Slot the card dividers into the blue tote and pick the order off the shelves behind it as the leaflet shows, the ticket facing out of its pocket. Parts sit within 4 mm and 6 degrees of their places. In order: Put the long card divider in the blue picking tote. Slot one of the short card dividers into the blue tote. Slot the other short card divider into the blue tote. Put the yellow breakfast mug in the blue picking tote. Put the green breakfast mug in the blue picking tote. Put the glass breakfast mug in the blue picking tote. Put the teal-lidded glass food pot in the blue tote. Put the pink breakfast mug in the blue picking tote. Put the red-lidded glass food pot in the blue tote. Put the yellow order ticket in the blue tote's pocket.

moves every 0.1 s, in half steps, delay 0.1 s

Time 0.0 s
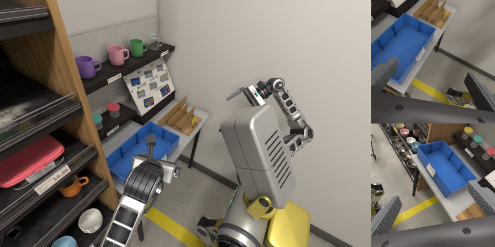C543 R573622419422557475446459574110e662639405 L495622340513564575598502481110e470640254

hold
R500496500 L500496500
R500482500e500484500 L500484500e500484500
R500468500e499468502 L500466500e500468500
R500454500e499456502 L500452500e499454502
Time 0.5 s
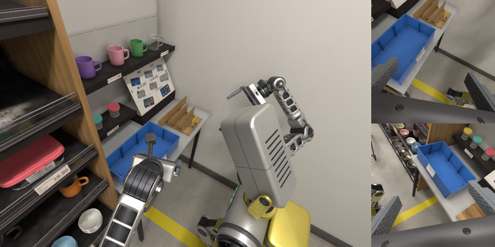C543 R573620419422557475447460574110e662638405 L495619340513564575598502481110e470639254

R500446500e496452505 L500446500e499448504
R500448500e497452503 L500450500e499450502
R500452500e500454500 L500452500e500452500
R500456500e500454500 L500454500e500456500
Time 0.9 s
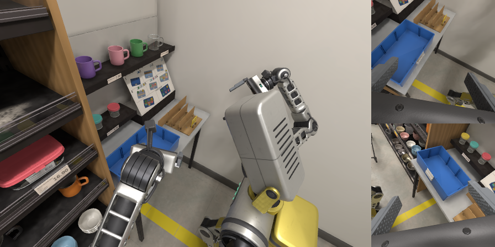C543 R573609419422557475446460574110e662628406 L495608340513564575598502481110e470629255

R500456500e501456498 L500456500e500456500
R500464500e501462498 L500464500e500462500
R500474500e504466493 L500474500e499470496
Re507478492 L500488500e500484494
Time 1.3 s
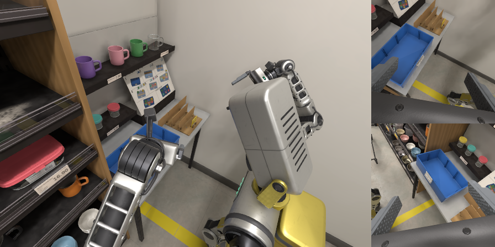C543 R573600419422557475446460574110e662619406 L495599340513564575598502481110e470619255

hold
R500500500
hold
hold
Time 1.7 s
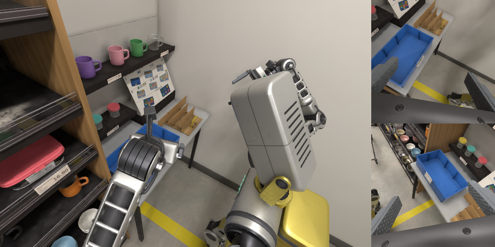C543 R573600419422557475447459574110e663616405 L495599340513564575598502481110e470618254

hold
Le498506512
Le496516526
Le496522530
R494514498497502497500 L496504488503498499500
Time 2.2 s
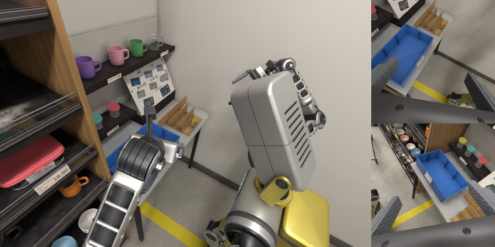C543 R573599419422557475446460574110e663616405 L495599340513564575598502481110e470619257

R486534498494504494500 L491510470506498500500
R477562494489508490500 L485518444513496500500
R469584492485512487500 L481528424515494499500e529560400
R467588491483514486500 L482532420516494497500e543562394
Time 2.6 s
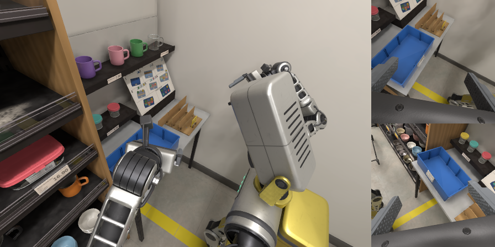C543 R570607419424559474447466578110e664616403 L493601333512560579598503483110e471626250

R471580493485512487500 L488530429516496497500
R475574494487510489500 L493528437515496499500e557558418
R475572494487510489500 L498530441513496500500e555566442
R474568496487510487500 L500532441513496498500e553578467
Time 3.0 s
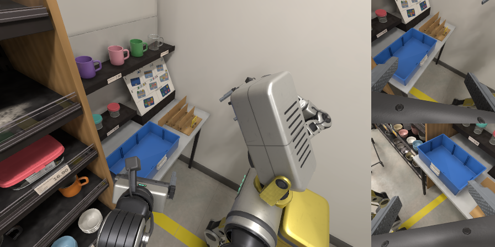C543 R563626417427564474452481586110e665613401 L490608316509549587599503488110e484642227

R474568496487510487500 L502532442513496498500e549590491
R475570494487510489500 L507540433515494499500e558610517
R475572494487510489500 L515548423518494497500e573624534
R479560493489508490500 L523558417518492495500e594622535
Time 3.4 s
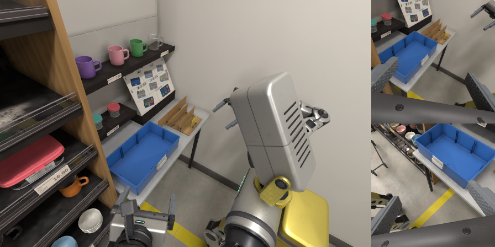C543 R558639416431567473457492590110e663612404 L491614304506540591600504491110e493658226

R485542495492506493500 L530562421518492495500e618602518
R492520499497504497500 L539564426518494497500e644582503
R498506499 L547564429518496497500e661564503
R500500500 L551564435518494497500e671544510
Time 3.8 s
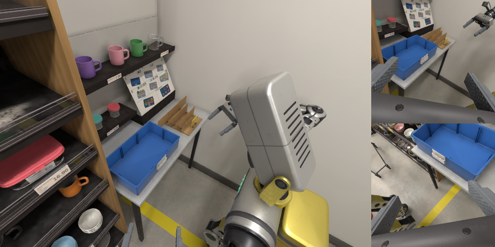C543 R555649415433568471461500592110e660612407 L497627288501527596600503498110e518681231

L554564440516494497500e675524518
L553558448514496496500e659504521
L546550456513498498500e634488521
L533538469511498499500e601480514
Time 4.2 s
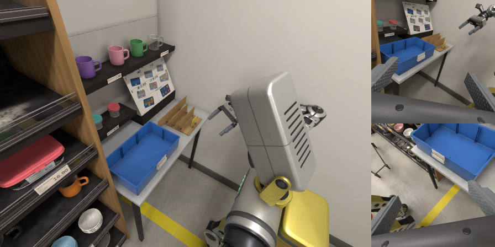C543 R555649415433568472461500592110e660612407 L508640275497516599600501503110e554687234

L524526478507498498500e572478505
L513514487e539484498
Le513494498
hold
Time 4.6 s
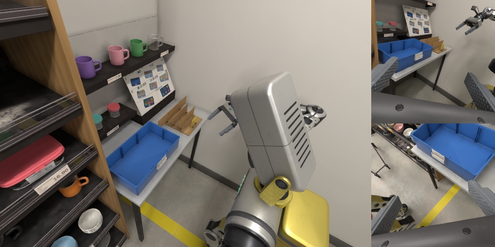C543 R555649415433568472461500592110e660611407 L514646269496510599600500504110e571683235

hold
hold
B500500494
B500500482
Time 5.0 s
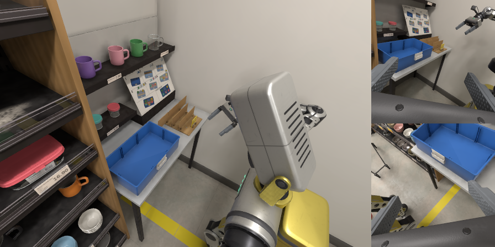C543 R555649415433569472461500592110e660611407 L514646269496510599600500504110e570683235

B500500467
R502500501 B500500454
L499500502 B500500443
R502500501 B500500434
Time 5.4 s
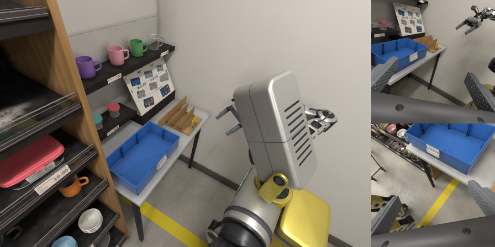C543 R567649417430569479471500596110e669611400 L510646277507510599600500493110e564683237

B500500428
B500500426
B500500427
B500500431
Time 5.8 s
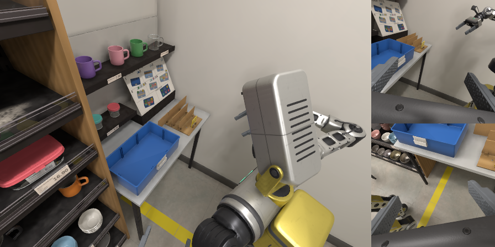C543 R591649418427568494492500600110e686611380 L505646294528510596596500472110e550683243

B500500438
B500500448
B500500461
B500500475
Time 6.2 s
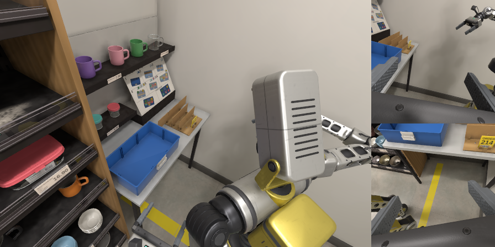C543 R611649415427568508511500599110e700611357 L504646309545510589589500455110e537683251

B501500488
R497500501 L501500498 B509500488
B523500475
R499502504 B539499458
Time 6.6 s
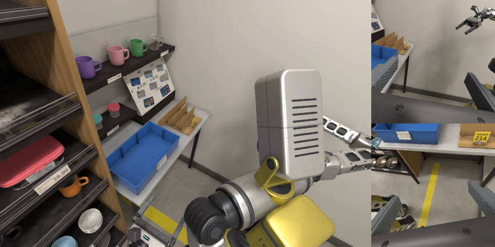C543 R615649417428568512516500599110e700612355 L503646315549510586587500450110e533683257

B551497445
L498500506 B556497440
R502500501 B553497442
B544498451
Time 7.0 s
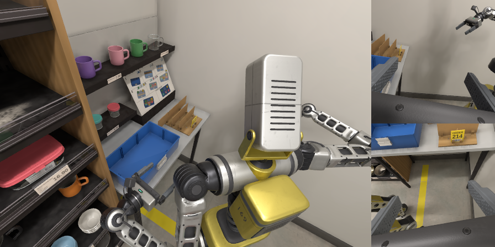C543 R624649431431569523532500595110e698611355 L497646351563510577577500437110e516683287

L501500496 B530499466
B513499485
R499498497 L500500494 B503499503
B502500517
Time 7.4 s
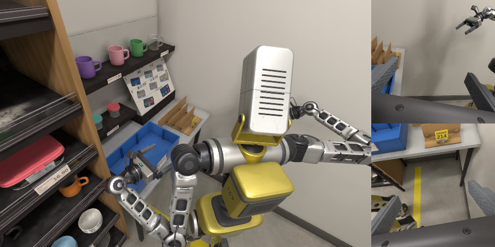C543 R629649436432568527538500593110e697611356 L496646363568510573573500432110e512683299

B508501529
R496502505 B513501541
L499500502 B517501551
B520501560
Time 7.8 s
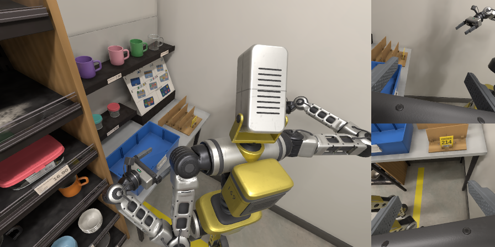C543 R618649445430568521529500596110e695612368 L493646359560510579580500439110e515683297

R498500499 L501500498 B523501567
B524501573
B525502577
B525502579
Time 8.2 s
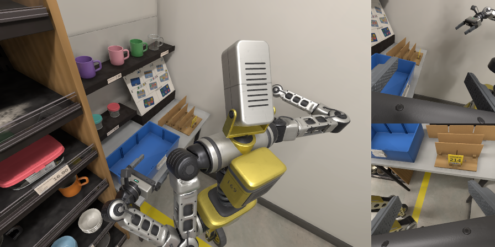C543 R592649461427568506509500600110e684612401 L488646352543510590590500457110e521683295

L498500499 B525502578
B524501575
B523501570
B520501564
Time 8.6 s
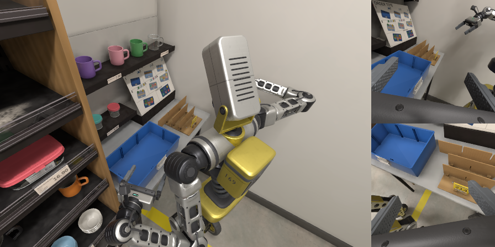C543 R557649473428569488483500599110e658612442 L484646341519510598598500481110e531683295

B518501556
B515501545
R502500501 B511501534
B507500522
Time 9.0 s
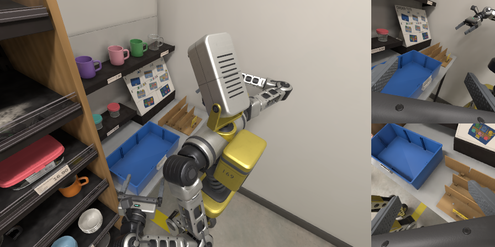C543 R537649476430569479471500596110e643612456 L482646335506510599600500494110e535683296

L500500500 B503500510
R504498499
hold
hold
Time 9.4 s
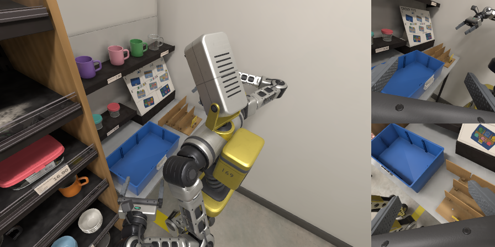C543 R534649476431569477468500595110e638611461 L482646334503510599600500497110e536683296

hold
R491510510501494498460
R480520521501488496460
R465536535504480493460
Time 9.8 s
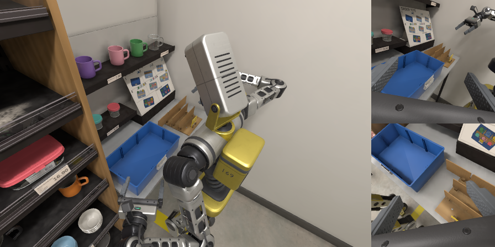C543 R533650477432569475465500594089e638612462 L482646334503510599600500497110e536683296

R456550544508474490460
R450558551508468490500
R446564554508468490500
R446566556508468490500
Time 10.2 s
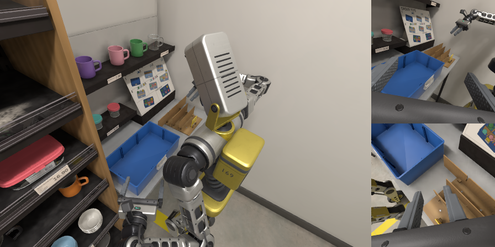C543 R523661487443575465447499585034e624618476 L482646334503510599600500497110e536683296

R448568555508468488500
R450570555510470489500
R450572555509470490500
R451572553509470492500
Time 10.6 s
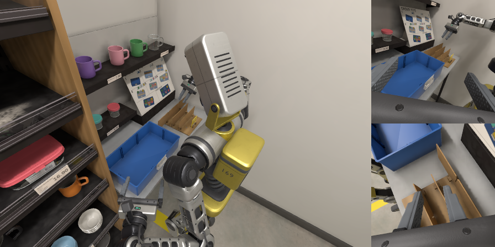C543 R512676498458581458429499570034e602628488 L482646334503510599600500497110e536683296

R454570550511472493500
R460562546511476493500
R469552538508480494500
R478538529508486496500
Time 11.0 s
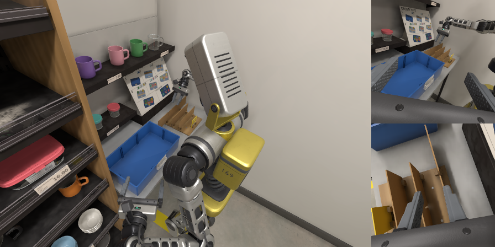C543 R503690508471585455416500554034e579635491 L482646334503510599600500497110e536683296

R485526520505492497500
R492512510503496499500
hold
hold
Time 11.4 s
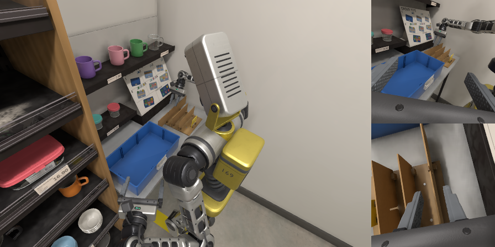C543 R500694511475586456413500549034e568637490 L482646334503510599600500497110e536683296

hold
R499500502
R498510499
R497526495
R496544492
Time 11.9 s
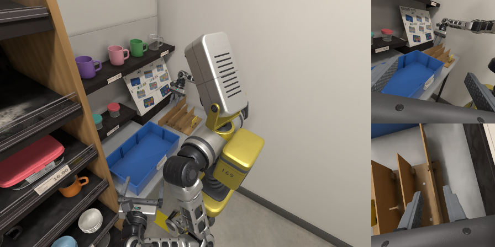C543 R500696511475586456413500549034e568638489 L482646334503510599600500497110e536683296

R496554492
R495552490
R496542492
R496532494502500501500
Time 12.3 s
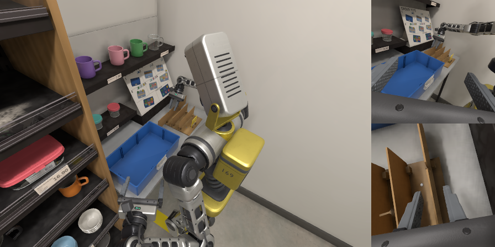C543 R499705510475586456413500549034e566642488 L482646334503510599600500497110e536683296

R497526495
R499518496500500500466
R499508497
R498502499
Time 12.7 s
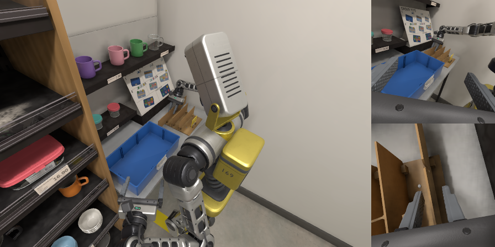C543 R499711509475586456413500549016e565644487 L482646334503510599600500497110e536683296

hold
hold
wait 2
R500484500
R500464500e516476509
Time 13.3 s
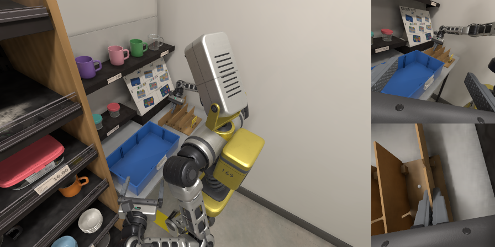C543 R499711509475586456413500549002e565644487 L482646334503510599600500497110e536683296

R500444500
R500430500
R502414501
R499402496
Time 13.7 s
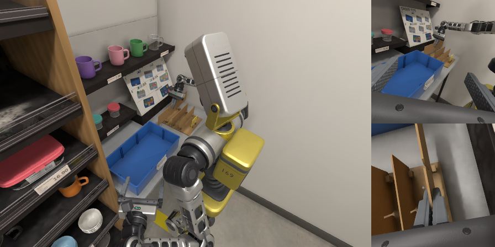C543 R499696509475587457413500549002e570637490 L482646334503510599600500497110e536683296

R490412472
R479432443
R470462419
R466484405
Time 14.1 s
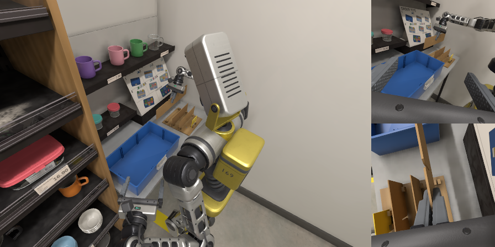C543 R496681500475587457413500549002e573632491 L482646334503510599600500497110e536683296

R465496400
R464498400
R464498400
R464498400
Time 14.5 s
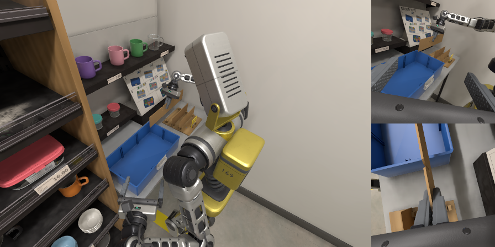C543 R488680479475587457413500549002e573633491 L482646334503510599600500497110e536683296

R464500400
R464502398e466502495
R465502400e460502493
R465502400e449502489
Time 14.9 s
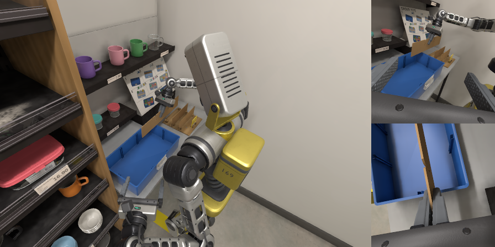C543 R480680457475587456413500549002e567634490 L482646334503510599600500497110e536683296

R464504400500500500500
R464506400
R464508400
R465508400
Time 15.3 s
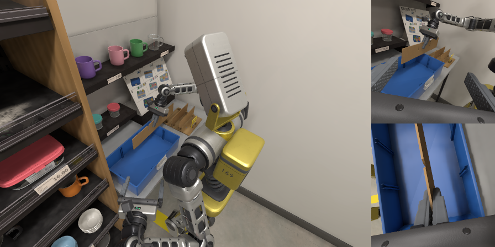C543 R473682436475587457413500549002e555635487 L482646334503510599600500497110e536683296

R465510402
R466510405
R469508414
R475506429
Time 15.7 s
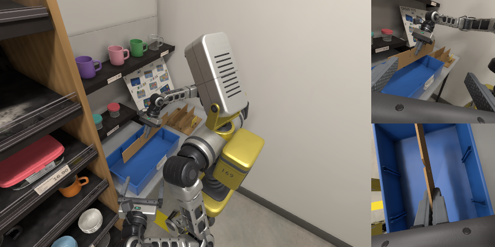C543 R465684415476587457413500549002e541637480 L482646334503510599600500497110e536683296

R481504449
R488504467
R495502484
hold
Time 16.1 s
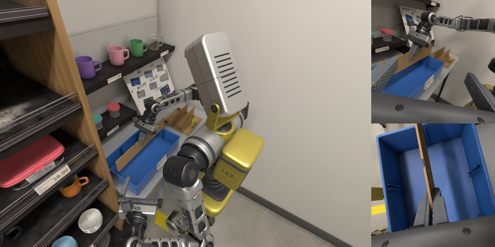C543 R462685405475587457413500549002e532638474 L482646334503510599600500497110e536683296

hold
R500508500
R502518501
R502524501
R499522502
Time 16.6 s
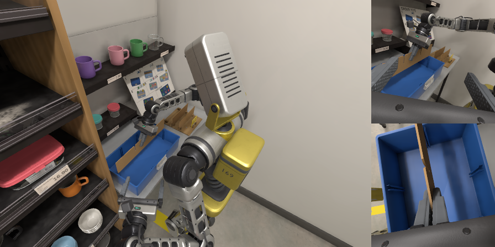C543 R462686405475587456413500549002e532639474 L482646334503510599600500497110e536683296

R500522500
R500522500
R500522500
R500522500
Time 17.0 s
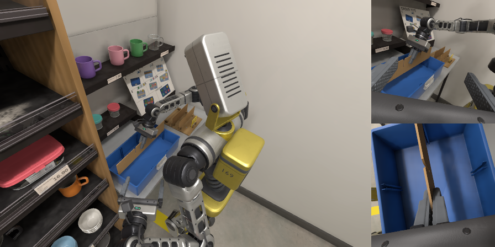C543 R462691405475587456413500549002e533642473 L482646334503510599600500497110e536683296

R500526500
R500532500
R500538500
R500542500
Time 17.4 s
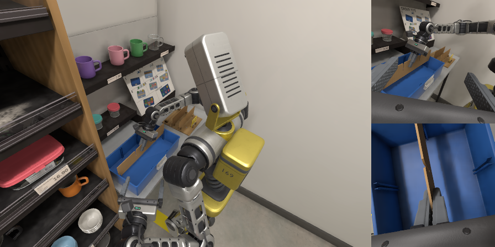C543 R462697405475587457413500549002e533645472 L482646334503510599600500497110e536683296

R500542500
R500542500
R500540500
R500536500
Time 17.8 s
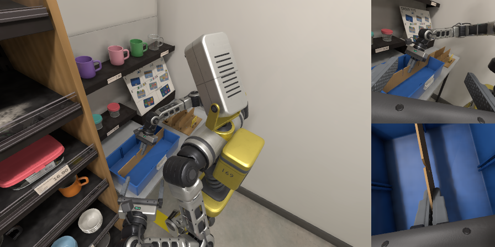C543 R462706405475587456413500549002e534649471 L482646334503510599600500497110e536683296

R500526500
R500516500
R500508500
hold
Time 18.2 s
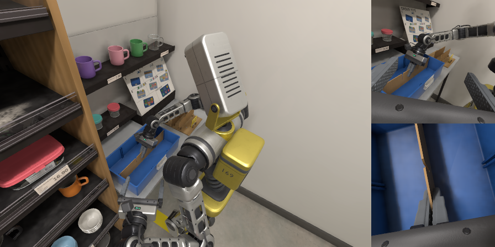C543 R462712405475587456413500549002e534652469 L482646334503510599600500497110e536683296

hold
R500500500500500500518
hold
hold
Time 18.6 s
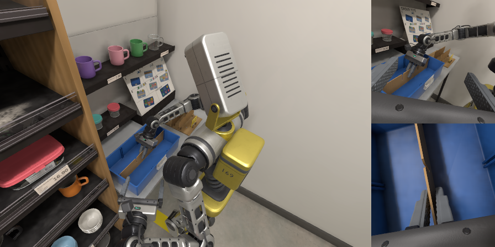C543 R462712405475586456413500549020e534652469 L482646334503510599600500497110e536683296

hold
R500496500
R500480500
R499458502
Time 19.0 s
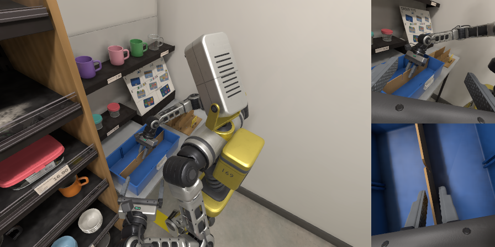C543 R462712405475586456413500549020e534652469 L482646334503510599600500497110e536683296

R500434500
R501420503500502500500
R505422510500510500500
R508438521501520498500e513462525
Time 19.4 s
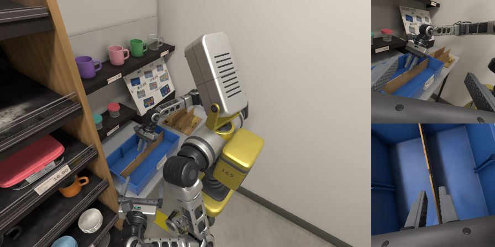C543 R462697406474586457414499551020e534646472 L482646334503510599600500497110e536683296

R511464531500530500500e523474526
R513486538500536500514
R516496541498538499500
R516496541500540500500
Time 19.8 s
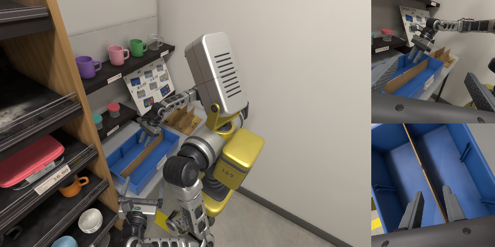C543 R465690412465587464427500569034e538641478 L482646334503510599600500497110e536683296

R516498541500540500500
R516498541500538500500
R517498544500538500500
R518498542500540500500
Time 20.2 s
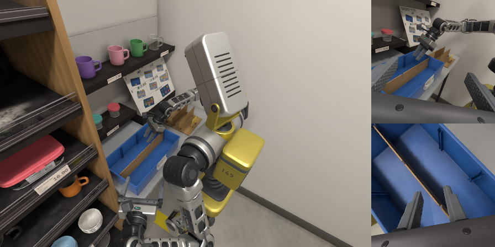C543 R469690423455586477453500588034e548641483 L482646334503510599600500497110e536683296

R518498542500540500500
R518498542500538500500
R517498544500538500500
R517498544501538498500
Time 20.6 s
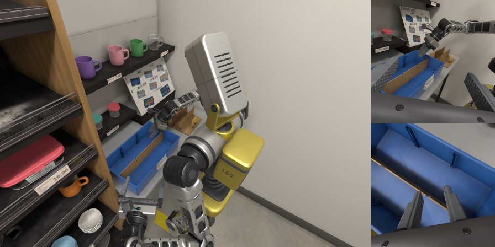C543 R472689430451586489477500597034e552641485 L482646334503510599600500497110e536683296

R517496544501540498500
R520496542500540500500
R520498542500538500500e518494508
R520498542500538500500
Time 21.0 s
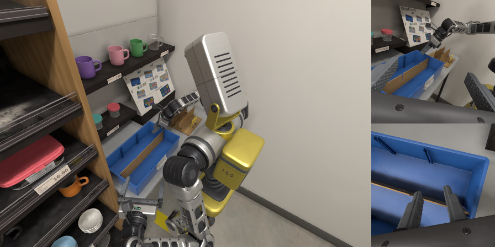C543 R477688441450586505510500600034e558642486 L482646334503510599600500497110e536683296

R519498544500540500500
R520500542500538500500
R522500543500538500500
R522500541500540500500
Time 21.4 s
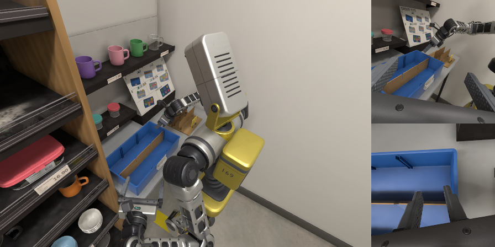C543 R480688449452586517534501594034e561642487 L482646334503510599600500497110e536683296

R522500541500540500500
R522502543501538498500
R522504543501538498500
R522504541500538500500
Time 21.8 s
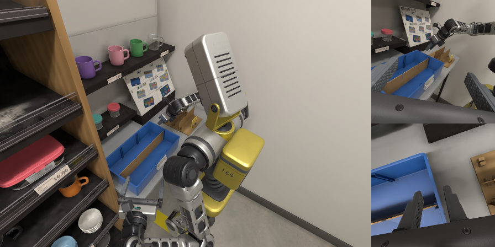C543 R485688458460587530560500580034e563643487 L482646334503510599600500497110e536683296

R522504541500540500500
R522504541500540500500
R522504541500538500500
R524506542501538498500
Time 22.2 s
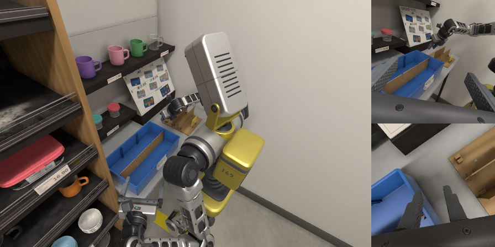C543 R490689467470587540580501560034e565644487 L482646334503510599600500497110e536683296

R524506542501538498500
R523506539500540500500e504498501
R525506540500540500500
R525506540500538500500
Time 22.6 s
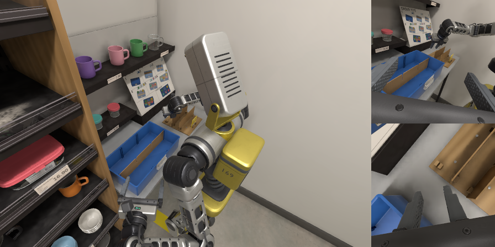C543 R495690475483587547594501534034e566644487 L482646334503510599600500497110e536683296

R524506537500538500500
R524506537501538498500
R524504537501538498500e500484506
R525504538500538500500e500480506
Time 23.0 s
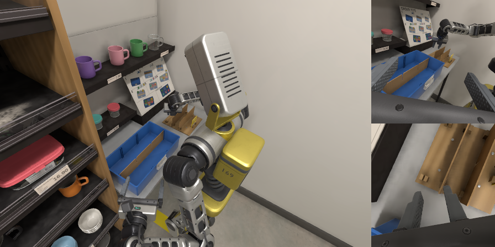C543 R500692484497587550600500506034e567645487 L482646334503510599600500497110e536683296

R525504540502540501500e503492503
R525506538500540500500e501492503
R524506535500538500500e501486504
R522504535500538500500e501486504
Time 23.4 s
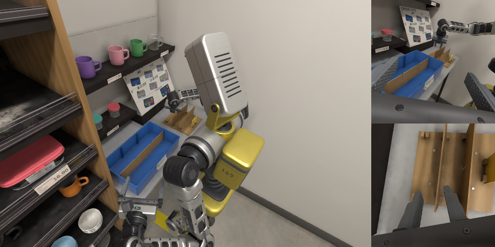C543 R506693492511587548597500477034e567642488 L482646334503510599600500497110e536683296

R521504532500534500500
R517504526500528500500
R513504519500520500500
R509502511500514500500
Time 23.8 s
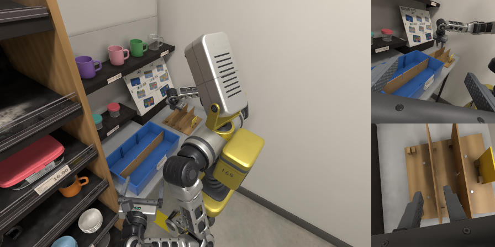C543 R510694499523587544589500454034e568640489 L482646334503510599600500497110e536683296

R504500506
R501500503500502500500
hold
hold
R501518503
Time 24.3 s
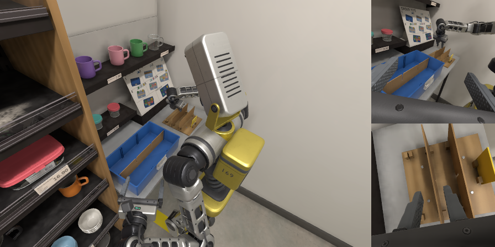C543 R511694499524587543587500451034e568640489 L482646334503510599600500497110e536683296

R504538506
R506552508
R505554510
R506548508
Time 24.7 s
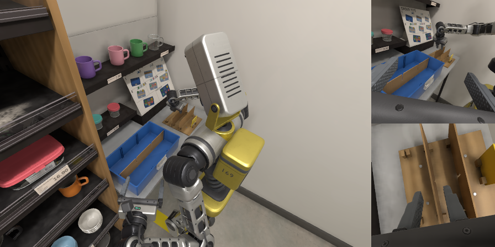C543 R511701501524587543587500451034e568643488 L482646334503510599600500497110e536683296

R504538508
R503528505
R503520505500500500466
R503512503
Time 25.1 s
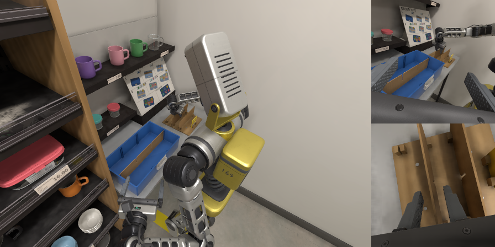C543 R512710502524587543587500451034e569646487 L482646334503510599600500497110e536683296

R502506501
hold
hold
hold
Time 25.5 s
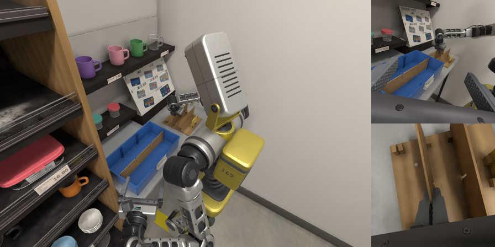C543 R512711503525587543587500451002e569646487 L482646334503510599600500497110e536683296

hold
R498484499
R498462499
R499438502
R500422500
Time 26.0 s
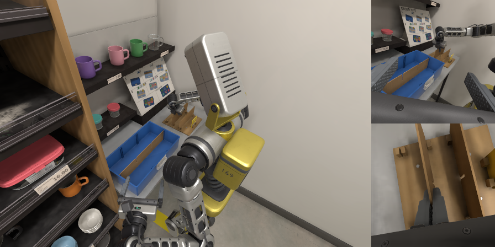C543 R512705502524587543587500451002e569645487 L482646334503510599600500497110e536683296

R500406500
R496398492500498500500e498444514
R483416467500486500500e483430513
R470444438501474498500e470436507
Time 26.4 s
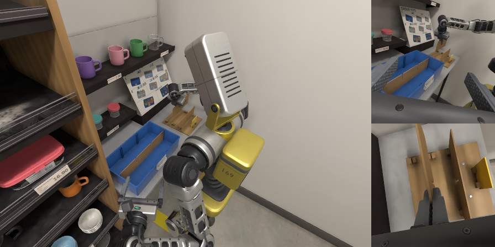C543 R511686501523587544588501453002e570637490 L482646334503510599600500497110e536683296

R462472418501466498500e456450498
R457490412500462500500e449454494 Le500498500
R456498410500462500500e446470491
R454498409498462499500e440480484
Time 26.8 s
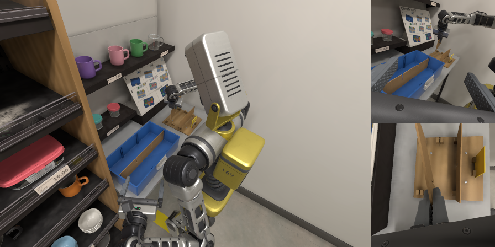C543 R502680482510586550598500480002e559624490 L482646334503510599600500497110e536683296

R455496407498460499500e439476482
R456498410500460500500e438482477
R457500408500462500500
R457500408498462499500
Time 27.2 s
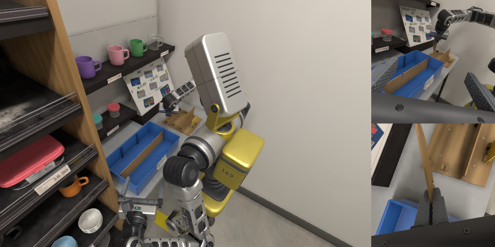C543 R493680462496586550600500509002e545620485 L482646334503510599600500497110e536683296

R455502407497462501500
R455502407499462502500
R457504408500460500500
R457506406500460500500e442500453
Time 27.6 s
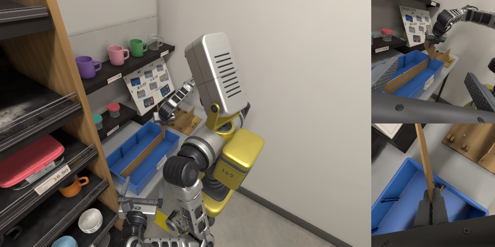C543 R483680442482586547593500537002e532622476 L482646334503510599600500497110e536683296

R455506405500462500500e443500450
R455506405500462500500e446500446
R457508406498460499500e452502446
R457508406499460502500
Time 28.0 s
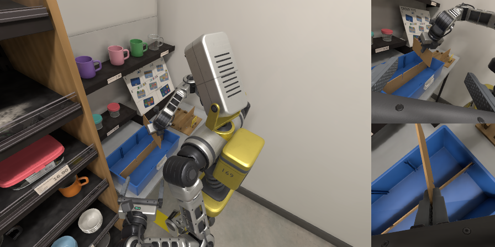C543 R475681424471587541581499559002e523622468 L482646334503510599600500497110e536683296

R457508406499462502500
R459508407500462500500
R462508416500466500500
R469506429499472502500
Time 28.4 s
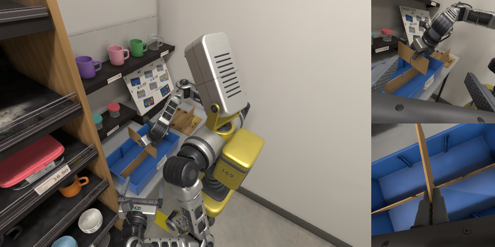C543 R465683402460586530559499581002e512623452 L482646334503510599600500497110e536683296

R477504448497478501500e487516470
R486504466498486499500
R492502485500494500500
hold
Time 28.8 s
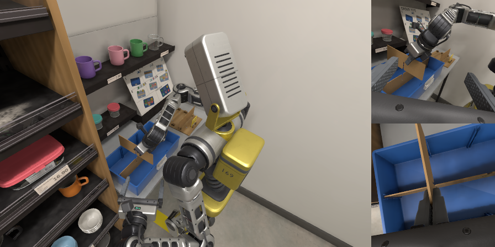C543 R462684394457587525550500587002e510625448 L482646334503510599600500497110e536683296

hold
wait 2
R500510500500498500500
R502518501
R502524501
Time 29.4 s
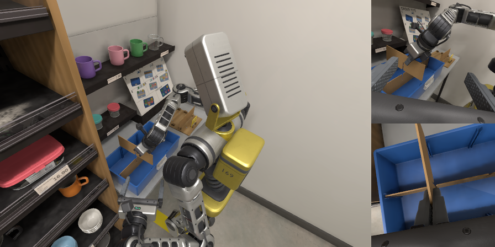C543 R462686394456586525549500587002e510626447 L482646334503510599600500497110e536683296

R500522500497500501500
R500522500
R499522502500500500500
R500522500
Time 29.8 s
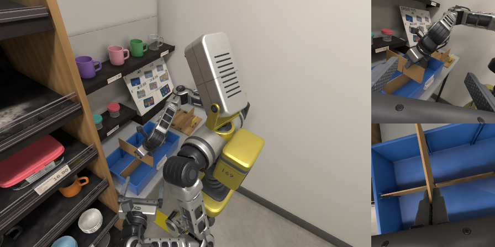C543 R462690394456587524549501587002e510628448 L482646334503510599600500497110e536683296

R500522500
R500526500
R500532500
R500538500
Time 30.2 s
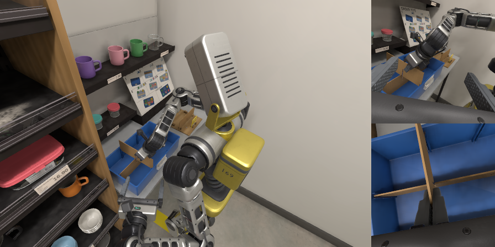C543 R462695394456586524549500587002e510631447 L482646334503510599600500497110e536683296

R500540500
R500544500
R500544500
R500540500
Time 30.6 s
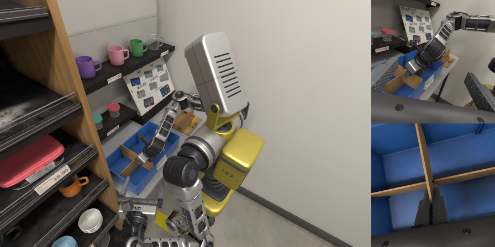C543 R462703394456587524549500587002e511636446 L482646334503510599600500497110e536683296

R500534500
R500526500
R500516500
R500508500
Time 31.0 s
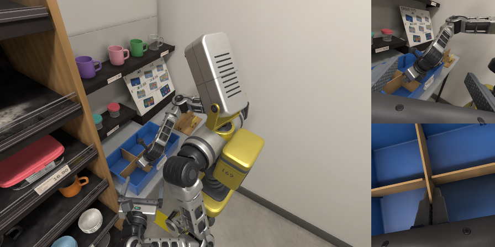C543 R462711394456586524549500587002e511640444 L482646334503510599600500497110e536683296

hold
hold
R500502500500500500518
hold
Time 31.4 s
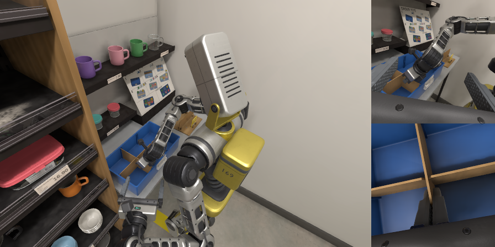C543 R462712394456587524549500587004e511640444 L482646334503510599600500497110e536683296

R500502500
hold
R500490500
R500472500
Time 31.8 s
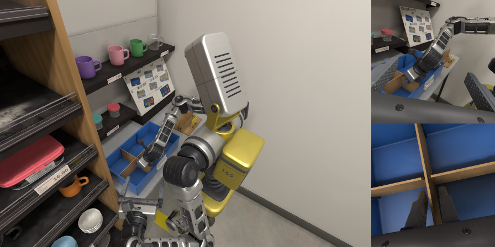C543 R462711394456587524549500587020e511640444 L482646334503510599600500497110e536683296

R500450500
R500430500e494456511
R505422510500504500500
R514426528500512500500
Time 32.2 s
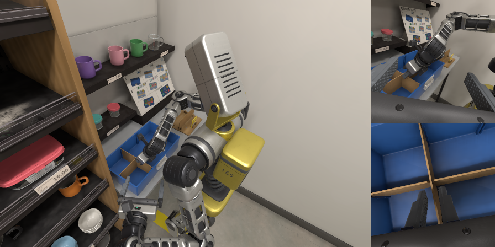C543 R462700394456587524549501587020e510635446 L482646334503510599600500497110e536683296

R528448549500522500500
R539472568500530500500
R548490579500536500514
R548494583502538501500
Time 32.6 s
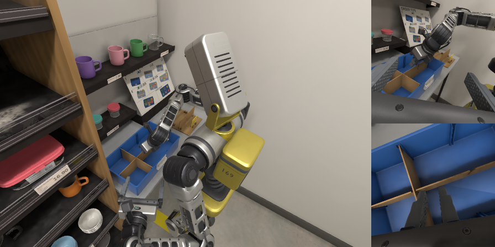C543 R469690406461587531563501577020e513629454 L482646334503510599600500497110e536683296

R548496583503538499500
R549496581501538498500
R551496582500538500500e542492552
R551498582500536500500e545492549
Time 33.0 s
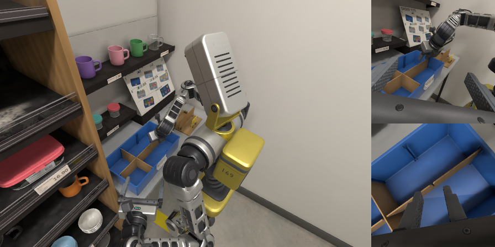C543 R481689426472587542584501554034e524629468 L482646334503510599600500497110e536683296

R550498579501536498500
R550500579501538498500
R552502580500538500500
R552502580500536500500
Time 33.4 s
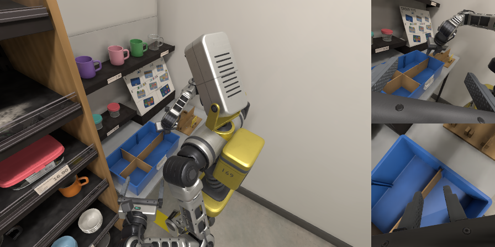C543 R491689443485587548596501529034e535629478 L482646334503510599600500497110e536683296

R550504579501536498500
R550504579501538498500
R550506578500538500500
R550508578500536500500e567494528
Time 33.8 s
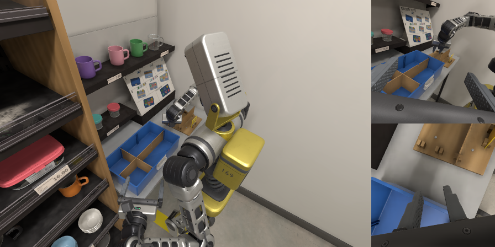C543 R501690458497587550600500505034e546629484 L482646334503510599600500497110e536683296

R550510578500536500500e566492524
R550510578500538500500
R550510578501538498500
R550510578501536498500
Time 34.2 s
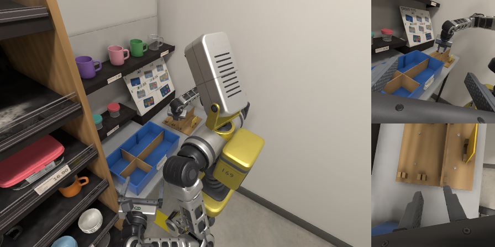C543 R513692477512587548597500475034e564628490 L482646334503510599600500497110e536683296

R546508570500532500500
R541508562502528501500
R531506548502524501500
R521504532500516500500
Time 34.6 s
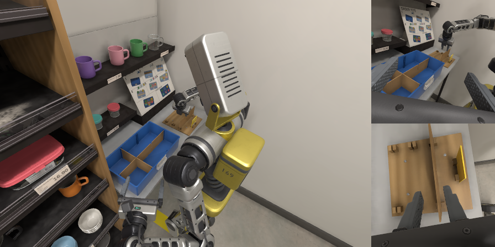C543 R521694489522587545590500456034e572628492 L482646334503510599600500497110e536683296

R513502519500510500500
hold
hold
hold
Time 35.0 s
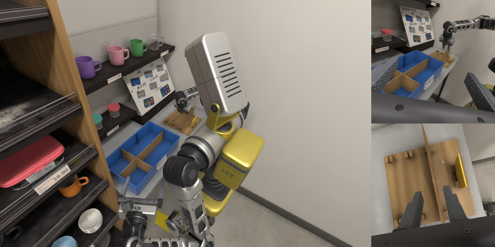C543 R523694492524587543587500450034e576628492 L482646334503510599600500497110e536683296

R501518503
R504536506
R508552509e496510499
R508554509e494512498
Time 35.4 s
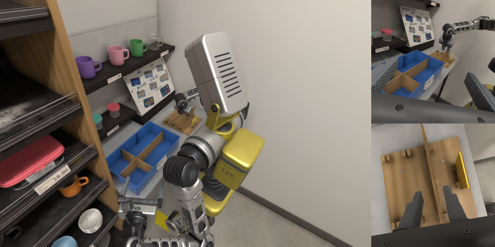C543 R524699493525587543587500450034e575629492 L482646334503510599600500497110e536683296

R506546508
R504538506
R502528507
R503522505500500500466
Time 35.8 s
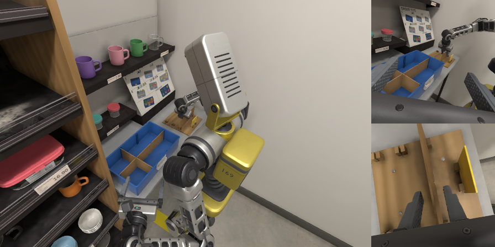C543 R525709495525587544587500450034e575632491 L482646334503510599600500497110e536683296

R501512503
R500506500
hold
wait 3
R498484499
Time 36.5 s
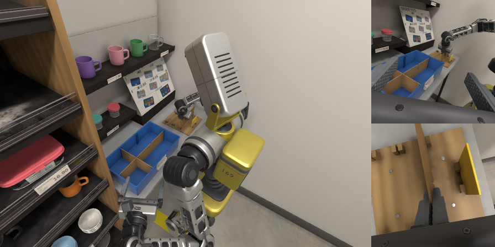C543 R525711495525587543587500451002e574633491 L482646334503510599600500497110e536683296

R498462499
R499438502
R497422501
R500406500
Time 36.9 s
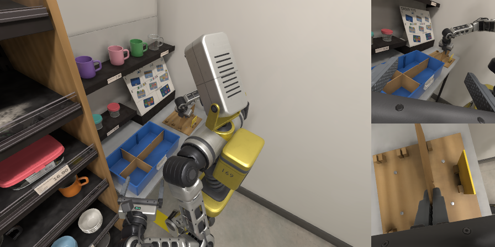C543 R525704495524587544587501451002e576631492 L482646334503510599600500497110e536683296

R497398495501496498500
R486416479501484498500e497462503
R471444459500472500500e479476499
R461472445500466500500e466488500
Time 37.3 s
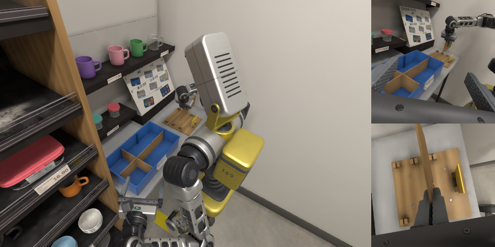C543 R524684493522587545589501455002e579623492 L482646334503510599600500497110e536683296

R459490440498464499500
R459498440501462498500
R458496442500460500500
R459498440500460500500
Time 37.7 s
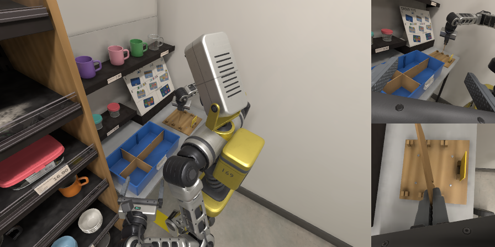C543 R516680481510586549598500480002e570622492 L482646334503510599600500497110e536683296

R459498438500462500500
R457500438500462500500
R459502440498462499500
R459502440498462499500e452494486
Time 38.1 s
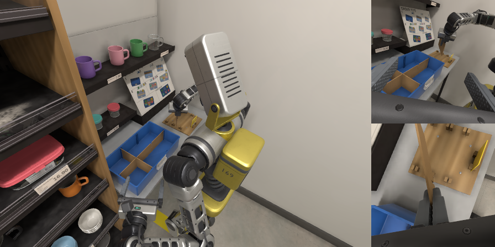C543 R505680466494586550599500513002e558622490 L482646334503510599600500497110e536683296

R459502438499460502500
R457502438499460502500
R459506438500462500500
R459506438500462500500
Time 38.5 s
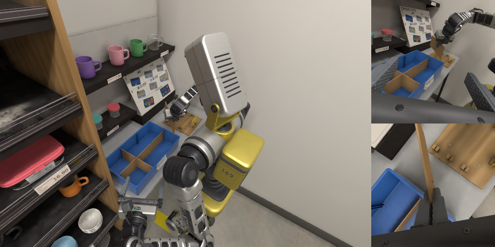C543 R497680453480586546591500541002e548622486 L482646334503510599600500497110e536683296

R460508436500462500500
R460508436500462500500
R460508436498462499500e459498476
R460508436497460501500e464498475
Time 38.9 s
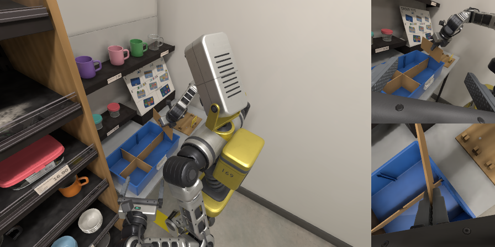C543 R489682441469586540579499562002e540623482 L482646334503510599600500497110e536683296

R460508436499462502500e464502475
R466508443500466500500e468504477
R471506453500472500500e475500481
R478504465500478500500
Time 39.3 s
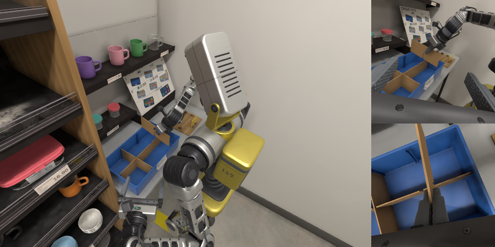C543 R481684428460587530559500581002e532623477 L482646334503510599600500497110e536683296

R487504477500486500500
R494502487
R497500495499498502500
R500500500
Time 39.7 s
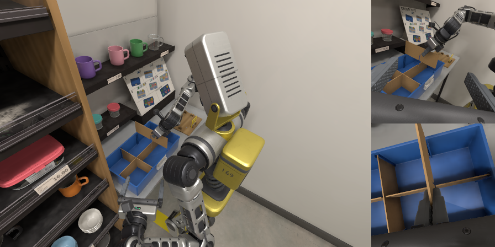C543 R477684423457586525550500587002e529623474 L482646334503510599600500497110e536682296

hold
hold
hold
R502510501499500497500
R504518501
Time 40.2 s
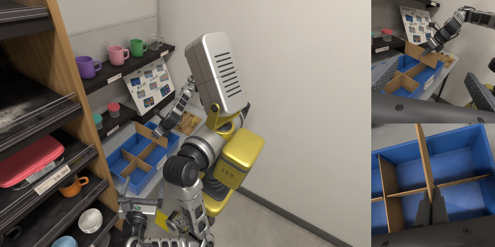C543 R478684423456586525549500587002e529623474 L482646334503510599600500497110e536682296

R504522501
R502522501
R500522500
R498522499
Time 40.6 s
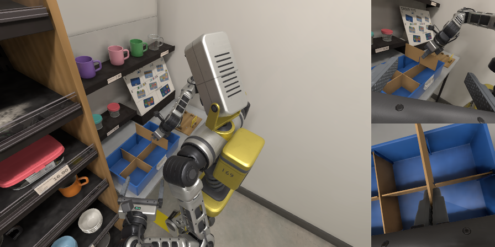C543 R478689423457587524549500587002e530626474 L482646334503510599600500497110e536682296

R500522500
R500524500
R500526500
R500530500
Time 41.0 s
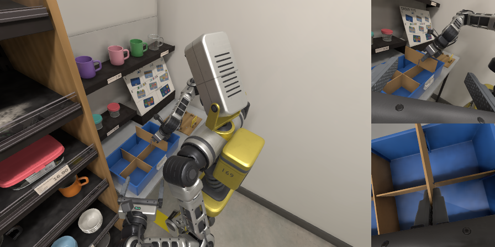C543 R478694423457587524549500587002e530630474 L482646334503510599600500497110e536682296

R500536500
R500542500e497518495
R500544500
R500544500
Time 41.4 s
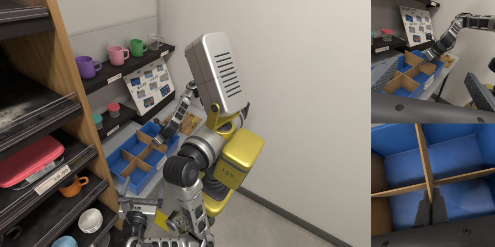C543 R478701423457587524549500587002e529633473 L482646334503510599600500497110e536683296

R502542501
R502536501
R500526500
R500518500
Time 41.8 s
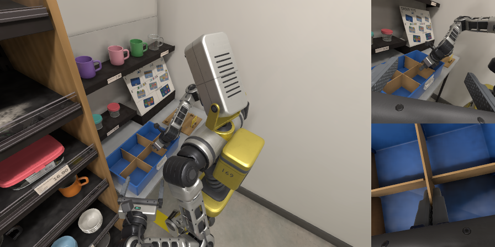C543 R478710423457587524549500587002e530638472 L482646334503510599600500497110e536683296

hold
hold
hold
R500502500500500500518
hold
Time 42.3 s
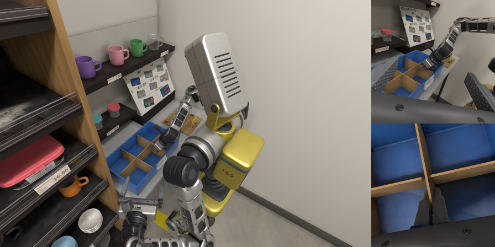C543 R478712423456587525549500587002e530640471 L482646334503510599600500497110e536683296

hold
R500500500
R500490500
R500472500
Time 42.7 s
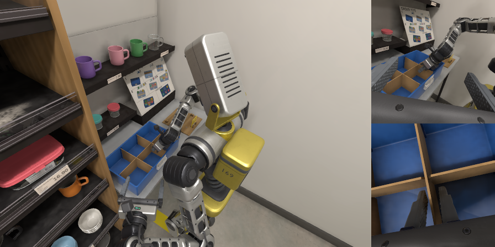C543 R478712423457587525549500587020e530640471 L482646334503510599600500497110e536683296

R500450500e498468508
R500428500e495450509
R501416503
R502412507500504500500
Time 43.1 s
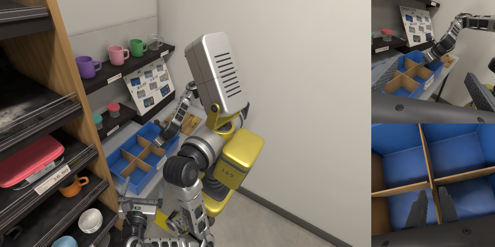C543 R478700423456586525549500587020e529633473 L482646334503510599600500497110e536683296

R505408516502510501500
R506402525503516503500
R510400533503520503540
R512400535503520503540e519438513
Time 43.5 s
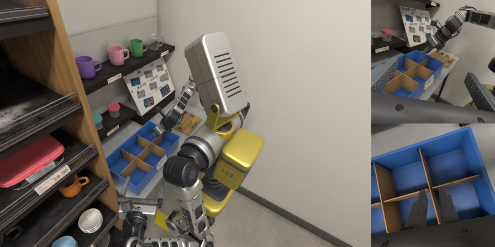C543 R480677428458585530558500581020e532620477 L482646334503510599600500497110e536683296

R512406533503520503540
R510418528503518503540
R507436523503514503538
R505456516503510503500
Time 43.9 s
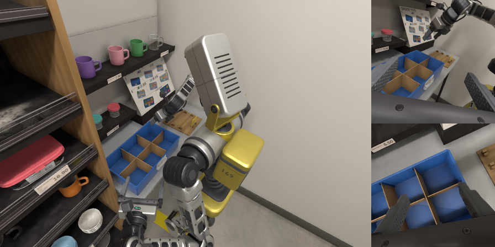C543 R482659434460584537568500573098e536610478 L482646334503510599600500497110e536683295

R503474509502506501500
hold
R499498502500502500500
hold
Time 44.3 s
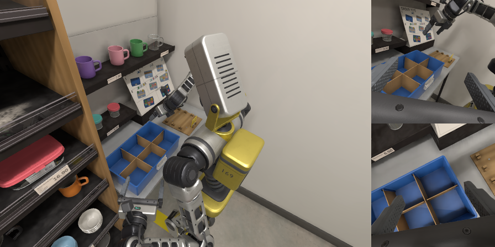C543 R482656435460583539570500572098e537608478 L482646334503510599600500497110e536683295

hold
B504500505
B517500518
R498502499 B532501534
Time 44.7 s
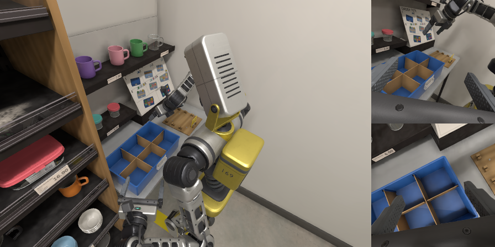C543 R480655435459583539569500573098e532608479 L481645334501510600600500499110e535683297

R493504502 B540502543
L496502501 B537501540
B523500525
B507500513
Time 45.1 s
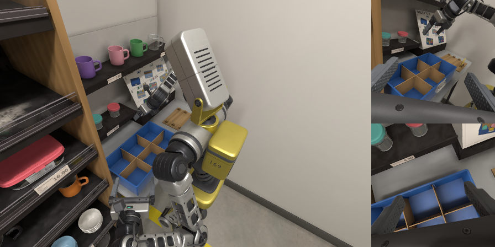C543 R460656435456583534561500579098e511608484 L472646334491510599600500509110e531683302

L504498499 B499501516
B498500531
L498500499 B499500548
L500500500 B500500560
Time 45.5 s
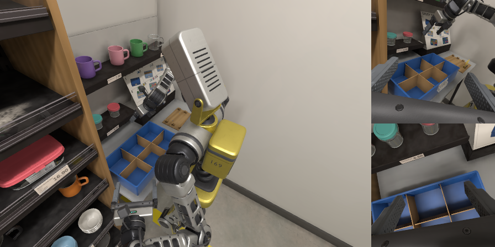C543 R456656429454583531555500583098e503608482 L475646330484510598599500516110e534683302

R501500498500498500500 B500500566
B500500568
B500500564
B500500554
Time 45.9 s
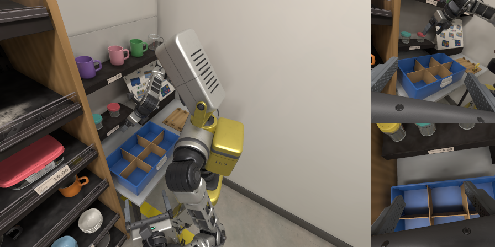C543 R447656411448583521537500593098e483608473 L486646318465510593594500535110e548683302

B500500541
B500500524
R499500502
R501500503500502500500 L497500501
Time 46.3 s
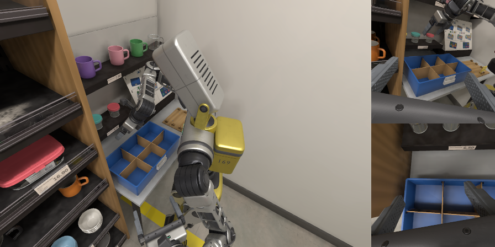C543 R444656401447583515527500596098e471608465 L492646312456510589590500545110e557683304

R501500503
hold
hold
hold
R494484500500498500500
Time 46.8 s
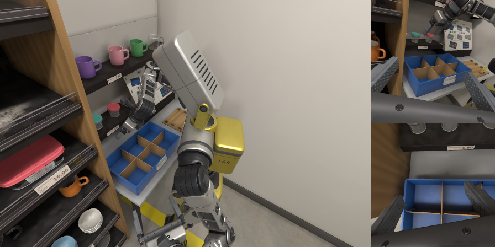C543 R444656402447583516528500596098e471608465 L491646312456510589590500544110e557683304

R484464499499496502500
R472440497499494502500
R465422497501490503500
R459410497501488503500
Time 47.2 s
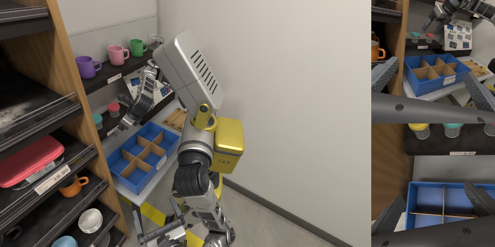C543 R440647402445583514525500597098e473603466 L491646312456510589590500544110e557683304

R456406498501490504500
R456404498501490504500
R457404496501488504500
R455404496501488504500
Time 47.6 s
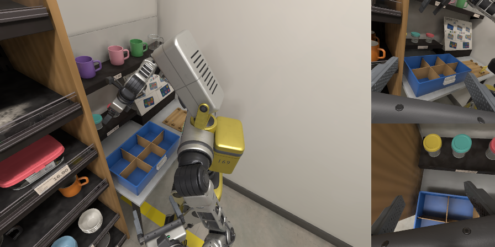C543 R431627401443581510517500599098e475595465 L491646312456510589590500544110e557683304

R455404496501488504500
R457404496501488504500
R454406498499488504500
R446412503499490504500
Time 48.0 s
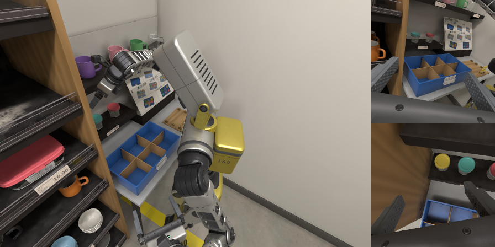C543 R423609400440580506509500600098e476590462 L491646312456510589590500544110e557683304

R436418508501490504500
R425434515500490506500
R415448522500490506500
R407468533501492504500
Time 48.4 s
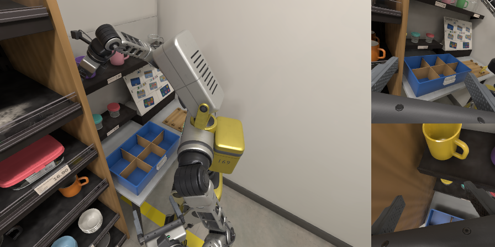C543 R409591402438579501501500600098e476584455 L491646312456510589590500544110e557683304

R406484536501492504500
R415498533
R429504529499496502500
R449504521
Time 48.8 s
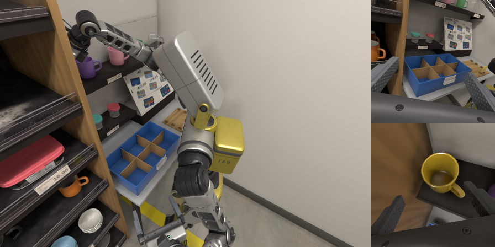C543 R391587409437577497495500600098e474584447 L491646312456510589590500544110e557683304

R466502514501498503500
R483500507
hold
hold
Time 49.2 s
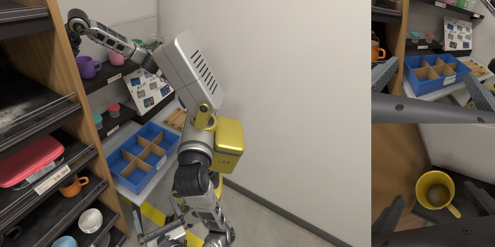C543 R383587412436577496493500600098e472584440 L491646312456510589590500544110e557683304

hold
R492512499
R485524499
R480532498
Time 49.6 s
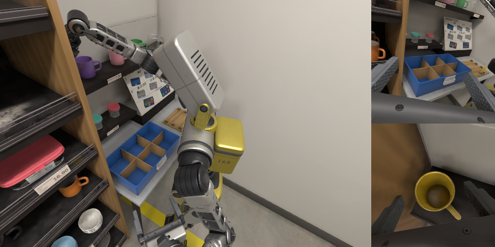C543 R382588412436577496494500600098e472584440 L492646312456510589590500544110e557683304

R479532499
R485528499
R490522499
R494518500
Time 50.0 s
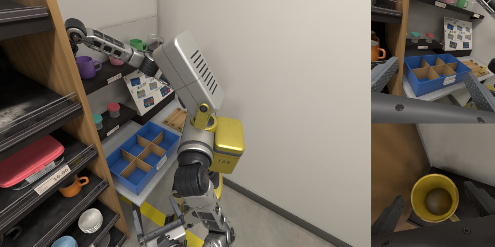C543 R378595412436577496494500600098e470588440 L491646312456510589590500544110e557683304

R496516501500500500460
R498510499500500500460
R500504500500500500460
R501502498500500500490
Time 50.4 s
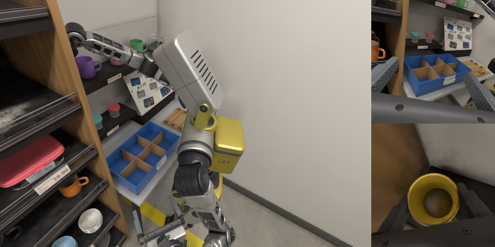C543 R377597412436577496494500600075e470589441 L491646312456510589590500544110e557683304

R501502498500500500490
R501502498498500499490
hold
hold
R501502498500500500500
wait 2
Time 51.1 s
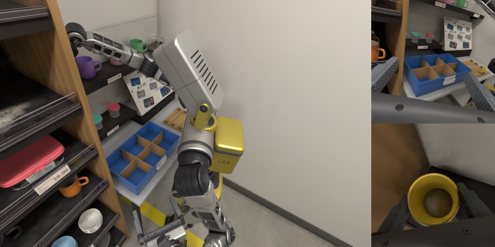C543 R377597412436577496494500600075e470589442 L491646312456510589590500544110e557683304

R500484500
R504466499498498499500
R520454502500490500500
R542456507500480500500
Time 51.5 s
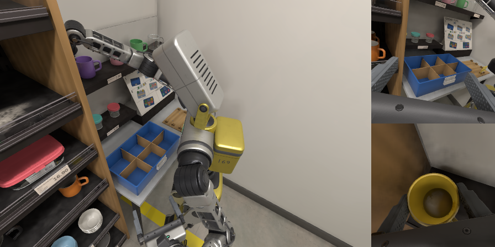C543 R378593412436577495492500600075e471587440 L491646312456510589590500544110e557683304

R559460513499470502500
R570464517499464502500
R577468517500460500500
R580468514500460500500
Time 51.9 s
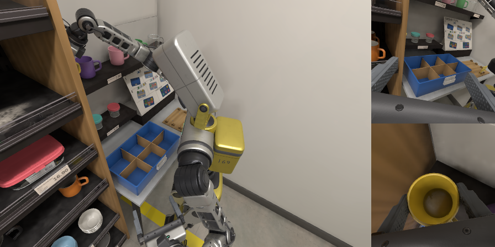C543 R391585415438576481470500595075e475587456 L491646312456510589590500544110e557683304

R580470514500460500500
R581470516500460500500
R581472516499460497500
R581478516501460498500
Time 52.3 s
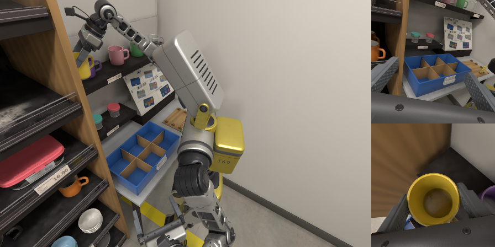C543 R405580417445576466447500585075e479588465 L491646312456510589590500544110e557683304

R584500519500460500500
R585524524500460500500
R575556527498466499500
R563582527500474500500
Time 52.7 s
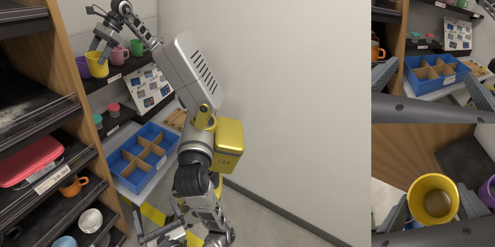C543 R423580421457577452425500566075e484592476 L491646312456510589590500544110e557683304

R549600524501482498500
R541606522501486498500
R536608520500488500500
R536608520500490500500
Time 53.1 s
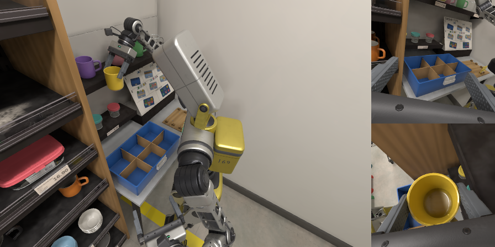C543 R434600427465577446416499555075e492608490 L491646312456510589590500544110e557683304

R535606522499490497500
R535604522501490498500e569544540
R537604523501490498500
R539604521500492500500
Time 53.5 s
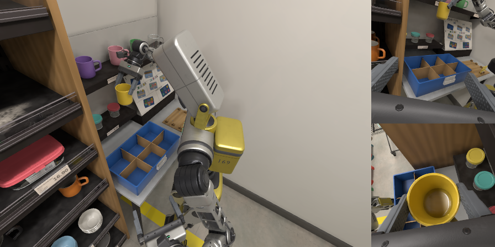C543 R441623431469576444412500548075e505621499 L491646312456510589590500544110e557683304

R539604521500494500500
R541602524500494500500
R544600525
R549598524
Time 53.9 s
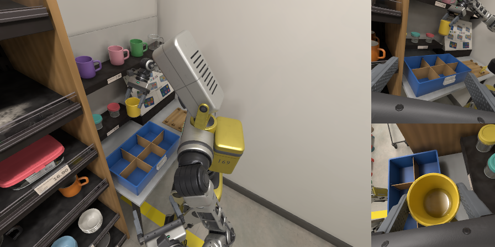C543 R449645436472576442410500544075e523627505 L491646312456510589590500544110e557683304

R551598525
R551594525
R549584524501502498500
R544570521
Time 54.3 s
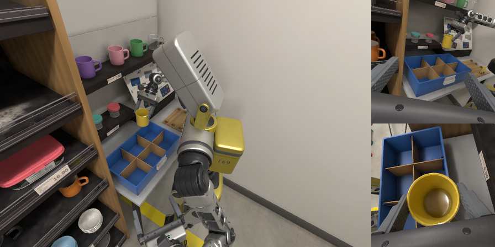C543 R460667441472576441410500543075e539623506 L491646312456510589590500544110e557683304

R533550515503502499500
R520532509
R511516506
hold
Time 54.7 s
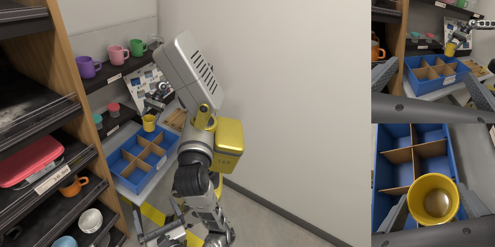C543 R467678444471577443410500544075e546620506 L491646312456510589590500544110e557683304

hold
hold
R501516498
R503538497499502502500
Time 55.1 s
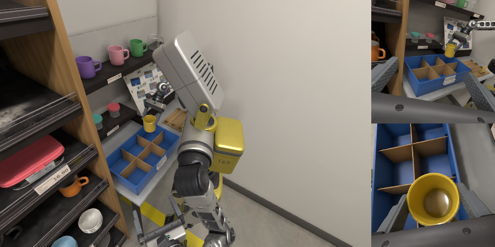C543 R467679444471577443410500544075e547619506 L491646312456510589590500544110e557683304

R503558499
R500568500
R500574500
R502572501
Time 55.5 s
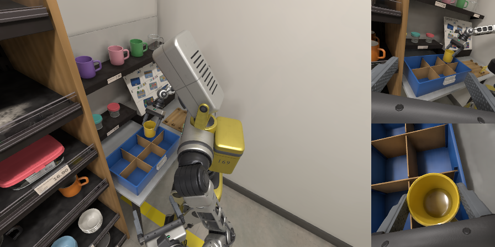C543 R468692444471576443411499545075e544622506 L491646312456510589590500544110e557683304

R502558501
R502544501
R499530502
R500520500
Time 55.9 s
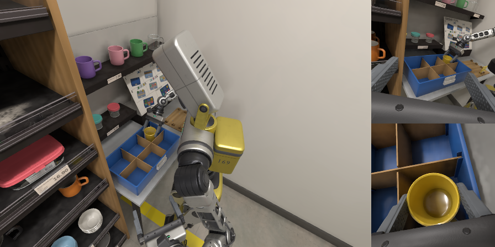C543 R468704444471576443411500545075e540628506 L491646312456510589590500544110e557683304

hold
R500502500
R500500500
hold
R500500500500500500510
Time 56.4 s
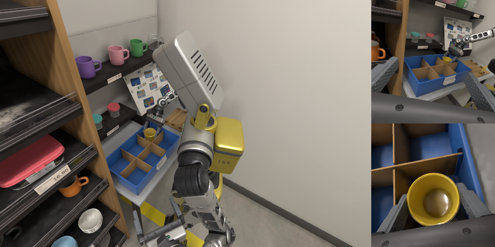C543 R468706444471577443411500545075e539629506 L491646312456510589590500544110e557683304

R500500500500500500506
hold
hold
R500498500
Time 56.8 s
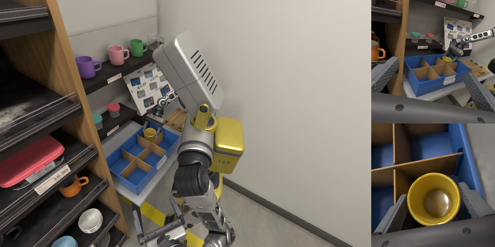C543 R468706444471577443411500545081e539629506 L491646312456510589590500544110e557683304

R500480500
R500458500
R499434502
R501416503500504500500
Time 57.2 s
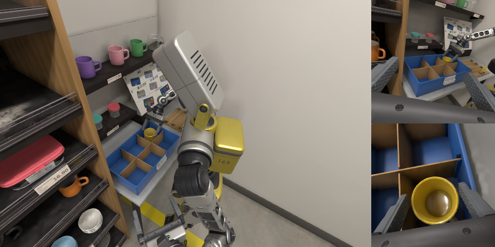C543 R468700444471577443411499545081e541627506 L491646312456510589590500544110e557683304

R501402509501516498500
R502394513503526497500
R503390518504532495500e552454490
R505392518504534495517e551462485
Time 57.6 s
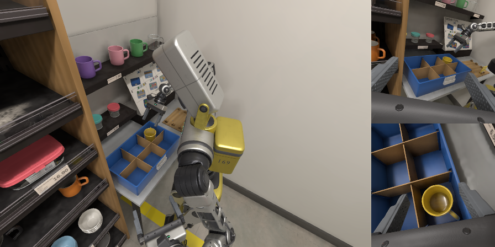C543 R468679446464578449418500557081e549617505 L491646312456510589590500544110e557683304

R503402518503532497500e544474487
R503418516503526497500
R500438513503520499500
R502462507501514498500
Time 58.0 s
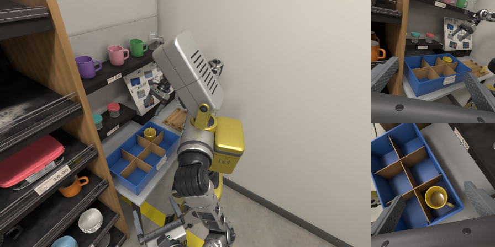C543 R469659450456580460432500574098e558611502 L491646312456510589590500544110e557683304

R501480504
hold
hold
hold
B500500495
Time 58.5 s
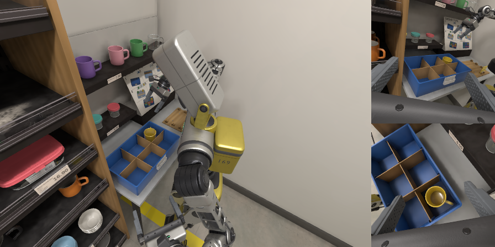C543 R469655451455581462435500576098e560610502 L491646312456510589590500544110e557683304

B500500481
B500500465
L499500502 B500500456
R502500501 B500500461
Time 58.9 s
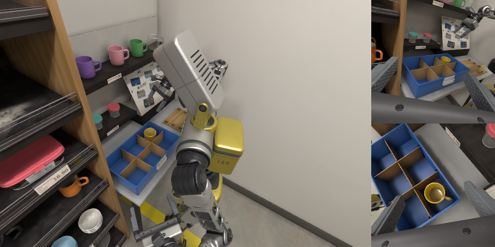C543 R473656455453581464439500580098e566610501 L488646315461510591592500539110e553683303

B500500478
hold
R496500499 L501500498
R498500499
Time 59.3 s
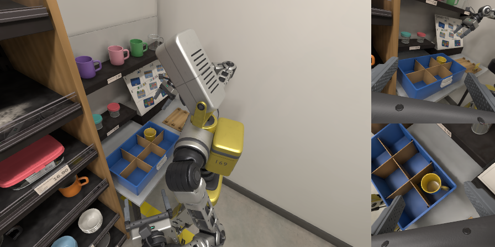C543 R479656459450581468446500584098e575610498 L484646319468510594595500532110e548683302

R500500500
hold
hold
R499482508500504500500
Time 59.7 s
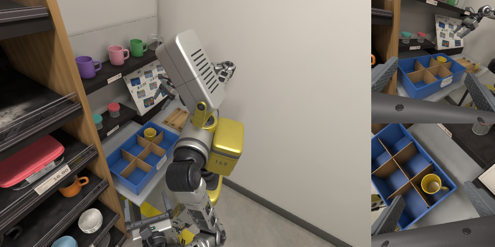C543 R479656459451581468445500584098e575610498 L484646319468510594595500533110e548683302

R499460521501510498500
R500432534501518498500
R497414541501524496500
R497402547501526496500
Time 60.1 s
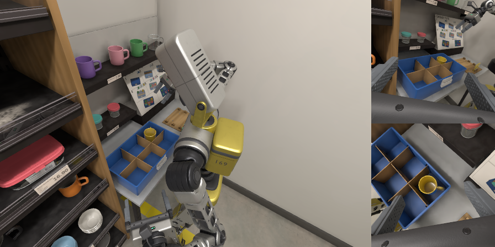C543 R479642466448582474456500590098e576610498 L484646319468510594595500533110e548683302

R496398549501528496500
R496398549501528496500
R496398551501528496500
R496398551501528496500e360558536
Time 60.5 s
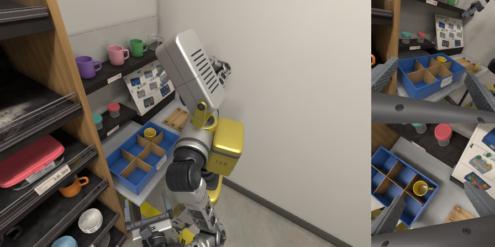C543 R478620476446583486475500597098e564616503 L484646319468510594595500533110e548683302

R496402551501528496500e347536523 Le501496503
R494420542501522496500e393494507 Le503498499
R494438532501518496500e452462499 Le504500495
R493448527501516496500e489450496
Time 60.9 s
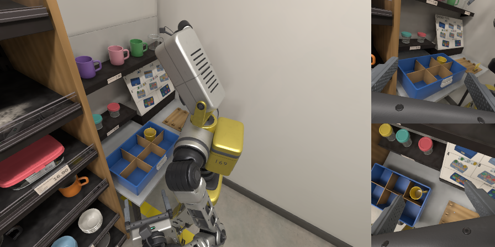C543 R478604485447584494490501599098e543619506 L484646319468510594595500533110e548683303

R489450532501516498500e500444494
R475446544501518498500e497438491
R462442559503520499500e479436487
R444452568503520499500e471440484
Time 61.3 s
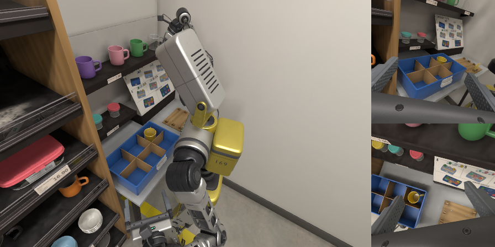C543 R474593493448586501503501600098e541607505 L484646319468510594595500533110e549683302

R426470572501518498500e459450482
R414486575501514498500
R409498571502512501500
R416504565502510501500
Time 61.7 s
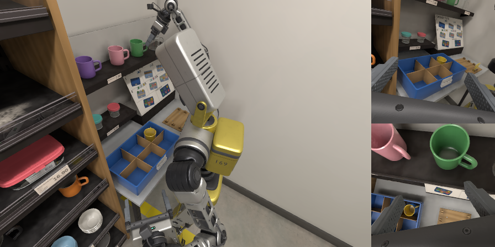C543 R459587508451587506515501599098e532596501 L484646319468510594595500533110e549683302

R427504556502508501500
R444504543502506501500
R459504529502504501500
R477502513502502501500
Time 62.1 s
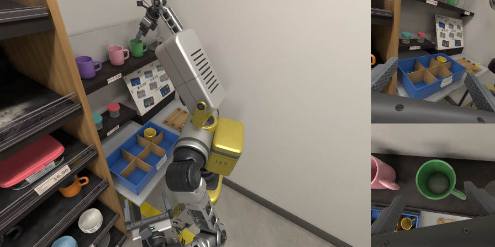C543 R444587519451587510520501598098e519590495 L484646319468510594595500533110e549683302

hold
R497500501
hold
hold
hold
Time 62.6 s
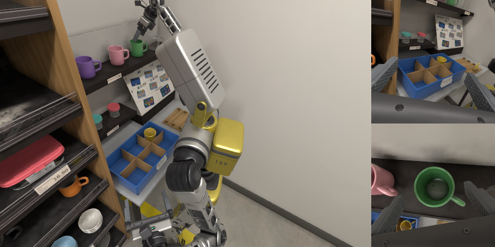C543 R443587520451587510521500598098e518590494 L484646319468510594595500533110e549683302

hold
R491516503
R481532506
R480540508
R484536505
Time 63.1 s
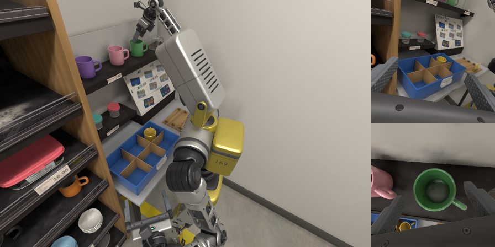C543 R441591521451587510521500598098e517592495 L484646319468510594595500533110e549683302

R489528503
R493520502500500500460
R497512501500500500460
R500506500500500500460
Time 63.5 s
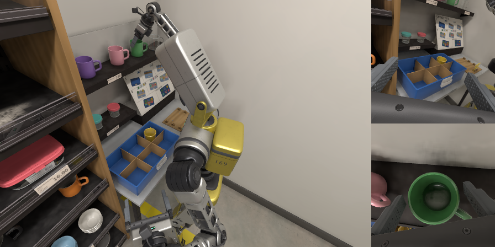C543 R438597522451587510521500598073e518595497 L484646319468510594595500533110e549683302

R500506500500500500490
R498506499500500500490
R498506499498500499490
hold
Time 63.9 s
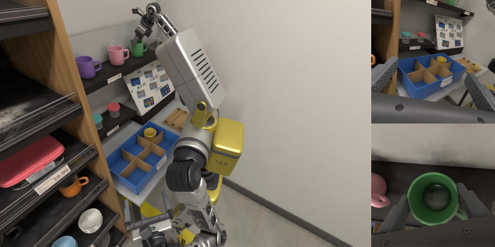C543 R438597521451586511521500598073e518596497 L484646319468510594595500533110e549683302

hold
hold
R500488500
R504472495
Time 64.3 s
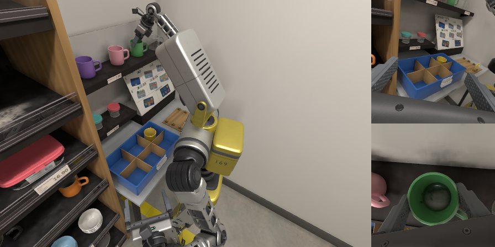C543 R438597521451587510521500598073e518595497 L484646319468510594595500533110e549683302

R521464475500496500500
R542468455502492501500
R563482436502488501500
R574492423500484500500
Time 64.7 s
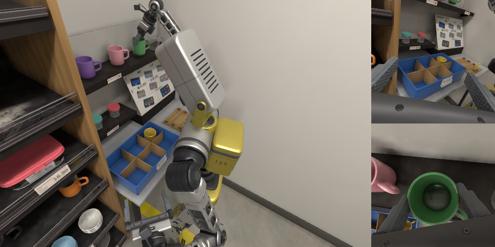C543 R444591515451586509517500599073e520594497 L484646319468510594595500533110e549683302

R576498416498482499500
R574504411498480499500
R561514404498478499500e548520514
R548526400498478499500
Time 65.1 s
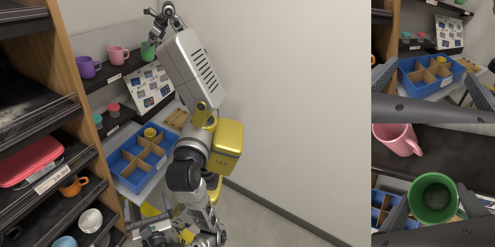C543 R460592497450586502504500600073e532599502 L484646319468510594595500533110e549683302

R527540397499478497500
R510552400501476498500
R491560405500476500500
R480564407498478499500
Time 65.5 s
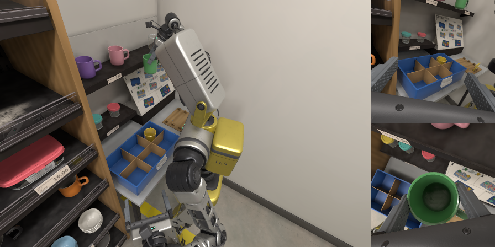C543 R464601476450587494487499599073e537603504 L484646319468510594595500533110e549683302

R473568409498480499500
R469568410498480499500e475504498
R468568412500478500500
R470568412500478500500
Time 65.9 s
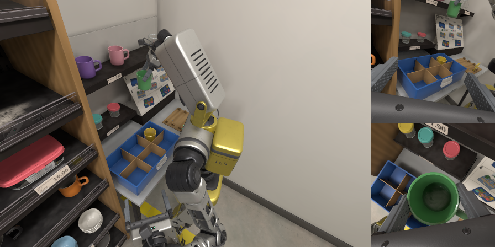C543 R458616457452587487473500596073e533605504 L484646319468510594595500533110e549683302

R472570413500480500500
R472570413498480499500
R471570415497480501500
R471570415499480502500
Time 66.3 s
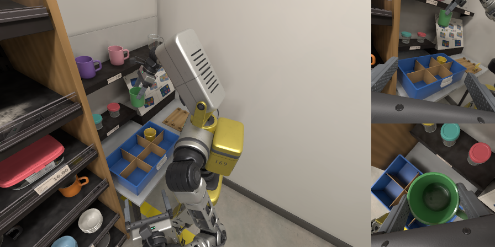C543 R452631439455587479459500591073e523607502 L484646319468510594595500533110e549683302

R471572417500480500500e433512474
R471574417500480500500e432512469
R472574417500480500500
R474574420500480500500
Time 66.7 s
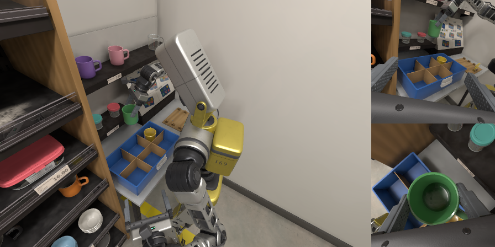C543 R446646421458587473446500584073e509610497 L484646319468510594595500533110e549683302

R473576422500480500500
R473578422499482502500
R473578422499482502500
R473576422500482500500
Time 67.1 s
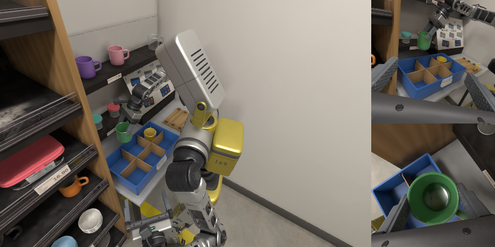C543 R440665402463587467434500575073e492619486 L484646319468510594595500533110e549683302

R477568429500484500500
R480558441500486500500e462530454
R484542459499490502500e475520467
R490526473499492502500e484510478
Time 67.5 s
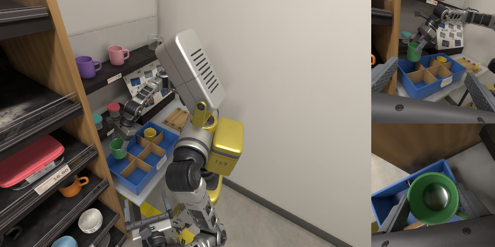C543 R436678390466587463426500568073e484625476 L484646319468510594595500533110e549682302

R496514486
R497502495
hold
hold
R502518501
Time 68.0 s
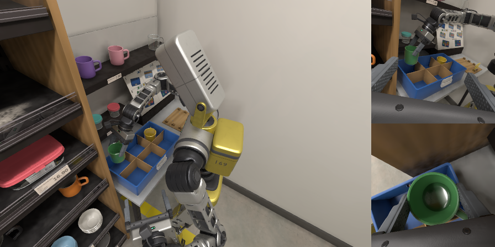C543 R435679388467587463425500566073e483626474 L484646319468510594595500533110e548683301

R501538503500502500500
R501558503
R500568500
R500574500
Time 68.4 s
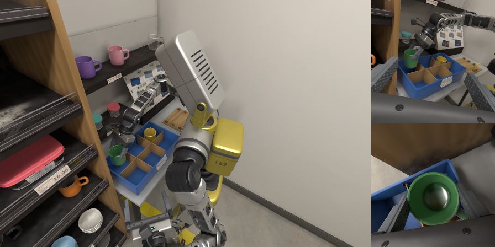C543 R435687388466587463426500567073e483630474 L484646319468510594595500533110e549683301

R499570502
R502558501
R502544501
R502530501
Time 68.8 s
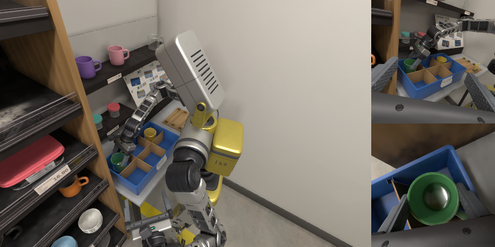C543 R435702388466587463426500567073e484639473 L484646319468510594595500533110e549683301

R500518500
R500508500
hold
hold
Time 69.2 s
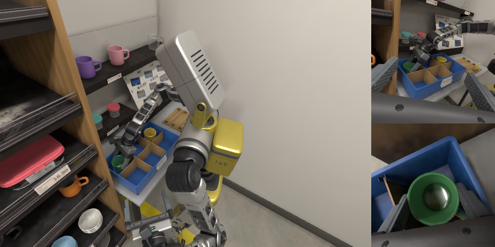C543 R435706388466586463426500567073e484642472 L484646319468510594595500533110e549683301

R500502500501500498510
R500502500501500498508
hold
R500500500
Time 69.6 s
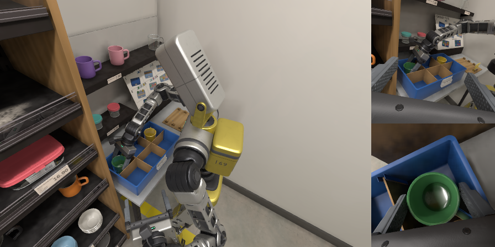C543 R435706388467587463426500567081e484642472 L484646319468510594595500533110e549683302

R500490500e498490499
R500472500e497478503
R501448503e497466509
R502428507500502500500
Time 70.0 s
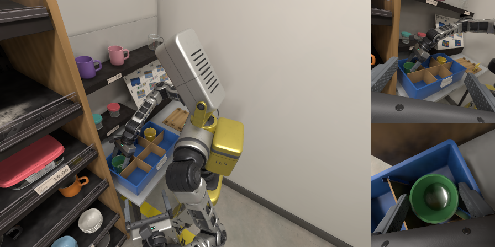C543 R435703388467587463426500567081e484640472 L484646319468510594595500533110e549683302

R506416521500506500500
R514418547499510502500
R522424568499514502500
R525428578498518499500
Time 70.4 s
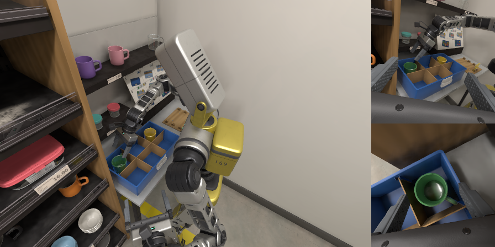C543 R438683397463586465431499572081e489629482 L484646319468510594595500533110e549683302

R526430580498520499517e560454562
R526430582500518500500e563456557
R528430583500518500500e571464553
R528430583500518500500e575466548
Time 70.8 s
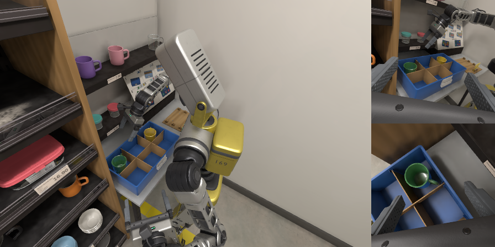C543 R444668415458586470441500581098e503620494 L484646319468510594595500533110e549683302

R526430582499520502500
R526430582499520502500
R527430585500518500500
R527430585500518500500
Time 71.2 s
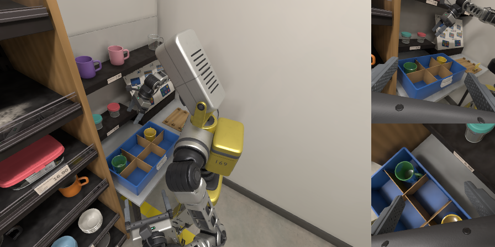C543 R449655430454585475452500588098e515616501 L484646319468510594595500533110e549683302

R525430584500520500500
R526430582500520500500
R526430582500518500500
R525430584500518500500
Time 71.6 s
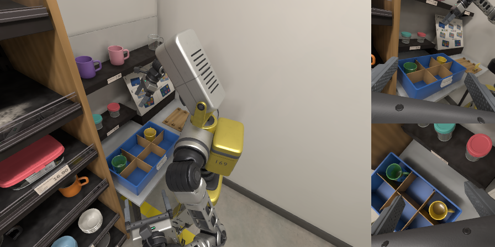C543 R456638450450585482466500594098e535613505 L484646319468510594595500533110e549683302

R527430585499518502500
R527430585499520502500
R528430583500520500500
R526428582500518500500
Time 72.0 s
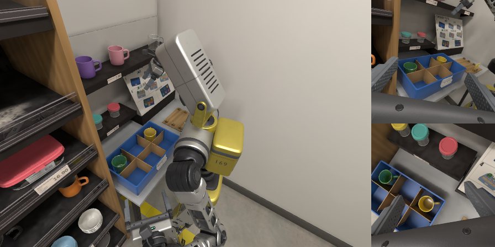C543 R461625466447584488478500597098e543613506 L484646319468510594595500533110e549683302

R526428582500518500500
R527430585502520501500
R527432585501520503500e511486497
R527430585499520502500
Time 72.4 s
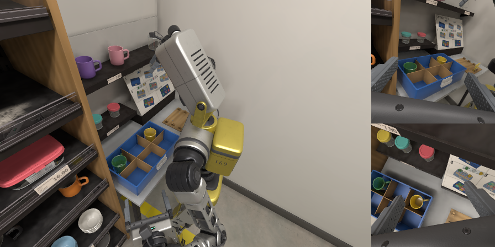C543 R467608486445584496493500600098e547611505 L484646319468510594595500533110e549683302

R524432586500520500500
R519438590502520501500
R511446596502520501500
R505452601501520503500
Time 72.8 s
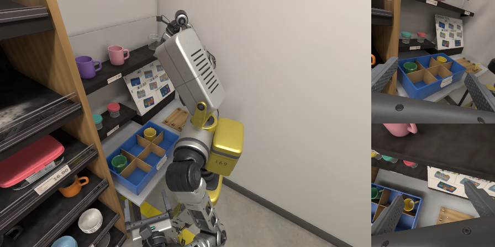C543 R472595502444583503505500600098e546608505 L484646319468510594595500533110e549683302

R497460606502520501500
R489470610502520501500
R479480609502520501500
R473490609503520503500
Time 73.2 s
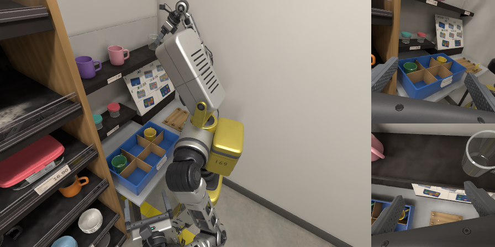C543 R471588525445583510519501598098e540602504 L484646319468510594595500533110e549683302

R471496602504518501500
R470500591502516501500
R474502572504512501500
R482502549504510501500
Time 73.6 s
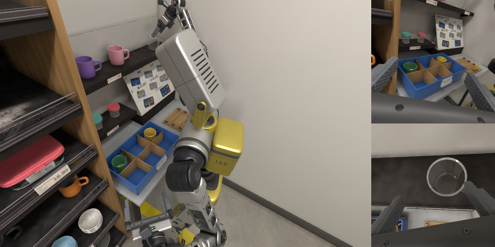C543 R465587545446582516530502595098e530595500 L484646319468510594595500533110e549683302

R490502530
hold
hold
hold
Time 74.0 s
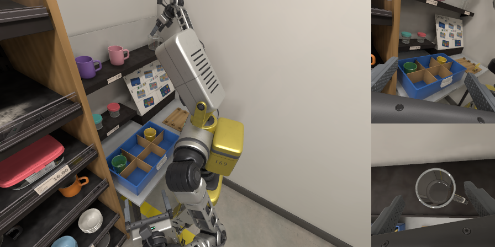C543 R464587550446582519533500594098e526591498 L484646319468510594595500533110e549683302

hold
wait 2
R497498501
hold
hold
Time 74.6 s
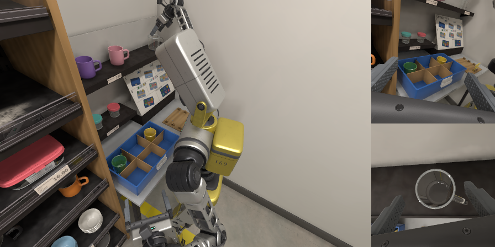C543 R463587550446582519533500594098e525590497 L484646319468510594595500533110e549683302

hold
R495512503
R489524507
R484532510
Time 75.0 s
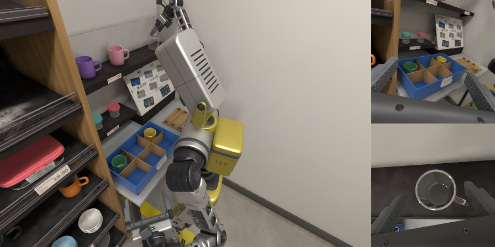C543 R462589551446582519534500594098e526592498 L484646319468510594595500533110e549683302

R482532509
R487528506
R492524504
R495518503
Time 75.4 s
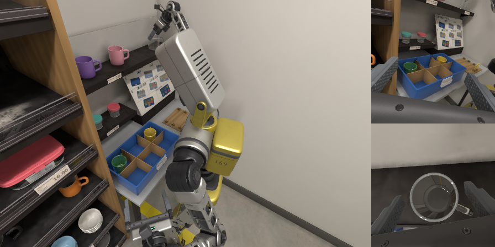C543 R460595553446582519534500594098e526596500 L484646319468510594595500533110e549683302

R497514501500500500460
R498510499500500500460
R500506500500500500460
R498502499500500500460
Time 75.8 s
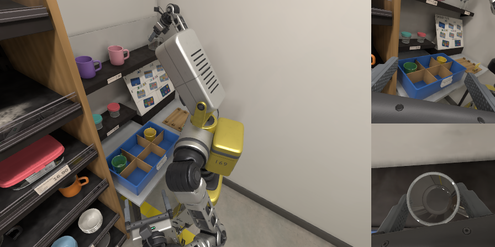C543 R459597553446582519534500594075e527598501 L484646319468510594595500533110e549683302

R499502502500500500490
R499502502500500500490
R499502502500500500490
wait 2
R500486500
R501468496500498500500
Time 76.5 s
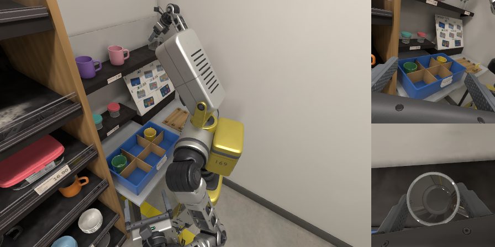C543 R459597553446582519534500594075e527598500 L484646319468510594595500533110e549683302

R511452478500494500500
R524448458500488500500
R540450437502480501500
R549456421500474500500e551508512
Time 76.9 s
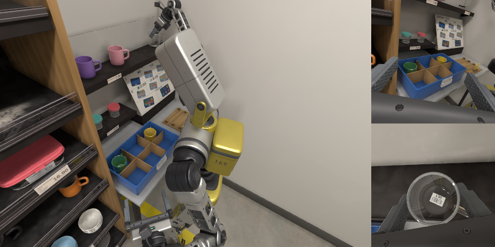C543 R463588547445582516528500596075e528593499 L484646319468510594595500533110e549683302

R551462407500472500500
R546470399498472499500
R530488396499476502500
R514510393500480500500
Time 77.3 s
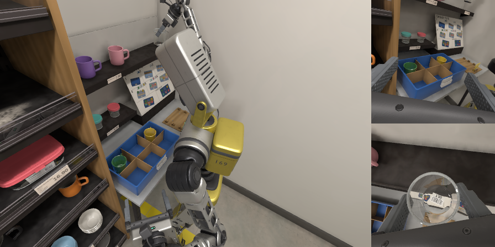C543 R472582530443582507511500599075e536596501 L484646319468510594595500533110e549683302

R496534398498486499500
R479550403
R471560410498496499500
R467562413
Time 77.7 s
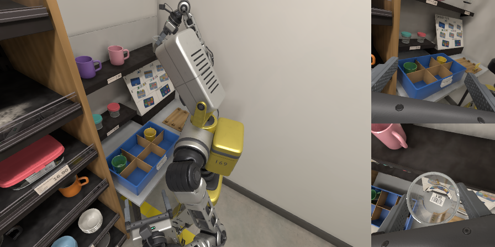C543 R470589506443582501501500600075e542605505 L484646319468510594595500533110e549683302

R467562413
R465562413498498499500
R465564413498496499500e497508501
R465564413e494502500
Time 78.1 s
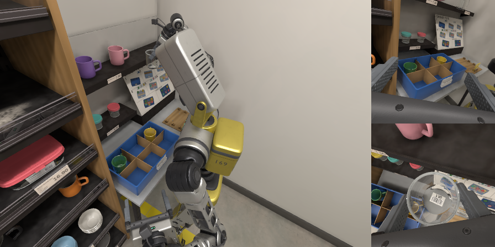C543 R464601491443582500500500600075e543608505 L484646319468510594595500533110e549683302

R467562413499498502500
R467562413500498500500
R469566414500494500500
R471568417500492500500
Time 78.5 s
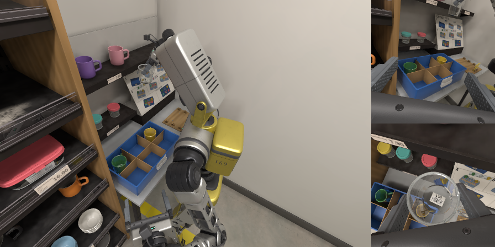C543 R457615472443582499498500600075e540609505 L484646319468510594595500533110e549683302

R474570418498490499500
R478572419498486499500
R484576421499482502500
R487580424500478500500e466512495
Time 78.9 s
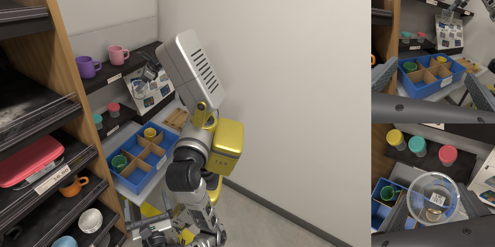C543 R451630455443582495490500600075e531610504 L484646319468510594595500533110e549683302

R491582425500474500500e468514496
R494584429500470500500
R500588430500468500500
R503590434500466500500
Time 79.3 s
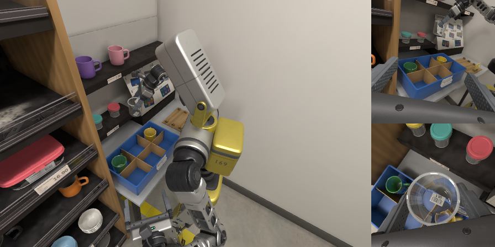C543 R449648439445582484472500596075e524614503 L484646319468510594595500533110e549683302

R505590434500464500500
R506588437500462500500
R505580445500466500500e470532488
R504568455500472500500
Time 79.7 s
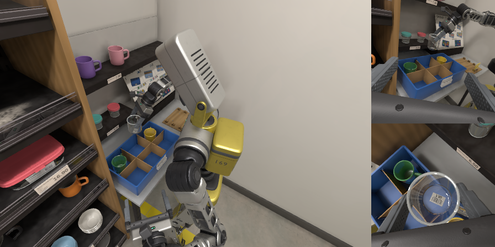C543 R450667425451582471449500586075e517622501 L484646319468510594595500533110e549683302

R502548467500480500500
R503530478500488500500
R501514490500494500500
hold
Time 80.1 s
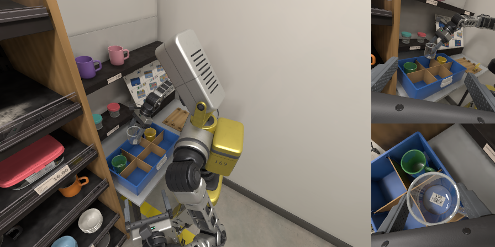C543 R451678417456582463436500577075e512627499 L484646319468510594595500533110e549683302

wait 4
R502498501
hold
hold
hold
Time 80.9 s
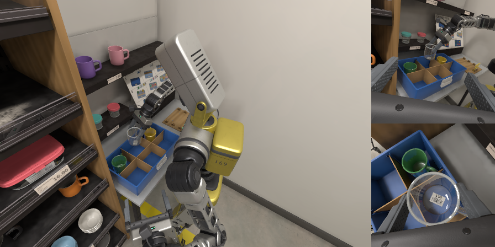C543 R451679417457582463435500576075e512628499 L484646319468510594595500533110e549683302

R502518501
R504540501499498502500
R504560501
R501568503
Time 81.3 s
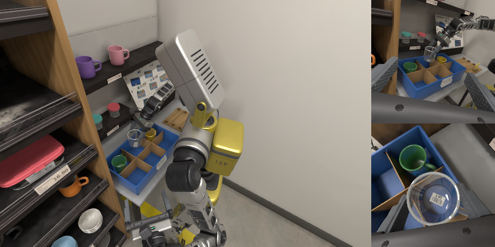C543 R451685417456582462434500576075e512630499 L484646319468510594595500533110e549683302

R500574500e497534491
R500572500e495530490
R502560501e497526491
R502546501
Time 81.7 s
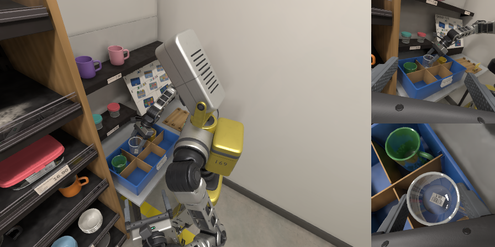C543 R451700417456582462434500576075e512637497 L484646319468510594595500533110e549683302

R500530500
R500520500
hold
R502502501
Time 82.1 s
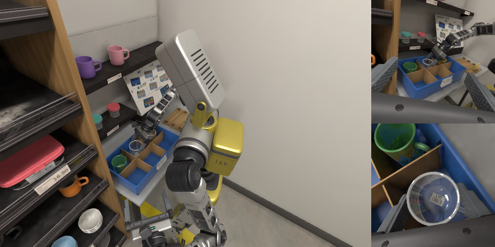C543 R451707417456582462434500575075e512641496 L484646319468510594595500533110e549683302

hold
hold
R500502500501502498510
R500502500501502498507
R500502500500500500500
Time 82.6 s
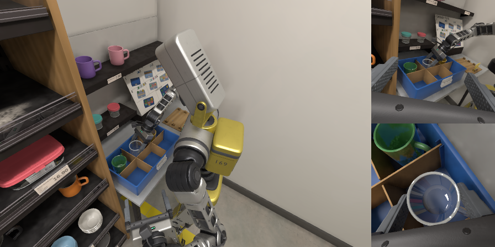C543 R451707417457582463435500576082e512641496 L484646319468510594595500533110e549683302

hold
R499490502
R499472502
R497446501
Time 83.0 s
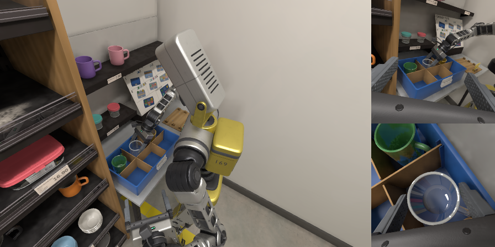C543 R451705417456582462435500576082e512641496 L484646319468510594595500533110e549683302

R496424501500502500500
R479422508500512500500e492460506
R453434516499526502500e478468495
R434448522499534502516
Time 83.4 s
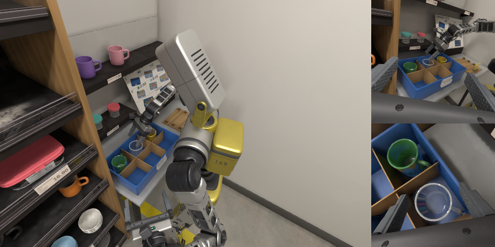C543 R448690418454582465440500580082e512634498 L484646319468510594595500533110e549683302

R428456527499538502500
R427460529499538502500
R427464529499538502500
R427468529499538502500
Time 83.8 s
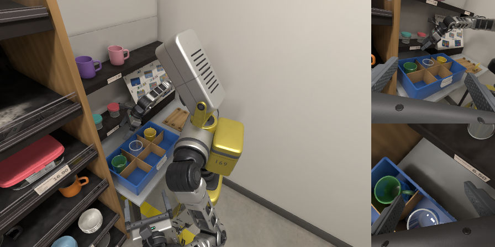C543 R431680425444581481467500594098e504631494 L484646319468510594595500533110e549683302

R429472529499540502500e460484474
R430474527499540502500e457486469
R430478527501538503500e461492470
R432482528501538503500
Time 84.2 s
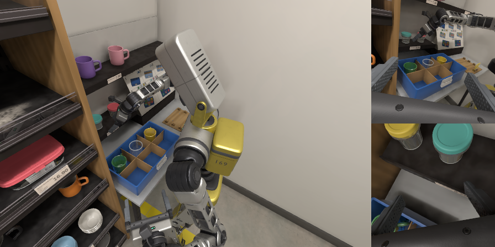C543 R416675431440580497495500600098e495629488 L484646319468510594595500533110e549683302

R431484530501538503500
R436486527499536502500
R446490524499532502500
R456492517501524503500
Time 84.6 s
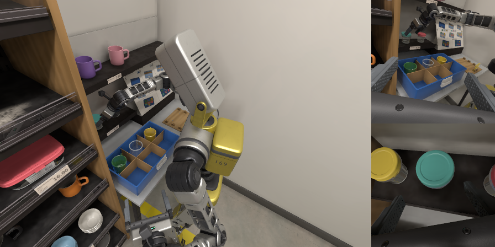C543 R402672437441580513522500598098e487628479 L484646319468510594595500533110e549683302

R468492513501516503500
R483496507501510503500
R494498504
R500500500500502500500
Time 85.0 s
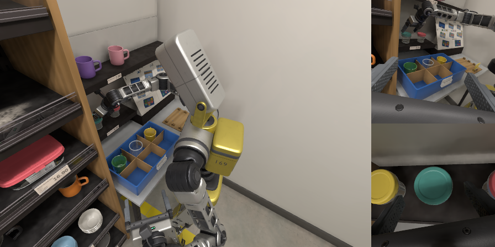C543 R398671438441579518530500595098e484628476 L484646319468510594595500533110e549683302

hold
hold
R485512506
R472526510
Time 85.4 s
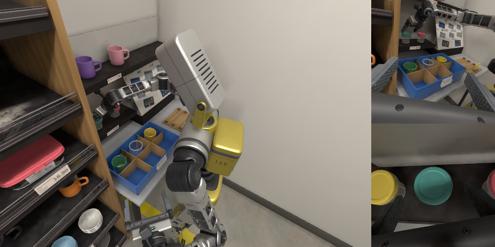C543 R398671438441579519530500595098e484628476 L484646319468510594595500533110e549683302

R470532509
R475530506
R484526505
R492522504500498500460
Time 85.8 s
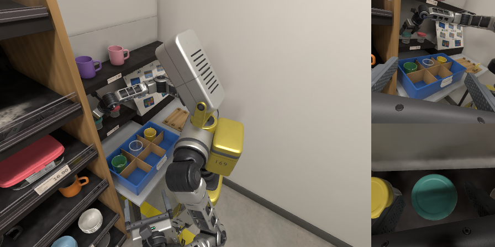C543 R391678440442579519530500595098e482631472 L484646319468510594595500533110e549683302

R496512501500498500460
R499506502500500500460
R500502500500500500490
R500502500500500500490
R500502500500500500490
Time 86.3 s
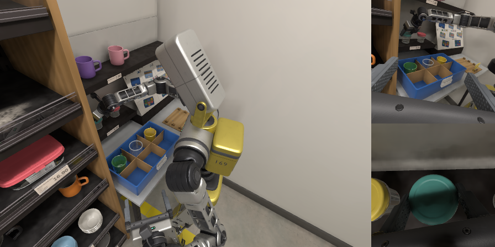C543 R391680441441579518530500595071e482632472 L484646319468510594595500533110e549683302

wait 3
R503488499
R506474494500498500500
R522468478500490500500
R544474462500480500500
R564482445500470500500e526490536
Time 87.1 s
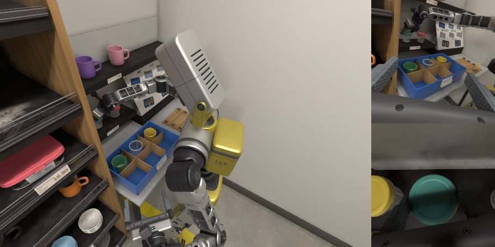C543 R393676439441579516527500596071e483630474 L484646319468510594595500533110e549683302

R576488435500464500500e525490533
R578494429500462500500e522492528
R578496429500462500500
R573498431500462500500
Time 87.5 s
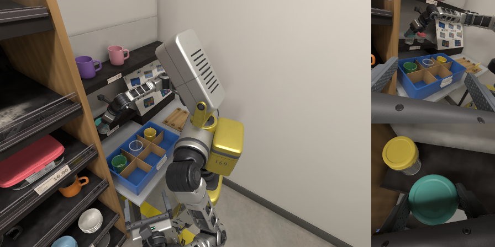C543 R410673424438579500499500600071e489628481 L484646319468510594595500533110e549683302

R571500433498462499500
R566504433498462499500
R563508436500462500500
R560512438501460498500
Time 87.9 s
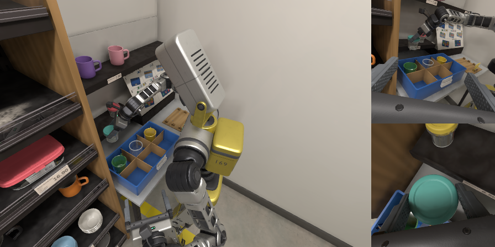C543 R423673411440579484475500597071e491629483 L484646319468510594595500533110e549683302

R560512438500460500500e499500497
R560512438500462500500
R560512438500462500500
R562514438500462500500
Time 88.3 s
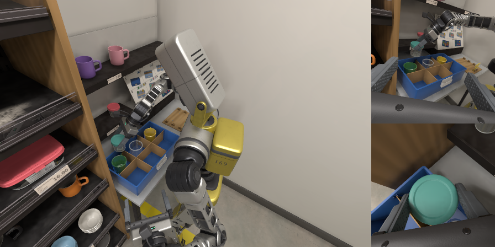C543 R436676398447579469449500586071e490630483 L484646319468510594595500533110e549683302

R562516438500462500500
R562518438498462499500
R561518442498464499500e485506480
R555514449500468500500
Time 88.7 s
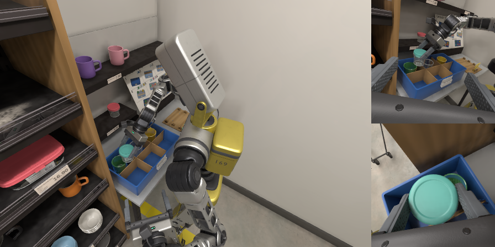C543 R449679385458579455427500568071e488633480 L484646319468510594595500533110e549683302

R546512456500472500500
R534510467501480498500
R521506480500486500500
R509502490
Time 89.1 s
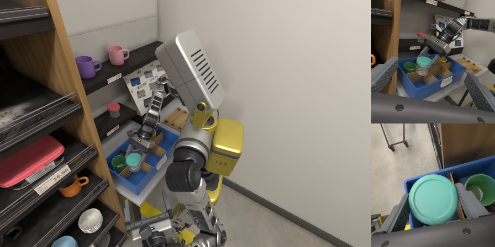C543 R459682375468579447415500552071e485634476 L484646319468510594595500533110e549683302

R503500497
hold
hold
R500520500
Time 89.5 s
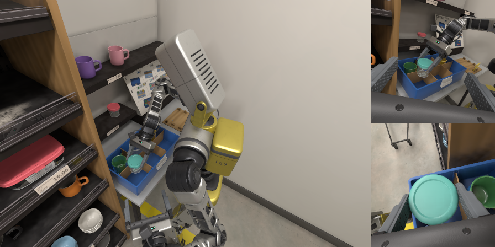C543 R461682374469579446413500549071e485635475 L484646319468510594595500533110e549683302

R500540500501500498500
R500560500
R500570500e510540495
R502576501e512542496
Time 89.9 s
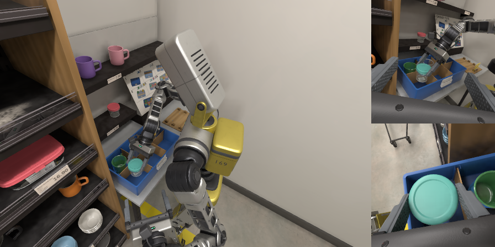C543 R461694374470579446413500549071e486642474 L484646319468510594595500533110e549683302

R502572501e513540494
R500560500e512536496
R500546500e509526497
R500532500
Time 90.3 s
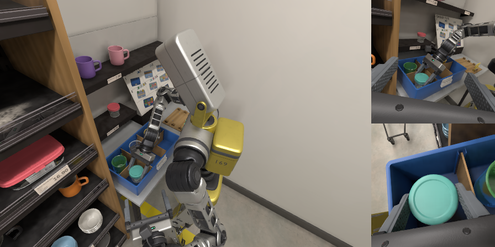C543 R461707374470579446413501549071e488649473 L484646319468510594595500533110e549683302

R500520500
R502510501
hold
hold
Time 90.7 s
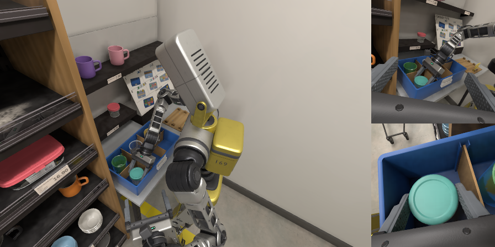C543 R461710374470579446413500549071e489651473 L484646319468510594595500533110e549683302

R499502502500500500510
R499502502500500500507
R500498500
R500482500
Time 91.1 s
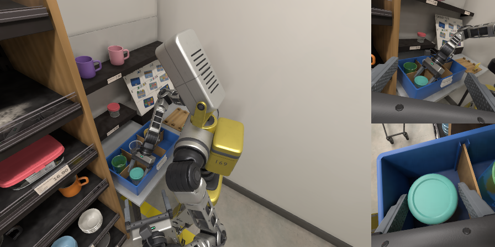C543 R461710374470579446413500549078e489651473 L484646319468510594595500533110e549683302

R500460500
R500438500
R499422502e483448507
R498412514501502498500
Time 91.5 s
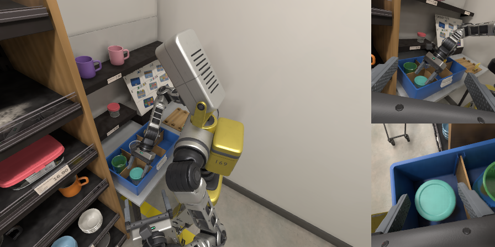C543 R461700374470579446413500549078e488647474 L484646319468510594595500533110e549683302

R495410528501506498500
R491414546503510499500
R489416559503512499519
R489416566503514499500e534434549
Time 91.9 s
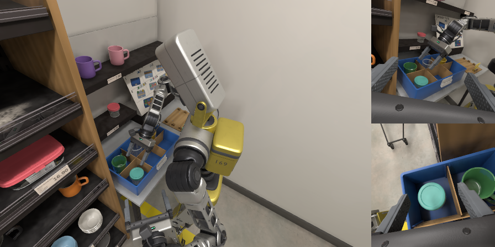C543 R459679383467580449416500555087e490631482 L484646319468510594595500533110e549683302

R490416568503514499500e540434545
R488414568503514499500e546440545 Le500498500
R488414568501512498500e552448540
R488416568501512496500e553450536
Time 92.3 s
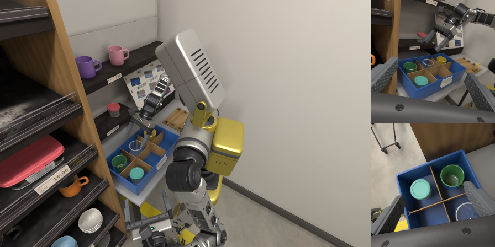C543 R457663396463581453422500562097e497621490 L484646319468510594595500533110e549683302

R488416568503514497500e549456529
R488416568503514499500
R488416568503514499500
R488416568503514499500
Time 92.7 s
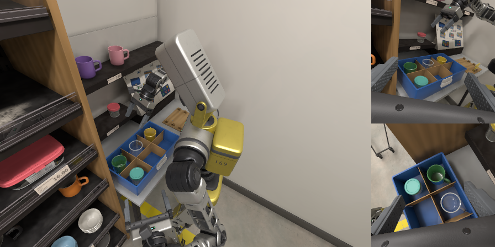C543 R455645411460582458428501570097e508612497 L484646319468510594595500533110e549683302

R488414568503514497500
R488416570501514496500
R490416568501514498500
R490416568503514499500
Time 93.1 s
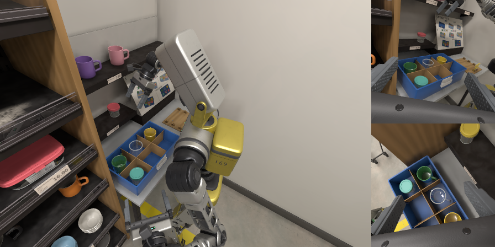C543 R453627425458583463436501577097e516607499 L484646319468510594595500533110e549683302

R488414568503514499500e517470499
R488416568503514497500e512466496
R488418570503514497500
R483420572503514499500
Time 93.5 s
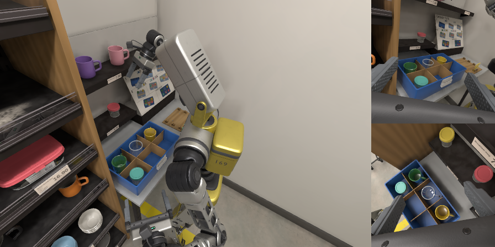C543 R450606442455584470445501583097e520599499 L484646319468510594595500533110e549683302

R477426577503514499500
R469436580501514498500
R462444584501514498500
R452458587503514497500
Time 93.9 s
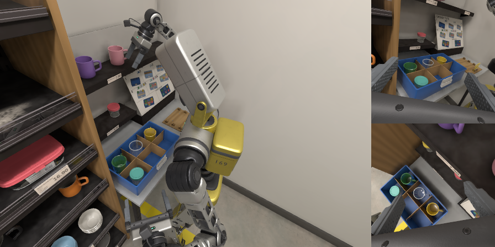C543 R444592459454585474453501588097e517594496 L484646319468510594595500533110e549683302

R445468589503514497500
R439482589503514499500
R436492586502512501500
R439500577503510499500
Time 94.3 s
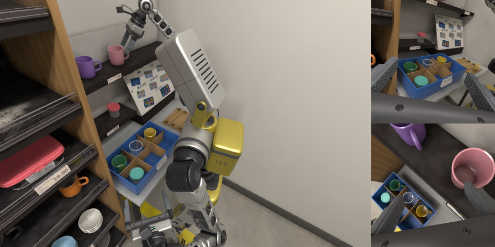C543 R432587478453586479462501592097e510589490 L484646319467510594595500533110e549683302

R447502565503508499500
R462502546504506501500
R475502530504506501500
R486502517
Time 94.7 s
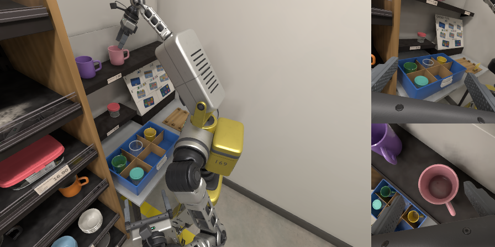C543 R424587488453587482465501594097e504586484 L484646319467510594595500533110e549683302

hold
hold
R498500499
hold
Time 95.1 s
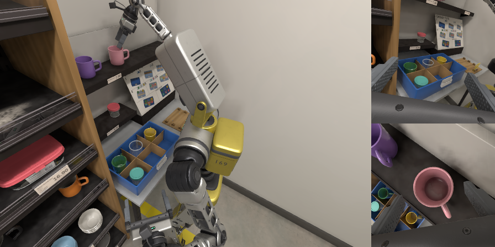C543 R423587489453587483466500594097e502585482 L484646319468510594595500533110e549683302

hold
hold
hold
R494510498
R489522496
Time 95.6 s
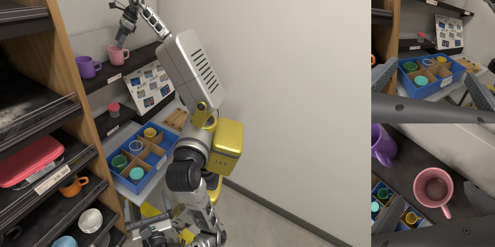C543 R423587489453587483466500594097e502585482 L484646319468510594595500533110e549683302

R483532494
R483534494
R487530496
R492524498
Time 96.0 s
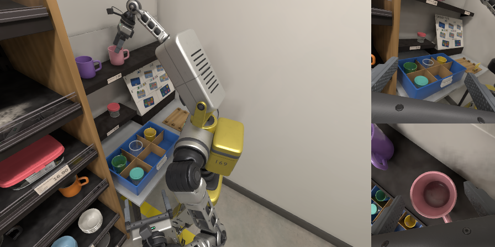C543 R419594488453587483466500594097e502589484 L484646319468510594595500533110e549683302

R497518497
R496514499500500500460
R498508499500500500460
R498506499500500500460
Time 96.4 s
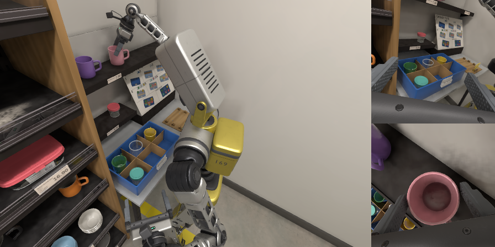C543 R418597487453587483466500594073e502592486 L484646319468510594595500533110e549683302

R500504500500500500490
R500504500498500499490
R500504500498500499490
hold
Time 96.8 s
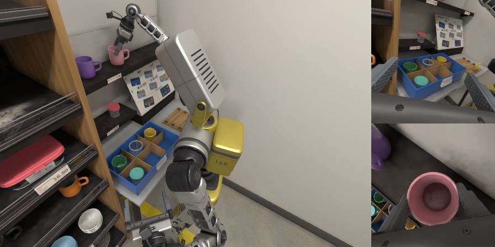C543 R418597487453586483466500594073e502592486 L484646319468510594595500533110e549683302

hold
hold
R500488500
R504472495
R518464478500496500500
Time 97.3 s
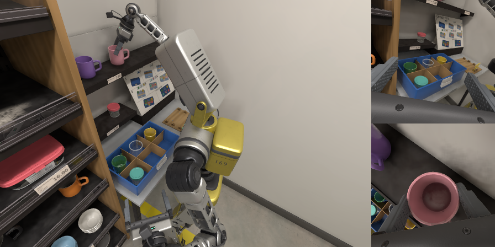C543 R419595487453587483466501594073e501590485 L484646319468510594595500533110e549683302

R539468458502492501500
R559480442500488500500
R572490429500484500500e551512538
R577498420500482500500e551512536
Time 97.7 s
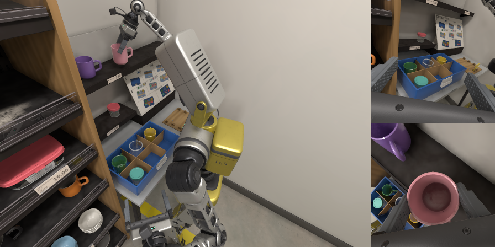C543 R428591478454587480460500592073e506590488 L484646319468510594595500533110e549683302

R580502417498482499500
R576512417498480499500
R571524420498478499500
R564540420498476499500
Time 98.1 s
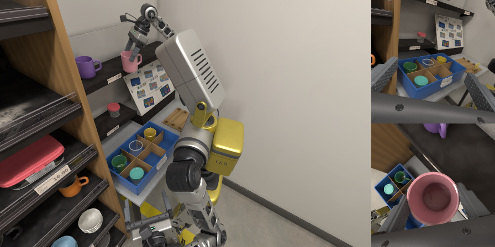C543 R444593460457587474448500586073e516593495 L484646319468510594595500533110e549683302

R557554422500476500500
R549568428500474500500
R541578433499472497500
R533584437499472497500
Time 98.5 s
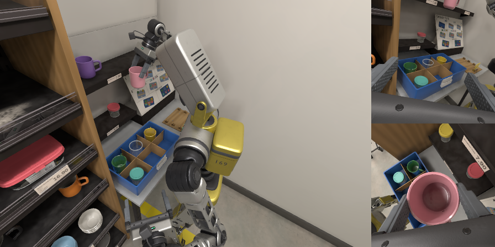C543 R456608443463587466432500573073e521602500 L484646319468510594595500533110e549683302

R530588440500474500500e511528510
R530588440500474500500
R531588443498474499500
R529590444498474499500
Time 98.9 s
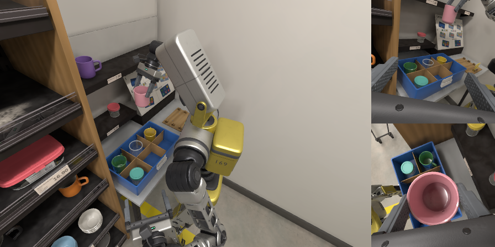C543 R462624432470587460420500561073e523606502 L484646319468510594595500533110e549683302

R528592446500474500500
R528590446500474500500
R528590448500476500500
R528592448500476500500e477530494
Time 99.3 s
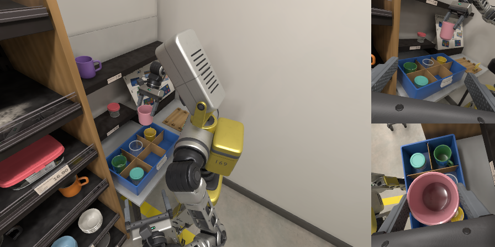C543 R468644420477586455410500545073e521614502 L484646319468510594595500533110e549683302

R527592450500476500500e472532491
R526592452500478500500e468532489
R526590454501480498500
R524578459500480500500
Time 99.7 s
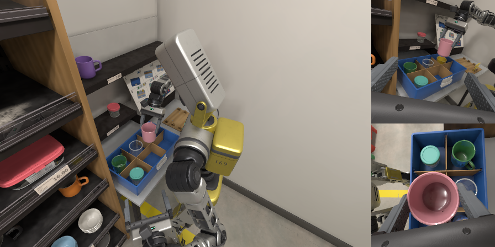C543 R473665409485586452404500529073e515621500 L484646319468510594595500533110e549683302

R520566464500484500500
R514548475500488500500
R509532484500492500500
R504514493
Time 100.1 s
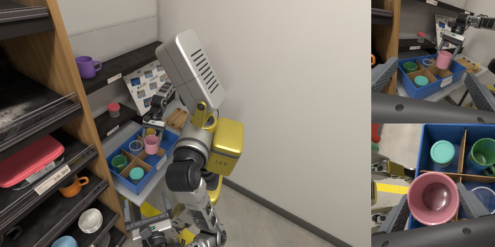C543 R477678402491586451402500518073e508629497 L484646319468510594595500533110e549683302

hold
hold
R501518503
R501540503503500499500
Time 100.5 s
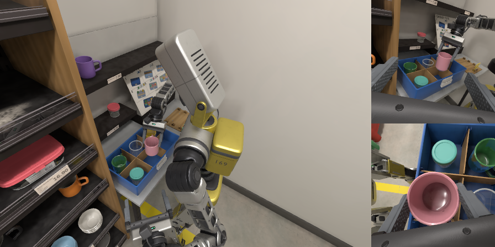C543 R477679402491586450402500517073e508629497 L484646319468510594595500533110e549683302

R501560503
R500570500
R500576500
R500572500e502532492
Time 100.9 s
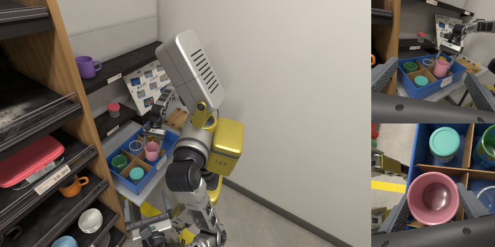C543 R477693402492587451401500517073e508636496 L484646319468510594595500533110e549683302

R502560501e502522494
R501546503
R502532501
R500520500
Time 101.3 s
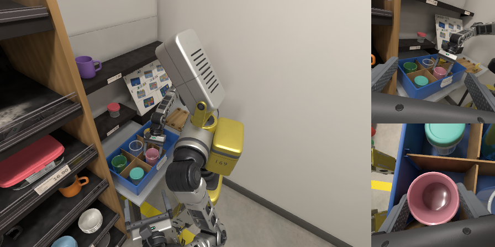C543 R478705402492587451401500517073e509642494 L484646319468510594595500533110e549683302

hold
hold
R499502502500500500500
hold
hold
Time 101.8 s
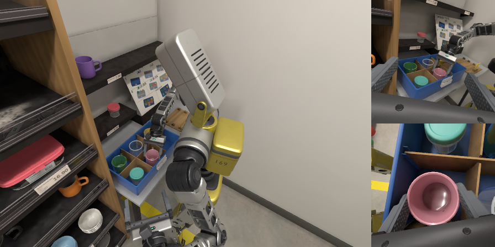C543 R478706402492587451401500517073e509643494 L484646319468510594595500533110e549683302

R498504499500500500510
R498504499500500500509
hold
hold
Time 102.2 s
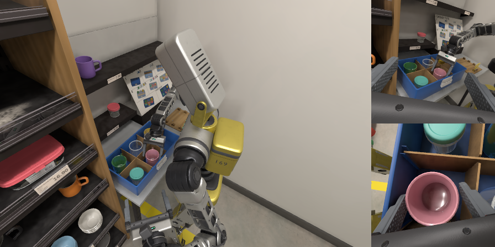C543 R477707402492587451401500517082e509643494 L484646319468510594595500533110e549683302

R502496501
R500480500
R499460502
R497436503500502500500
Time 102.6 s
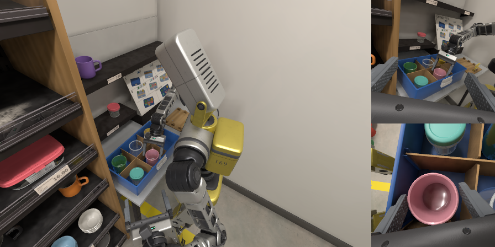C543 R478703402492587451401500517082e509641495 L484646319468510594595500533110e549683302

R494422506500506500500
R479430518497516501500
R466448533495528503500
R457462543494536504500
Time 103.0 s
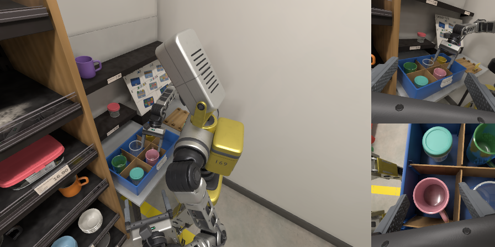C543 R473688406485586451404499528082e513635498 L484646319468510594595500533110e549683302

R456470544494538504516
R456472544494538504500e534480518
R456472544494538504500
R455472546494538506500
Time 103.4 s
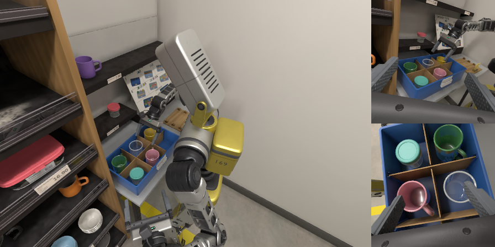C543 R465683415471583453414498551098e519632501 L484646319468510594595500533110e549683302

R453474548494536506500
R455476548494536504500
R453478548495538503500
R452480550495538503500
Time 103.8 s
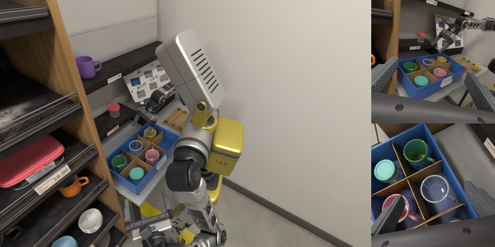C543 R454677426454580461434499575098e525629503 L484646319468510594595500533110e549683302

R452482551497538503500
R451484553497538503500
R450486551497538501500
R449488553499538502500e486492498
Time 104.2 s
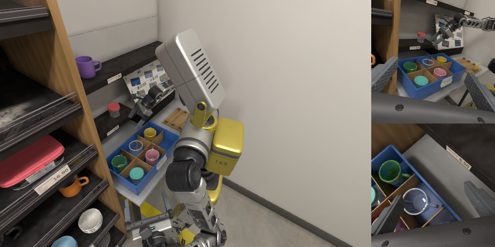C543 R445674436444578471454500589098e526629504 L484646319468510594595500533110e549683302

R448488555499538502500
R448492557500538500500
R448496555500538500500
R446496554500538500500
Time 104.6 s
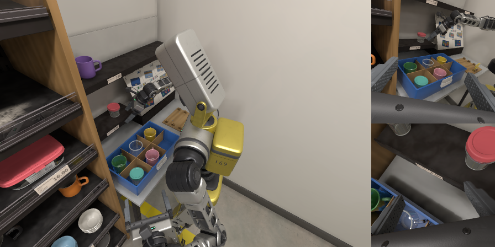C543 R432672449438578490484500599098e521628502 L484646319468510594595500533110e549683302

R448498557501540498500
R447498558501540498500
R448500557501538498500
R454500550500532500500
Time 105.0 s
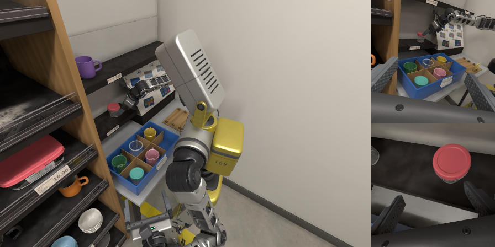C543 R422671459438579506510501600098e515629500 L484646319468510594595500533110e549683302

R462498540500528500500
R474498529500520500500
R483498520503514499500
R490500511
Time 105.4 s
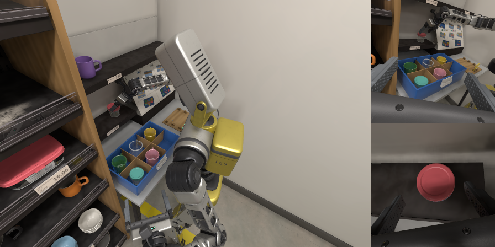C543 R415671467441579517528501596098e509630497 L484646319468510594595500533110e549683302

R497500503e496492499
hold
hold
hold
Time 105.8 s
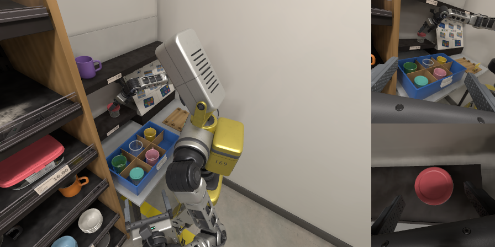C543 R414671468441579518530500596098e508628496 L484646319468510594595500533110e549683302

hold
R500502500
hold
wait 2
R486512504
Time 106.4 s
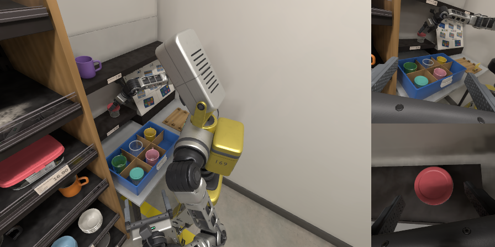C543 R414671468442579518530500596098e508629497 L484646319468510594595500533110e549683302

R472526510
R469532511
R476530509
R486526504
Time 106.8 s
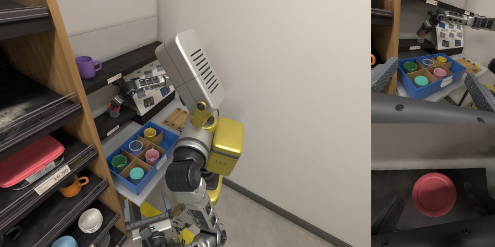C543 R409676470442579518529500596098e505630495 L484646319468510594595500533110e549683302

R493522502499500502460
R496512501499500502460
R499506502500500500460
R500504500500500500490
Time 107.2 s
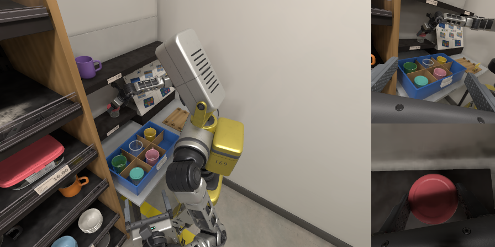C543 R408680470441579518529500596071e504633494 L484646319468510594595500533110e549683302

R500504500500500500490
R500504500500500500490
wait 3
R500490500
R506476496
R521470480500496500500
R540476463500494500500
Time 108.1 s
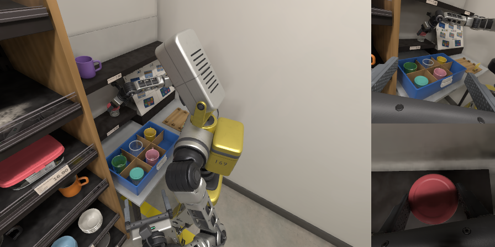C543 R409677469441579518529500596071e504632494 L484646319468510594595500533110e549683302

R558482445500490500500
R571486433500488500500
R576490424500486500500e521492513
R572492421500486500500
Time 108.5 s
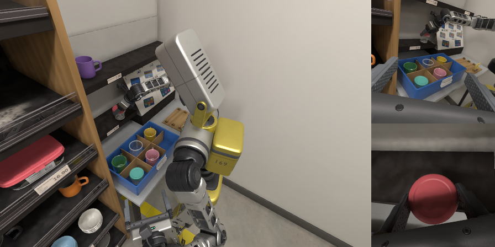C543 R424673455439579513520500598071e510630497 L484646319468510594595500533110e549683302

R562498413501482498500
R549502402499480497500
R534506396498478499500
R525510392500476500500
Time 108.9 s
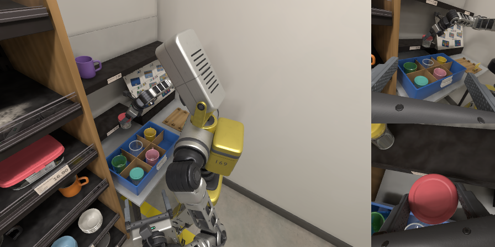C543 R434673438439579505509500600071e508631496 L484646319468510594595500533110e549683302

R522516394500476500500e447514462
R521518397500476500500e449514458
R517518409500478500500e454514460
R517516423500482500500e462514462
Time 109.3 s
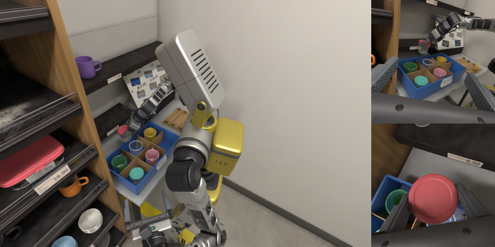C543 R439677414439579494489500599071e494635486 L484646319468510594595500533110e549683302

R512510445498488499500e473508472
R507508465498492499500
R504504482
R502500494500498500500
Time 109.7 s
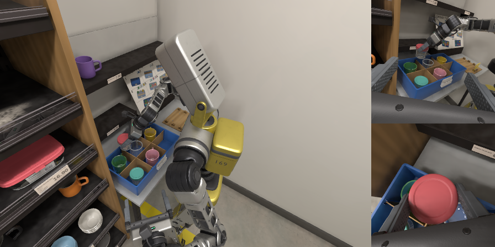C543 R441679405440579489483500599071e491636482 L484646319468510594595500533110e549683302

hold
hold
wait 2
B498500497
B494500486
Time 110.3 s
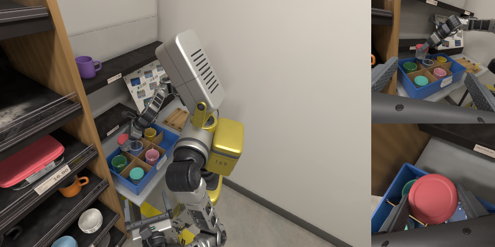C543 R441679405440579489482500598071e490637481 L484646319468510594595500533110e549683302

B487500471
B481501456
R502498501 L502500501 B475501444
R502500501 L500500500 B472502434
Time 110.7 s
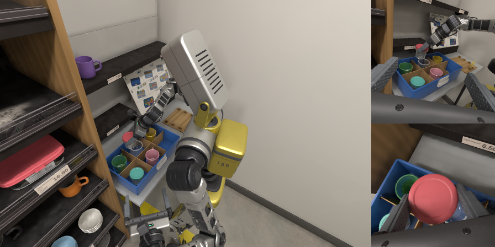C543 R448679411439579494490500600071e503637483 L484646322475510596597500525110e548683300

B469502429
R502500501 B468502427
L500500500 B469502430
B472502435
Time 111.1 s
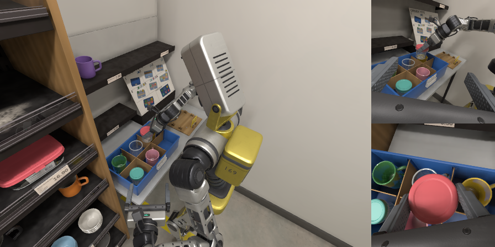C543 R469679425439579506511500599071e538637484 L487646330495510599600500505110e544683296

B476502444
B481501455
R498500499 B487500469
L501500498 B494500485
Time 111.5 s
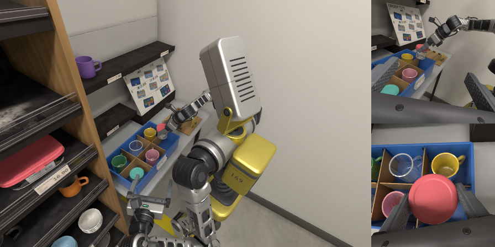C543 R490679433441579517528500596071e570637478 L490646337513510599599500487110e540683292

R496500499
hold
hold
hold
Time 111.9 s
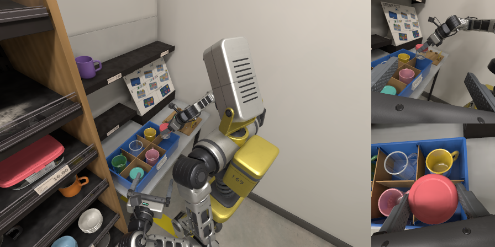C543 R491679433442579518530500595071e571637478 L490646337515510598599500485110e540683292

hold
hold
R503516499
R504532499
R504550501
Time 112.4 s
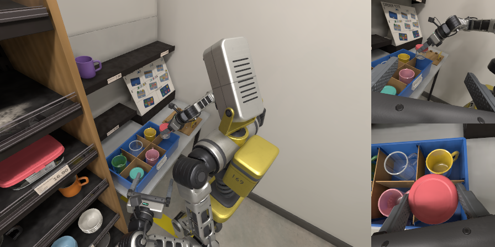C543 R492680433441579518530500595071e571637478 L490646337515510598599500485110e540683292

R502560501
R503568499
R503572499
R503572499e506532489
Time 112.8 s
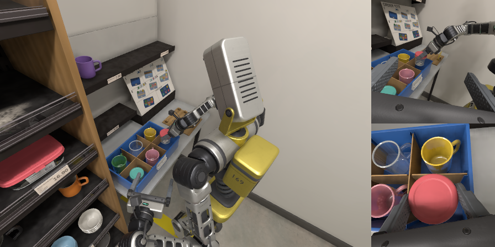C543 R492694433441579518530500595071e573647476 L490646337515510598599500485110e540683292

R501566498e503526491
R500552500
R500540500
R502528501
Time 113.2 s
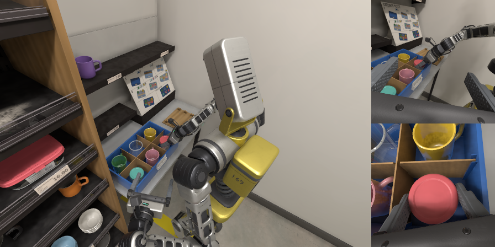C543 R492707433441579518530500595071e574652474 L490646337515510598599500485110e540683292

R500518500
R500508500
R500506500
R500506500500500500500
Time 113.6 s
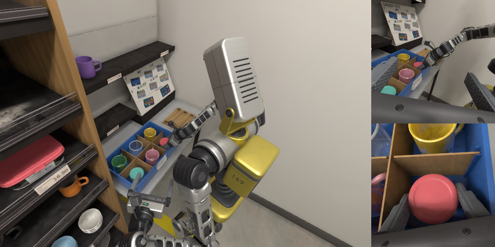C543 R492710433441579518530500595071e574653473 L491646337515510598599500485110e540683292

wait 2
R500506500500500500510
R500506500500500500507
hold
R499500502
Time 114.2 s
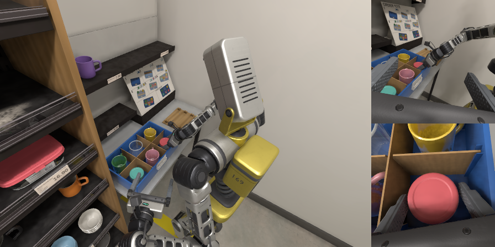C543 R492711433441579518530500595078e574653473 L490646337515510598599500485110e540683292

R500496500
R500482500
R500462500
R499438502
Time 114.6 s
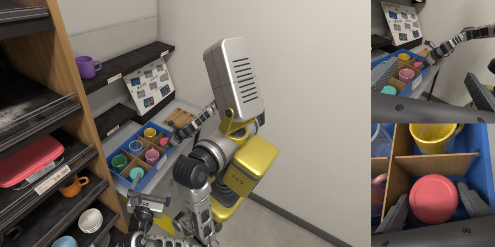C543 R492708433441579518530500595078e574653473 L490646337515510598599500485110e540683292

R503424503501498498500e494456517
R514426509501490498500e511448523
R527438515499480496500e537444529
R539460521501472492500
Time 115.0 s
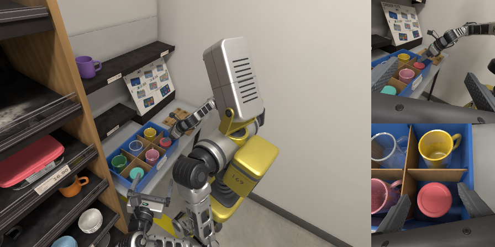C543 R495692435441580514523499597078e577641479 L490646337515510598599500485110e540683292

R549476524503466491460
R552486528503464491460
R552486528501464490460
R550486527501464490489
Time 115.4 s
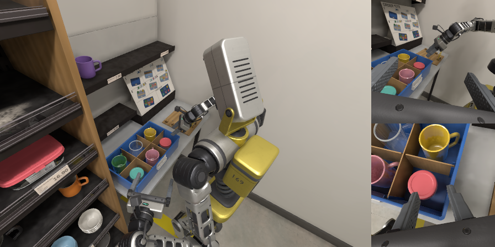C543 R505688440444583503500497600038e589634482 L491646337515510598599500485110e540683292

R552486528501464490500
R554488528501464490500
R553488530501464490500
R550488533501464492500
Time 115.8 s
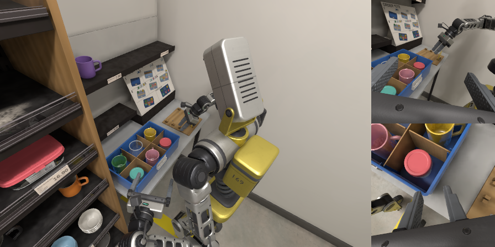C543 R517685446453587488471497596034e608626483 L491646337515510598599500485110e540683292

R551490538502464492500
R550496546502462494500
R548500554500462494500
R546506564499462496500e531492489
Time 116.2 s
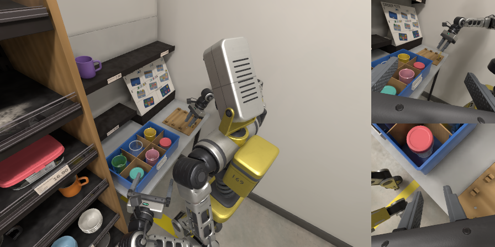C543 R528683456461589477447498585034e620624480 L491646337515510598599500485110e540683292

R546512572499462496500
R543518581498462499500
R539524586496464501500
R533528593495468503500
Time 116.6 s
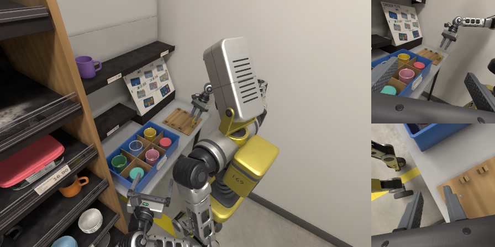C543 R536686471469589467428500570034e623623478 L491646337515510598599500485110e540683292

R527532591497470503500
R519530582497474503500
R515526570497480503500
R510520552497486501500
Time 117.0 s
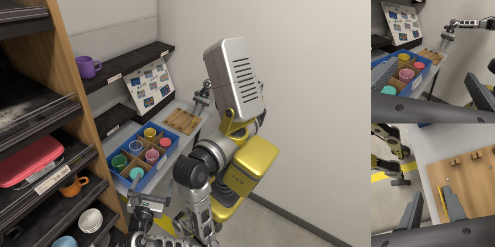C543 R541692489474587458416501554034e619626480 L490646337515510598599500485110e540683292

R506514533499492502500
R501506515
hold
hold
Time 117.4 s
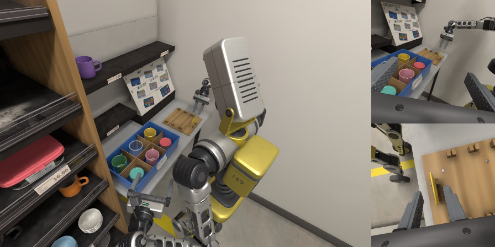C543 R542695495475586456413500549034e614628481 L490646337515510598599500485110e540683292

R499516497
R498530493
R497542489
R498544487e491510501
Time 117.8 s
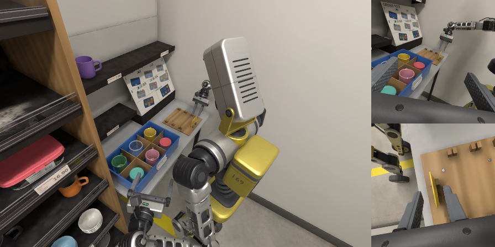C543 R542699494475586456413500549034e614629481 L490646337515510598599500485110e540683292

R497538489e491506501
R496528492
R497522495
R499518497500500500466
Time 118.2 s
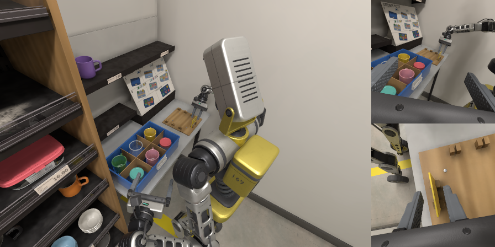C543 R541706492475586456413500549034e612631481 L490646337515510598599500485110e540683292

R499512497
hold
hold
hold
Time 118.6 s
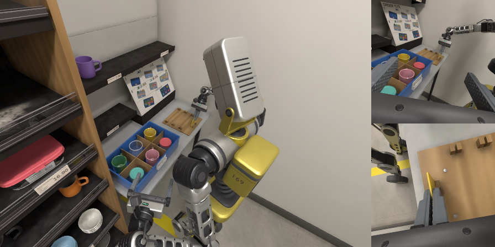C543 R541708491475586456413500549002e611632481 L490646337515510598599500485110e540683292

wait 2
R502484501
R500462500
R501438498
R497428491
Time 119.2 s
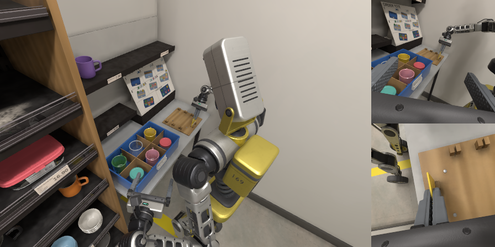C543 R541703491475587456413500549002e614629481 L490646337515510598599500485110e540683292

R481434462
R464450431501498498500
R457462412
R455468407503500499500
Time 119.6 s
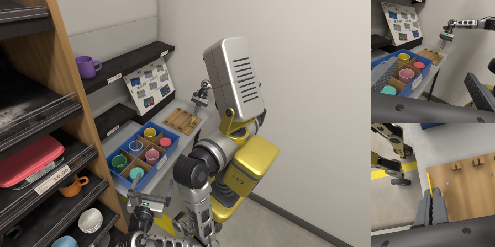C543 R538692484476587457413500549002e615626481 L491646337515510598599500485110e540683292

R455472407e481484506
R455474405
R453476405500500500500
R453478405503500499500
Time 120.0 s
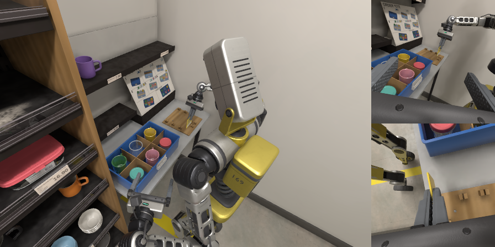C543 R527685461477588458413501549002e609623483 L490646337515510598599500485110e540683292

R453482405
R454488403
R454492403501500498500
R453494405503500499500e416488500
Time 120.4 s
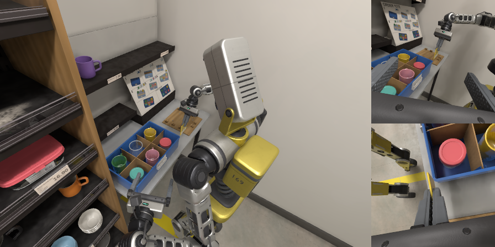C543 R518682443478589459413500549002e599623484 L490646337515510598599500485110e540683292

R453498405e410486493
R454502403502500501500
R454504403503500499500
R453504405
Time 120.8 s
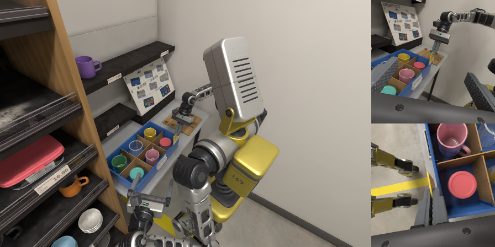C543 R508681422479590461413500549002e580621482 L491646337515510598599500485110e540683292

R455504407
R458504410500500500500
R463508427502500501500
R469514446
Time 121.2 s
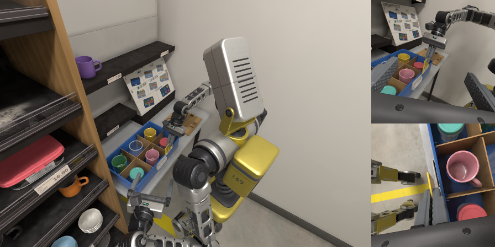C543 R498683400480590462413501549002e556621472 L490646337515510598599500485110e540683292

R479522468
R486528485
R489528496500500500500e487508489
R493526502
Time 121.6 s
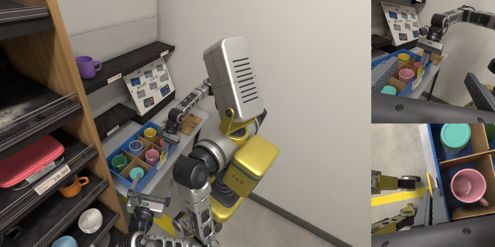C543 R493687394479590463413500549002e551624469 L490646337515510598599500485110e540683292

R495514503
R499506502
hold
hold
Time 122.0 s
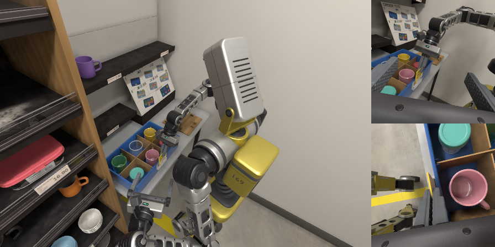C543 R492690394479590463413500549002e550625468 L490646337515510598599500485110e540683292

hold
hold
R500498500
hold
R500498500
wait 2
R497502501500502500500
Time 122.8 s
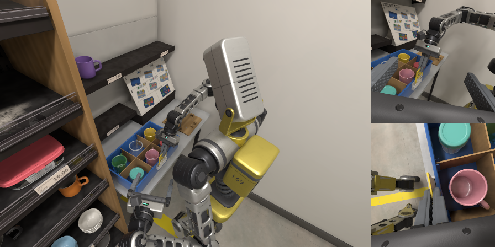C543 R492690394479590463413500549002e550625468 L490646337515510598599500485110e540683292

R496504501
R496506501
R496506501
R497506501
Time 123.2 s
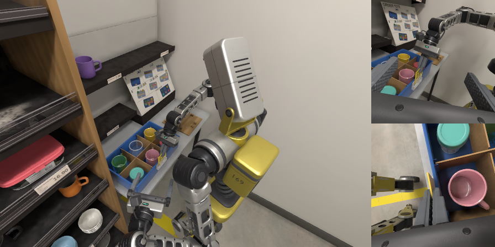C543 R492691395479590463413500549002e550625468 L490646337515510598599500485110e540683292

R500506500
R500506500502502501500
R500506500
R497506497
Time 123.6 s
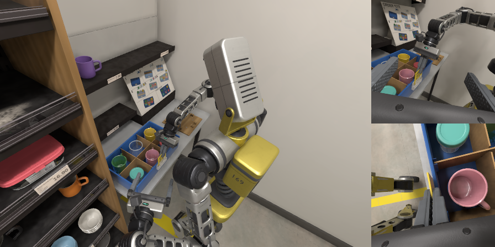C543 R492692395479591464413500550002e549626468 L491646337515510598599500485110e540683292

R497506497
R498506499495500503500
R501508503492500506500
R503512505489500507500
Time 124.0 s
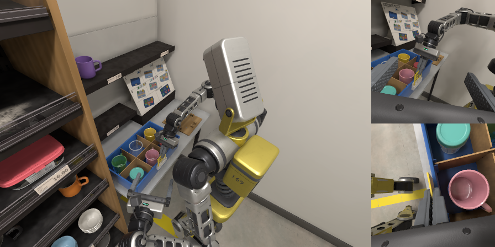C543 R491694394478590461413500550002e549627468 L490646337515510598599500485110e540683292

R503516505492500506500
R503520505495500503500
R501520503
R502512501
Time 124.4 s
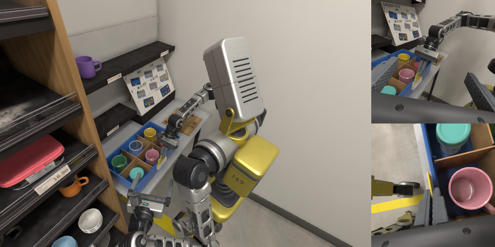C543 R492698395475587457413500550002e553632470 L490646337515510598599500485110e540683292

hold
R500502500500500500500
hold
R500502500500500500518
hold
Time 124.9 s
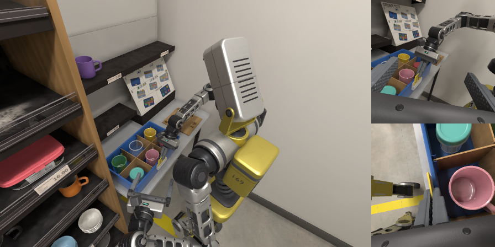C543 R492698395475586457413500550002e553632470 L491646337515510598599500485110e540683292

hold
hold
R500496500
R500480500
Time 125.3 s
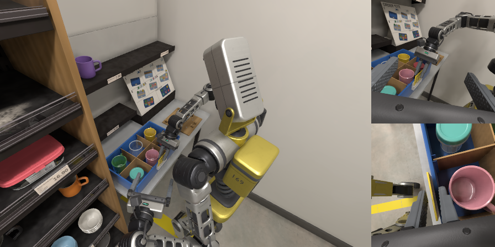C543 R492698395475587457413500550020e553632470 L490646337515510598599500485110e540683292

R501458503
R505438516
R510426533
R520434561
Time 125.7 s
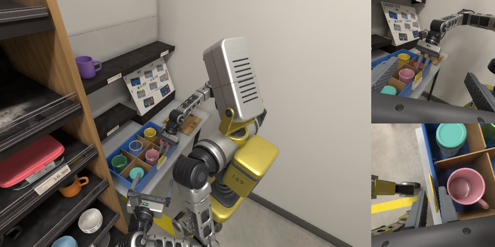C543 R493688398475587457413500550020e555628472 L490646337515510598599500485110e540683292

R529448585501500498540
R533460597501500498540
R533464597500500500540
R532470588498498499540
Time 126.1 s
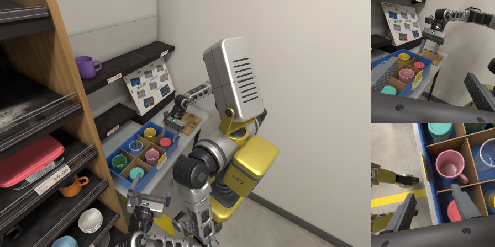C543 R499677416475587457414500550069e569622479 L490646337515510598599500485110e540683292

R526476576498498499531e563488514
R517484556
R511488537
R505494516
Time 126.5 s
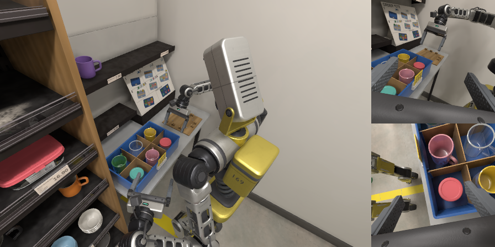C543 R504672430475586456413500550100e583620483 L491646337515510598599500485110e540683292

R501498504
hold
R500500500
hold
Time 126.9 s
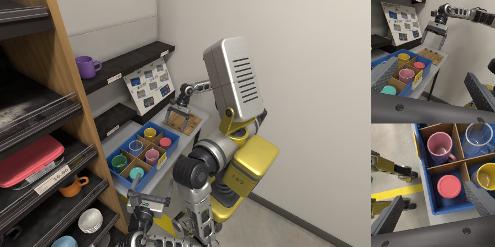C543 R504672431475586456413500550100e584620483 L490646337515510598599500485110e540683292

hold
hold
hold
hold
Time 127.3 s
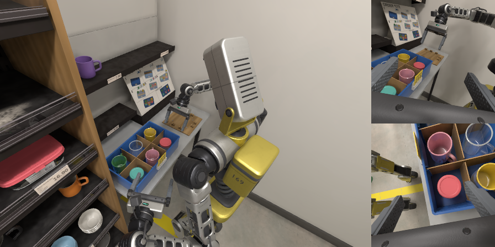C543 R504672431475586456413500550100e584620483 L490646337515510598599500485110e540683292

done
